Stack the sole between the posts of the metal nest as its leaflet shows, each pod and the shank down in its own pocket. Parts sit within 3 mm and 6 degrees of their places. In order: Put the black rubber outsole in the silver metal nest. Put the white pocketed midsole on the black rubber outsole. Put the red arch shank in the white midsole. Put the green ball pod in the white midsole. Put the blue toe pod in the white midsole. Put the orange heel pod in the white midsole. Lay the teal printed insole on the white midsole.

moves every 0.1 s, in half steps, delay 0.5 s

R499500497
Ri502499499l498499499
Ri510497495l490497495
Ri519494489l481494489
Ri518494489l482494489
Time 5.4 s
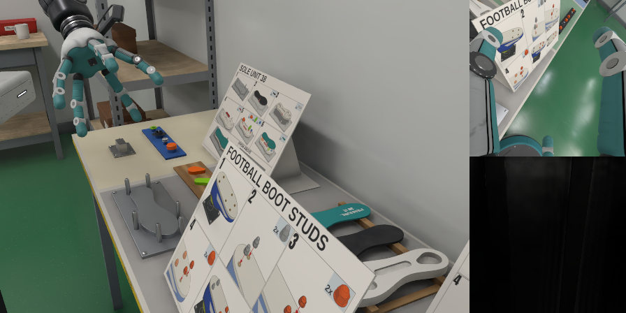C524 R443553440545562435411530467158t500410647i585472647m553573647r447573647l415472647e341445480

Ri516495489l484495489
Ri512496490l488496490
hold
Ri505499496l495499496
Ri502500499l498500499
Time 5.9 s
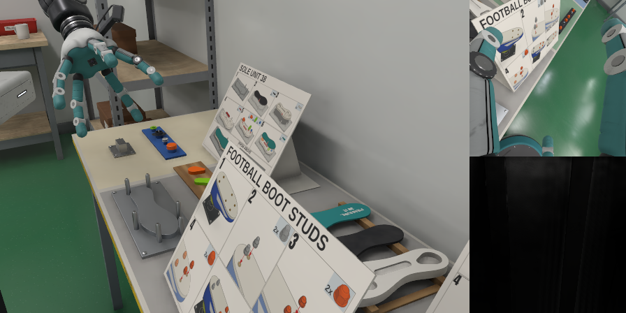C524 R443553440545562435411530467158t500410647i600467639m553573647r447573647l400467639e341445480

B501498500
B504492501
B508483503
R502500494 B513475505
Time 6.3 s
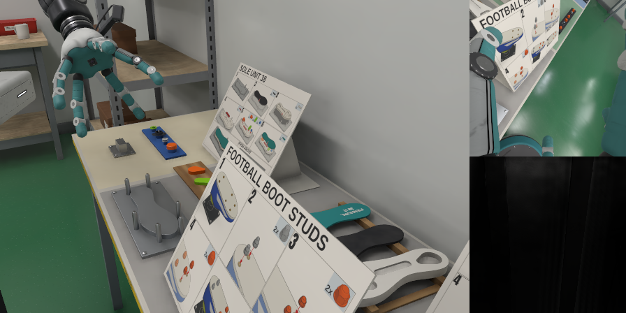C524 R443553440545562435411530467158t500410647i611464630m553573647r447573647l389464630e341445480

Ri500499500l500499500 B517467506
B521460507
B524454508
B526449508
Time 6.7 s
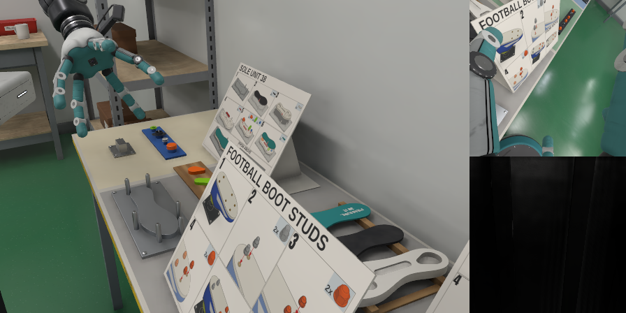C524 R444552438545561435411530466158t500410647i613464629m553573647r447573647l387464629e341445479

B528444509
B530441510
B532439511
B532438511
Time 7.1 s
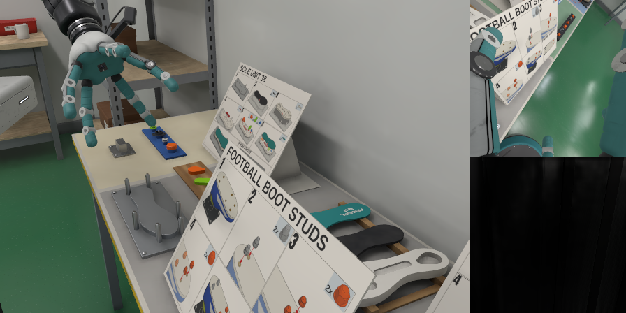C524 R455552423547562436412530465158t500410647i613463629m553573647r447573647l387463629e351445461

B532438510
B532439510
B530441510
B528445510
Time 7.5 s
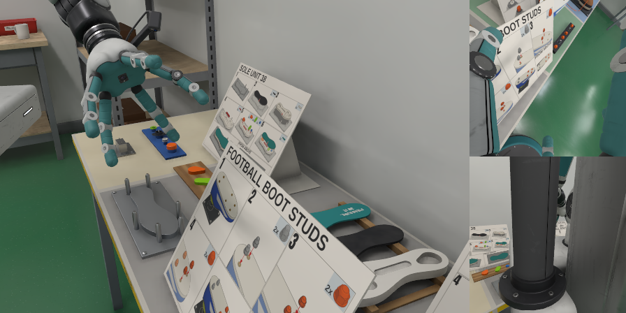C524 R470553402548562438413530462158t500410647i613463629m553573647r447573647l387463629e365445437

B526450509
B523455508
B520461506
B516469505
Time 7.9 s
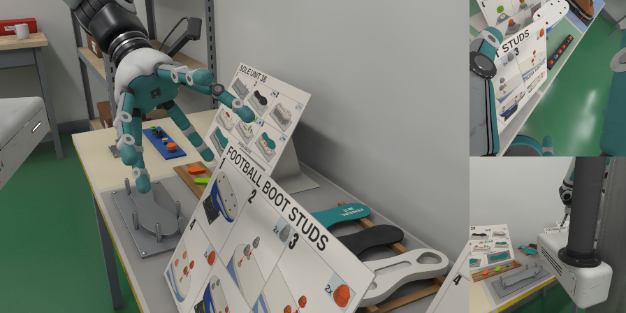C524 R485553383550562439414530460158t500410647i613463629m553573647r447573647l387463629e377445418

B512477504
B508484503
hold
hold
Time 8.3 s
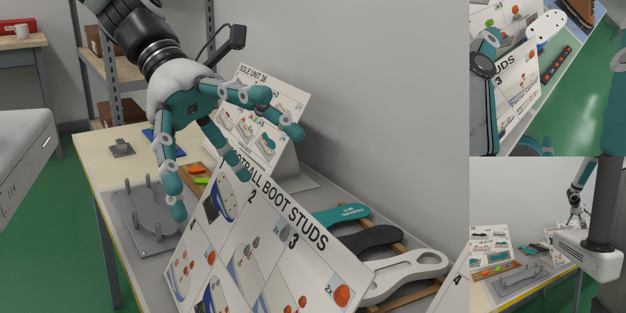C524 R499553366552562441415530457158t500410647i613463629m553573647r447573647l387463629e391445398

hold
hold
hold
hold
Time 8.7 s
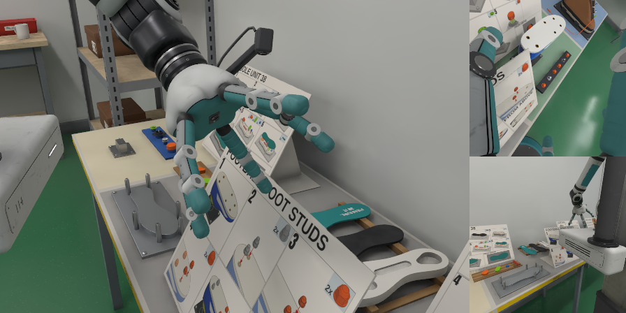C524 R505553359552562441415530457158t500410647i613463629m553573647r447573647l387463629e397445388

R503488497506504494500t500503500m498498500r502498500
R507476498513508488500t500506500m496495500r504495500
R511466499517514482500t500509500m495493500r505493500
R513462498521518477500t500510500m494492500r506492500
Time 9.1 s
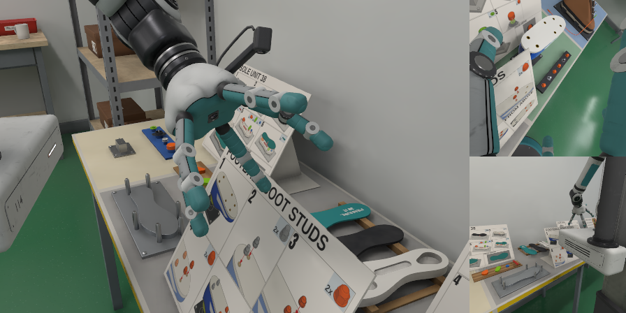C524 R504553360552562441415530457158t500410647i613463629m553573647r447573647l387463629e398445388

R515462499523518476500t500510500m494491500r506491500
R515464499525518477500t500507500m494491500r506491500
R515468499525518477500t500505500m494491500r506491500
R517470500526518475500t500505500m494491500r506491500
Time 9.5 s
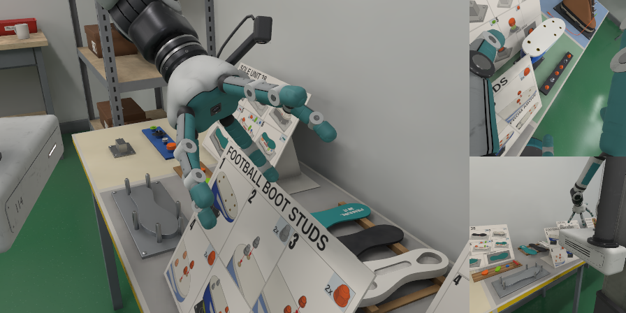C524 R506549359554562443416538462155t500414647i613463629m550569647r450569647l387463629e395445387

R516472501527516478500t500506500m494491500r506491500
R516474501527516478500t500507500m493491500r507491500
R516478501527518478500t500508500m493491500r507491500
R516482501527518478500t500508500m493491500r507491500
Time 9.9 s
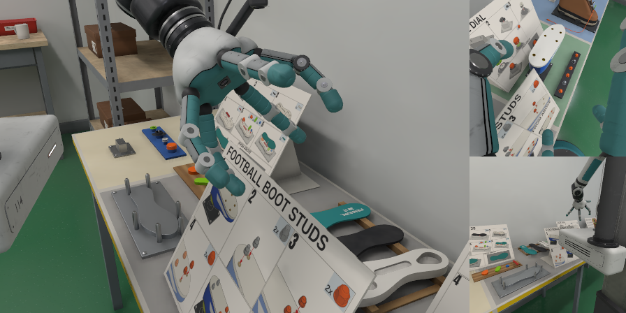C524 R509542360557562446420557482131t500426647i613463629m543559647r457559647l387463629e391445387

R518484502526516479500t500508500m493491500r507491500
R516486501526516479500t500508500m493491500r507491500
R516488503528518480500t500508500m497496500r503496500
R516490503528518480500t500509500m497496500r503496500
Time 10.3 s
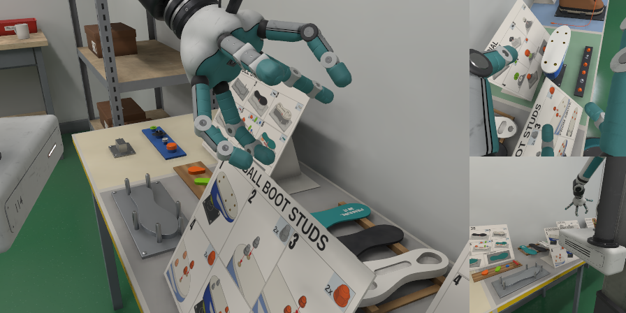C524 R513536360561562450431572504109t500433647i613463629m535548647r465548647l387463629e388445387

R518492504528516480500t500510500
R517494506530516481500t500503499m498497499r502497499
R517496506530516481500t500512497i498501502m493490497r507490497l502501502
R517496506530516481500t500502500i500501500m500499500r500499500l500501500
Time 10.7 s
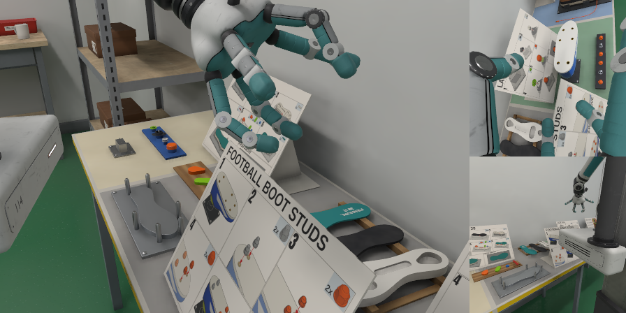C524 R517533361565561454445579528085t500443647i613463629m528538647r472538647l387463629e387445387

R517498506529516483500t500504500m499498500r501498500
R517498506529516483500t500499501i501500499m503505501r497505501l499500499
R516500508531514483500
R516500508531514483500
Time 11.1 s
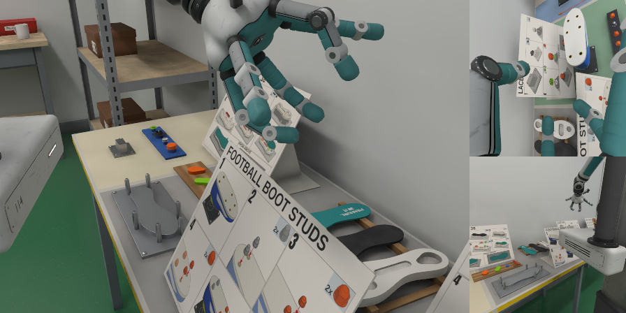C524 R521531363568561459462577551075t500452647i613463629m526535647r474535647l387463629e388445388

R516498508532516486500m501501500r499501500
R518498510532516486500
R518498510532514486500
R518500510532514486500
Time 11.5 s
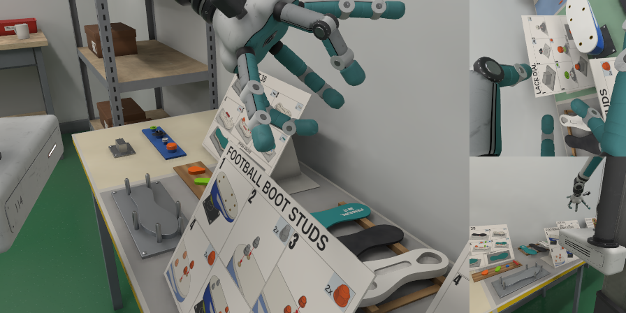C524 R525531365572560465481566573070t500456646i612464629m525534646r475534646l388464629e391445388

R517500512534514486500
R517498512534514488500
R516498514534514488500
R516500514534514488500
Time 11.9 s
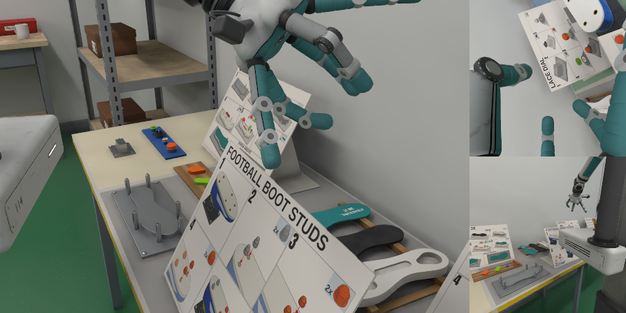C524 R529531367575559469496550586072t500456646i613464629m525535646r474535646l387464629e393445388

R516500514533514490500
R518498517535514491500
R517498519535514491500
R515498518535514491500
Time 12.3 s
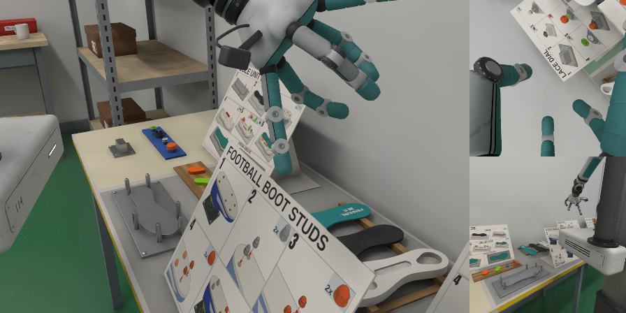C524 R533531370577559476510527596072t500456646i613464629m526535646r474535646l387464629e395445388

R515498518534514493500
R516498520536514493500
R516500520536516493500
R516502520535516495500
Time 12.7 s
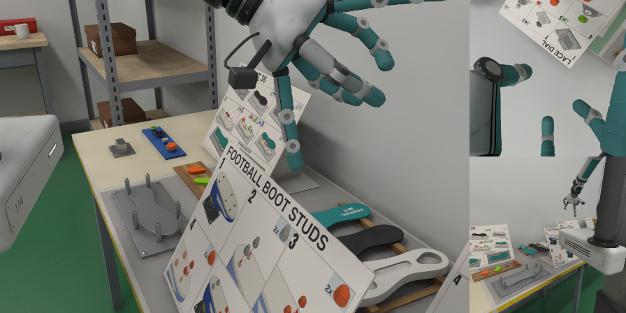C524 R537531374580558482521501598072t500456646i613464629m526535646r474535646l387464629e398444388

R516502522535514495500
R516502522535514497500
R513504524537514498500
R514504526536516500500
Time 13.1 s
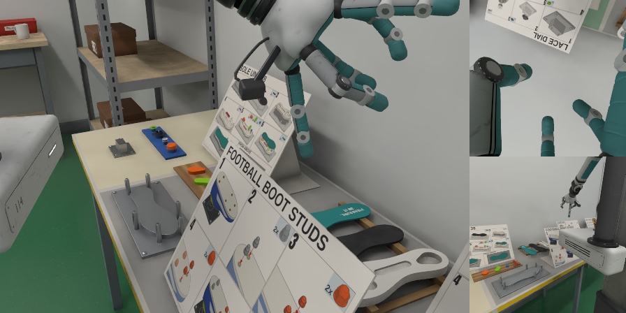C524 R541531379581557488531474591072t500456646i613464629m526535646r474535646l387464629e401445388

R514506526534516499500
R514510528535516502500
R514512528535516502500
R512514525533516503500
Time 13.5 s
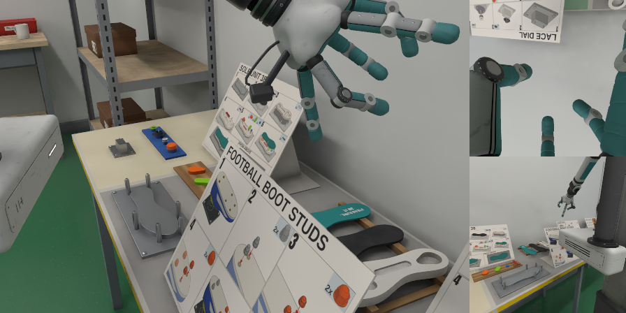C524 R545532384581558494540451577072t500456646i613464629m526535646r474535646l387464629e405445388

R508512520525512502500
R504506512516508501500
R502504507510504501500
R502504507510504501500
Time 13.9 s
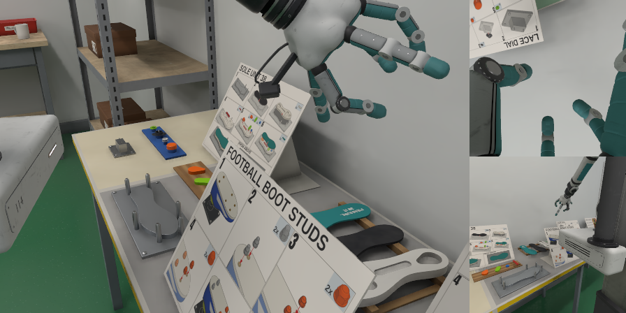C524 R548534390581559499549433556072t500456646i613464629m526535646r474535646l387464629e409445388

R502504507510506501500
R503506510510506501500
R503506510509506503500
R501506509509506503500
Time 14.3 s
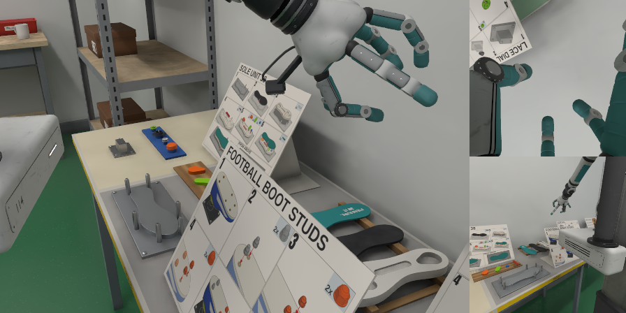C524 R550537395580560502554426540072t500456646i613464629m526535646r474535646l387464629e413446388

R502506507509504503500
R502506507511504504500
R502504507511506506500
R501504509509506505500e508502503
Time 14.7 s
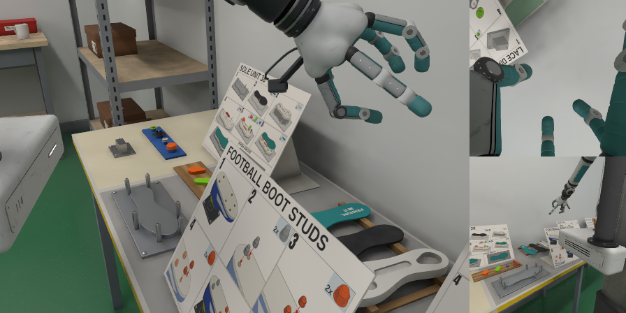C524 R551539397579561503557424531072t500456646i613464629m526535646r474535646l387464629e415446389

R502506511511506504500e506512502
R504514520520512509500
R509514535531518513500
R511536546540524518500
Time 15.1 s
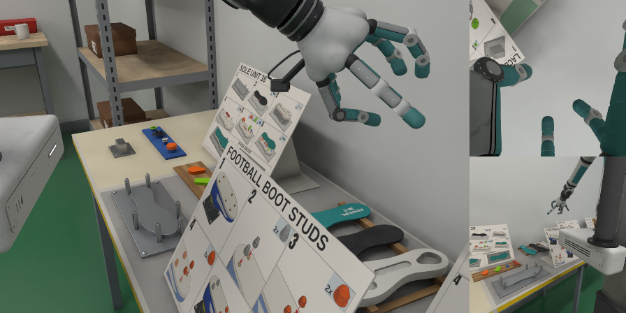C524 R552540399578562505559423524072t500456646i613464629m526535646r474535646l387464629e417446389

R515548556545528522500
R515556560544530526500
R513556555538530526500
R508548543528526522500
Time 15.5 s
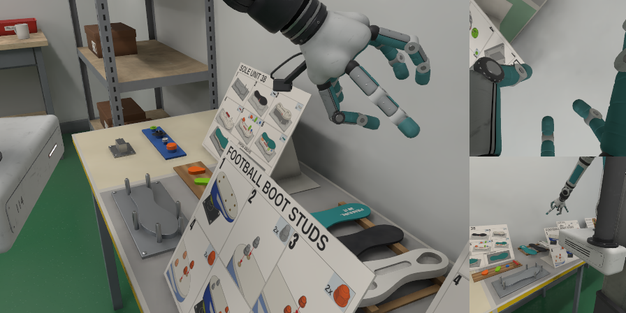C524 R553542400577564505562424518072t500456646i613464629m526535646r474535646l387464629e419447389

R505544535523524521500
R505550535520522522500
R507554534519522524500
R507558534517524525500
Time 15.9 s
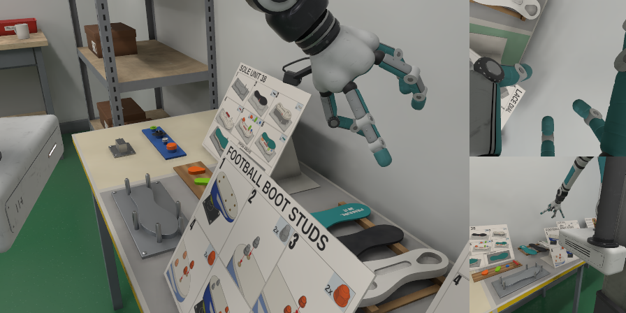C524 R556552411568573509573433486072t500456646i613464629m526535646r474535646l387464629e427449392

R505560535514524526500
R503562535512524525500
R503564535510526527500
R503568535507526528500
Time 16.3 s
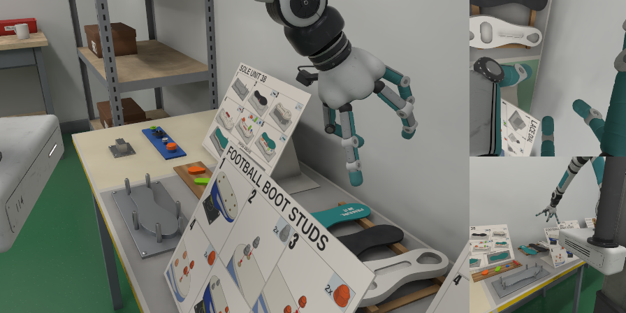C524 R557563419557581511578450462072t500456646i613464629m526535646r474535646l387464629e437454395

R503572535505524529500
R503574535503524528500
R503578533501524528500
R502582532499526527500
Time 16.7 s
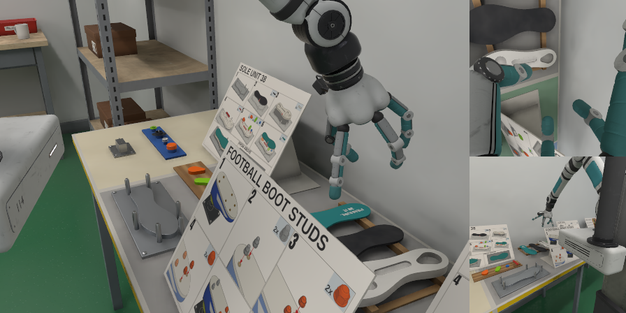C524 R558577427543590510577470443072t500456646i613464629m526535646r474535646l387464629e449461400

R501586534497524527500
R500586530496522524500
R500582523495518521500
R499564516497512514500
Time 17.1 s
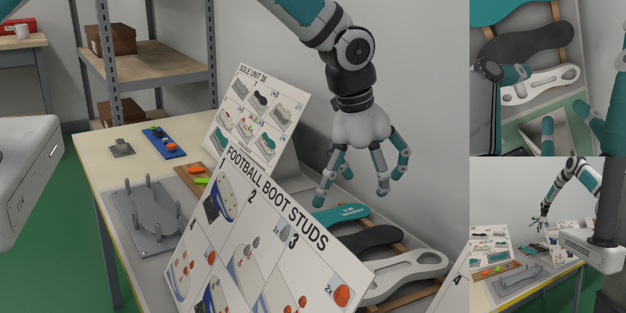C524 R559594435524597507569488429072t500456646i613464629m526535646r474535646l387464629e461473406

R499546508500506506500
R497522501499502502500
hold
R499498497
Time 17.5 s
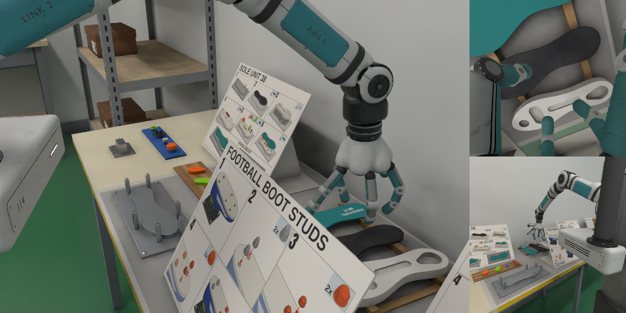C524 R559613442505600501557498418072t500456646i613464629m526535646r474535646l387464629e473492412

hold
R499500497
R502514501
R504530506
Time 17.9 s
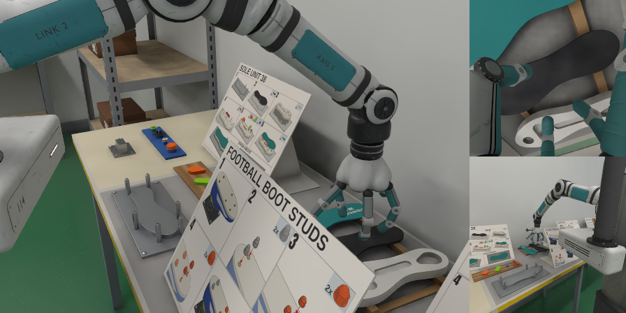C524 R559621444500600500553500415072t500456646i613464629m526535646r474535646l387464629e477504415

R504538506
R504538506
R501530503
R500520500
R499508497
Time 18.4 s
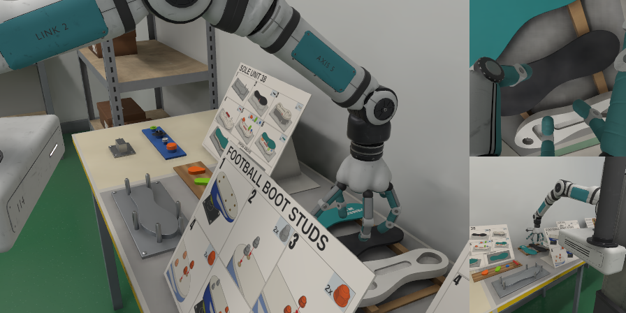C524 R560624444500600500553500415072t500456646i613464629m526535646r474535646l387464629e478507416

hold
hold
Rt500501500m499499500r501499500
Rt500504500m497496500r503496500
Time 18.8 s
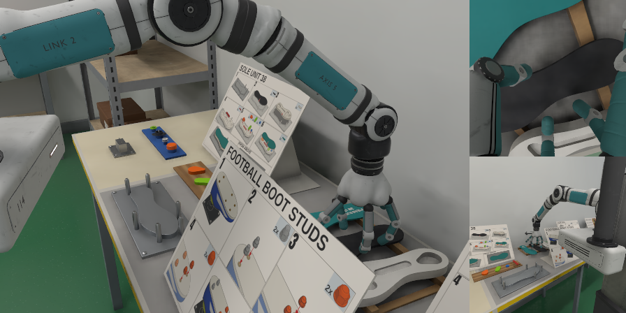C524 R561631445500600500553500415072t500456646i613464629m526535646r474535646l387464629e480513416

hold
Rt500504500
Rt500501500m500499500r500499500
Rt500504499i498500502m498497499r502497499l502500502
Rt500502500i500500499m499499500r501499500l500500499
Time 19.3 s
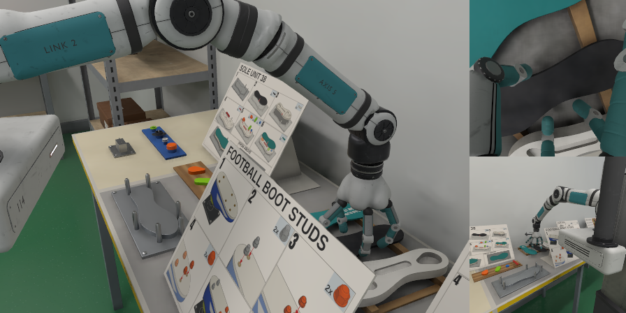C524 R561632445500600500553500415071t500456646i613464629m525535646r475535646l387464629e480514416

Ri499500500m499498500r501498500l501500500
Rt500505499i498501502m497496499r503496499l502501502
Rt500510497i496501503m494492497r506492497l504501503
Rt500506498i494502505m496494498r504494498l506502505
Rt500504499i494502505l506502505
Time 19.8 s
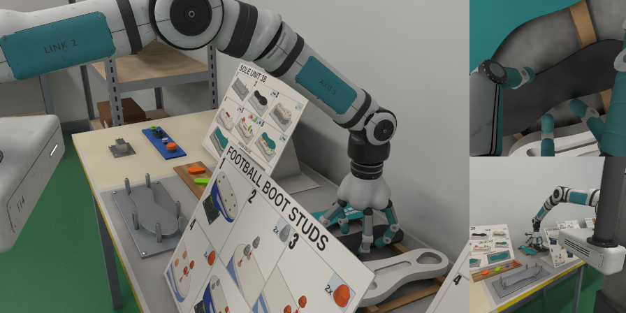C524 R561632445500600500553500415062t500461646i612464629m523531646r477531646l388464629e480514416

Rt500504499m497496499r503495499
Rt500505499i499501501m497496499r503496499l501501501
Rt500496502i511497491m502503502r498503502l489497491
Rt500497503m502502503r499502503
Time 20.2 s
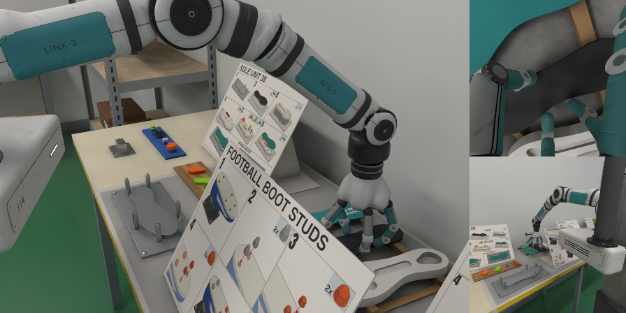C524 R561632445500600500553500415054t500465645i608465633m520529646r479529646l392465633e480514416

Rt500499503m501500503r500500503
Rm499498501
Rt500504500m498497500r502497500
R498502499t500505500m497496500r503496500
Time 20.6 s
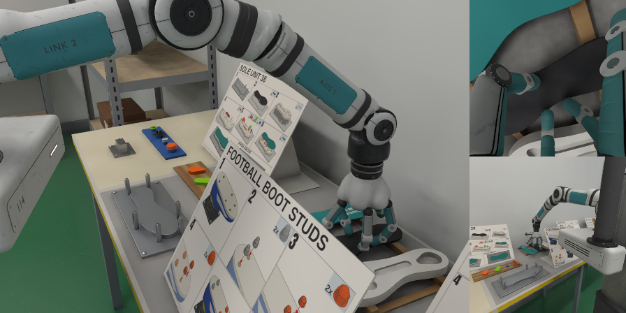C524 R561632445500600500553500415040t500472644i602467638m516523644r483523644l398467638e480514416

R498502499502498501500t500505500m497496500r503496500
Rt500505500m497496500
Rt500505500m497496500r504495499
Rt500505500m497496500r505495499
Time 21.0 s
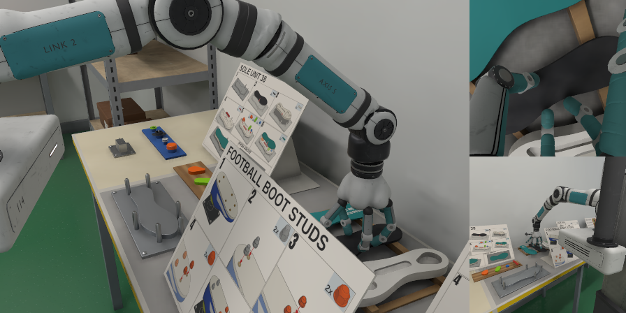C524 R561632445500600500553500415043t500470647i611464631m518524647r483524647l389464631e480513416

Rt500505500m497496500r505495499
Rt500505500m497496500r501499499
Rt500505500m497496500
R499498497500500500500t500505500m497496500
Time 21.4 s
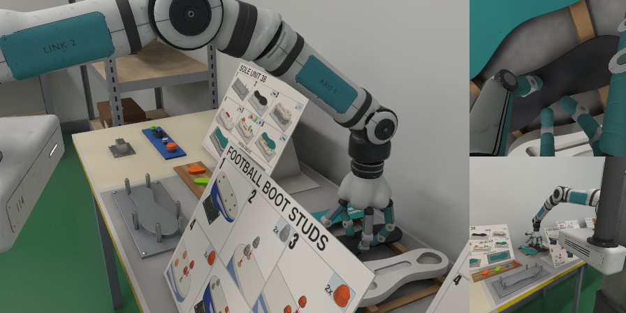C524 R561632445500600500554500416034t500477647i612464631m514519647r483522647l388464631e480514416

Rt500505500m497495500
Rt500505500m497495499
Rt500505500m497495500
Rt500494500m503504499r504495500
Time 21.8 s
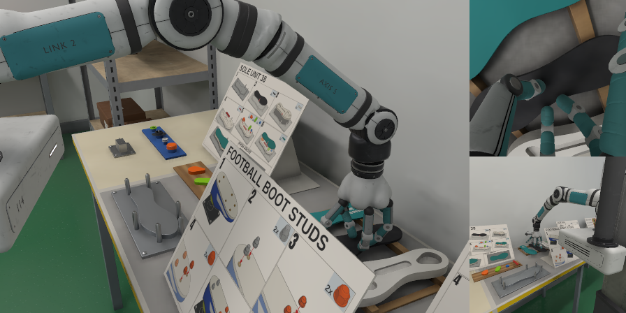C524 R561632445500600500554500416026t500482647i612464631m511515647r485520647l388464631e480514416

Rt500488500m505508500r502498501
Rt500485499m508512499r500501500
Rt500487500m508511501r496506500
Rt500488500m508510501r494509500
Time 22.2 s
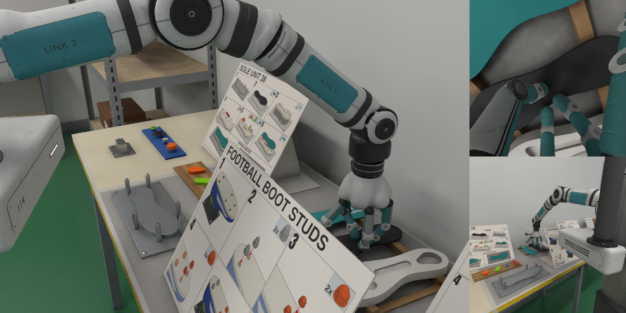C524 R561632445500600499554500416018t500488647i612464631m508511647r485520646l388464631e480514416

Rt500489500m507510500r493510500
Rt500489500m507510500r493510500
Rt500489500m508511500r493510500
Rt500491500r494508500
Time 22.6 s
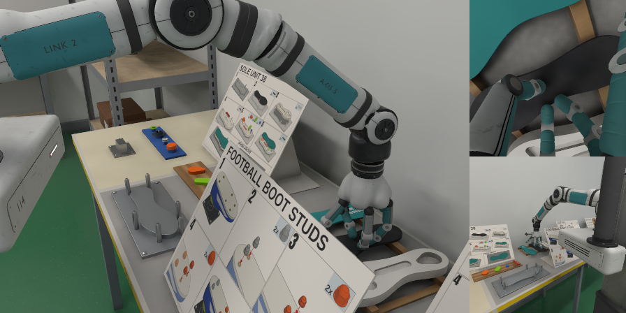C524 R561632445500600500554500416026t500479647i612464631m511516646r487518647l388464631e480514416

hold
hold
hold
R498500499
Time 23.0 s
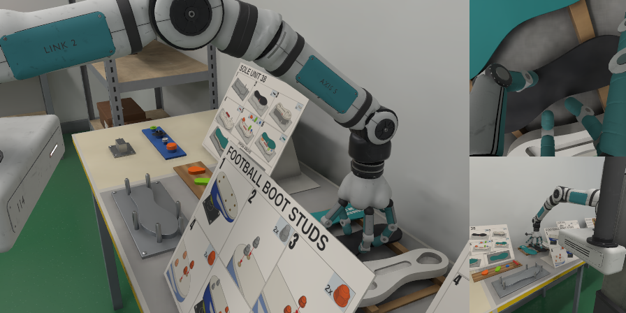C524 R561632445500600500554500416052t500465646i612464631m520527646r480528647l388464631e480514416

R495506502
R492510504503500499500
R495506502
hold
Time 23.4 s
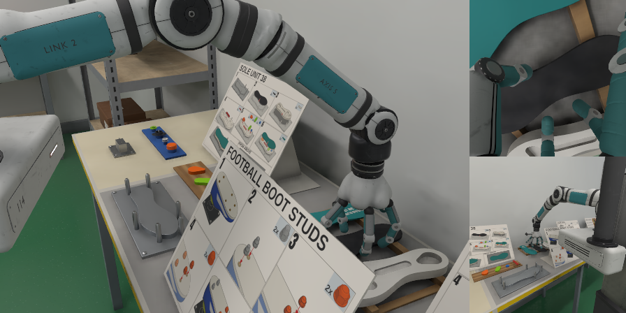C524 R561632445500600500554500416071t500456646i612464631m526535647r474535647l388464631e480514416

hold
Rt500502500m499498500r501498500
Rt500505500m497496500r503496500
hold
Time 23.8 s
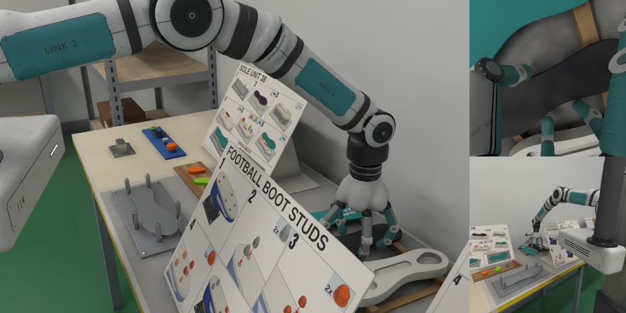C524 R560634446500600500554500416072t500456646i612464631m526535647r474536647l388464631e480514417

Rt500504500m500500499r503496500
Rt500502499i501499499m498497499r502498499l499499499
Rt500506498i498500501m496494498r503495498l502500501
Rt500510496i495501504m494491497r505492496l505501504
Ri493502506r505492497l507502506
Rt500508497i494502505m497494498r504493498l506502505
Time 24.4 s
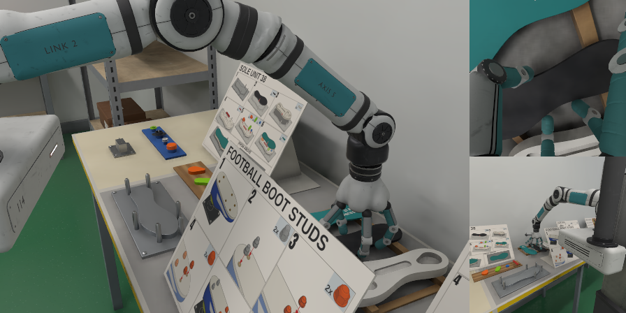C524 R560634446500600501554500416067t500460647i612464631m524534647r475534647l388464631e480514417

Rt500504499i494502505m500497500r500497500l506502505
R497500497t500502500i496501503m500498500r500498500l504501503
Rt500502500m499497500r501498500
Rt500504500r502496500
Rt500505499i499501501m498495499r502495499l501501501
Rt500506499i498501501m497495499r503495499l502501501
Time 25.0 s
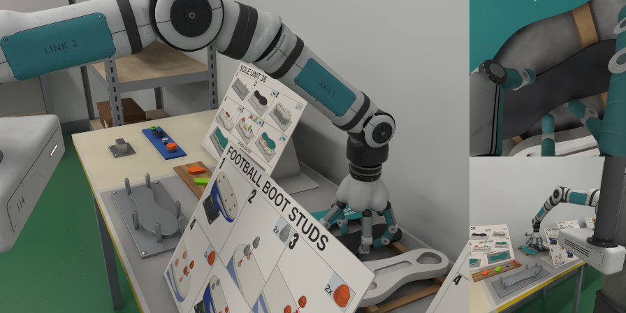C524 R560633446500600501554500416058t500463645i606465635m521530645r479531645l394465635e480514417

Rt500506498i497501502m497494498r503494498l503501502
R496502499t500506498i497501502m497494498l503501502
R496500499i495502503r503494498l505502503
Rm497494498
Ri496501502l504501502
Ri496501502l504501502
Ri496501502l504501502
hold
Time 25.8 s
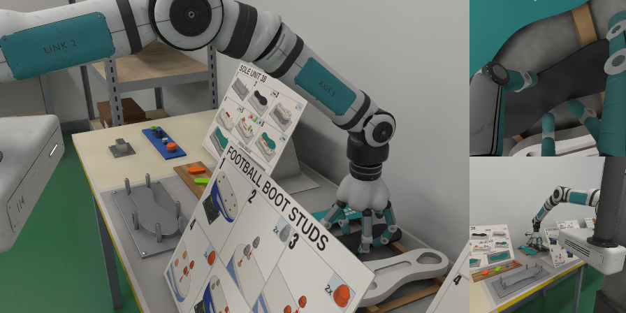C524 R560633446500600501554501416054t500466645i600468640m520529646r480530646l400468640e480514417

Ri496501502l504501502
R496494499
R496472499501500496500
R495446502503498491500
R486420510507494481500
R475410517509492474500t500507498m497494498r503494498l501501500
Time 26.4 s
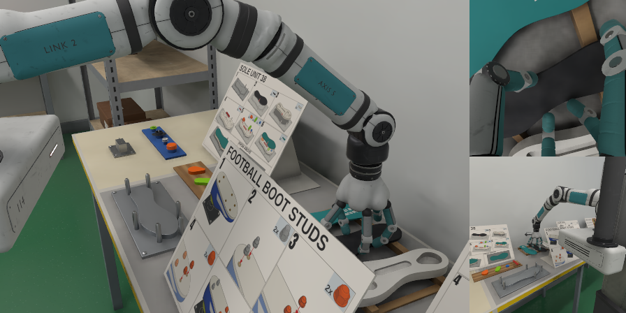C524 R560633446500600501554500416054t500466645i592470644m520529646r480530646l407470643e480514417

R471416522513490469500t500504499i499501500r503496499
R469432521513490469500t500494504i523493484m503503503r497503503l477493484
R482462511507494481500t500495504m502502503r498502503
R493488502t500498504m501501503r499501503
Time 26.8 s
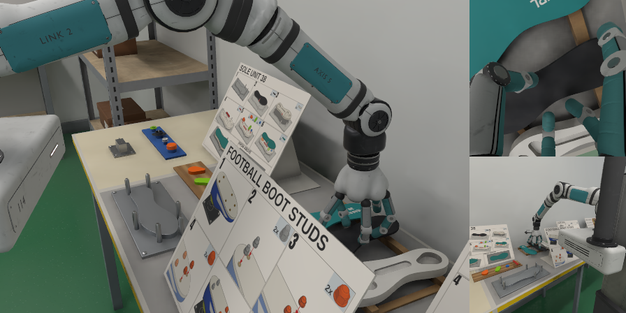C524 R560626447505600502555499416046t500470644i590471645m518526644r482526644l410471645e478507416

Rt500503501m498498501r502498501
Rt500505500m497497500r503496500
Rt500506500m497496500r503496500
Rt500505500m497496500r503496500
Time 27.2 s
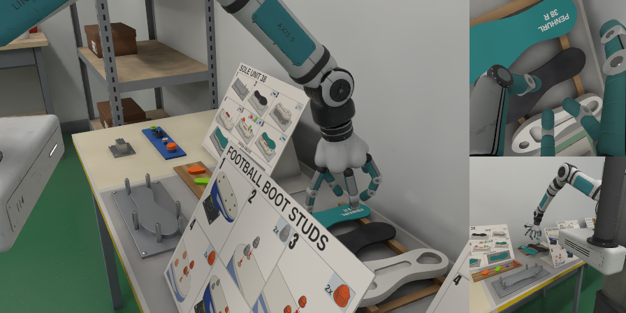C524 R555609452527596511560492420046t500469646i605466636m518525646r482525646l395466636e466483415

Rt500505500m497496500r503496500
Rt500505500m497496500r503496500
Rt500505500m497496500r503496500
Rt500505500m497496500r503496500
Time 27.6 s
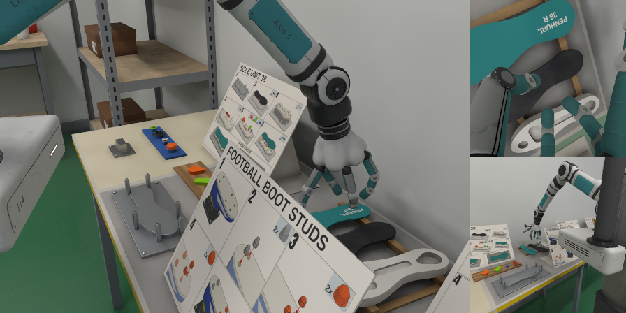C524 R555610452527596511560492420040t500473647i613464629m516523647r484523647l388464629e466483415

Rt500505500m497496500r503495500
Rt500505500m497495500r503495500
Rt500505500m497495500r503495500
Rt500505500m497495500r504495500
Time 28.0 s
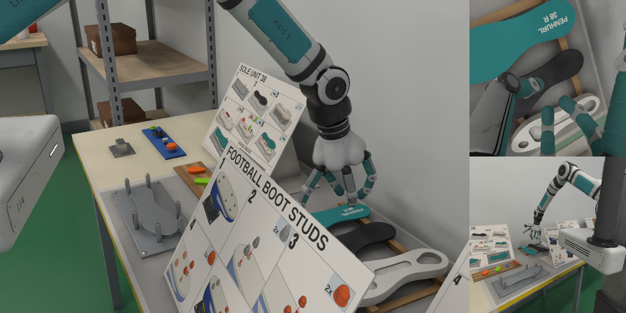C524 R555610452527596511560492420028t500479647i613464629m513518647r487518647l388464629e466483415

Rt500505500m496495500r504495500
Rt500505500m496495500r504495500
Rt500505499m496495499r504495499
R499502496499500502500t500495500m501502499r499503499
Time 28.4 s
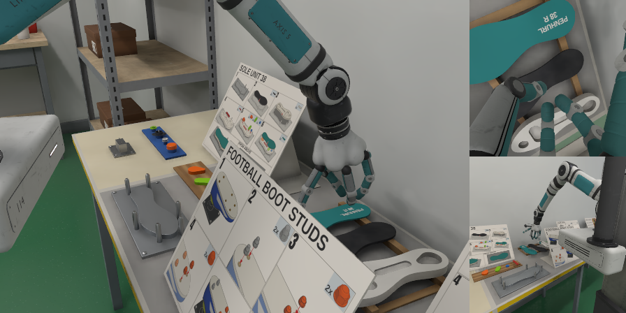C524 R555610452527596511560493420017t500485647i613464629m510514647r490514647l388464629e466483415

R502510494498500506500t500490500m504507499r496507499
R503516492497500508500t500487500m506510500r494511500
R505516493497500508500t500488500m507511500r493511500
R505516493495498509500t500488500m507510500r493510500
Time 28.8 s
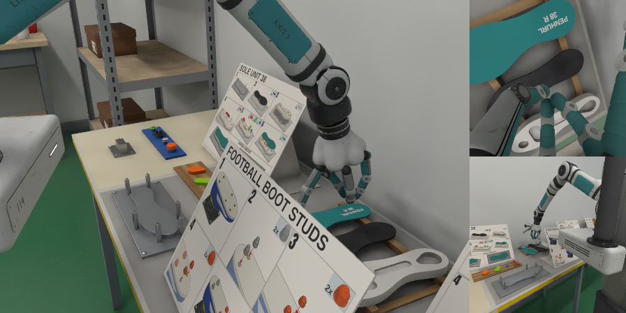C524 R555610452527596511560492420005t500491647i613464629m507509648r493509648l388464629e466483415

R503516491495498509500t500488500m507510500r493510500
R503516491497500509500t500488500m507510500r493510500
R503516491497500509500t500489500m508511500r492510500
R503518492497500509500t500489500m508511500r492510500
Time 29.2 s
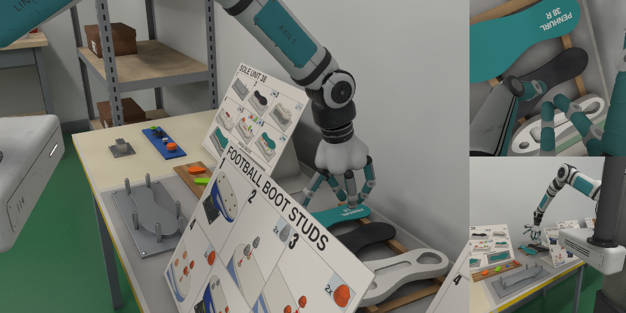C524 R555612451523597510560494420020t500481647i613464629m510514647r490515647l388464629e468485415

R505516493497500508500t500491500m506509500r494509500
R505516491495500507500t500494500r496506500
R503516491495500509500
R503518492497500509500m501501500
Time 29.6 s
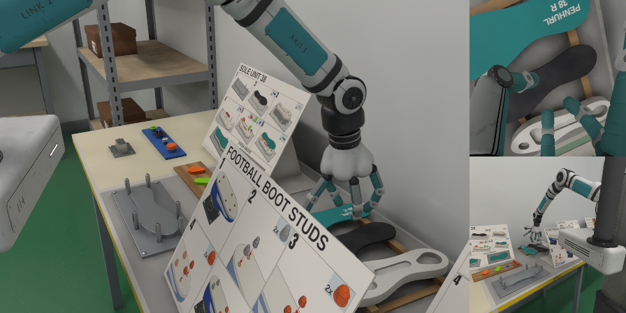C524 R556616450516599507561496421048t500467647i613464629m518525647r482526647l388464629e471491416

R503518492497500509500
R503516492497498509500
R505516493497498508500
R504512495498500506500
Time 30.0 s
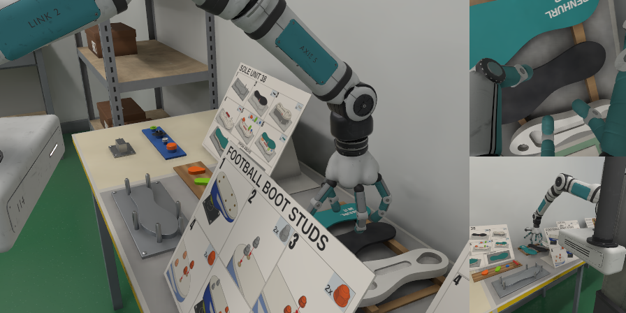C524 R557621448509600504561497421070t500457647i613464629m525535647r475535647l388464629e474497416

R501506496
hold
hold
hold
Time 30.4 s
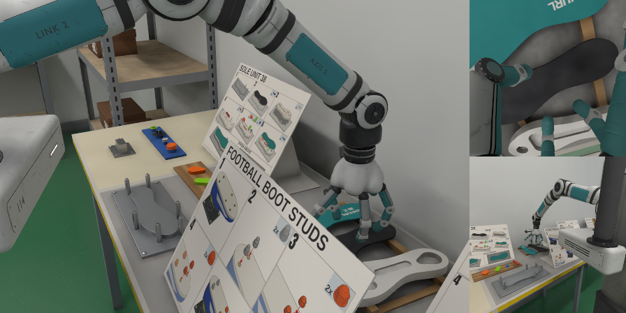C524 R558625447502600501562500422072t500456647i613464629m526535647r474536647l388464629e477504416

hold
R497496497
R497494497
hold
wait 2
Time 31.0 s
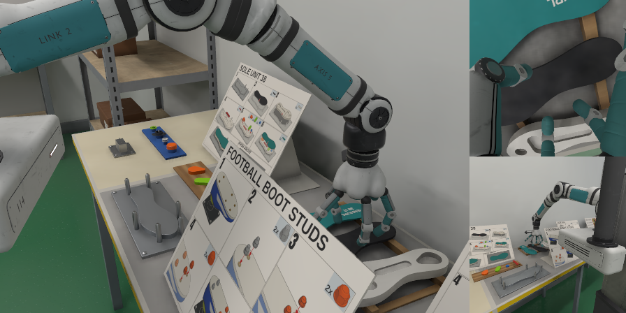C524 R558626446500600500562500421072t500456647i613464629m526535647r474536647l388464629e478507417

R499518497
R499534497498500499500
R499534497
R498520499
hold
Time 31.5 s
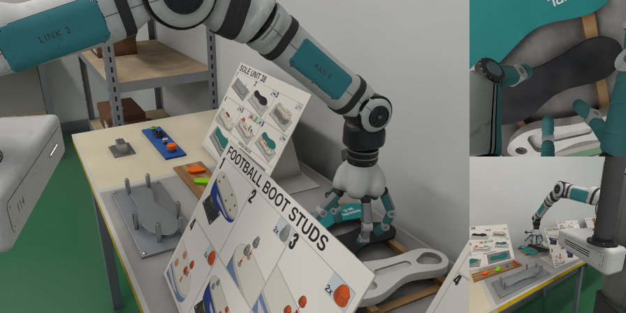C524 R558626446500600500562500421072t500456647i613464629m526535647r474536647l388464629e478507416

R497500497
Rt500502500m499499500r501498500
Rt500505500m497496500r503496500
hold
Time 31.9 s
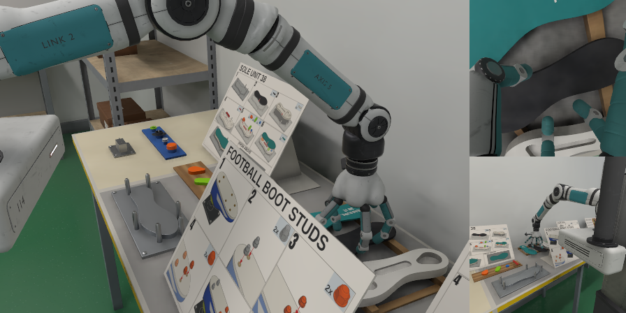C524 R558632446500600499562499421072t500456647i613464629m526535647r474536647l388464629e479511417

Rt500504500m497496500r503496500
Rt500503499i499500501m499498499r501498499l500500501
Rt500505498i496501504m498497499r502496499l503501503
Ri494502505l506502505
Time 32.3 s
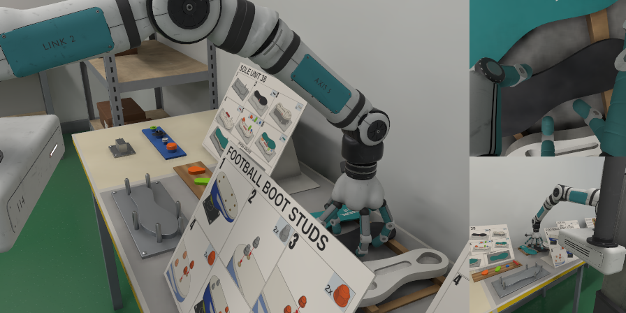C524 R558633446500600499562499421072t500457647i613464629m526535647r474536647l388464629e479512417

Rt500506499m498497499r503496499l505501504
Rt500505499m498497499l502500502
Rt500505499i494502504m498496499r503496499l500500499
Rt500505499i494502505m497496499r503495499l500500499
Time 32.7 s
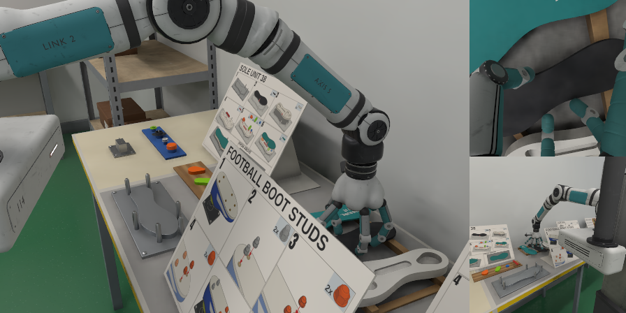C524 R558633446500600499562499421062t500461647i613464629m523531647r477532647l387464629e479512417

Rt500505498i494502504r503495498l502501501
Rt500506498i494502504m497495498r503494498l506502504
Rt500507498i494502504m497494498l506502504
R498494499i493502504r503493498l506502504
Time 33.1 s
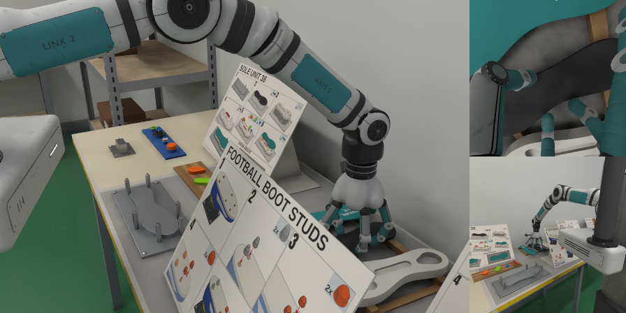C524 R558633446500600500562499421056t500465645i607465634m521530646r479530646l396466637e479511417

R498486499i493502504l507502504
R499478497t500507497l507502504
R499476497i495502502l507502504
R499482497l506502503
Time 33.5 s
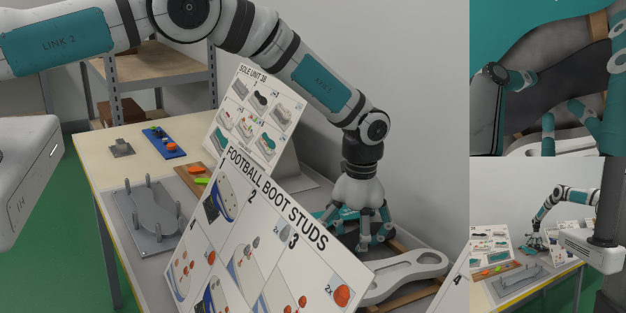C524 R558633446500600500562500421055t500466645i600468639m520529646r480530646l397466637e479512417

hold
hold
hold
R494470498501498496500
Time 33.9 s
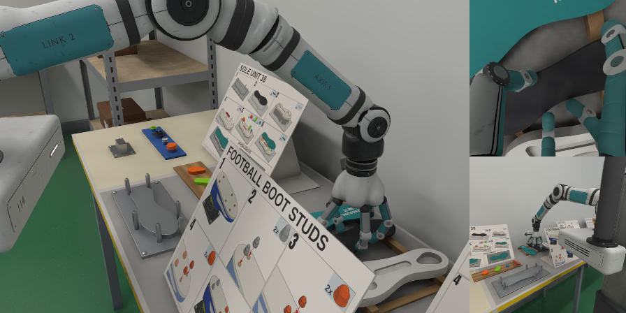C524 R558630446500600500562499421053t500465646i592470644m519528645r480529646l406469642e479509417

R489440501503498491500
R482418511508496482500
R473418518512492472500
R469424521514490467500
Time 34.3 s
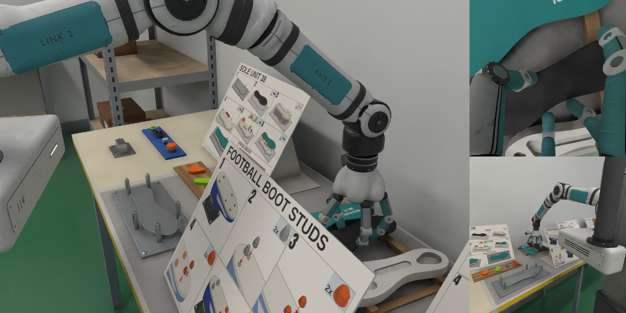C524 R558629446500600499562499421053t500465645i589471645m519528645r480529646l411471645e478509417

R467436520514490467500
R465444522514488467500
R464448525514488467500
R462452525514488467500
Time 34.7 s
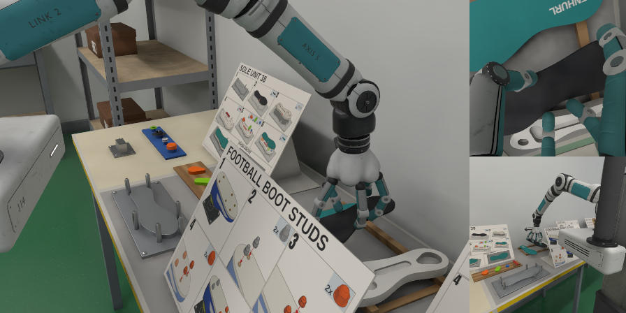C524 R556617448511599504564496423053t500465645i589471645m519528645r480529646l411471645e474496416

R459454526514486467500
R454454529512486466500
R451454532511484468500
R443454535511482468500
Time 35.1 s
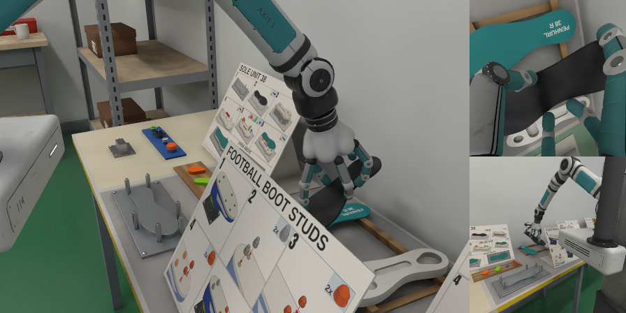C524 R549602455538591517568485428053t500465645i589471645m519528645r480529646l411471645e458473414

R435452541510480470500
R424454543508478471500
R415458545505474474500
R408466546502472477500
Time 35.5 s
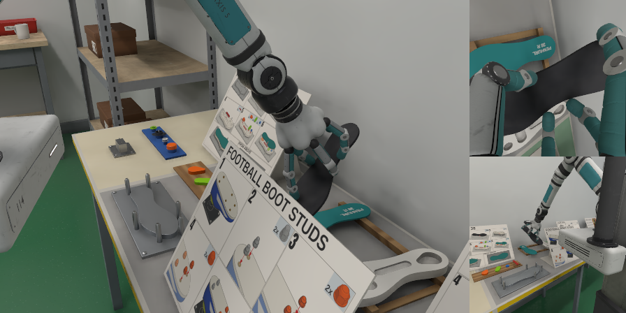C524 R542593461555579527570475433053t500465645i589471645m519528645r480529646l411471645e450466413

R404472545500472483500
R401482542496472488500
R398490537491470490500
R395496534487468494500
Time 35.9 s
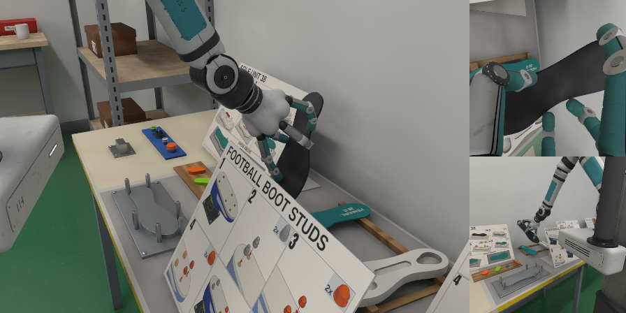C524 R525582472566562543573461444053t500465645i589471645m519528645r480529646l411471645e437458414

R393500528487468495500
R393508522484468497500
R394514518481470500500
R402522513478470503500
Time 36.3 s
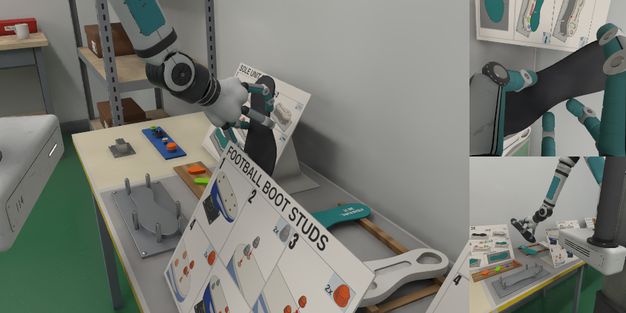C524 R507578481563557553578452459053t500465645i589471645m519528645r480529646l411471645e430455414

R412528510475472506500
R425536504471474511500
R434536502470478513500
R443538499470480513500
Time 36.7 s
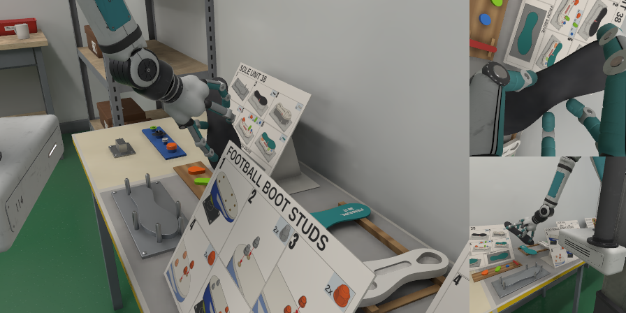C524 R481580488550563560583446487053t500465645i589471645m519528645r480529646l411471645e419451413

R449538499468482514500
R456540498468484514500
R458538498468484514500
R461540497467486516500
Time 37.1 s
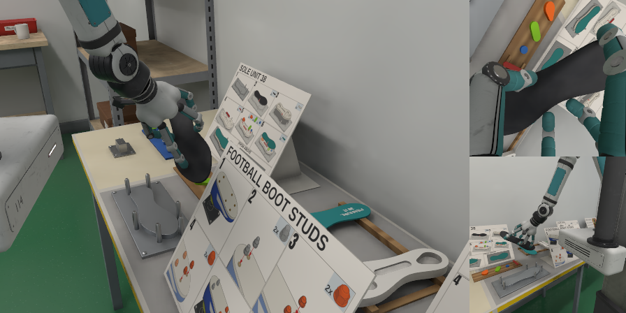C524 R464588490535577553586452514053t500465645i589471645m519528645r480529646l411471645e415450414

R465542498467488516500
R468546500467488516500
R471548498468488514500
R474552495468488512500
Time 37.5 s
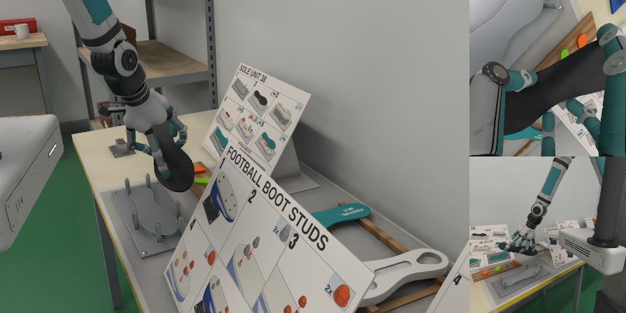C524 R455596490522589539588464532053t500465645i589471645m519528645r480529646l411471645e416452418

R479556495473490512500
R486552497482494509500
R492542497490498505500
R497522497
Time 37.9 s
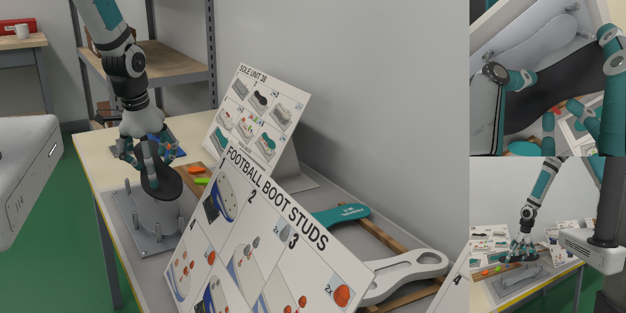C524 R447606489508598517587485547053t500465645i589471645m519528645r480529646l411471645e418457428

R499506497
hold
hold
R500502500500498500500
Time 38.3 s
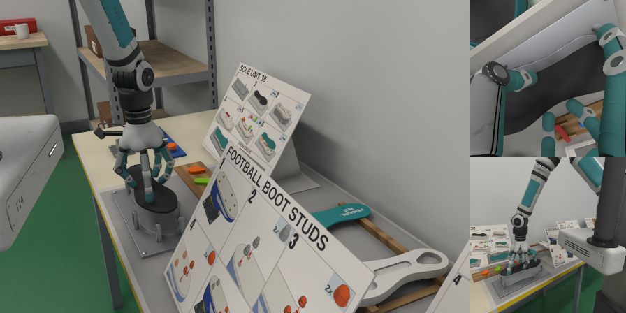C524 R443618489500600500584500554053t500465645i589471645m519528645r481529646l411471645e422466440

R500506500
R501510498
R501514498
R501524498
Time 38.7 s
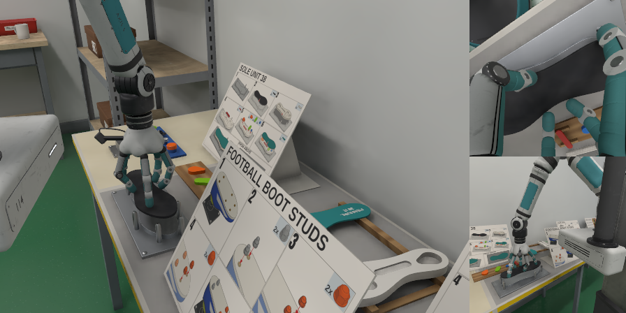C524 R443620488499600499585501553053t500465645i589471645m519528645r481529646l411471645e423468443

R499534497
R499534497
R498528499
R499518497
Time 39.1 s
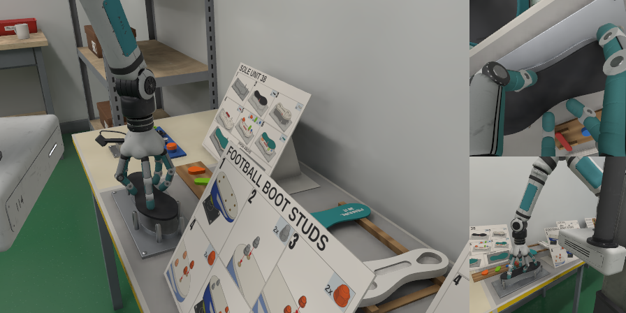C524 R443623489499600499584501554053t500465645i589471645m519528645r481529646l411471645e424470445

R499508497
hold
hold
R499498497
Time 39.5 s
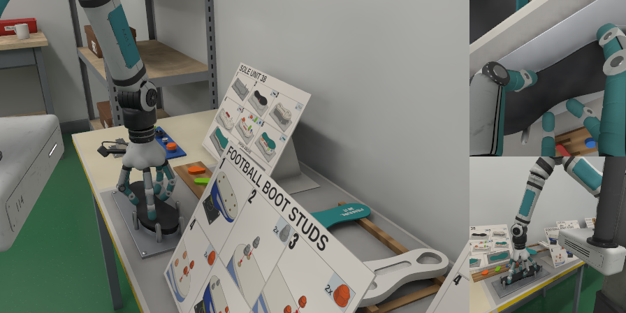C524 R443629489499600499584501554053t500465645i589471645m519528645r481529646l411471645e425474448

Rt500504498i506498497m500498499r501497498l494498497
Rt500498500i515495492m503502500r497502500l487496492
Rt500493501i519493488m505506501r495505501l482494489
Rt500492501i516495489m506506501r494505501
Rt500494501i511496491m504505501r496504501l490497492
Rl492498494
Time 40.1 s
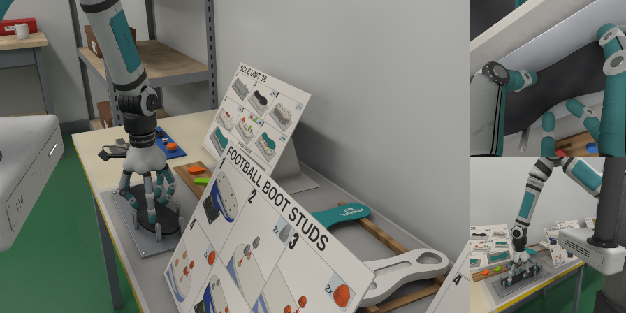C524 R443631489499600499584501554053t500465645i589471645m519528645r481529646l411471645e426476450

Rr500501500
hold
Ri501500499
hold
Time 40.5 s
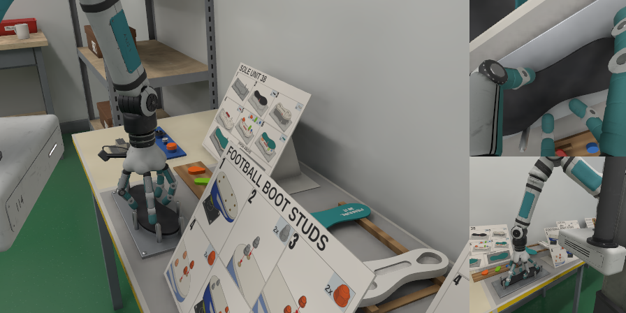C524 R443631489499600499584501554063t500460646i606465635m523532646r477532646l395466635e426476450

R499494497
R501472498503500499500
R503446497508502496500
R513422498517506493500
R522410497527510488500t500498500m501502500r498502500
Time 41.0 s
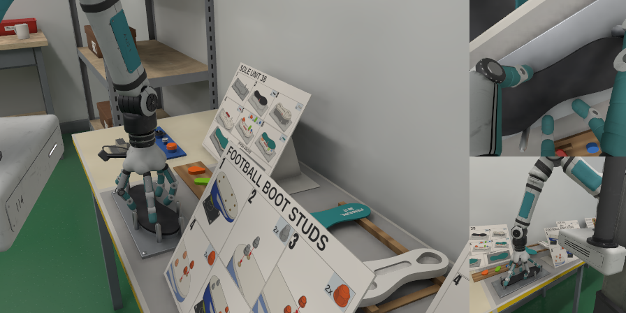C524 R443631489499600499584501554068t500458646i612463629m525534646r475534647l387464629e426476450

R528414497531512485500t500496500m502503500r498503500
R530424498532512486500r498503500
R534434499532514486500
R537440498532514486500
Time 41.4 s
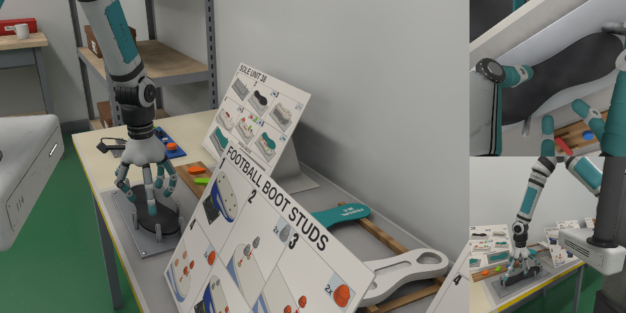C524 R445621489502600505585495552068t500458646i613463629m525534646r475534647l387464629e424468442

R541442497533514484500
R546442497533516484500
R551444492531518485500
R556446492531518485500
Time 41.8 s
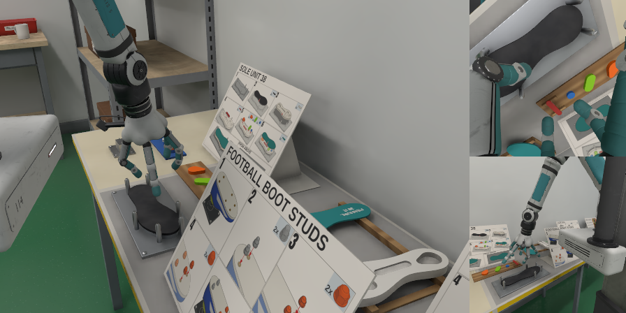C524 R451606489513596525588477543075t500454646i613463629m527537646r474537647l387464629e420458430

R562446492530520487500
R569448490530522487500
R579450485529524489500
R587454481527528490500
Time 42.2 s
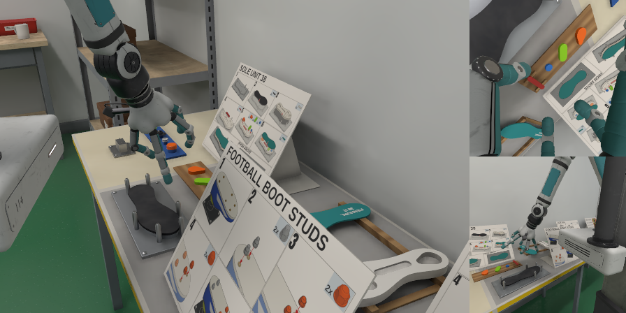C524 R460594490527585545588459525076t500454646i613463629m527537646r473537647l387464629e417452419

R595462478523530493500
R599472471518530496500
R603482466515530499500
R602488461515530501500
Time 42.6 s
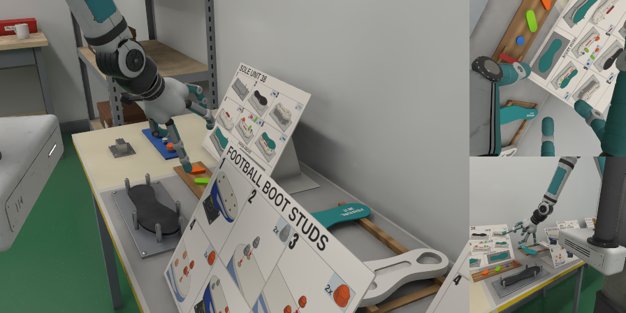C524 R474582488543571556585448501076t500454646i613463629m527537646r473537647l387464629e416450412

R600494456514528503500
R597498451511528504500
R595502446509528505500
R592504443509528505500
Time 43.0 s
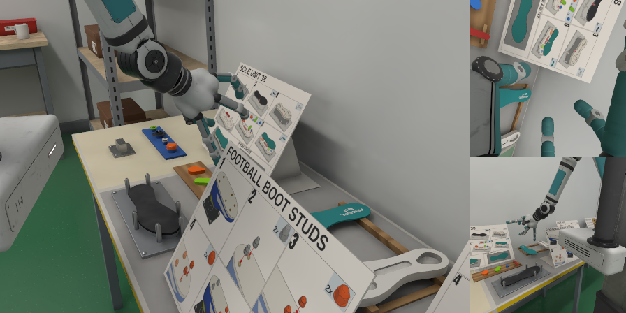C524 R496574483557560556580446474076t500454646i613463629m527537646r473537647l387464629e420450410

R589510440506528508500
R587518437504528512500
R584524436503526516500
R578532434499526521500
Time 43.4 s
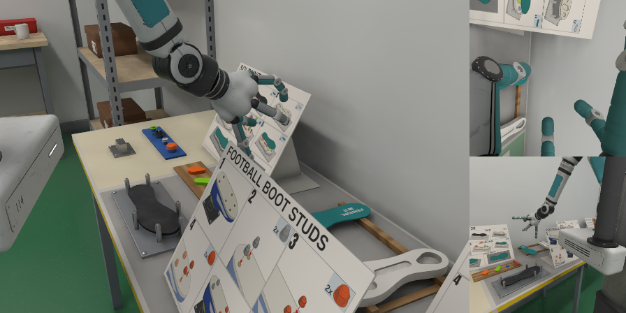C524 R518574473567556549574452453076t500454646i613463629m527537646r473537647l387464629e429453410

R572538432498526525500
R567542434496524528500
R560544438493520532500
R551546444493518532500
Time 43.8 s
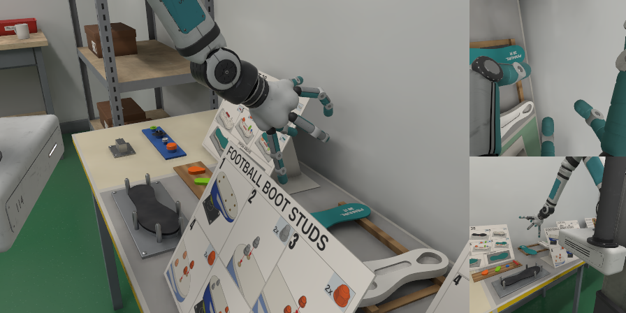C524 R537577460571560537567460437076t500454646i613463629m527537646r473537647l387464629e438457409

R544546447493516533500
R541544449493516533500
R537542454492514535500
R531544458492514535500
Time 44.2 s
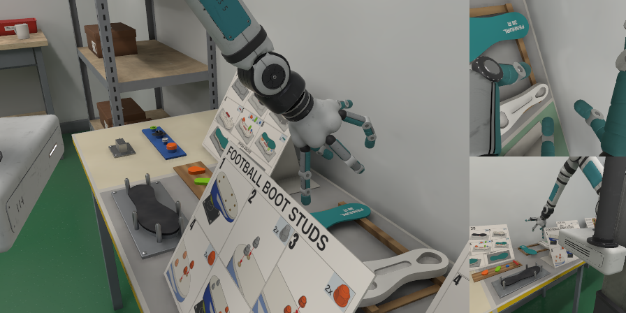C524 R552587445563574524561472426076t500454646i613463629m527537646r473537647l387464629e448463407

R528546461490512535500
R528548463490512535500
R527552465492512535500
R526554467492510535500
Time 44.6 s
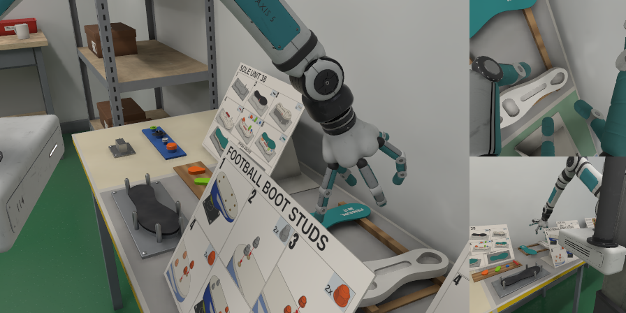C524 R562597435545588513557483420076t500454646i613463629m527537646r473537647l387464629e460472406

R521556471491508533500
R517556474493508527500
R510550482495506520500
R504540489498502512500
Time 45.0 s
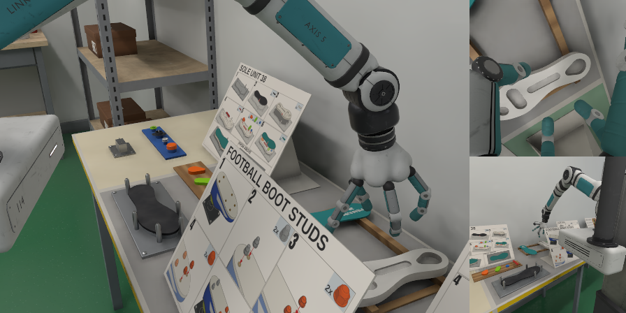C524 R567608426520598504553493416076t500454646i613463629m527537646r473537647l387464629e471486405

R500522494
hold
hold
hold
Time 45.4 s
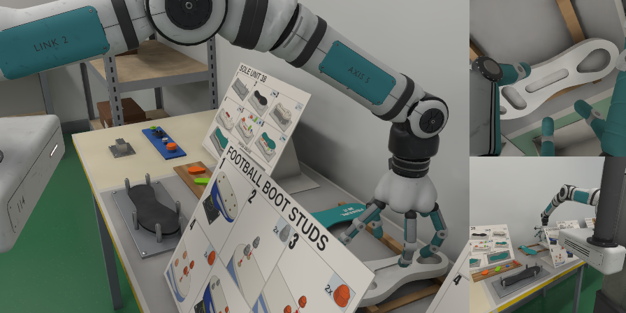C524 R571622420496600498548500412076t500454646i613463629m527537646r473537647l387464629e484515404

R498512499498502499500
R498524499
R499530497
R499526497
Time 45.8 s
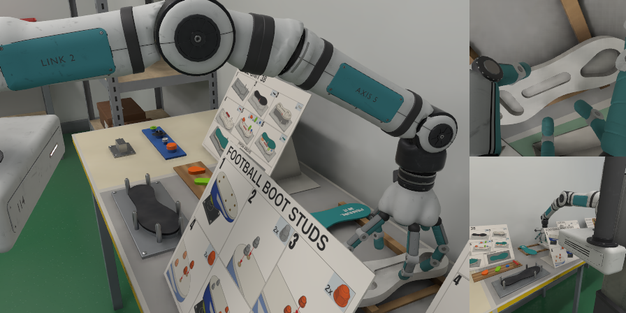C524 R572625420493600498548501412076t500454646i613463629m527537646r473537647l387464629e484519404

R497516497
hold
hold
Rt500501500m499499500r501499500
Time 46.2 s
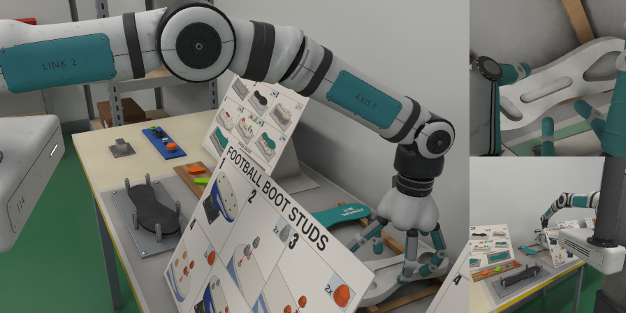C524 R572629420494600497547500412076t500454646i613463629m527537646r473537647l387464629e485522404

Rt500505500m497496500r503496500
hold
Rt500505500r503496500
Rt500504500m498496500r503496500
Rt500499500m498496500r503496500
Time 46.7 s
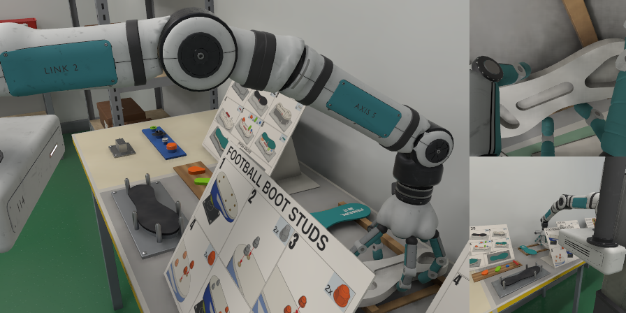C524 R572632420494600497547500412076t500454646i613463629m527537646r473537647l387464629e485525404

Rt500502500m499499500r501498500
Rt500509497i496501503m497495498r503494497l504501503
Rt500516495i494502505m494492497r506491496l506502505
Rt500517494i494502505m493490496r507489495l506502505
Rt500516495i494502505m494490497r506488496l506502505
Ri494502505m495489497r505487496l506502505
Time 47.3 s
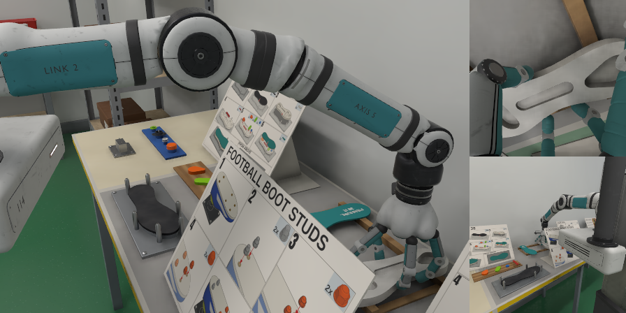C524 R572632419494600497547500412066t500458647i613463629m524533647r477533647l387464629e485525404

Ri494502505l506502505
Ri494502504m496489497l506502504
Ri494502504l507502504
R498494499i493502504m497489497r504487497l507502504
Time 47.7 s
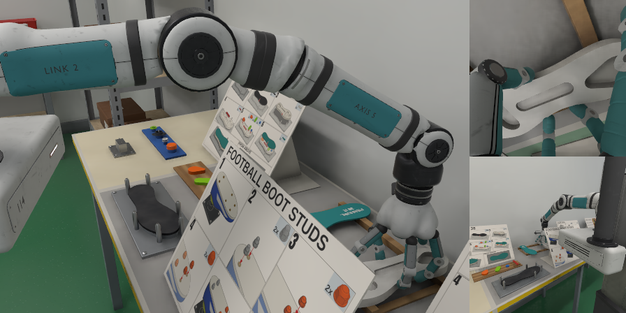C524 R572632420494600497547500412062t500461646i607465633m521532646r479532646l392465634e485525404

R496474501501500496500i493502504l507502504
R492450504503498491500i493502504l507502504
R488432511504496482500i493502503r503487496l506502503
R481430517506494477500
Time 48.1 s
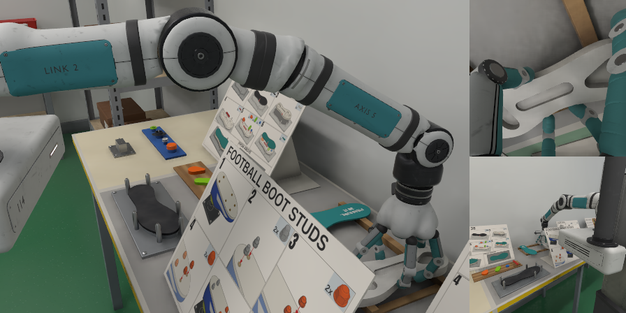C524 R572632420494600497547500412061t500460646i600467639m521531646r479532646l400468639e485525404

R479430524507492473500
R476434528509490469500
R473440529509490467500t500516494m498489497r503487496l502500501
R469444529510490465500
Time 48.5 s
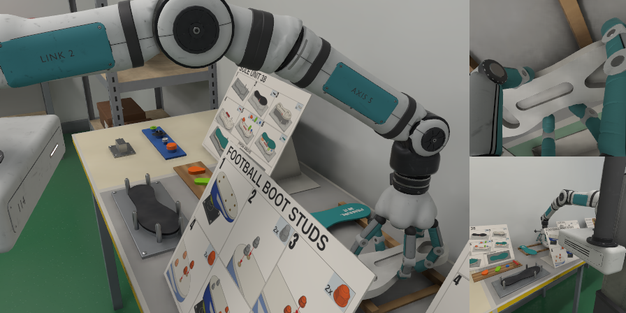C524 R571625420499600498548499412061t500460646i593470643m521531646r479532646l407470643e484517404

R468446531509488467500
R467448533507488467500
R467450535507488467500i499501501m499488497
R462450537509486467500
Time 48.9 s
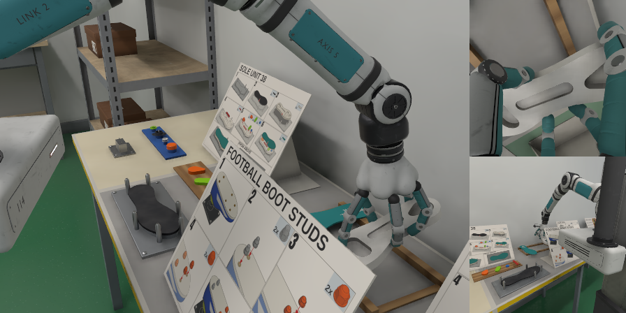C524 R567611426520598504553492415061t500460646i590470644m521531646r478531646l409471644e475493405

R458450541509486467500
R453448545507484467500
R446448553507482468500m500488497r502486496
R437448559506480470500
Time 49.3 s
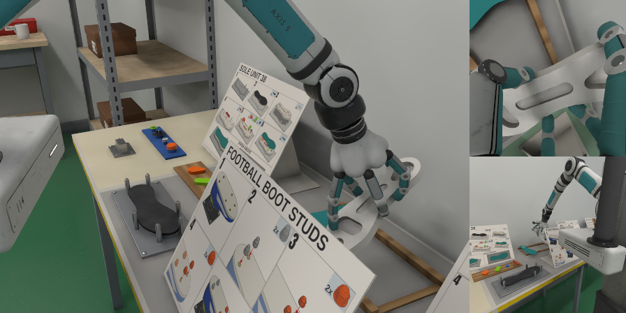C524 R562600434544589512557483419061t500460646i590470644m521531646r478531646l410470645e464476406

R431452559505478474500
R427456559502476477500
R422462560501474479500
R418470560500474483500
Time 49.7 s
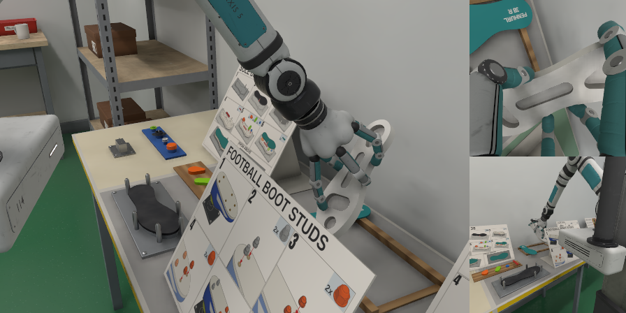C524 R553589444562575523560472425061t500460646i591470644m521531646r478531646l410470645e453466407

R415478557498474489500
R411484554494474492500
R408488551492474493500m501487497r502486496
R405494548491474495500
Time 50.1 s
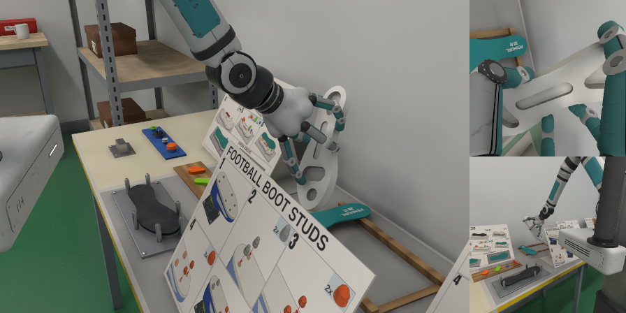C524 R539579458571561535566462435061t500460646i591470644m521531646r478531646l410470645e442459409

R404498545491472495500
R403500541491472497500
R401504536488470498500
R398508530485470499500
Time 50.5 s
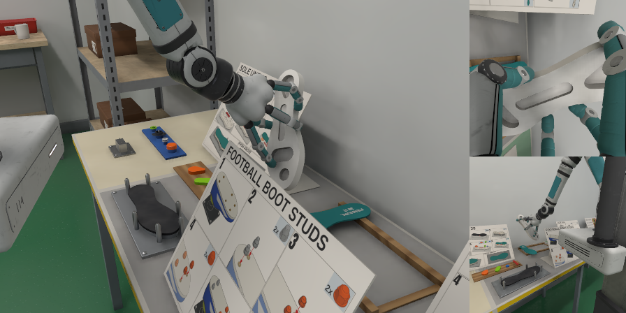C524 R520575472568557546573454450061t500460646i591470644m521531646r478531646l410470645e433454410

R400516525482470502500
R404524520479472505500m502488497r501486496
R412530516478472509500
R418534512475474510500
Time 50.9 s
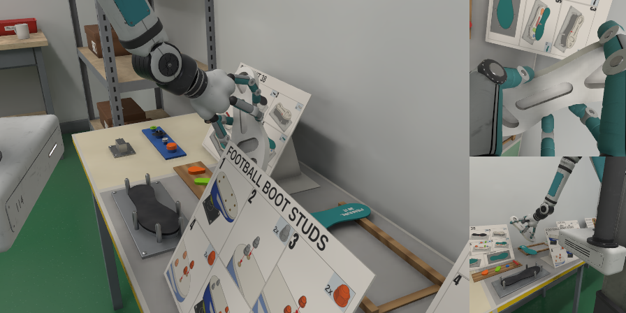C524 R500575482560558555580448469061t500460646i591470644m521530646r478531646l410470645e424452411

R427536509473476512500
R435538505472478514500
R444540504470482513500
R449542501470484513500
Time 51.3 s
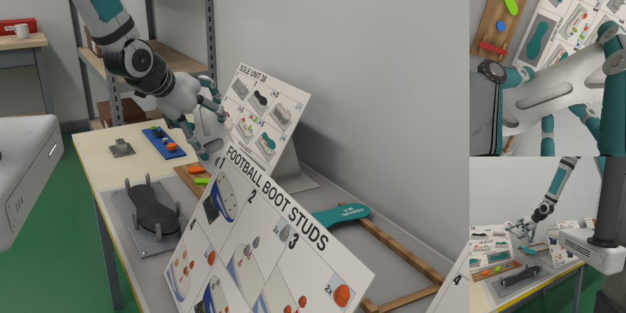C524 R476580488544569557585448497061t500460646i591470644m521530646r478530646l410470645e416450411

R453542503469484515500m503488497r500486496
R458540500468484514500
R460540501468486512500
R464542500466488512500
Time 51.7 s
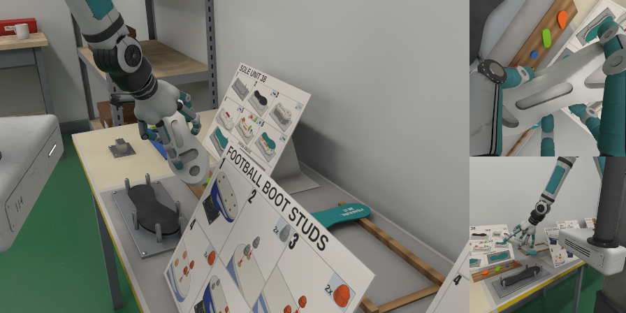C524 R463588490531582549588456518061t500460646i591470644m521530646r478530646l410470645e415450413

R468544500465488509500
R471546498465490509500
R473550497467492510500
R475552498470492508500m504488497
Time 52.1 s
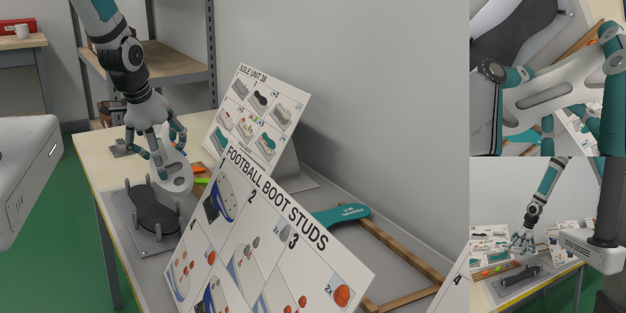C524 R453598490517594531588472537061t500460646i591470644m521530646r478530646l410470645e416453421

R482552498477494505500
R488546498486496504500
R493532495493498502500
hold
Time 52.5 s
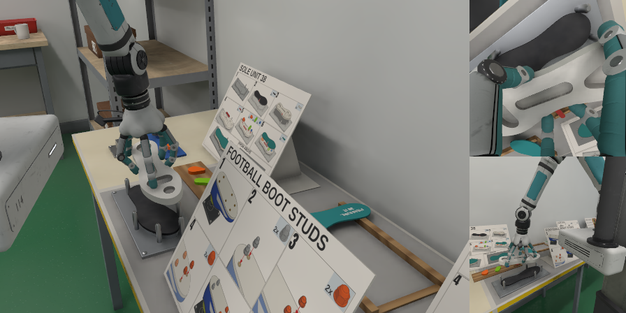C524 R446608490508599507586489549061t500460646i591470644m522530646r478530646l410470645e419459432

hold
hold
hold
R501502498m505488498r499486496
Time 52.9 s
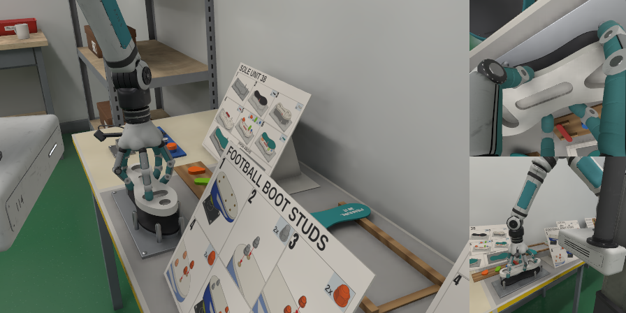C524 R443619489504600492585501553061t500460646i591470644m522530646r478530646l410470645e421469444

R501506498500498500500
R501510498
R501514498
R499522497
R498528499
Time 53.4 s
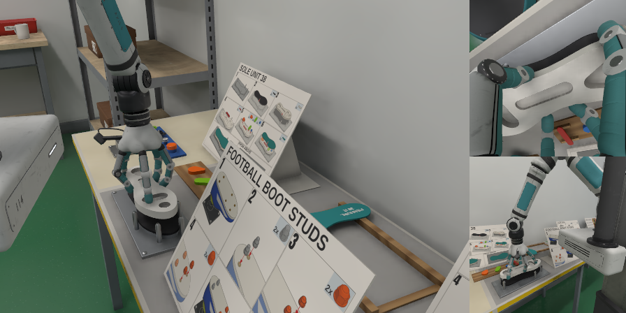C524 R443620489504600492585501553061t500459646i591470644m522530646r478530646l410470645e421470445

R498528499
R499520497
R499510497
hold
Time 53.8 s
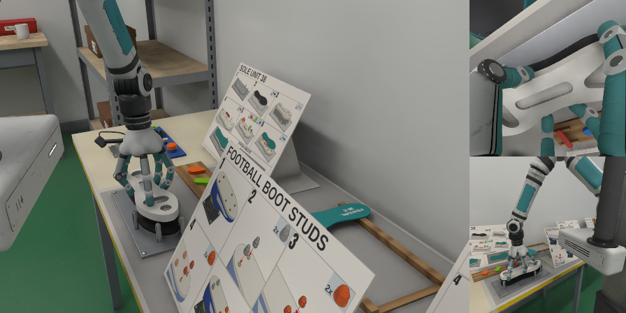C524 R443623489504600491584501554061t500459646i591469644m522530646r478530646l410470645e422472448

hold
R501498498501500498500
hold
R499500497
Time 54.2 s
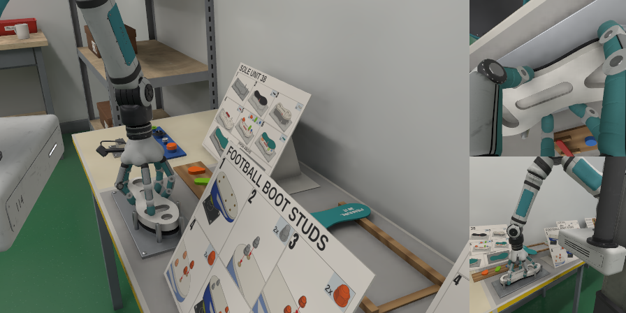C524 R443629489504600491584501554061t500459646i591469644m522530646r478530646l410470645e423476450

R499502497
hold
hold
Rt500513496m500494499r502492498
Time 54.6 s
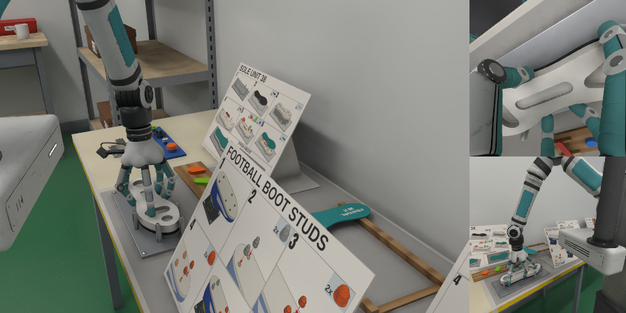C524 R443629489505600492584500554061t500459646i591469644m522530646r478530646l410470645e423476451

Rt500504499i499500500m501497500r500496499l501500500
Rt500499500i500500501m501500500r499500500l500499500
Ri500500501m501500500r499500500l500499500
Rt500499500i500501500m501500500r499500500l500500501
Ri501500499m502501500r499501500l500501500
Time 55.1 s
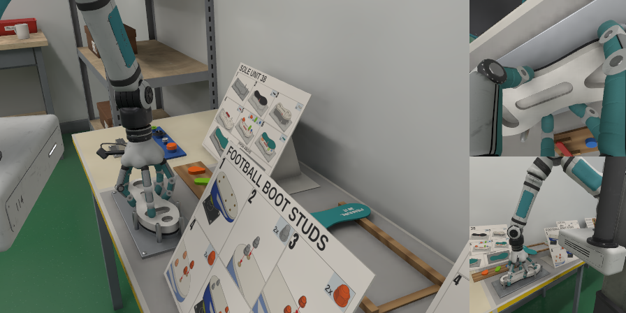C524 R443629489505600492584500554062t500459646i591469644m522531646r478531647l410470644e423476451

Rt500497500m503502500r497502500
Rt500495500i505499497m506506500r494506500l496499498
Rt500495500i513497492m507507500r494507500l485496490
Rt500498500i516496490m504505500r497504500l486496491
Ri515496490m501502500l486496490
Rt500501500i509498493l491497493
Ri504499496m499499500l493498495
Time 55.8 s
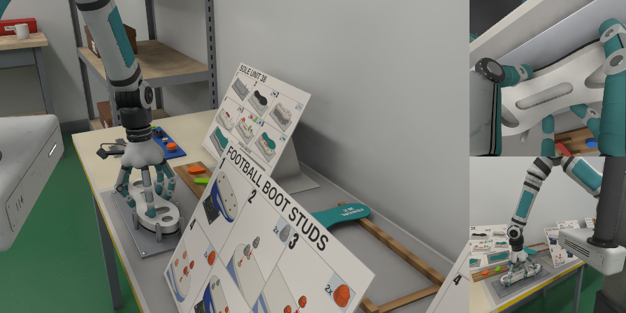C524 R443630489505600491584500554068t500456647i592468643m523533646r476533647l409470644e423476451

Ri503499497l495498496
Rl496499497
R501494498502498501500i502499498
R500474500504498499500i504499496
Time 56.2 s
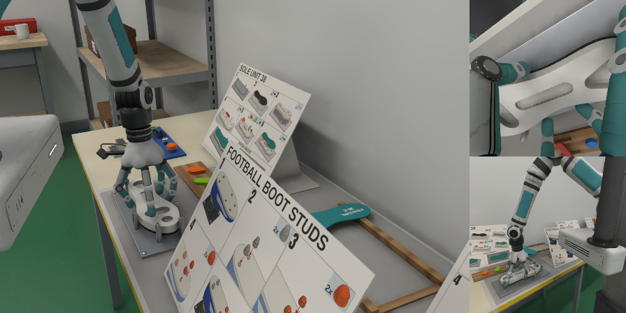C524 R443630489505600492584500554079t500453647i610464632m528538646r472538647l393465634e423476451

R501452503510498497500
R506444506520496496500
R510448508529494495500t500502500i503499497m499499500r501499500
R514458509534492493500t500505500m497496500r503496500
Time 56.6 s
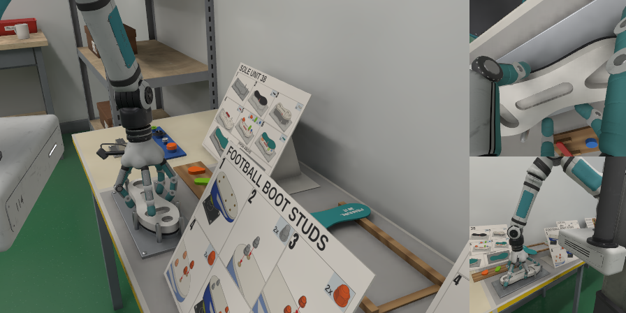C524 R443630489505600492584500554078t500453647i610464632m527538646r472538647l388463630e423476451

R516468510535492491500t500508500m495493500r505493500
R515476512536490489500t500510500m494491500r507491500
R512478513534490486500t500511500m493491500r507490500
R514480513532490481500t500512500m493491500r507490500
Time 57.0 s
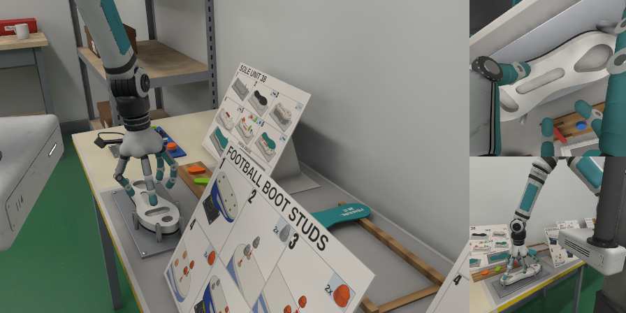C524 R444620491507600503582493556078t500453647i610464632m527538646r472538647l387463629e422469445

R521480514531490479500t500511500m493491500r507490500
R523482512529490478500t500503499i502499498m499498499r502497499
R521482512529490478500t500508497i500500499m496494498r505494497l502501502
R523480512526488475500t500502500i502499498m499499500r502498500l500499500
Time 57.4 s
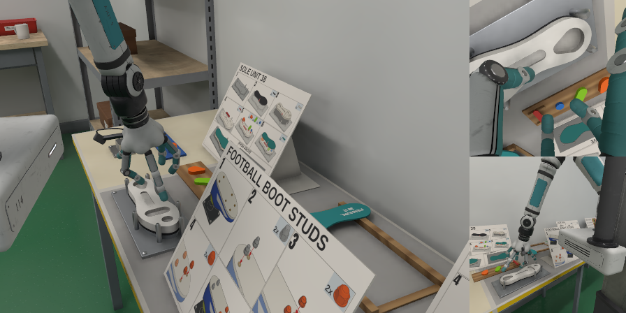C524 R448614494514595529577472557060t500462647i610464632m522531646r477531647l387464629e421463437

R525480513522488472500t500501500m500500501r501499500l500499500
R530478512521488471500t500504499i502500498m498497499r503496499l501500501
R532480511517486470500t500500501i503499497m499499501r500499501l500500499
R535480510509484467500t500502499m499498499r501498499
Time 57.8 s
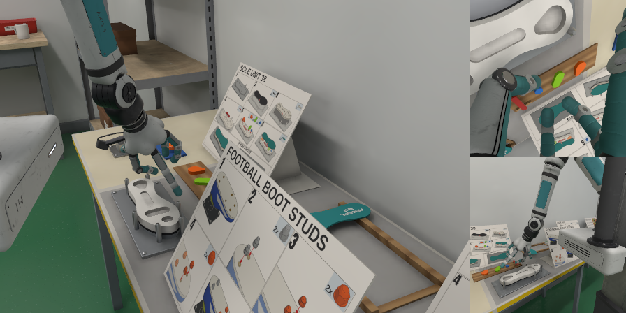C524 R452610498524583550567449554039t500473646i610464632m516523646r484522646l387464629e421462435

R537484509504484465500t500506497i501500499m496495497r504495497l502501502
R540490506497484467500t500499500i503499497m501500500r501500500l498500498
R543494504490484469500t500497502i504499496m501501501r499502501l496499496
R542496502487484470500i504499496l496499496
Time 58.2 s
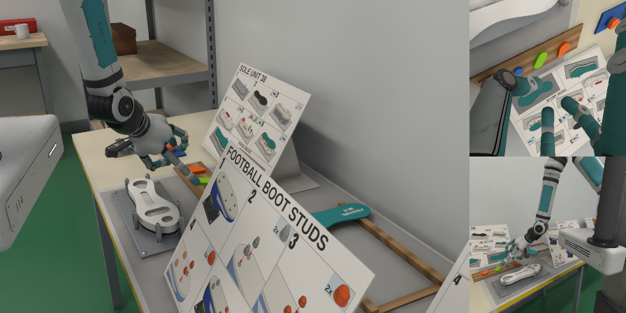C524 R460605502535567566546426550031t500478645i609465633m514520646r487519645l388463630e425464437

R540500499482484473500l497499498
R537506496478484478500i502499498r499501501
R535508495474484483500l497499497
R530514492470484488500
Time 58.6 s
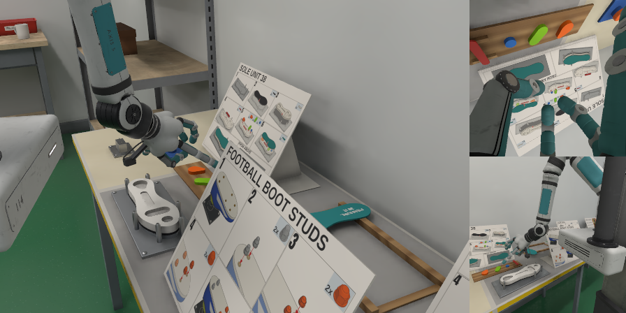C524 R467602504542559569524420555027t500479644i609465633m513518645r488517645l391465633e428466438

R525514490466486495500i504499496
R520516486466488501500
R514516484466488505500
R508516482465488509500i502499498
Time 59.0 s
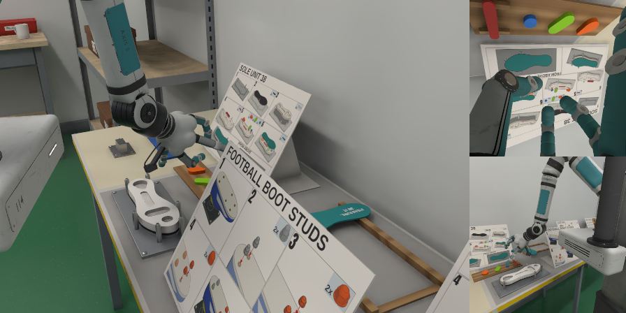C524 R476603503544561566501426568033t500476647i609465633m515520646r486520646l389464631e432468437

R506516483466488512500
R502516482468490514500
R500516481467490516500i504499496
R500516481466490518500
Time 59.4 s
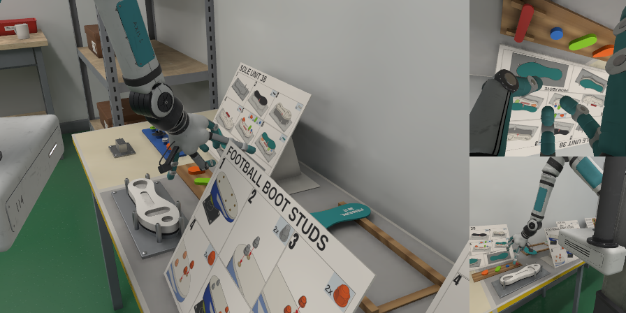C524 R482608501539575554491445583033t500475647i609465632m515520646r486520647l387463629e433467435

R500518481468490519500
R501522484470492519500
R503526486470492519500
R503532491472492520500
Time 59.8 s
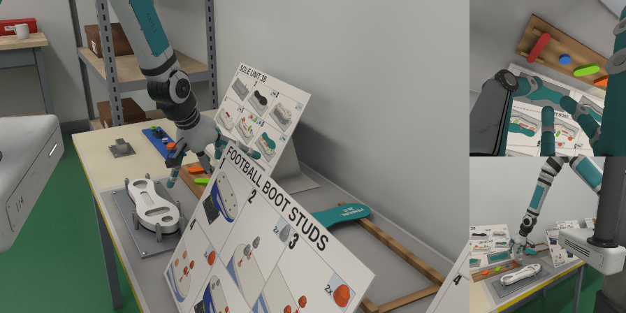C524 R482613496526591533488469594033t500475647i609464633m515520646r486520647l387463629e435467435

R506536496477494517500
R509538503483496511500
R511534506492498506500
R505520504497500503500
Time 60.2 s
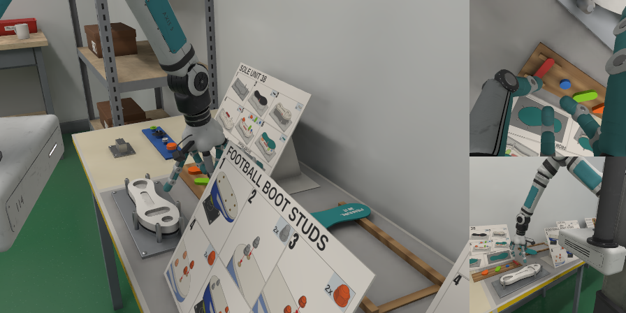C524 R482617493512598516485486598033t500475647i609465632m515520646r486520647l387463629e438471437

R500506500
hold
hold
R506504506
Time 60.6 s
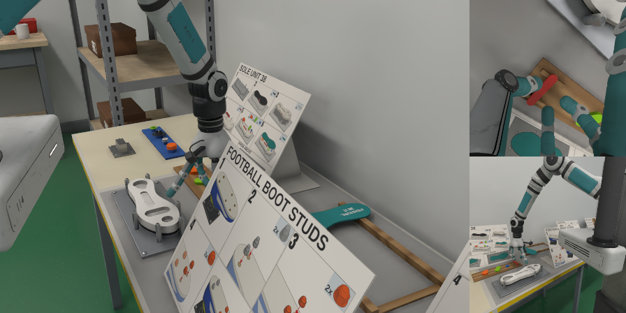C524 R484625493501600500481500598033t500475647i609465632m515520646r486520647l387463629e443481443

R514512513501498498500
R516516516
R514516515
R507516509
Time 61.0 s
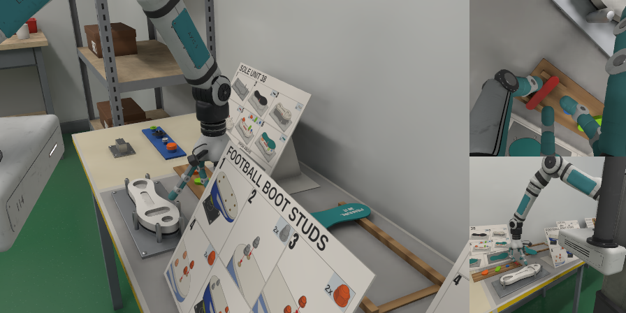C524 R484627493500600500482500598033t500475647i609465632m515520646r486520647l387463629e445484445

R502516501
R500508500
hold
hold
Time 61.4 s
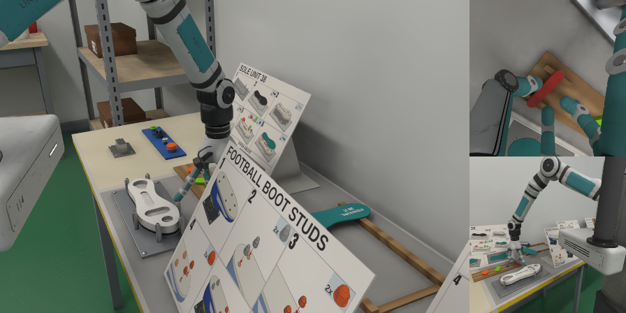C524 R487630496500600500481500598033t500475647i609465632m515520646r486520647l387463629e446487446

Rt500502500m500500501r501498500
Rt500505500m498497501r503496500
Rt500505500m497497500r503496500
Rt500505500m496495500r503496500
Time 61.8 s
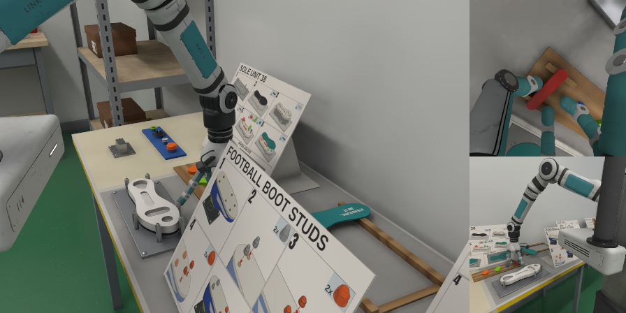C524 R488633497500600500481500598033t500475647i609465632m515520646r486520647l387463629e448490448

Rt500505500m496495500r503495500
Rt500505500r503495500
Rt500505500m497495500r503495500
Rt500505500m496495500r504495500
Rt500505500m496495500r504495500
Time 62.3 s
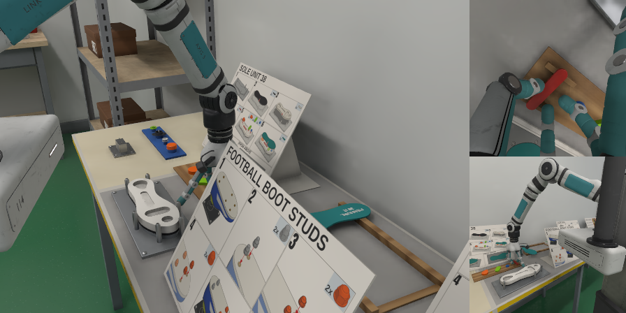C524 R488633497500600500481500598026t500480647i609465632m513518647r488517647l387463629e448490448

Rt500505500m496495499r504495499
Rt500506500m496494499r501498499
Rt500501499m495493501
Rt500500499
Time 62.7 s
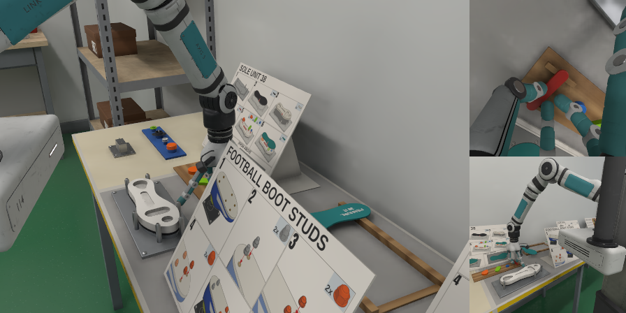C524 R488633497500600500481500598014t500486647i609465632m509513647r491512647l387463629e448490448

Rt500504497i503499497m497497497r504495497l501500500
Rt500509496i501500499m496496494r506493496l504501504
Rt500512494i497501502m495494492r508491494l506502505
Ri495502504m495494493l506502505
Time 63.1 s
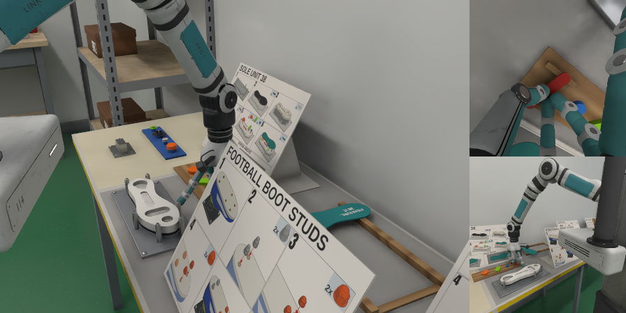C524 R488633497500600500481500598005t500490648i609465632m506508649r493510648l387463629e448490448

Ri494501504l506502505
Ri497501502l506502505
Ri499500501l506502504
Rl506502504
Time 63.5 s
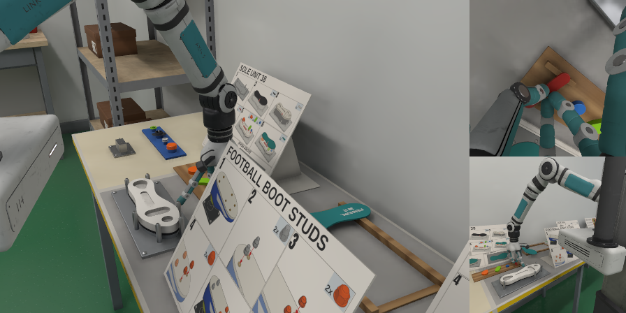C524 R488633497500600500481500598005t500490647i608465634m506507648r493509648l390464632e448490448

R499498497l506502504
R499490497l507502504
R499478497
R491462490503500499500l506502503
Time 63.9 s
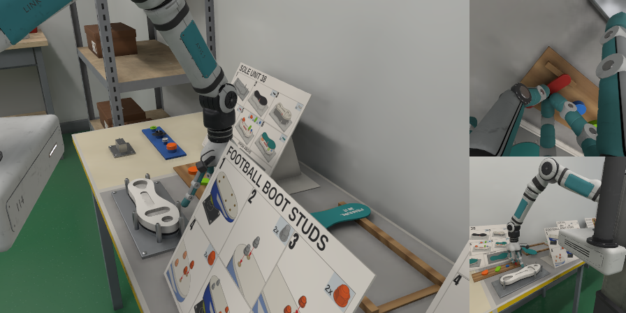C524 R488633497500600500481500598005t500490647i598468641m506508647r493509648l396466637e448490448

R481450481506502496500l505502503
R476442477515506488500
R478440478525508483500
R484452484530510481500
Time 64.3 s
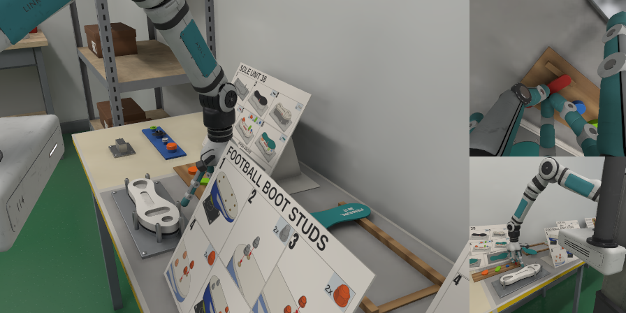C524 R488632497500600500481500598005t500490647i599468640m505508647r493509648l404469642e447490447

R491466490530512481500
R495474496530512481500
R496478499530512481500
R494482498531512483500
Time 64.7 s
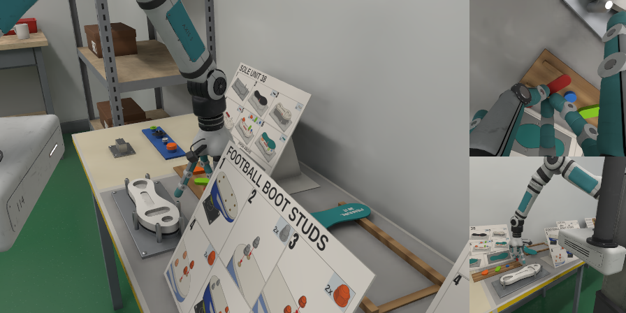C524 R485622494507599508483493598005t500490647i600468640m505508647r493509648l409471645e443480442

R494482498531514485500
R492480497532514488500
R491482495534514488500
R489482494535514491500
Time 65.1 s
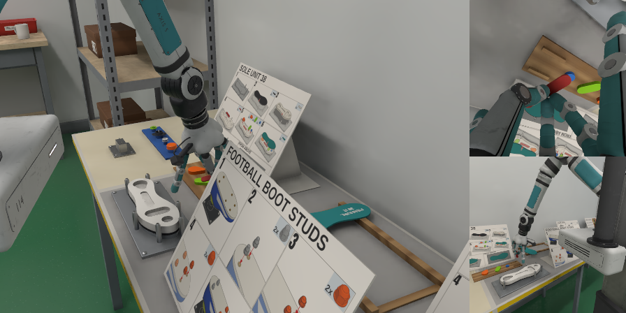C524 R484614493523593528489474596005t500490647i600468640m505508647r493509648l410471645e437469435

R486480493534516493500
R480478491532518498500
R476478490533518503500
R472482488531518509500
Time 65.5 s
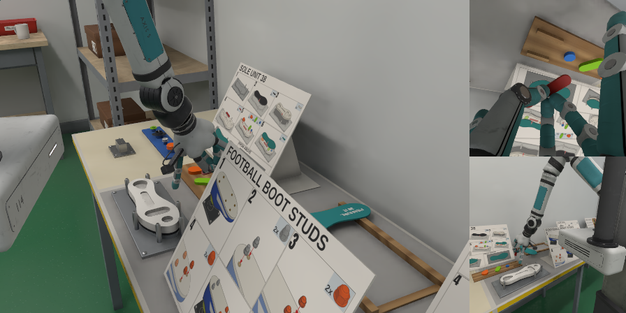C524 R483610494536582545495453588005t500490647i600468640m505508647r493509648l410471645e435466433

R468486489527518514500
R463490489525518519500
R461494491521520524500
R461496491518518527500
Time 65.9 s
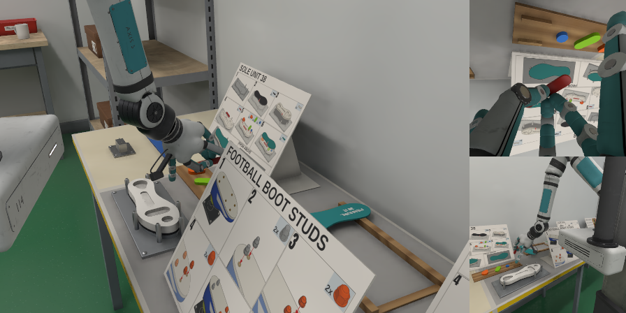C524 R480606493545567559503433574004t500490647i600468640m505508647r493509647l410471645e434466433

R458498492515516529500
R456502491513516530500
R456506491508518532500
R458508494502516532500
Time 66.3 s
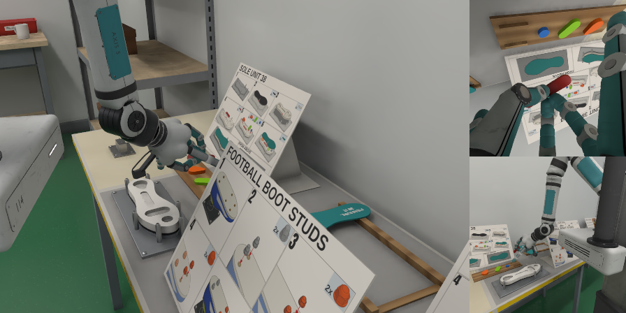C524 R472603491546560565524421556004t500490647i600468640m505508647r493509647l410471645e431465434

R460510494495514532500
R463512496487514531500
R467512497483514530500
R469510498479512529500
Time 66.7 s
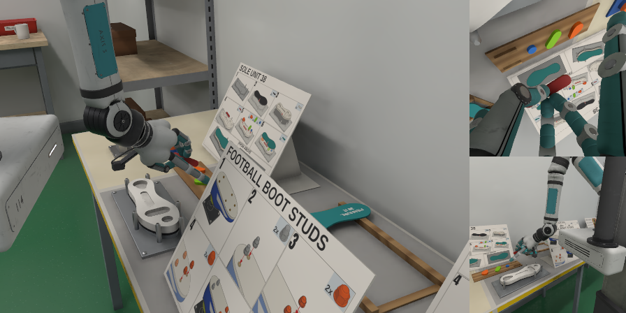C524 R463604490542563566545423545004t500490647i600468640m505508647r493509647l410471645e429464434

R473510497476510528500
R477510498474510525500
R479510499473512522500
R481510500471510522500
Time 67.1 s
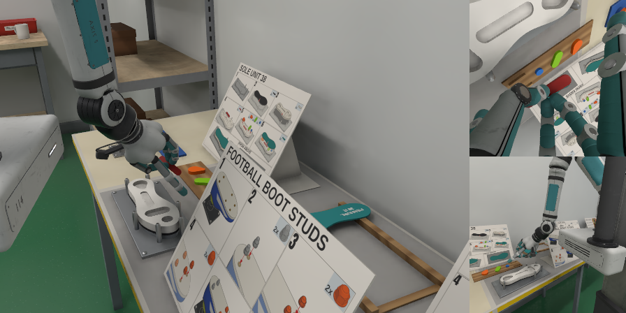C524 R455607489533575557567439542004t500490647i600468640m505508647r493509647l410471645e424461433

R482512498469508521500
R484516499468510519500
R484520499468510519500
R485526499469508515500
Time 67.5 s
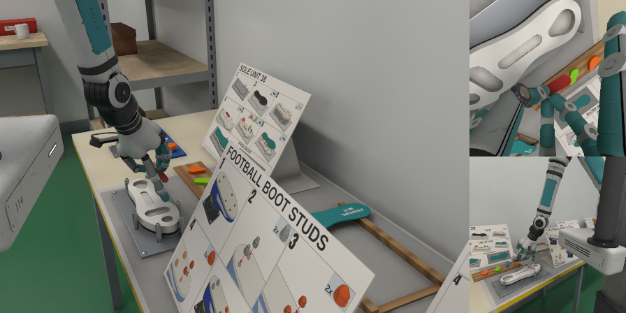C524 R449610489521589541581461544004t500490647i600468640m505508647r493509647l410471645e420459431

R485530499475506512500
R490536499482504509500
R494536498489502507500
R499522497495502502500
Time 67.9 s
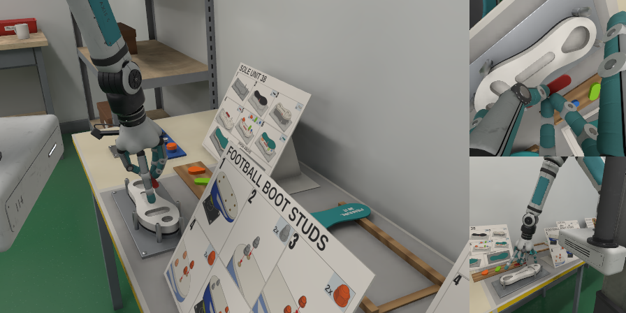C524 R445614488509598518588483544004t500490647i600468640m505508647r493509647l410471645e420461434

R499506496
R499498497
hold
hold
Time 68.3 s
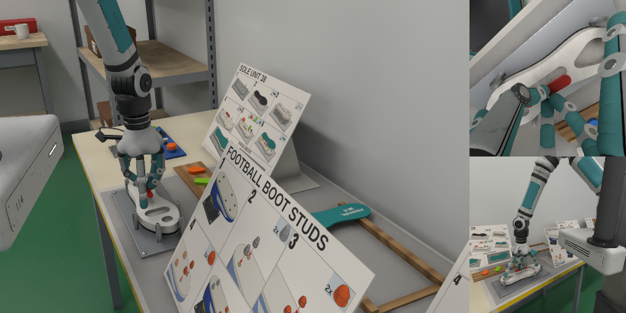C524 R443622488500600501591499542004t500490647i600468640m505508647r493508647l410471645e423469444

R498502499500496500500
R498506499499494502500
R499510497
R499512497500498500500
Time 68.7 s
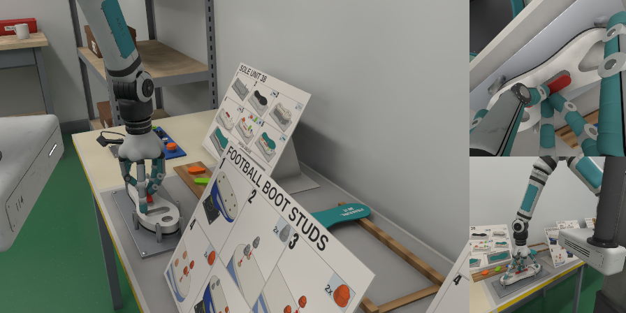C524 R443623488500600500591500541004t500490647i600468640m505508647r493508647l410471645e423470444

R499510497
R499506497
hold
R499500497
hold
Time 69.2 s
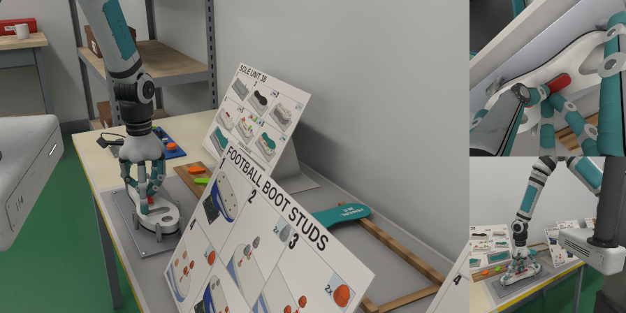C524 R442624488500600500590500543004t500490647i600468640m505508647r493508647l410471645e424471445

hold
Rt500509495m496493496r506493495l498499499
Rt500503497i504499497m499497497r503497497l489496494
Rt500497499i511497491m502502499r499502499l484495489
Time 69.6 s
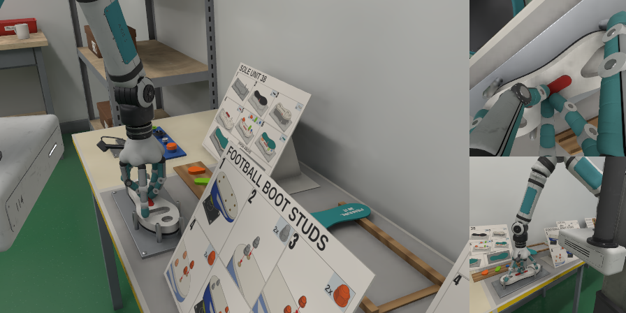C524 R442626488500600500590500544005t500490647i600468640m505509647r493509647l410471645e424472446

Rt500495499i510497492m503504499r498503499l485495490
Rt500494500i509497493r498503500l490497493
Rt500496501l490497492
hold
Ri504498496l496499496
Rt500501500i503499497l498499498
hold
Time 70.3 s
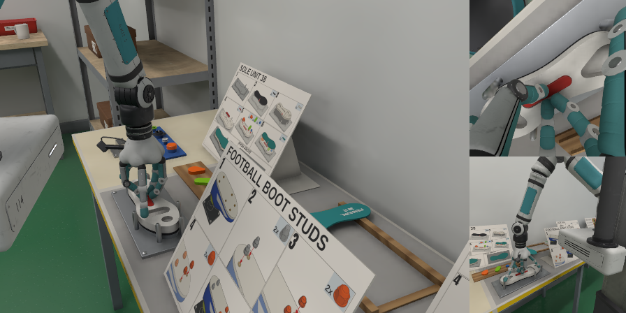C524 R442626488500600500590500544010t500487646i606466635m508510646r492510646l395466636e424472446

hold
R500474500503500499500
R503450503508500496500
R507436511520502492500
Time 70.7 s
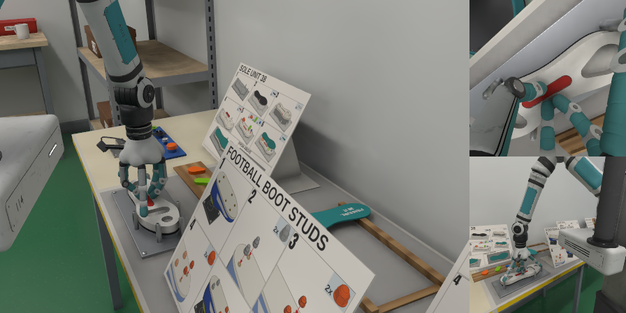C524 R442626488500600500590500544014t500484647i611464631m509512646r491511647l388464630e424472446

R511436517529504489500t500498500m501501501r499502500
R514446520534506486500t500495500m503504501r497505500
R514460520535506485500t500491500m505507501r495507500
R514468522534506486500t500489500m507509500r494509500
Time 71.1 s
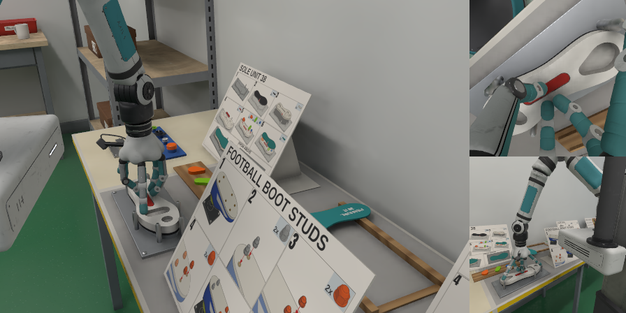C524 R443623488501600501590499544014t500485647i612464629m509512646r491511647l387463629e424471445

R516472522534506486500t500489500m507509500r493510500
R518474521534506486500t500489500m507510500r493510500
R520474522534506486500t500489500m507510500r492510500
R521474524536506487500t500489500m507509500r493509500
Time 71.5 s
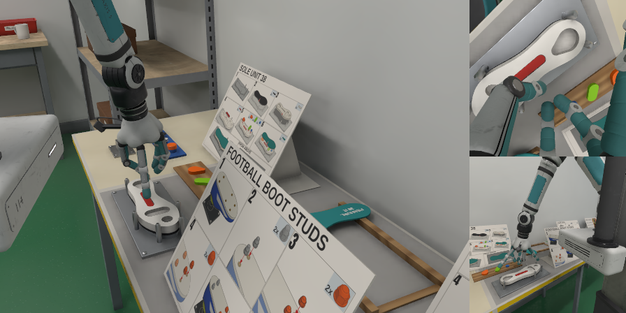C524 R446610493512596525590479538022t500481647i613464629m511515647r489515647l387463629e419460433

R522474527536506489500
R526472530535508491500t500496500
R531470534535510491500
R539470541534514493500
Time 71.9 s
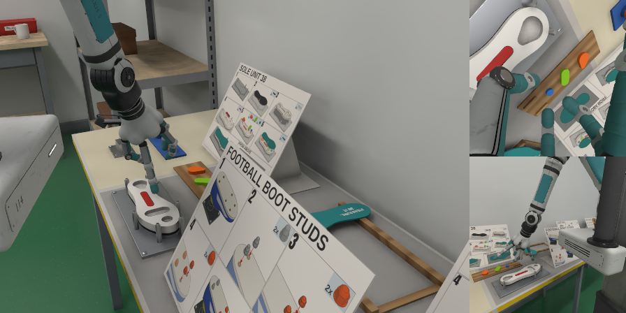C524 R449605499521587545589464528045t500469647i613464629m518524647r482524646l387463629e418458431

R548474551532516498500
R557486562525520509500
R561502568515522518500
R551518554498518523500
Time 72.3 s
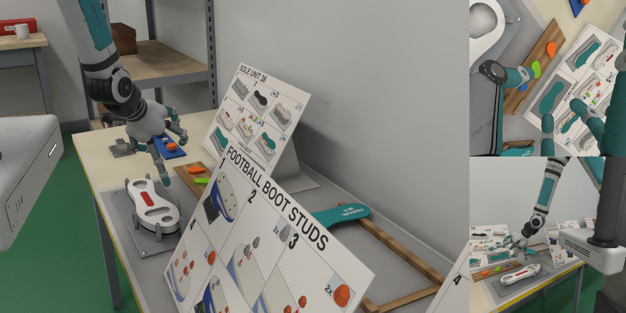C524 R455599506530571564587452512063t500460647i613464629m523532647r477532646l387463629e420459431

R532530535483514524500
R519532519475510523500
R509532511473508524500
R507530505469506521500
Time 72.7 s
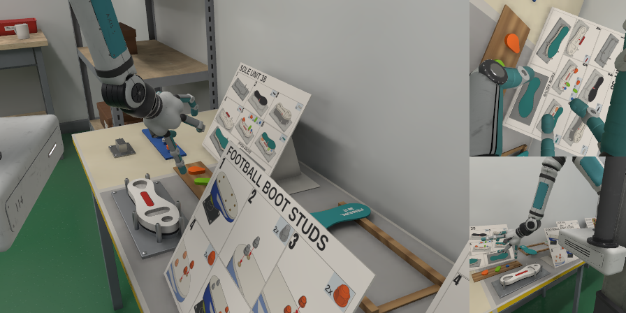C524 R467594518538558572588453491064t500460647i613464629m523532647r477532646l387463629e424463436

R504528501469504521500
R501526503469504521500
R503528499468504519500
R503530499468504519500
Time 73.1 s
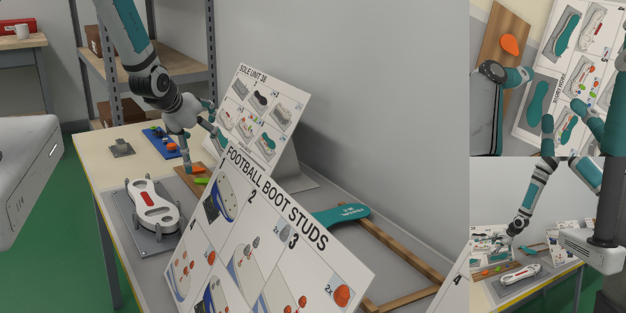C524 R474603526532575558594470486064t500460647i613464629m524532647r477532646l387463629e428469441

R501530496468504519500
R499534496468504519500
R499538496468504519500
R499542497471504517500
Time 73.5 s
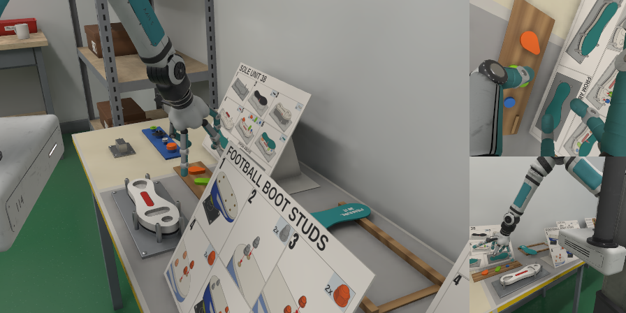C524 R474609526523588541597481488064t500460647i613464629m524532647r477532646l387463629e429472444

R499546497474504514500
R499544496482502509500
R497538497490500505500
R497522497
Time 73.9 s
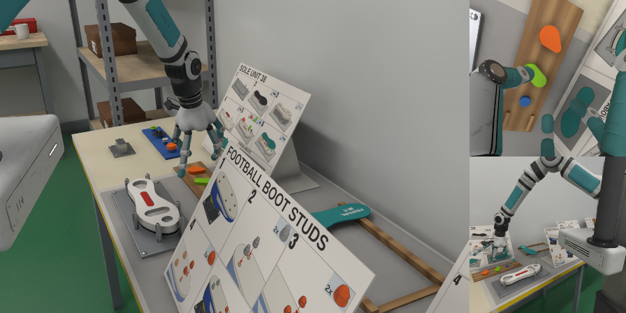C524 R474617525510598518599492489064t500460647i613464629m524532647r477532646l387463629e433480450

hold
hold
hold
R499514497
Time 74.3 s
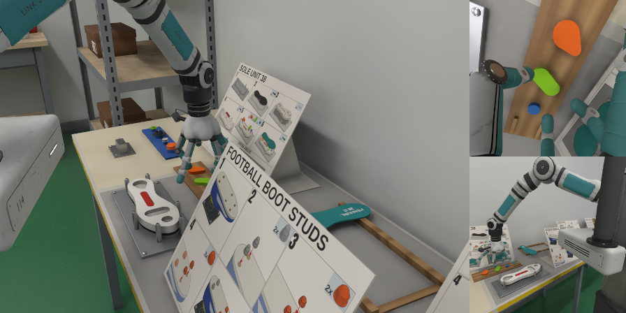C524 R474628524501600501599500488064t500460647i613464629m524532647r477532646l387463629e437495458

R499528497499502502500
R499528497
R501518498500500500500
hold
hold
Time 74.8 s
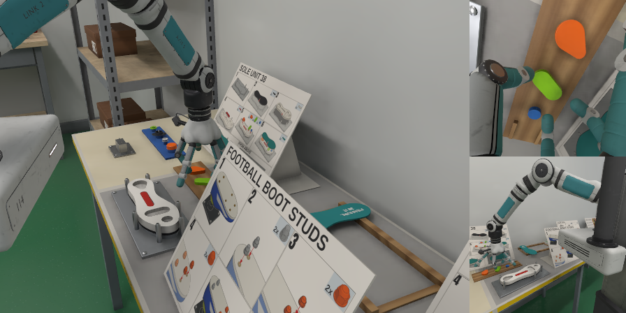C524 R474629524500600501599500488064t500460647i613464629m524532647r477532646l387463629e438497458

Rt500502500m499498500r501499500
Rt500505500m497496500r503496500
Rt500505500
Rt500505500m497496500r503496500
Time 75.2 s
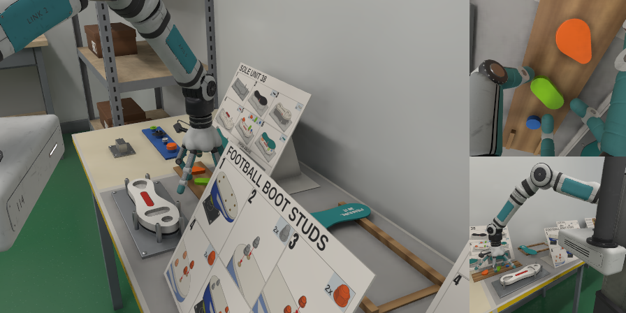C524 R474634524499600500599500487064t500460647i613464629m524532647r477532646l387463629e439500460

Rt500505500m497496500r503496500
Rt500505500m497496500r503496500
Rt500505500m497496500r503496500
Rt500505500m497496500r503496500
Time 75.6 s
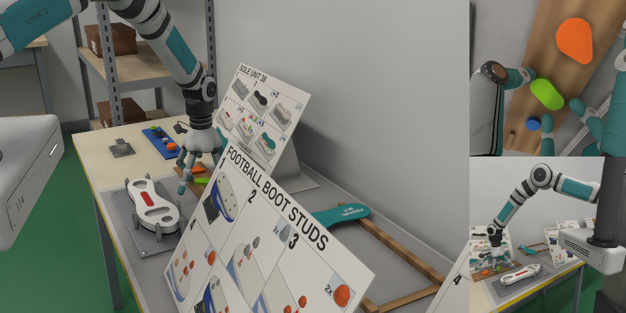C524 R474635524500600500599500487059t500463647i613464629m522530647r478530647l387463629e439501460

Rt500501500m496496500r503496500
Rt500503499m498498499r502498499
Rt500506497i496501503m497496498r503496498l502501502
Ri494502505l504502504
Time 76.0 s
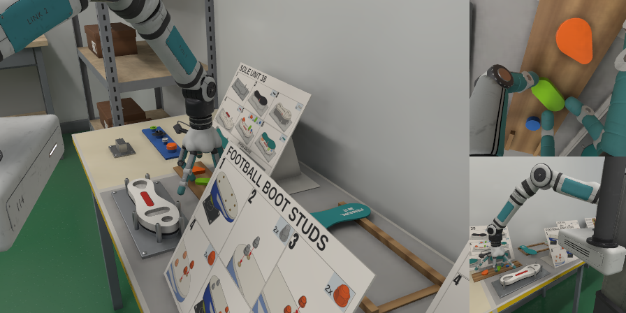C524 R474635524500600500599500487047t500469647i613464629m519526647r481526647l387463629e439501460

R497500497t500507498i494502505m496496498r504496498l505502505
Ri495502504m496496498r504496498l505502505
Rt500504499i494502505m496495498r504496498l505501504
Rt500505498i494502504m495495497r505495497l505501504
Rt500506497i494502504m495494497r505494497l505501503
R499496497i494502504l503501502
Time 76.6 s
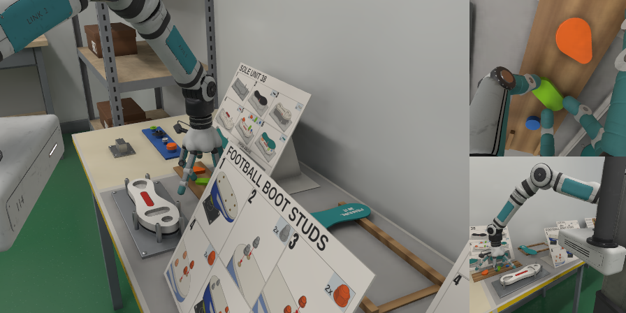C524 R474634524500600500599500487040t500474645i610464632m517522646r482523646l389464631e439500460

R499474497503500497500i493502504l503501502
R498448499508500494500i493502504l506502504
R498432499518498489500t500505498i493502504
R499434497528496486500
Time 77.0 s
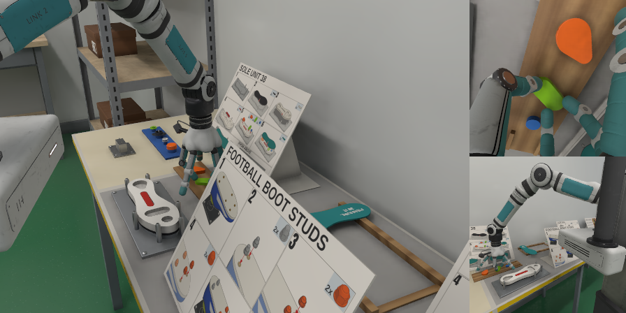C524 R474634524500600500599500487038t500475645i603467637m517522646r483523646l396466637e439500460

R499444496531496483500i495501503
R499456496532496481500
R498464495533494480500
R498468495533494480500
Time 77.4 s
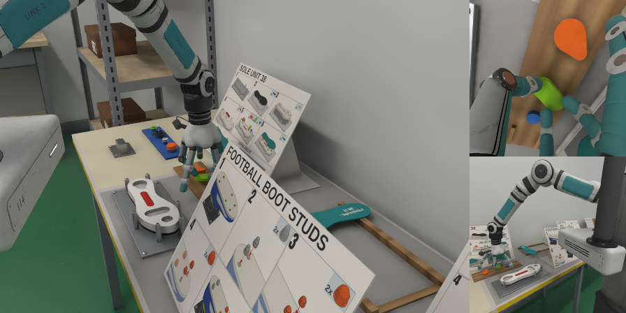C524 R474628524503600504599498487037t500476645i595469642m518521646r482522646l401468640e436491456

R496472492530496481500
R497472490530496481500
R496472488531494479500
R496470486531494477500l501501500
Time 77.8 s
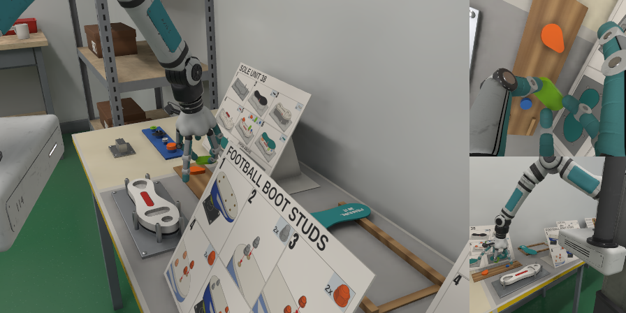C524 R475618525513596524599489489037t500476645i590470645m518521646r482521646l404469642e433481450

R494468481529494476500
R490466475527492476500l502501501
R482464460522490474500l504501502
R475466443516488472500
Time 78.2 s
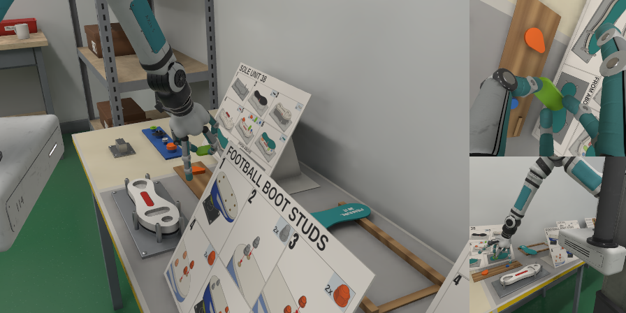C524 R474611524526585546597477489037t500476645i589471645m518520646r482521646l404469642e430473445

R467476423503484473500
R462492408489482477500l502501501
R461504410477484488500
R464514420470488496500
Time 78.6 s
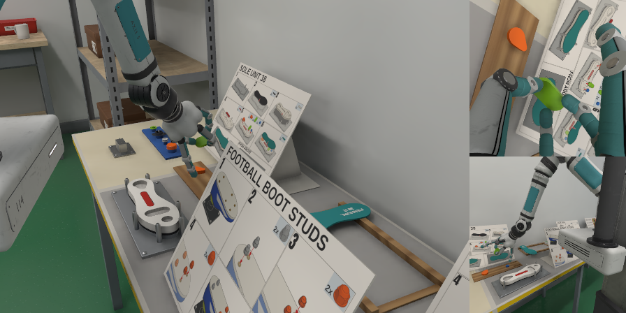C524 R473604521536568564592463487036t500476645i589471645m518519646r481521646l406470643e429470442

R470518433465490503500l501500500
R477520445463490508500
R480520453464492513500
R483518458466494514500
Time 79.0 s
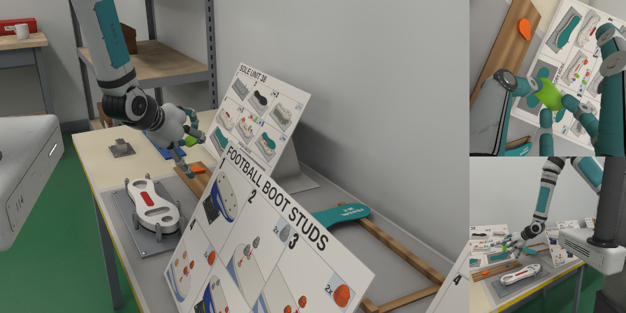C524 R467599506540559570584447496036t500477645i589471645m518519646r481521646l409471645e427465436

R483516462465496515500
R482516466465496515500
R483516469466494518500
R485518469466494518500
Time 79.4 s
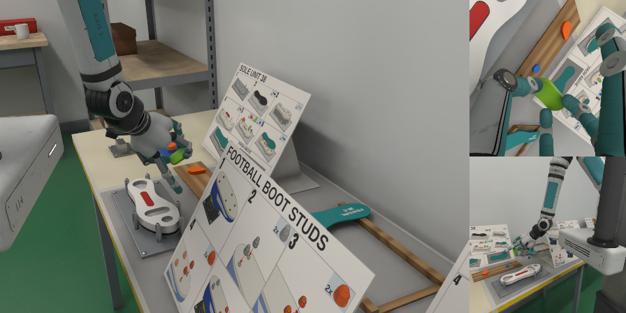C524 R460603491534575557584449517036t500477645i589471645m518519646r481521646l411471645e423459430

R488520468466496518500
R487524470468496519500
R486530472471496517500
R490536475474496514500
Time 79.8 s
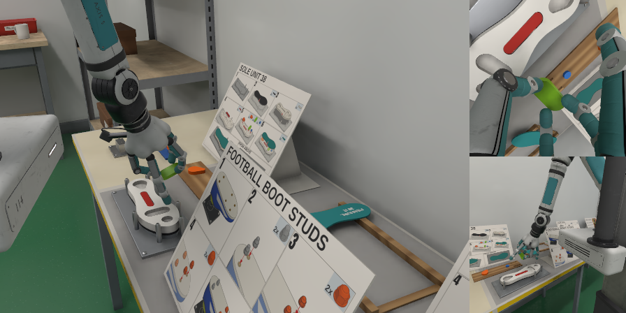C524 R456608483523590537588465531036t500477645i589471645m518519646r481521646l411471645e422457427

R491540482482498511500
R495538490489500507500
R498522495
hold
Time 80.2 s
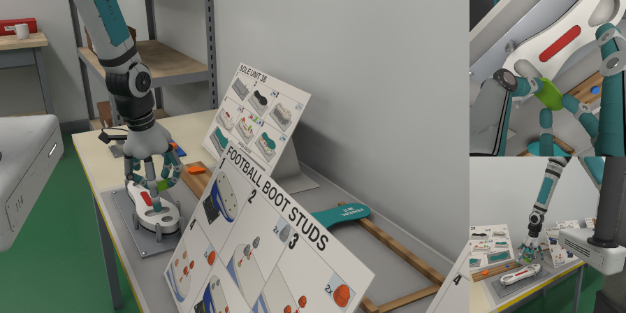C524 R452613476509599515590486541036t500477645i589471645m518519646r481521646l411471645e424459429

hold
R495502496
R494508498
R496510499
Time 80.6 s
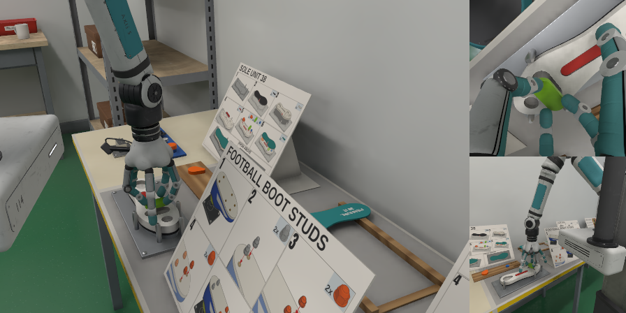C524 R450622472500600500590500543036t500477645i589471645m518519646r481521646l411471645e429465436

R499512497
R499510497
R499506497
hold
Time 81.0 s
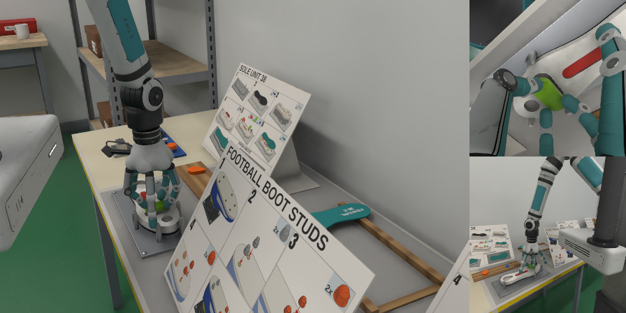C524 R450623472500600500590500543036t500477645i589471645m518519646r481521646l411471645e429466437

R499500497
hold
hold
hold
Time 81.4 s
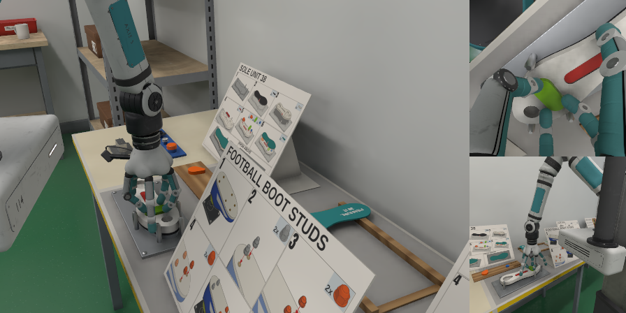C524 R450626472500600500590500543035t500477645i589471645m518519646r481521646l411471645e430468439

Rt500500499i506498497m496500499r504499498l494498497
Rt500493501i516495490m500506500r501503500l484495491
Rt500489502i517495490m503509501r498507501l483494489
Rt500489502i513496491m503510501r498507501l482494487
Ri512497490r498506500l490497492
Rm501503500r499503500l493498494
Rr500501500
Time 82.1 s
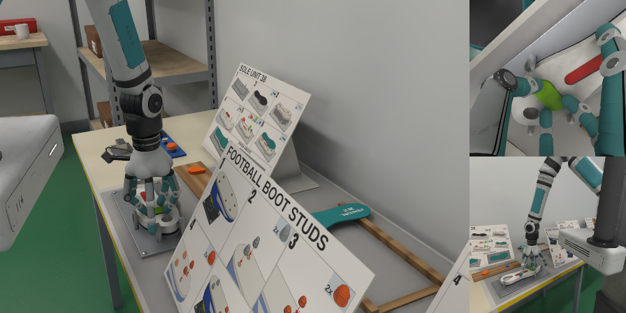C524 R450626472500600500590500543036t500477644i591470644m518519646r481521646l408470644e430468439

Rt500498501i503499498
hold
hold
R500474500503500497500t500497501
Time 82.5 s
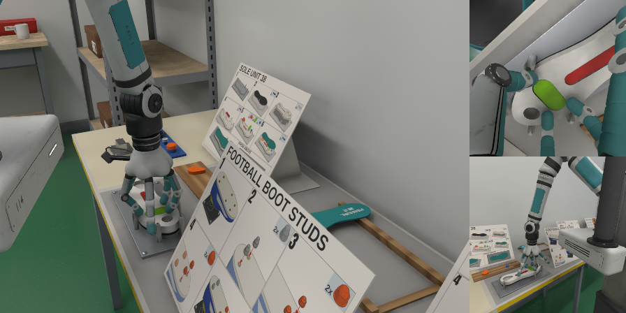C524 R450626472500600500590500543052t500467646i607465634m520528647r480528647l390464632e430468439

R502450505508500494500
R507438511518500489500t500499500
R513444517527502484500t500503500m499499500r501498500
R516456520532502481500t500506499m497496500r503496500
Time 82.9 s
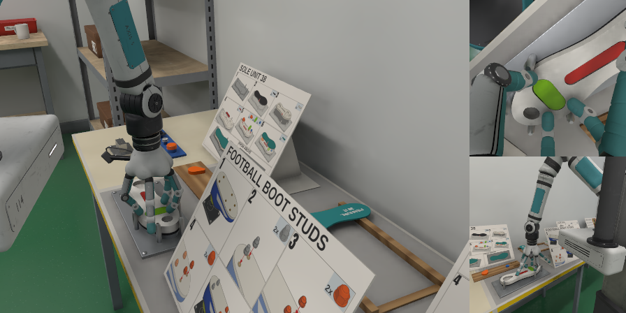C524 R450626472500600500590500543054t500466646i613463629m521529646r480529647l387463629e430468439

R516470522534500482500t500506500m495493500r503496500
R517478523533500480500t500506500m498496500r503496500
R519482524533502480500t500505500m497496500r503496500
R521484524534502480500t500501500m500499500r500499500
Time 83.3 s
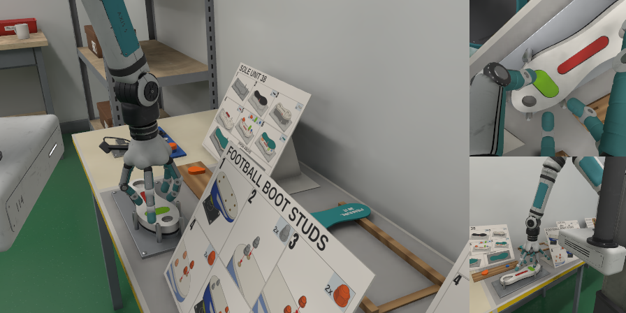C524 R451618473504600507590493543055t500464647i613464629m521529646r480529647l387463629e426462433

R521484524534502482500t500504498i499500501m497497499r502497499l502501501
R522482529532502481500t500501500i500499500m499499500r501499500l500500499
R525482532533502480500t500501500i500499500r501499500l499500500
R531478538534502480500t500503499i499500501m499498499r502497499l500500501
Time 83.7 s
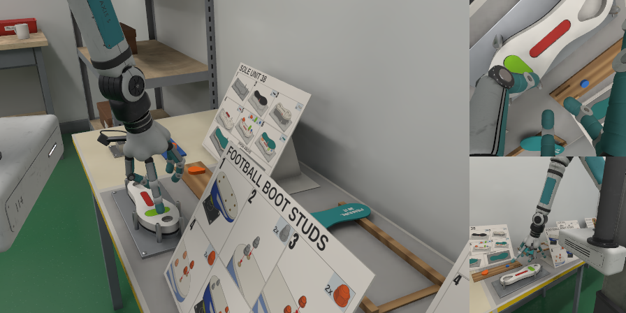C524 R455610479519594530588471538044t500470647i613464629m517524646r482525647l387463629e423458427

R537476545534502482500t500507497i496502504m496495497r504494497l502501502
R551480560528504486500t500499500i500501500m501500500r500499500l500500501
R561488570518506491500t500501500m499499500r501499500l501500501
R559504569502506501500t500502499i499500501m499498499r501498499l504501504
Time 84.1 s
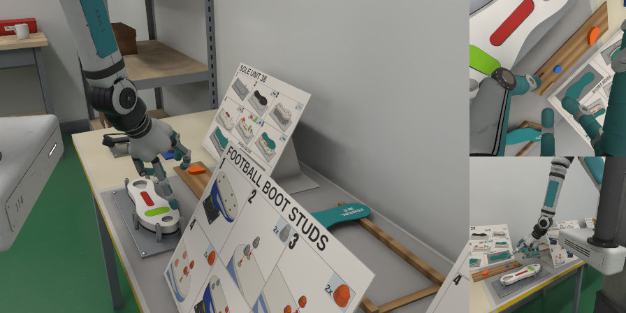C524 R460607486532581550583451527037t500474646i613463629m516522646r484522646l389464630e424459429

R549518559488504511500t500506498i496501504m496495498r503496498l506502505
R532524541477502517500t500497501i503499497m501501501r499502501l498499498
R518524521472502520500
R509522510469502521500
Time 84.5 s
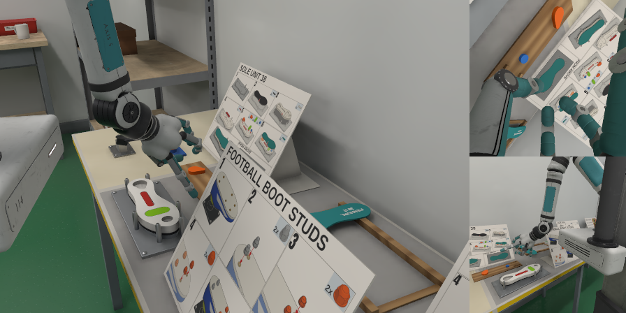C524 R469602497542562566576436512029t500478644i610464631m514519645r487518645l389464631e429464434

R504520506467502522500t500498501
R503520503467500522500
R501520503469500521500
R501520498469500521500
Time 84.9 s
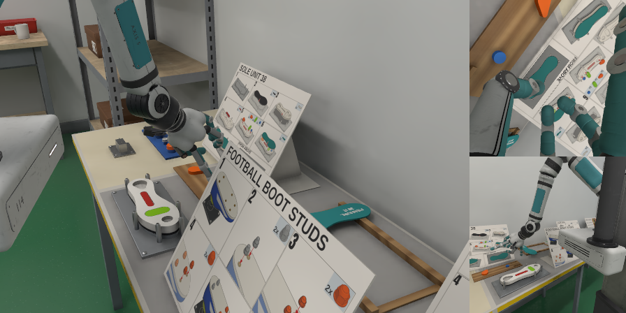C524 R480606510540569560580441514025t500480644i608465634m512517644r488517644l393465634e432469438

R501520498469500521500
R501524498467502520500
R499528497467502520500
R497534497472500520500
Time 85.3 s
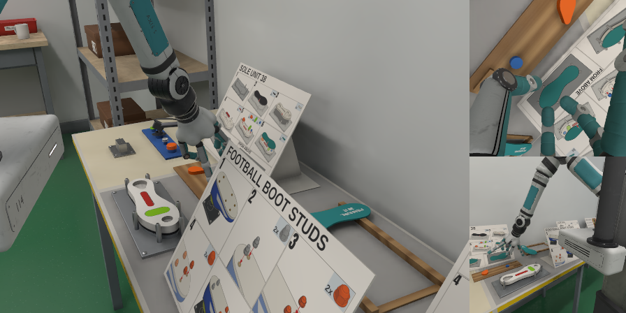C524 R481611511528586542588459525035t500474646i612464630m515520646r485521646l387463629e433471440

R497540497475500517500
R499542497482500511500
R499538497489500507500
R499522497
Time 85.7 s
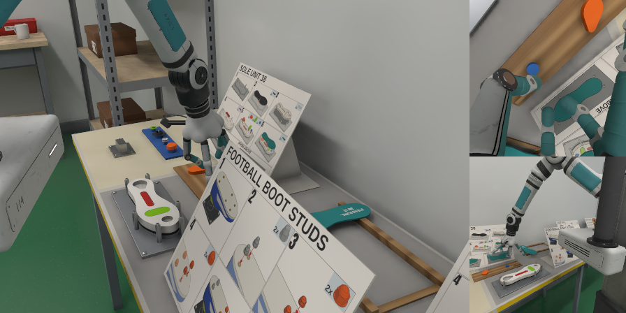C524 R481618511512598517593483531035t500474646i612464629m515520646r485521646l387463629e438479446

hold
hold
hold
R499514497
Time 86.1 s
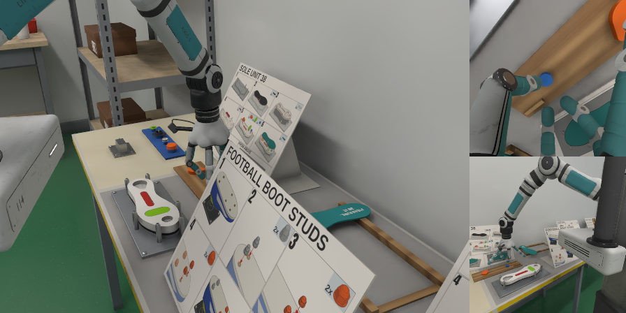C524 R481626510502600502594498533035t500474646i612464629m515520646r485521646l387463629e441488451

R499530496
R499530497501500498500
R499518497
R497506497
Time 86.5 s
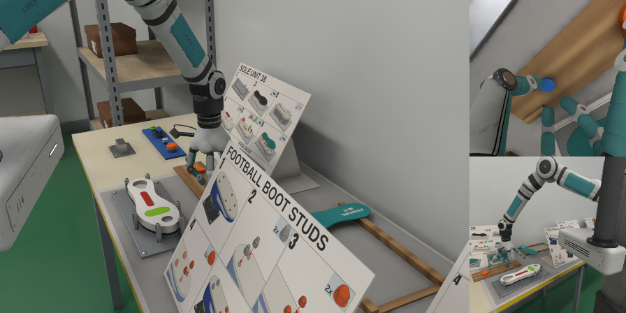C524 R481629510500600500595500533035t500474646i612464629m515520646r485521646l387463629e442491452

hold
hold
Rt500501500m499500500r500499500
Rt500504500m498497500r502496500
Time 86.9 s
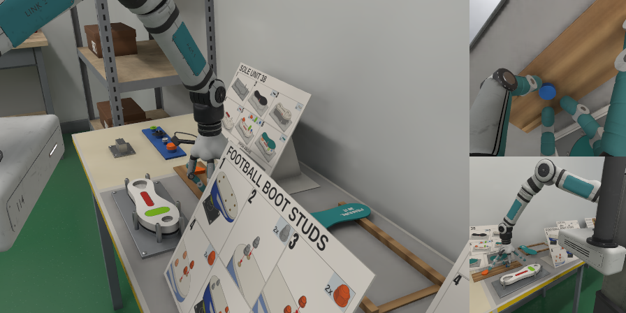C524 R481635510501600500594499533035t500474646i612464629m515520646r485521646l387463629e443494454

hold
Rt500504500m498497500r503496500
Rt500504500m497497500r503496500
Rt500504500m497497500r503496500
Rt500504500m497497500r503496500
Rt500504500m498496500r503496500
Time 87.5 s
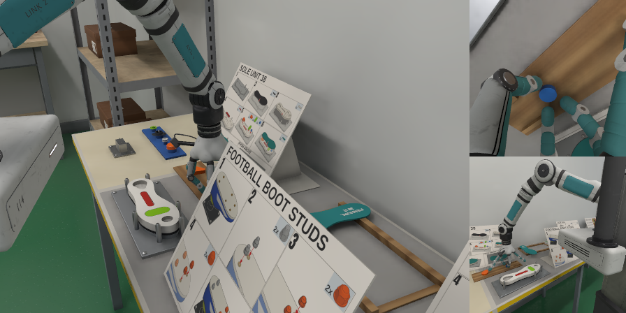C524 R481635510501600500595499533033t500476646i612464629m514520646r486520646l387463629e443495454

Rt500504500m498496500r503496500
Rt500499500m498496500r500500499
Rt500502499m499499499r502498498l501500500
Rt500506497i497501503m497497497r504495497l502501502
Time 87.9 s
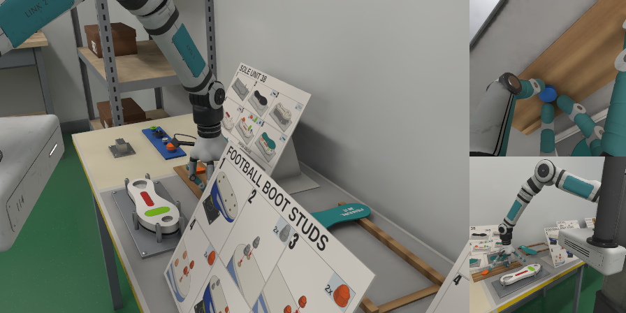C524 R481635510501600500595499533022t500481646i612464629m511516646r489515647l387463629e443495454

Ri494502505m498497497r503496498l505502504
Rl506502505
Ri494502505m498497499r503496498l506502505
Rt500502499i494502505m498498499l506502505
Rt500503498i494502505m498497498r503496498l506502505
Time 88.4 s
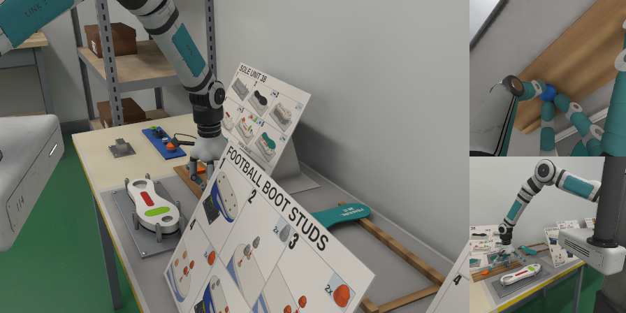C524 R481635510501600500595499533018t500482647i612464629m510513647r490513647l387463629e443494454

R499496497t500504498i494502504m498497498l506502504
R499474497503500499500t500505497i494502504m497496498r504495497l506502504
R498448499508500494500l506502504
R498432499519502488500t500503498i494502503m498497499r503497498l507502504
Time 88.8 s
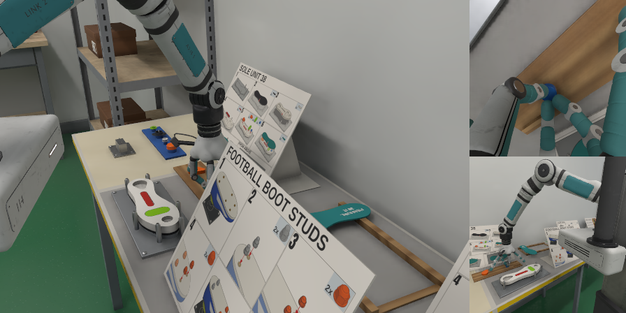C524 R481634510501600500595499533010t500488645i607466634m508511645r492510645l393465634e443494454

R499432497527502482500m498497498l507502504
R499442496532502481500i495501503
R499454496532502481500t500502499i495501502m498498499r502498499l505502502
R499464496533502480500
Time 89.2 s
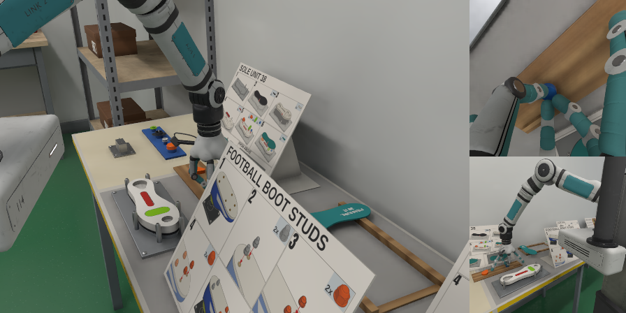C524 R481631510502600502594498533010t500487645i599468640m508511645r493510646l401468639e442490452

R499468496533502480500i498501501l502501501
R498470495533502480500r502498498
R496470492533502480500l499500500
R496470488533502480500
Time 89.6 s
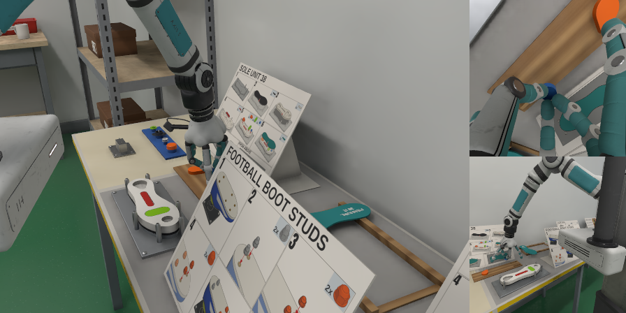C524 R481619510513597519594482530010t500487645i594470643m508511645r493510645l407470643e438478445

R496470486533502480500t500504498i499500500m498498498r502497498
R492466480534504482500t500503499r502498499
R485462469533506484500t500504498r502497498l501500500
R475464445527508488500m498497498r503497498
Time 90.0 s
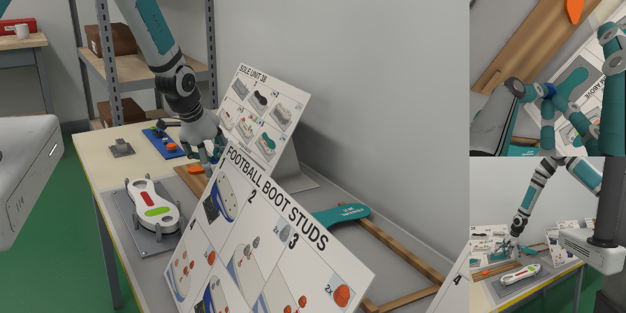C524 R482612510528587540590462522009t500487645i591470644m508511646r493509646l410471645e434471440

R466474421520510496500t500505497r503496497
R460490408506512508500i499500500
R459506410492512518500
R465516424479510523500
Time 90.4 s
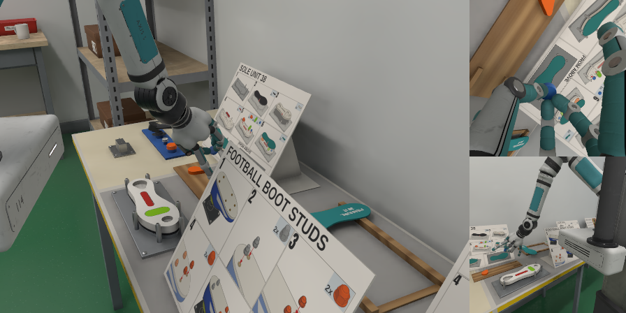C524 R481605508540571558583445509010t500487645i590471645m508511645r493509645l409471645e432468437

R470522439473508524500
R477522450471506524500
R479518457471504524500
R481516464470504526500
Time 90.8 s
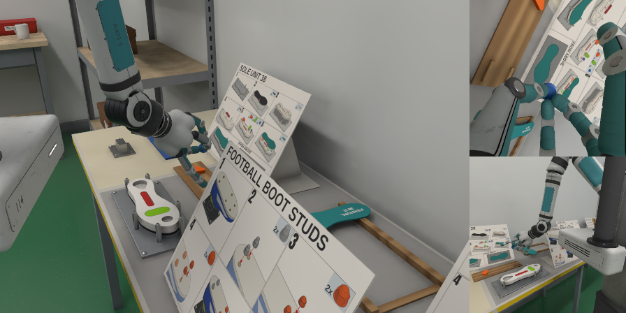C524 R474600494546561564582443495009t500487645i590471645m508511645r493509645l410471645e430463432

R482516466470504526500
R483518469469504523500
R485518471469504523500
R482520473471504524500
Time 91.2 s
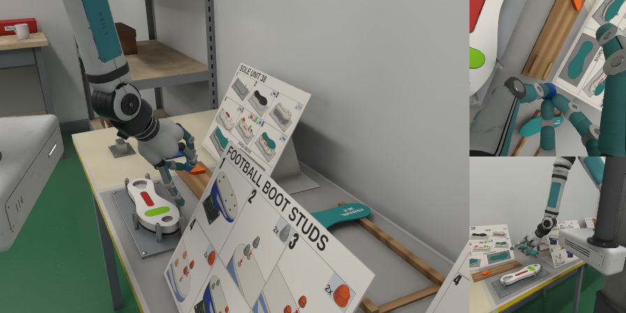C524 R467605478536580548591459499010t500487645i589471645m508511645r493510645l410471645e426457424

R485524471471502524500
R486532472471502522500t500502499m499499499r502498499
R489538477474502519500t500503498i501500500m498498498r502498498
R493540485483502513500m499499499
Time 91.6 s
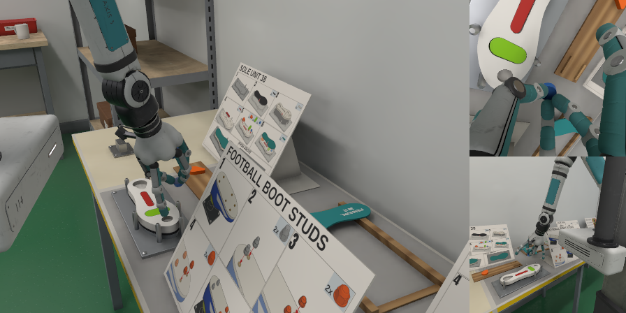C524 R463609472524592530597474503010t500487645i589471645m508511645r493509645l410471645e425456423

R495538490491502507500l499500500
R496522494i501500500r502498499
R497506497t500502499
R499498497500500500500
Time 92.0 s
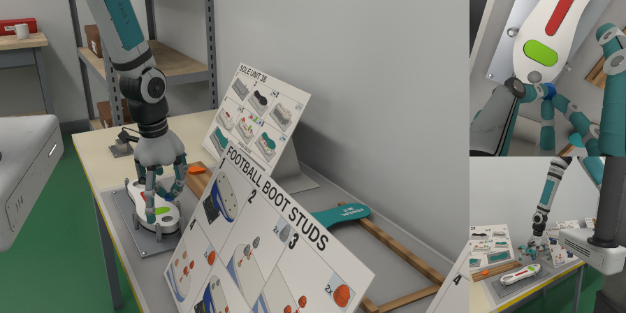C524 R459615466507599509600493504010t500487645i589471645m508511645r493510645l410471645e429460427

hold
hold
R500502500
R500506500
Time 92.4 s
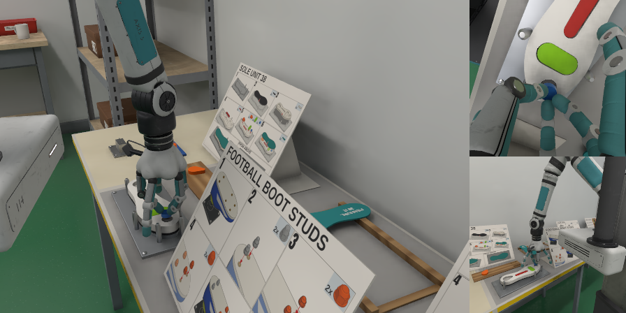C524 R458623463500600500600500503010t500487645i590471644m508511645r493510645l409471644e434465433

R498508499
R499510497
R499510497
R499508497
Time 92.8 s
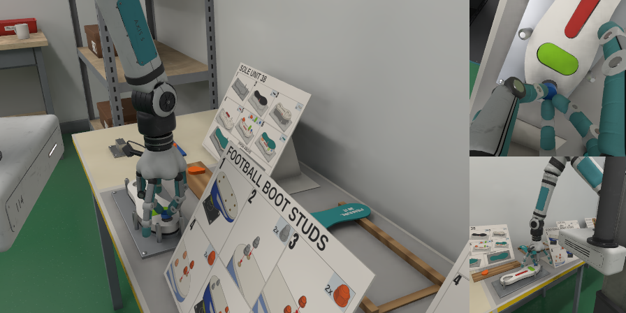C524 R458623463500600500600500503010t500487645i591470644m508511645r493510645l409471644e434466433

hold
hold
hold
Ri502499499r501498499l498499499
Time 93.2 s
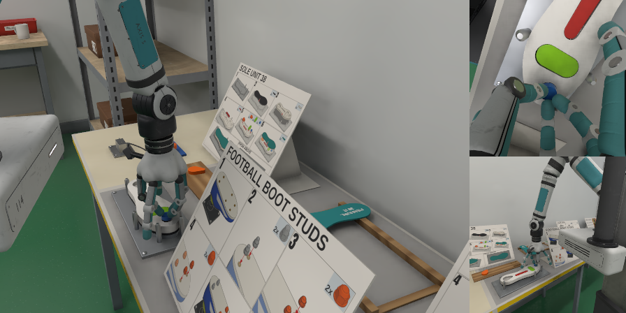C524 R458625464500600500600500503010t500487645i591470644m508511645r493510645l409471644e435467434

Rt500498500i511497494m501501500r499502500l489496494
Rt500494501i513496492m503504501r496505500l484494489
Rt500493502i513496492m503505502r495506501l483494488
Ri512496491l486496489
Ri511496491r498503501
Rm501501500
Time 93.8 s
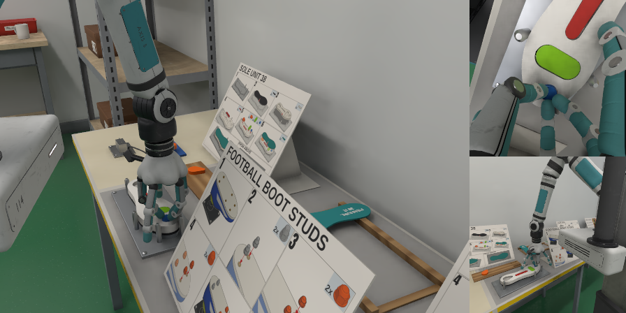C524 R458626463500600500600500503010t500487645i591470644m508511645r493510646l409471644e436468435

hold
hold
R499472502503500497500
R502448507508500494500
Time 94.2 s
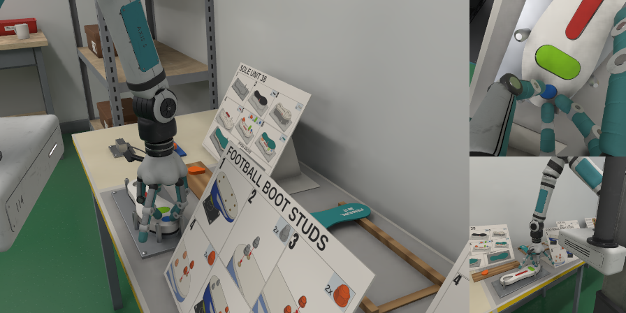C524 R458626463500600500600500503022t500481646i607465634m511515647r489515646l390464631e436468435

R505434517517500487500
R508434526526500481500t500498500m501502500r499502500
R507444534531500479500t500495500m503504500r497505500
R508458537531500477500t500492500m505507500r495507500
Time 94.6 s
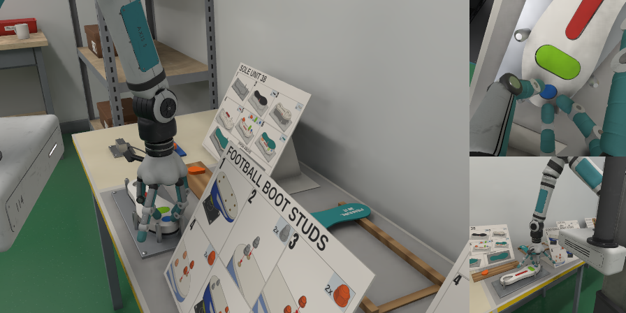C524 R458626463500600500600500503023t500480647i613463629m512516647r488516646l387464629e436468435

R510466537533500478500t500490500m506509500r493509500
R510470539533500480500t500492500m505507500
R509472541533500480500
R508472545534498480500
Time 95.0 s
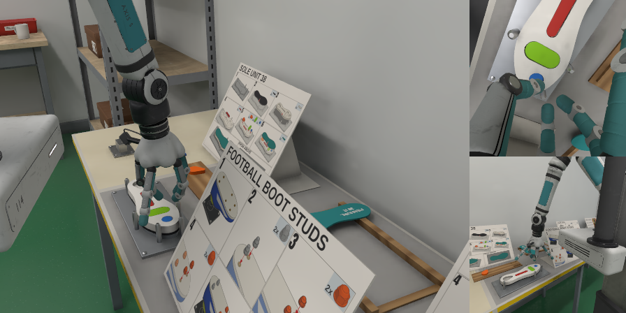C524 R460614468509599512600490503024t500480647i613463629m512516647r488516646l387464629e428459426

R508472551534498480500
R507470560536500483500
R507468572535498485500
R505468584536498487500
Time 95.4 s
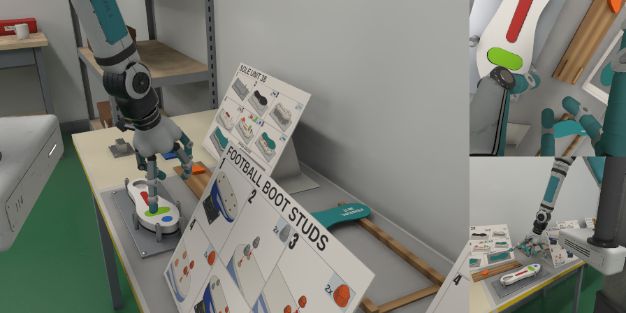C524 R462605477525591534597474499044t500470647i613463629m517524646r482524646l387464629e423455422

R503474594532498494500
R501482602526498498500
R499490606520498505500
R499500606511500510500
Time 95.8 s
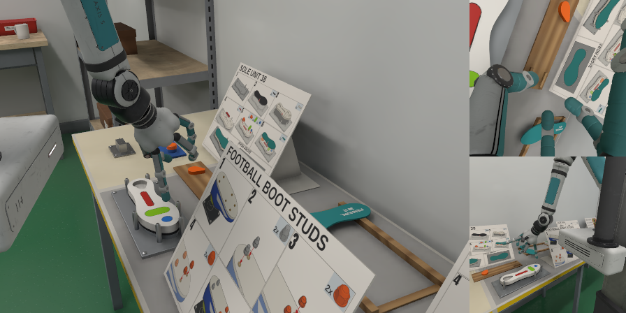C524 R465599489537575555592462491048t500468647i613463629m519526646r481526646l387464629e423456425

R501514600499502516500
R501528587485502520500
R501534564476502521500
R500534542471502522500
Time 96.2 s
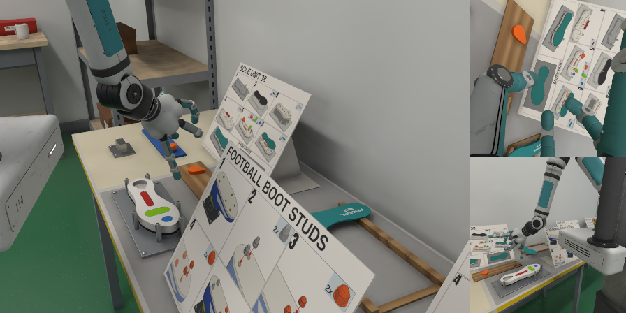C524 R466593510540559571590459483048t500468647i613463629m519526646r481526646l387464629e424462433

R499530527467502520500
R500530519466502520500
R499530515466504518500
R498528512466504518500
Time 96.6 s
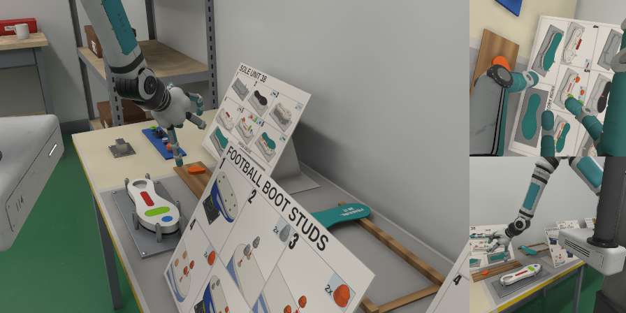C524 R467597532534563570594469482048t500468647i613463629m519526646r481526646l387464629e424468442

R497528508464502517500
R498530506464502517500
R499536504465502515500
R499538504465502515500
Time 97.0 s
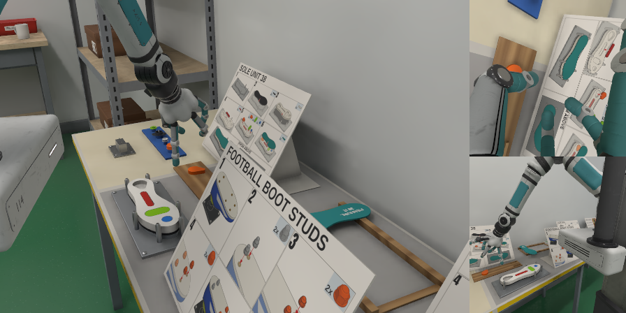C524 R467605539524582552597481486048t500468647i613463629m519526646r481526646l387464629e426474448

R499544504468502514500
R499546504473502512500
R497546501480502508500
R496540499490502505500
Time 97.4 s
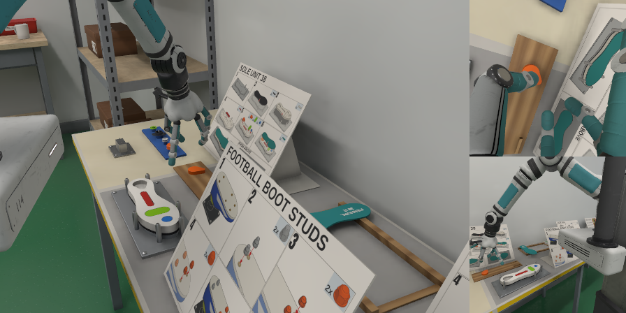C524 R467612541513595529599490487048t500468647i613463629m519526646r481526646l387464629e428483454

R497522497
R499504497499500502500
R499498497500500500500
hold
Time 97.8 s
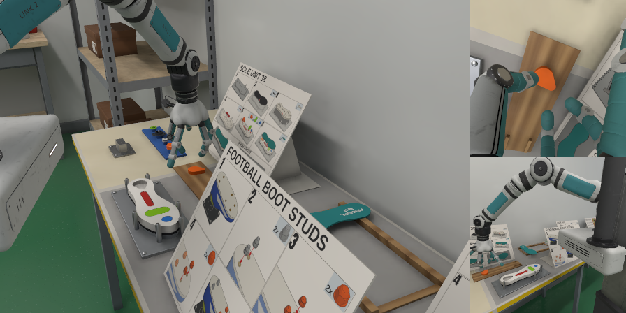C524 R466622542503600505599498487048t500468647i613463629m519526646r481526646l387464629e431499462

R499498497
R499500497
R499514497
R499528496
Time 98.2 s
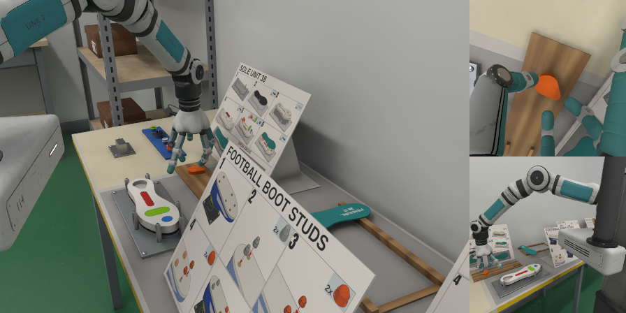C524 R466628542500600500599500486048t500468647i613463629m519526646r481526646l387464629e432506465

R499526496
R499516497
R498506499
hold
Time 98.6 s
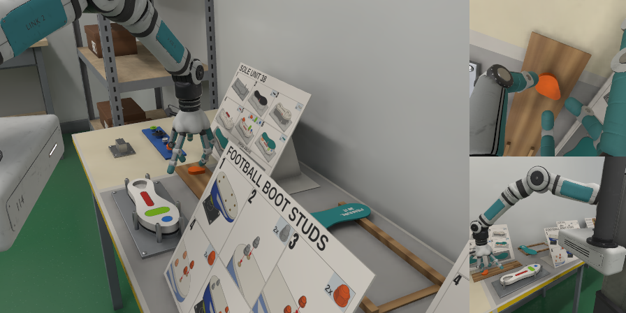C524 R466628542500600500599500486048t500468647i613463629m519526646r481526646l387464629e432506465

hold
Rt500502500m499499500r501499500
Rt500505500m497496500r503497500
Rt500505500
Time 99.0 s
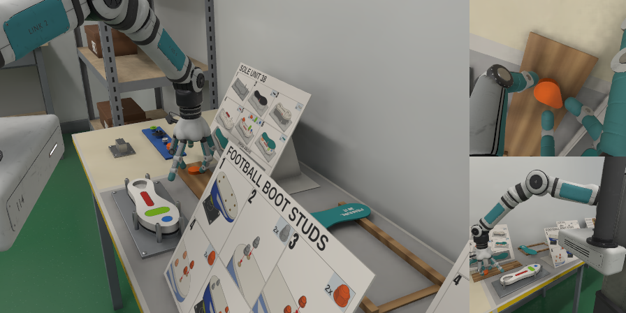C524 R466634541500600500599500486048t500468647i613463629m519526646r481526646l387464629e433510466

Rt500505500m497496500r503496500
Rt500505500m497496500r502496500
Rt500505500m497496500r502496500
Rt500505500m497496500r503496500
Rt500500499m500500499r503496500
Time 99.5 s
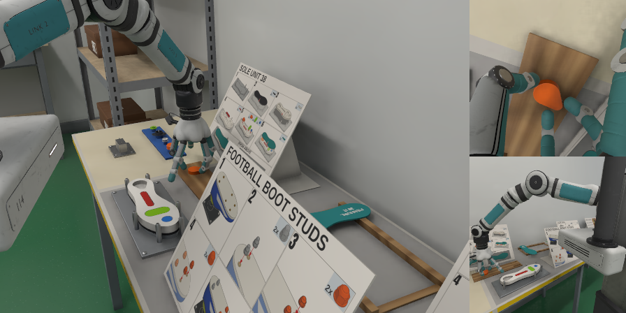C524 R466634541500600500599500486044t500471647i613463629m517524647r482525646l387464629e433510466

Rt500504498i499500501m498497498r502498499l501500501
Rt500506496i497501503m497496497r503497497l504501503
Ri495502505l506502505
Rt500505498i493502506r502497498l506502505
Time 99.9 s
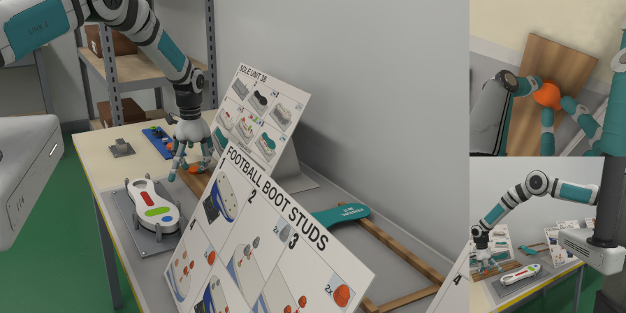C524 R466634541500600500599500486033t500476647i613463629m515520647r485520647l387464629e433510466

Ri493503506m497496498l506502505
Ri494502505l506502505
Rt500504499i494502505m496496498r503497498l506502505
R499496497i494502504m496496498r504496498l506502504
R497474497503500499500t500504498i497501502m495495498l506502504
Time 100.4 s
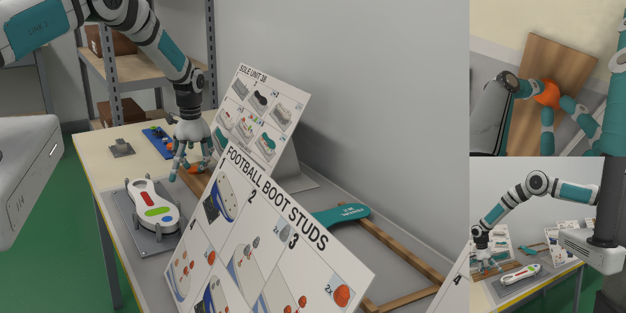C524 R466634541500600500599500486029t500480644i610464632m514519646r485519646l392465633e433510466

R497448497510502497500t500505498i498501501
R494432494520504492500i496501502l505502503
R490434486529506489500l505501503
R488444485532506486500i495502503
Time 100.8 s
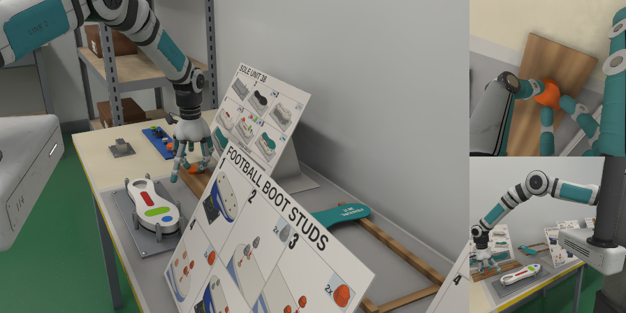C524 R466634541500600500599500486029t500481645i603467638m515518646r485519646l398467638e433510466

R488456485534506486500t500505497i495502503l503501502
R488466487534508488500
R488470487533508490500l501500500
R486472487535508491500i498501501
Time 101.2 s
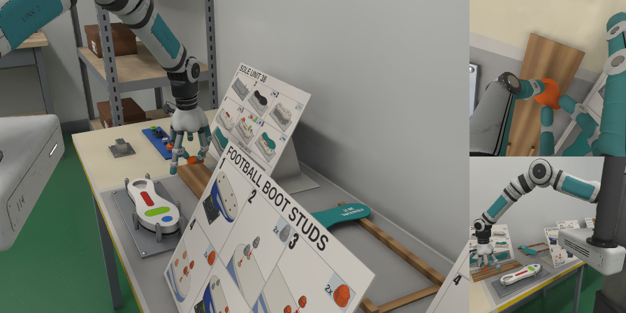C524 R465624541504599510599497484028t500481645i598468641m514518646r485519646l404469642e431499463

R486474485535508491500
R485474482534508493500m495496497l501501500
R486472480536508493500i499500500l502501501
R484470480535510495500
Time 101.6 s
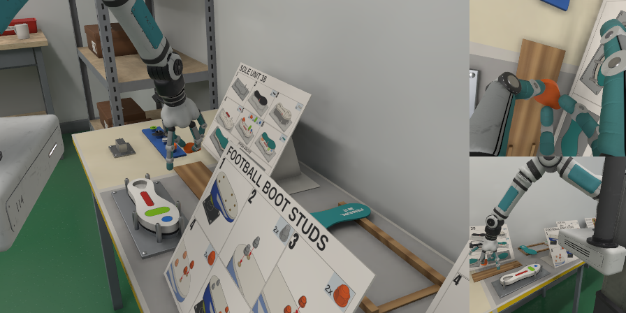C524 R463615539515593534597493477028t500481645i593470644m514517646r485519646l407470644e427483454

R480470478535510497500i498500500r505495497l502501501
R477470475535512502500
R474470470533514507500
R470472464529516514500
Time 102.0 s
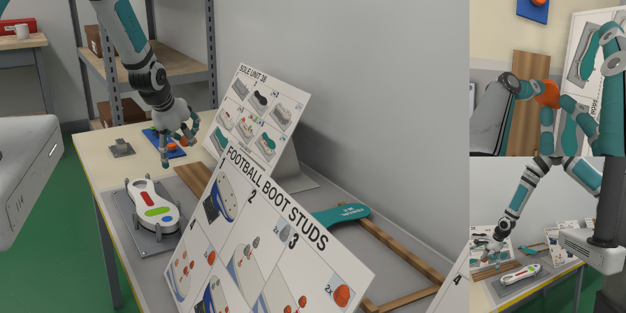C524 R461609537523580555595493470028t500481645i591471645m514517646r485519646l409470644e424475449

R465480460523516521500
R462488457516516527500
R462496457508518530500
R464502458502518530500
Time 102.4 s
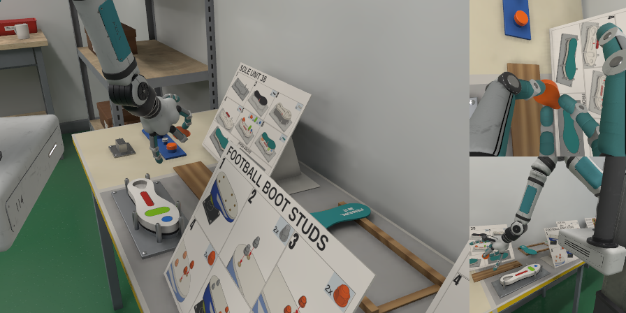C524 R456602533529563572592502461028t500481645i589471645m514517646r484519646l411471645e422471446

R467508461496516530500
R470514464488514530500
R474516470480514527500
R481516476477514524500t500503499m496497498r504496498
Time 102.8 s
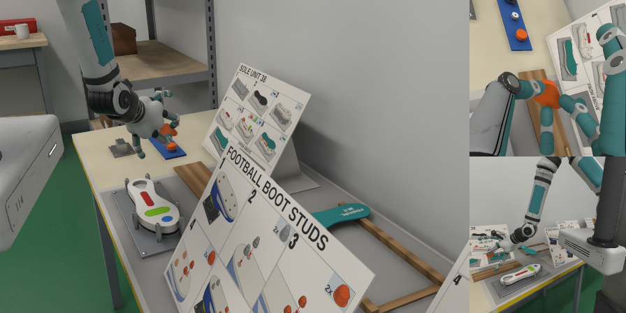C524 R448599523528557577583526450028t500481645i589471645m514517646r484519646l411471645e418467443

R484516480473512522500t500504498m495497497r505496497
R488516481469510521500t500502499m497498498r504497498
R489514483468510519500t500503498m496498498
R490516486469510517500t500504498m496497498r505496498
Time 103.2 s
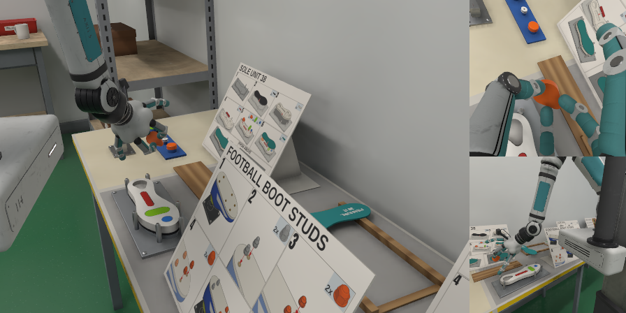C524 R442601517524566571571538440028t500481645i589471645m514517646r484519646l411471645e416464440

R489516490467508516500m495497497r505496497
R491516490468508514500m496498498
R493516491468508514500m495497498
R495520490466508512500m496498498
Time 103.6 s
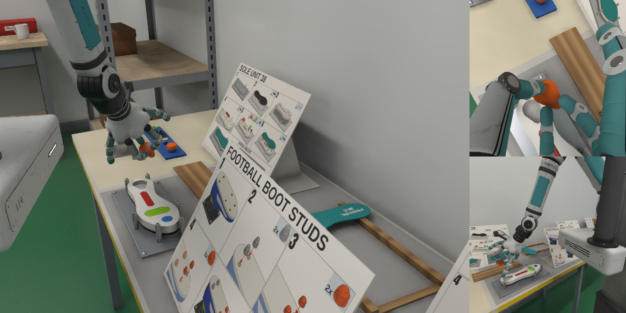C524 R438606512517582554559535427028t500481645i589471645m515517646r484519646l411471645e414462437

R495524490466506512500t500503499m496498499r504497498
R494528492469506510500t500502499i501500500
R494534494471506509500
R496538494479504505500l499499499
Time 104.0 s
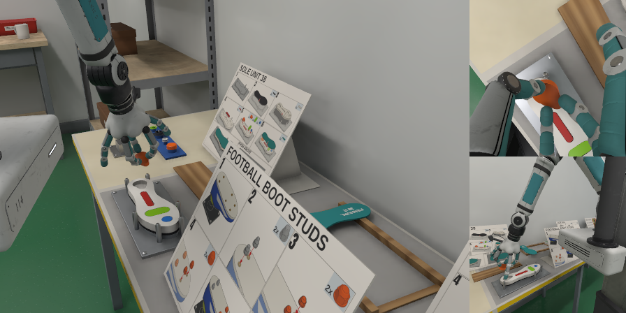C524 R436610510510594532550523416028t500481645i589471645m515517645r484519646l411471645e414463439

R498536495489502502500
R499522497
hold
hold
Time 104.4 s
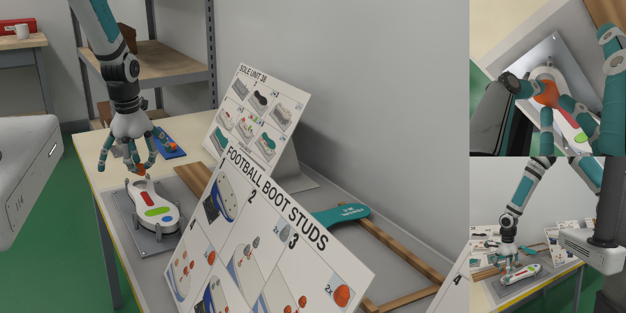C524 R434616507502600508544506411028t500481645i590471645m515516646r484519646l411471645e416468446

hold
R501500498501506503500
R503500499501512503500
R503504499500510500500
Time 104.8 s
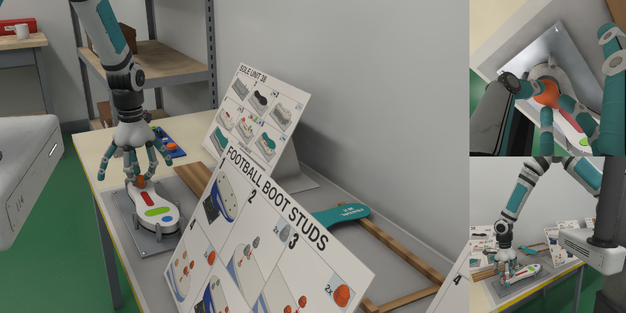C524 R434623507500600500543500410028t500481645i590471645m514516646r484519646l410471644e417475452

R501506498
R499508497
R499510497
R499510497
R499508497
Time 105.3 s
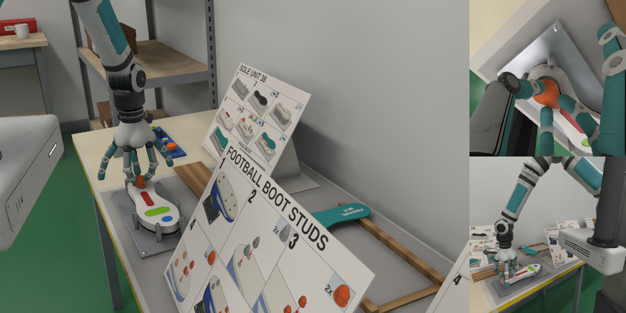C524 R434623507499600500539501408028t500481645i590471645m514516646r484519646l410470644e418475452

hold
hold
hold
Rt500501499i503499499m497499499r503498499l497499499
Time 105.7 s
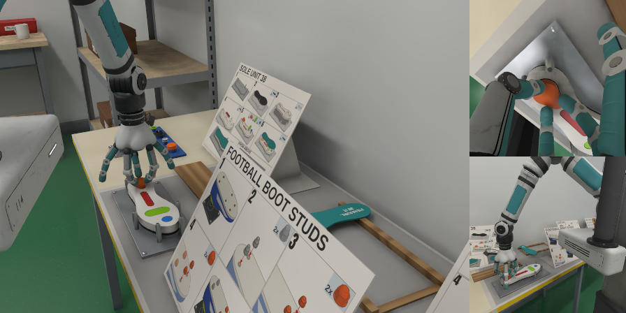C524 R434625507500600500537500407028t500481645i590471645m514516646r484519646l410470644e418477453

Rt500498500i511496494m498501499r502500499l490497495
R500498500t500495501i513496492m500504500r501502500l483495490
Rt500494502i513496492m501505501r500502501l484495489
Ri512496491r500502501l488496491
R499498497t500497501i511496491
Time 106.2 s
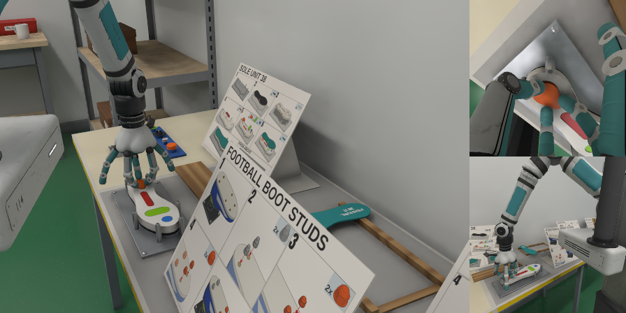C524 R434626507500600500538500407028t500481645i590471645m514516646r484519646l410470644e418477454

Ri506498495l494498494
Rl496499496
Ri502499498l497499497
hold
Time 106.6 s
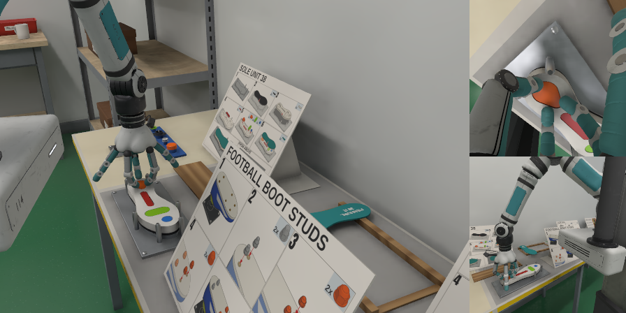C524 R434626507500600500538500407033t500476646i604466636m515520646r485520646l393465634e419477454

Ri501500499l498499498
R501484496502500501500l496499497
R501462496504500499500
R507442492514500496500l498499498
R513432488526500492500
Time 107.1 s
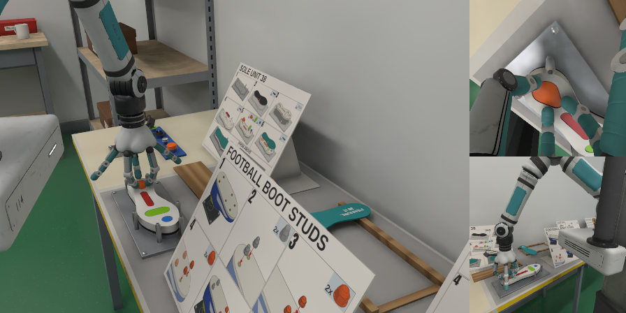C524 R434626507500600500538500407036t500474647i612463630m515521647r485521647l390464632e418477454

R520436484532500488500t500497500m502503500r498503500
R523450483534498486500t500493500m504505500r496506500
R525462483535498485500t500490500m506508500r494508500
R527468484533500484500t500489500m507509500r493509500
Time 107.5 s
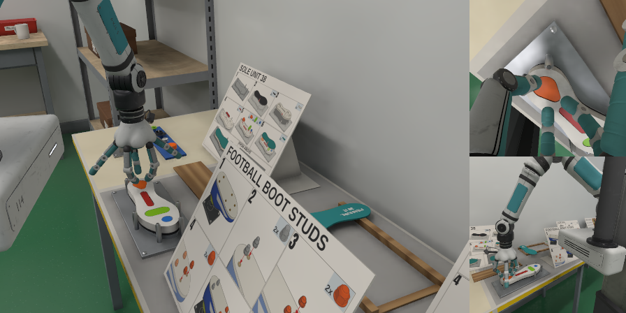C524 R435621507500600503538503407036t500474647i613463629m515521647r485521647l388464629e418475451

R527470482533500484500t500489500m507510500r493510500
R532472481534500482500t500492500r494508500
R540470482533500480500
R544470482531500479500
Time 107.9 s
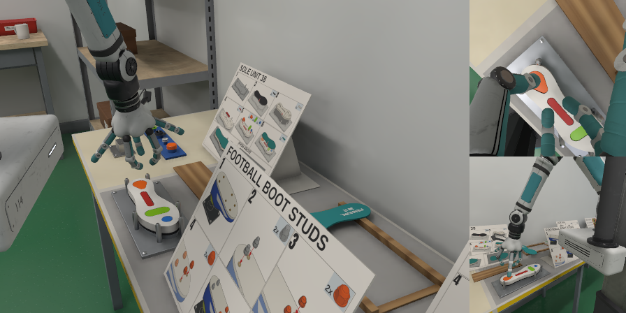C524 R440609504509596526539521411044t500470647i613463629m517524647r483524647l387463629e416463438

R553470482527500476500m501501500
R565468482526502473500
R579470481521504471500
R591474481512504470500
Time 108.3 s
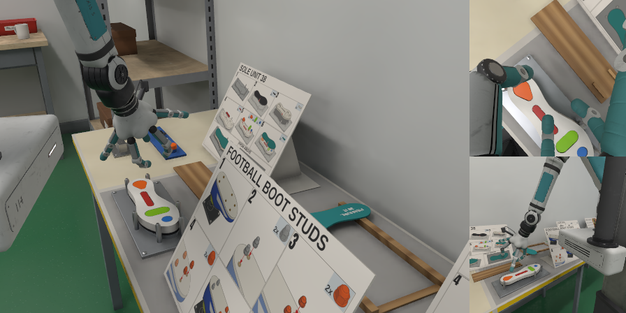C524 R446602502521585549543537418069t500457647i613463629m525534647r475534647l387463629e416458431

R600480480505504472500
R603488478500506477500
R601496476495508479500
R600498473489508482500
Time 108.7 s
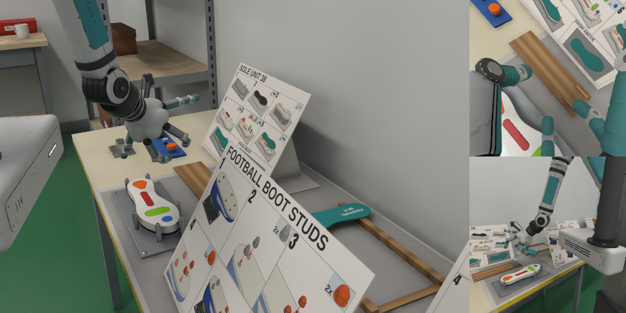C524 R459595499535568564551544426072t500456647i613463629m526535647r474536647l387463629e419457427

R599502471486506485500
R598508466482506490500
R597514466479506495500
R597522466474506502500
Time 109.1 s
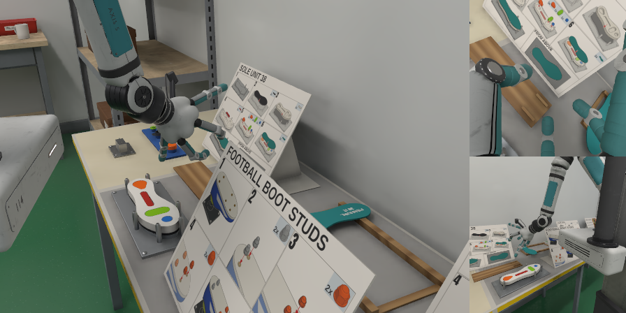C524 R481592494549559564556535425072t500456647i613463629m526535647r474536647l387463629e427459426

R591526468472504507500
R584530470471502515500
R578530472470502519500
R568530475471502524500
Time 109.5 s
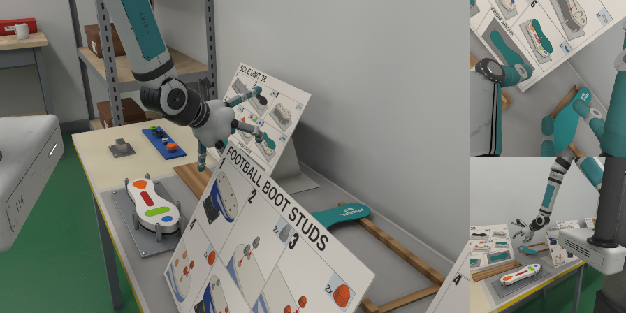C524 R503593487557561555555521419072t500456647i613463629m526535647r474536647l387463629e436462424

R558528480474500527500
R553528480476500528500
R551528480478500528500
R549530481478500528500
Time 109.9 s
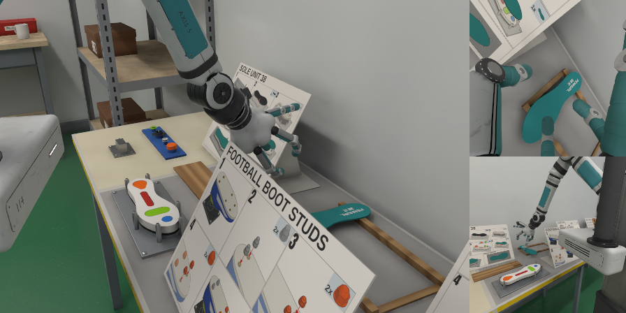C524 R523600480553575540552508415072t500456647i613463629m526535647r474536647l387463629e445466423

R546532484477500530500
R545536486479498531500
R541540487481498530500
R536546487483500526500
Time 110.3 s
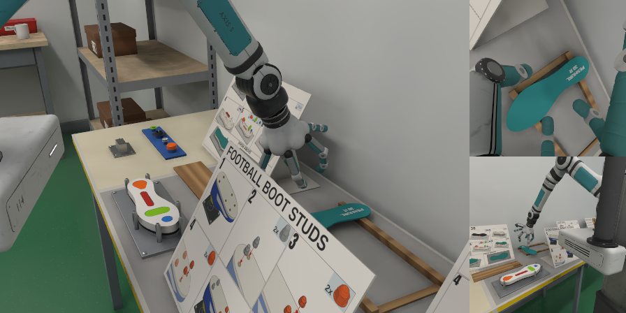C524 R535608476536590524551502414072t500456647i613463629m526535647r474536647l387463629e454474424

R527546490486500521500
R515544493494500513500
R506530496496500505500
R501512496
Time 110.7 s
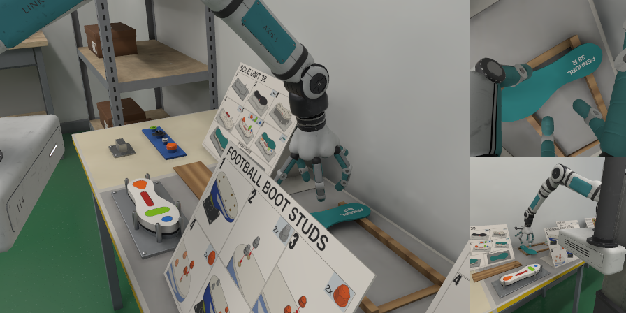C524 R545616472514599509552500415072t500456647i613463629m526535647r474536647l387463629e465488426

R499500497500500500500
hold
hold
R498514499
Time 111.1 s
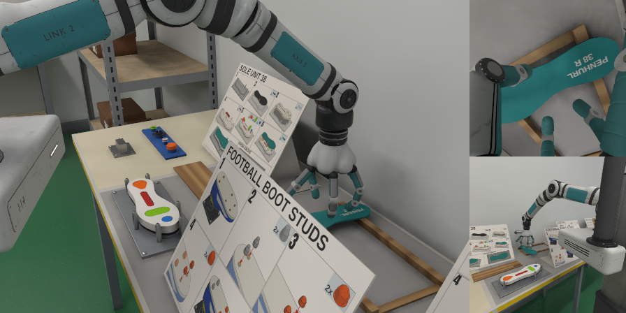C524 R549626470500600501552500415072t500456647i613463629m526535647r474536647l387463629e473507428

R498530499
R498530499
R499518497
R499506497
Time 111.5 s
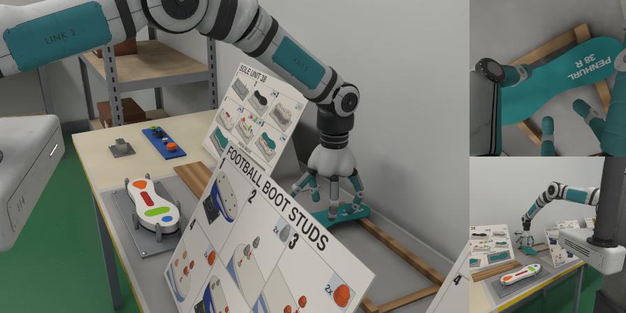C524 R550627470500600500552500415072t500456647i613463629m526535647r474536647l387463629e474510428

hold
hold
Rt500502500m499498500r501498500
Rt500506500m497496500r503496500
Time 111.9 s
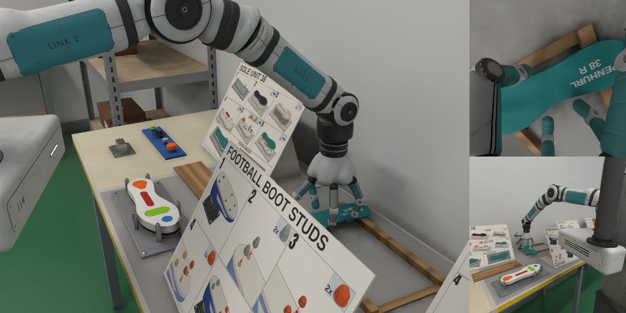C524 R550632470500600500552500415072t500456647i613463629m526535647r474536647l387463629e474514429

hold
Rm497496500r503496500
Rt500503499i499500501m498497499r502497499
Rt500501500i500499500m499499500r501499500
Rt500502499i499500500m499498499r501499499
Rt500505499i498501502m497496499r502497499l502501502
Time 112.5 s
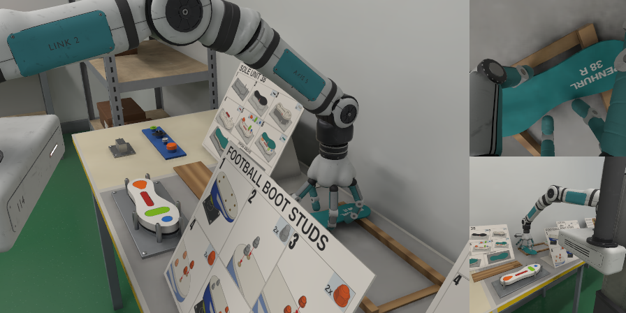C524 R550633470500600500552500415066t500460647i613463629m524533647r475534647l387463629e474514429

Rt500508497i494502505m496494498r504494498l506502505
Rt500508497i494502505m496494498l507503506
Rt500506498i494502505l506502505
Ri494502505l506502505
Ri494502505l506502505
Ri494502504l506502504
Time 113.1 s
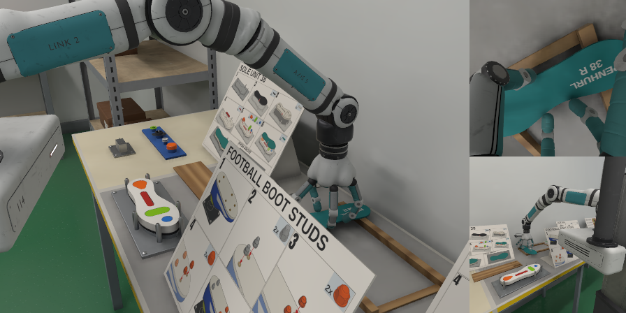C524 R550633470500600500552500415058t500464646i611463630m522530646r478530646l387463629e474514429

Ri494502504l506502504
R497494497501498498500i494502504
R497472497503498497500i493502504l505502503
R494446498505500493500
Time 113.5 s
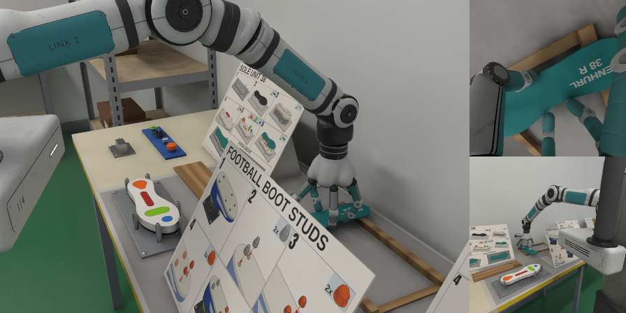C524 R550633470500600500552500415053t500466645i605466635m519529646r480529646l395466636e474514429

R491422497510498484500
R482412496513494475500i497501501l504501502
R479414495515492469500i497501501
R477426494517492468500
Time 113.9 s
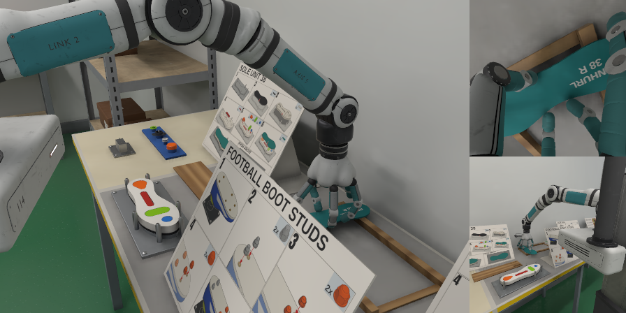C524 R550633470500600500552500415053t500466646i598468641m519528646r480529646l402468641e474514429

R477436494518492466500i498501501l503501501
R476440496516492465500
R472442496516490467500
R472442496516490467500
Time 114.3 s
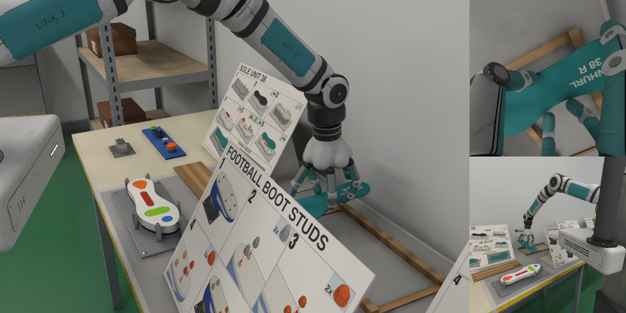C524 R548616470515599508555499416053t500466646i592470644m519528645r481529646l406470643e466489425

R470442496514490465500
R465444498512488464500
R458442500512484466500
R453442503509484467500
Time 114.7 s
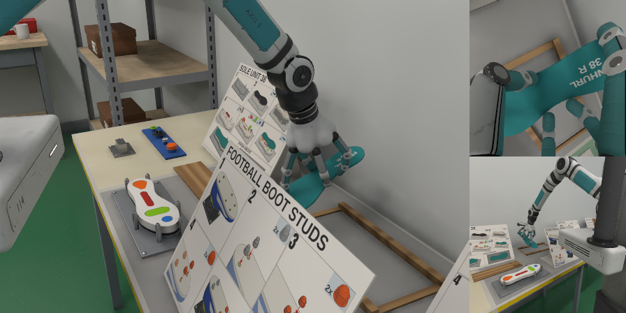C524 R544604470535591520559495419053t500466646i590471645m519528645r481529646l410471645e457476421

R441444505505480468500
R429448509500478468500
R417458514496474475500
R409470519490470480500
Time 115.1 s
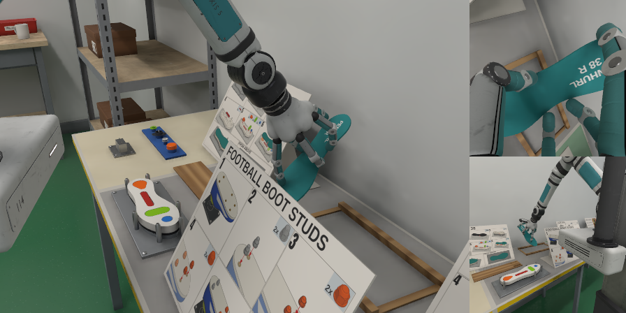C524 R538592470555577532563487423053t500466646i589471645m519528645r481529646l410471645e447465416

R403484524486468485500
R400494525483468488500
R398502526482468492500
R399506524481466493500
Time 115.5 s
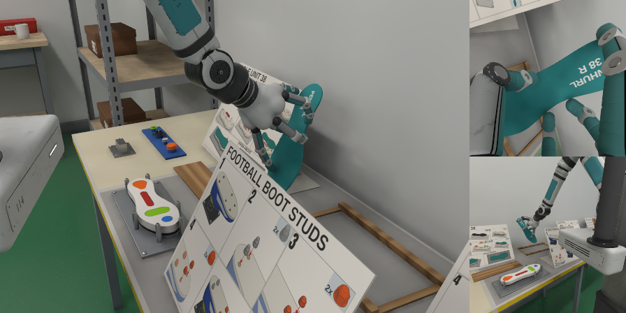C524 R524578473567559545570472434053t500466646i589471645m519528645r481529646l410471645e433455412

R403514524480466497500
R408520521477468500500
R414528517475470504500
R421530515475472506500
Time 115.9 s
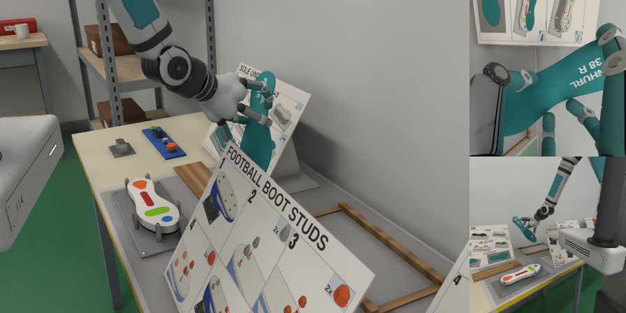C524 R506575478563558553578459453053t500466646i589471645m519528645r481529646l410471645e426452411

R428536511473474510500
R433538511471474511500
R438540508470476513500
R443538506470478513500
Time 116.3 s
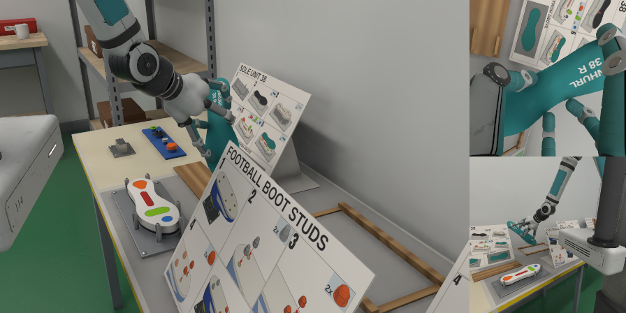C524 R484579484551565557585451480053t500466646i589471645m519528645r481529646l410471645e419450410

R450540504470480513500
R454542505469482515500
R454544505468482514500
R454546503468482514500
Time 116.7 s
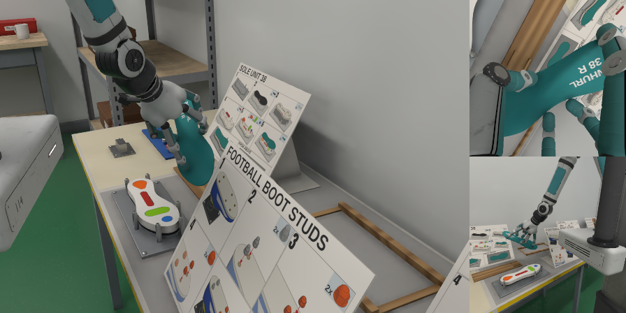C524 R468587487536578551589455507053t500466646i589471645m519528645r481529646l410471645e416450413

R459548503469482515500
R461552501469484515500
R466558501469486515500
R470560500473488512500
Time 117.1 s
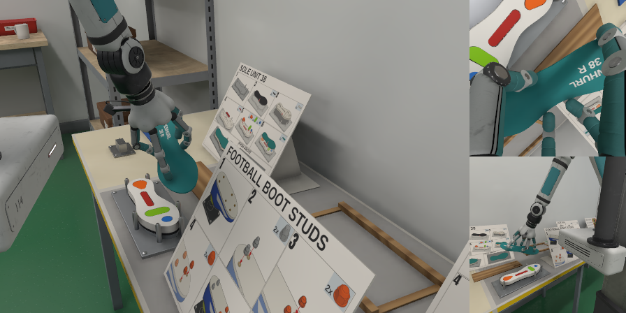C524 R457596488521591536590468529052t500466646i589471645m519528645r481529646l410471645e417453419

R479554499482492509500
R488544498490494505500
R495526496
R499508497
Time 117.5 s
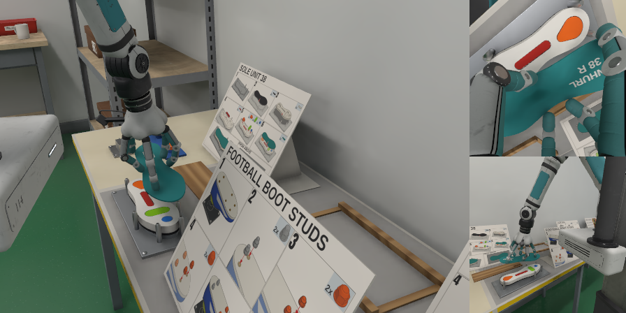C524 R448608489507599515588486546052t500466646i589471645m519528645r481529646l410471645e420459431

hold
hold
R500502500499504502500
R500506500
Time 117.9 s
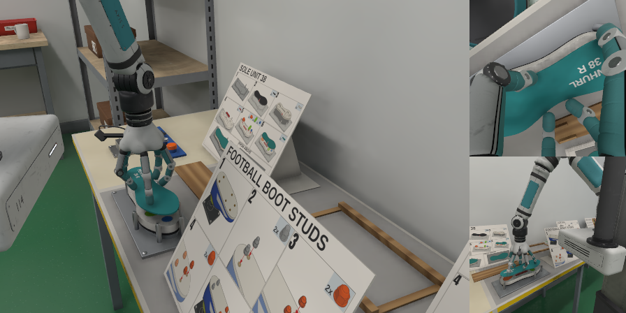C524 R443620489500600500585500553052t500466646i589471645m519528645r481529646l410471645e423468443

R500510500
R500512500500502500500
R499514497
R499512497
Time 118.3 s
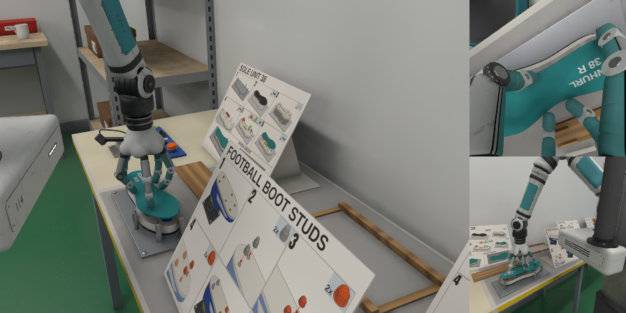C524 R443621489500600500584500554052t500466646i589471645m519528645r481529646l410471645e423469443

R499508497
R499504497
hold
hold
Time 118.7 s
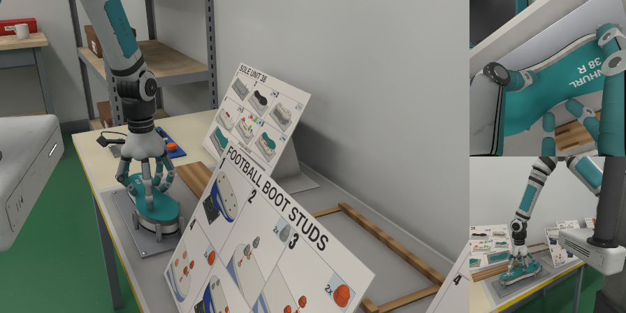C524 R443623489499600499586501552052t500466646i589471645m519528645r481529646l410471645e424471445

hold
R500500500t500505498i502499499m499497499r501496499l499500499
Rt500500499i511496494m502501500r498500500l490497494
R499498497t500494501i517495490m505505501r496503501l484495490
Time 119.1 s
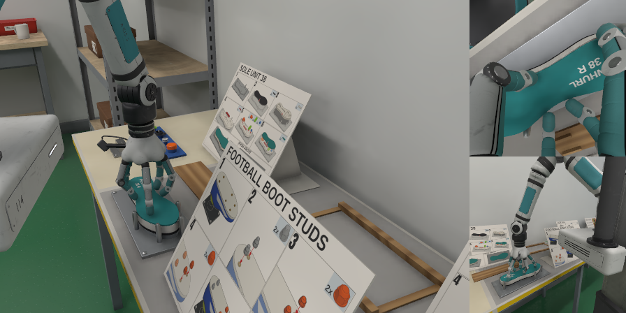C524 R443626489499600499586501551052t500466646i589471645m519528645r481529646l410471645e425472446

Rt500492501i520494487m506506501r495505501l481494488
Rm505506501r496505501l485495489
Ri509497492l491497493
hold
Rl498499498
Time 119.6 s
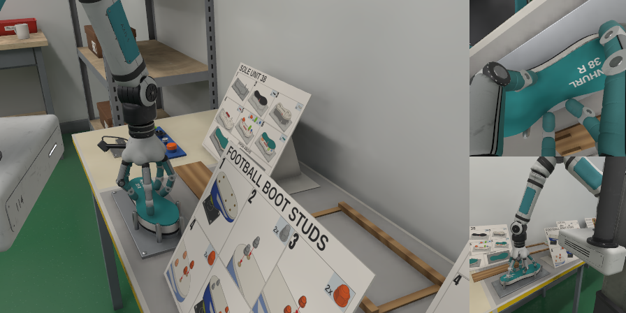C524 R443626489499600499586501551053t500466645i594469642m519528645r480529646l406470642e425472447

hold
hold
R500474500503500499500l498500498
R501450503508500496500
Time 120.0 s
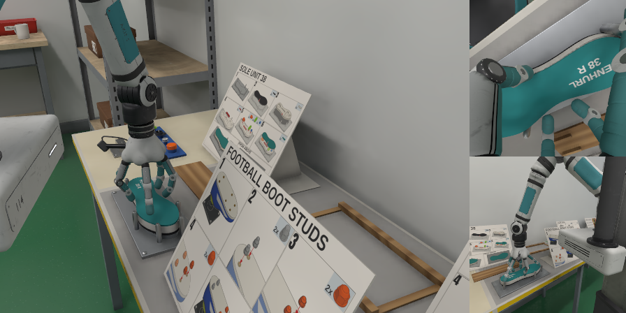C524 R443626489499600499586501551068t500458647i612464630m525534646r476534647l388464630e425472446

R502432505517500493500l497499497
R503428510525500488500
R506434515531500485500
R507446517532500486500l498499498
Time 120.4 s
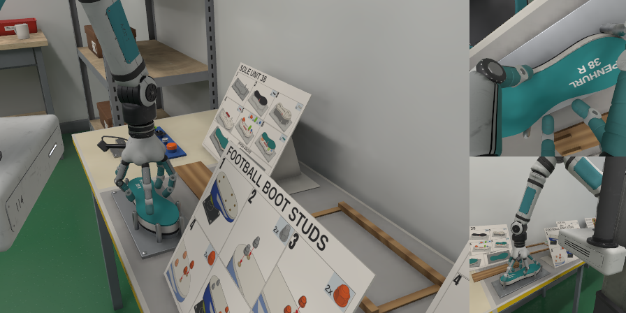C524 R443625489499600499586501551068t500458647i613463629m525534646r476534647l389464631e425472446

R509454518532500486500
R509460518532500486500
R507462517532500486500
R509462518532500486500
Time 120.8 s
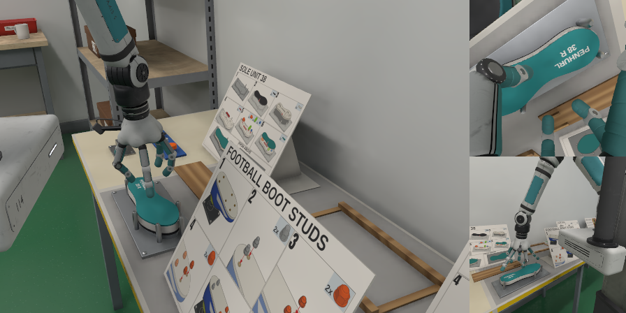C524 R444611492506599514585488550068t500458647i613463629m525534646r476534647l388464630e420463437

R511462518532500486500
R510462520532500486500
R511460523532500486500
R512458525532500486500
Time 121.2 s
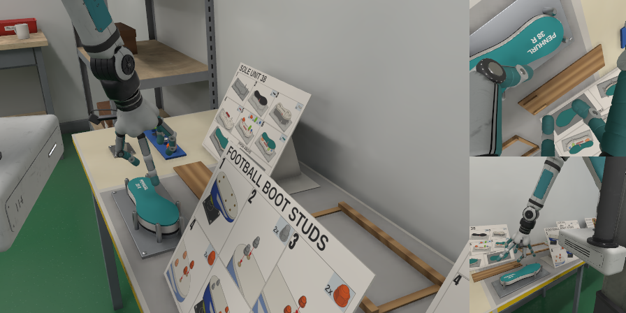C524 R446602497516592537583467545068t500458647i613463629m525534646r476534647l387463629e416456428

R515456531532500486500
R518456540532500488500l501500500
R523470555524500491500
R526486560515500494500
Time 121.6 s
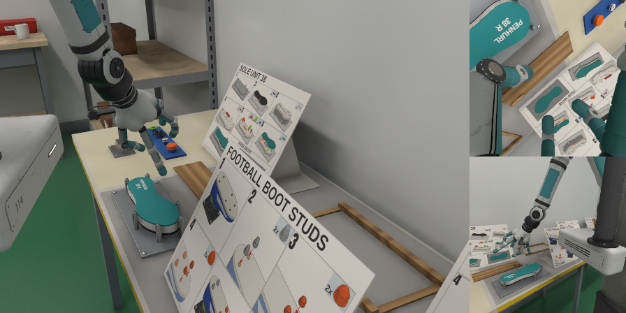C524 R449593502525578557579449535068t500458647i613463629m525534646r476534647l387463629e414454424

R512496525l497499497
R496496488500500500500l496499496
R491496478l496499496
Rl496499496
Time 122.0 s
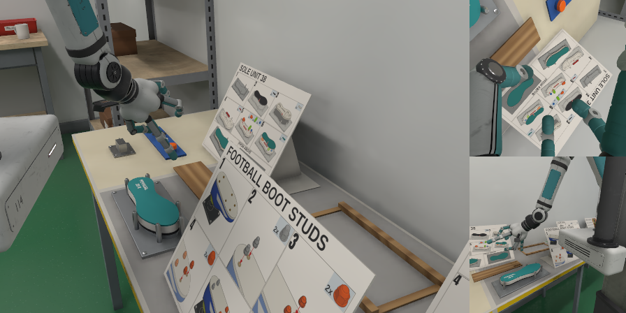C524 R453583512533559574572434521068t500458647i613463629m525534646r476534647l389464631e415455425

R499500497
Rl496499496
hold
hold
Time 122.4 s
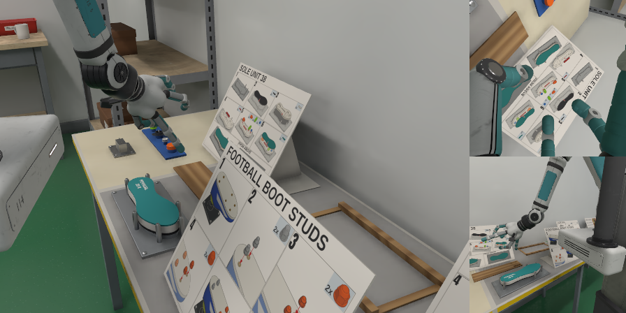C524 R455583515533558575572433520068t500458647i613463629m525534646r476534647l390464632e416455427

hold
hold
hold
hold
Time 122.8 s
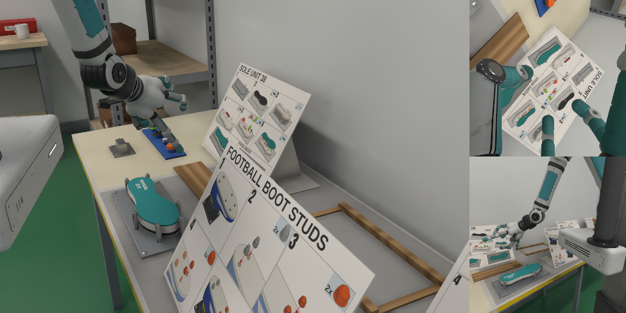C524 R454583514533558575572433520068t500458647i613463629m525534646r476534647l389464631e415455426

hold
hold
hold
hold
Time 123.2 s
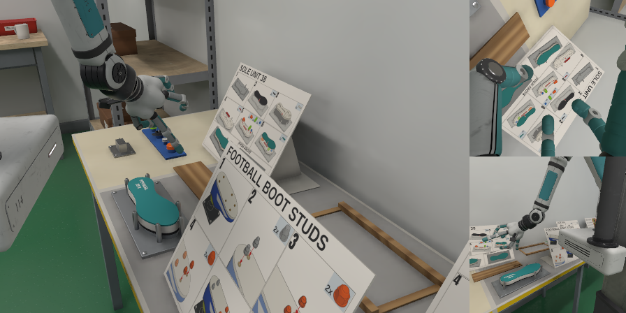C524 R454583514533558575572433520068t500458647i613463629m525534646r476534647l389464631e415455426

hold
hold
hold
hold
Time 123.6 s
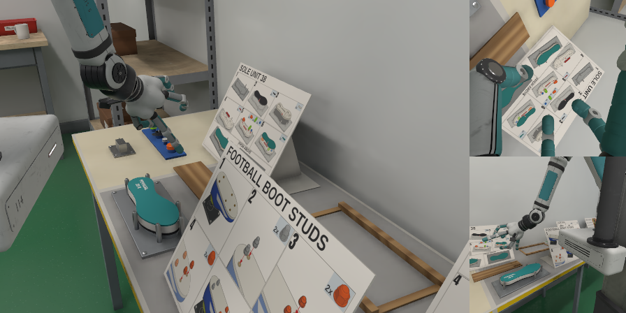C524 R454583514533558575572433520068t500458647i613463629m525534646r476534647l389464631e415455426

done
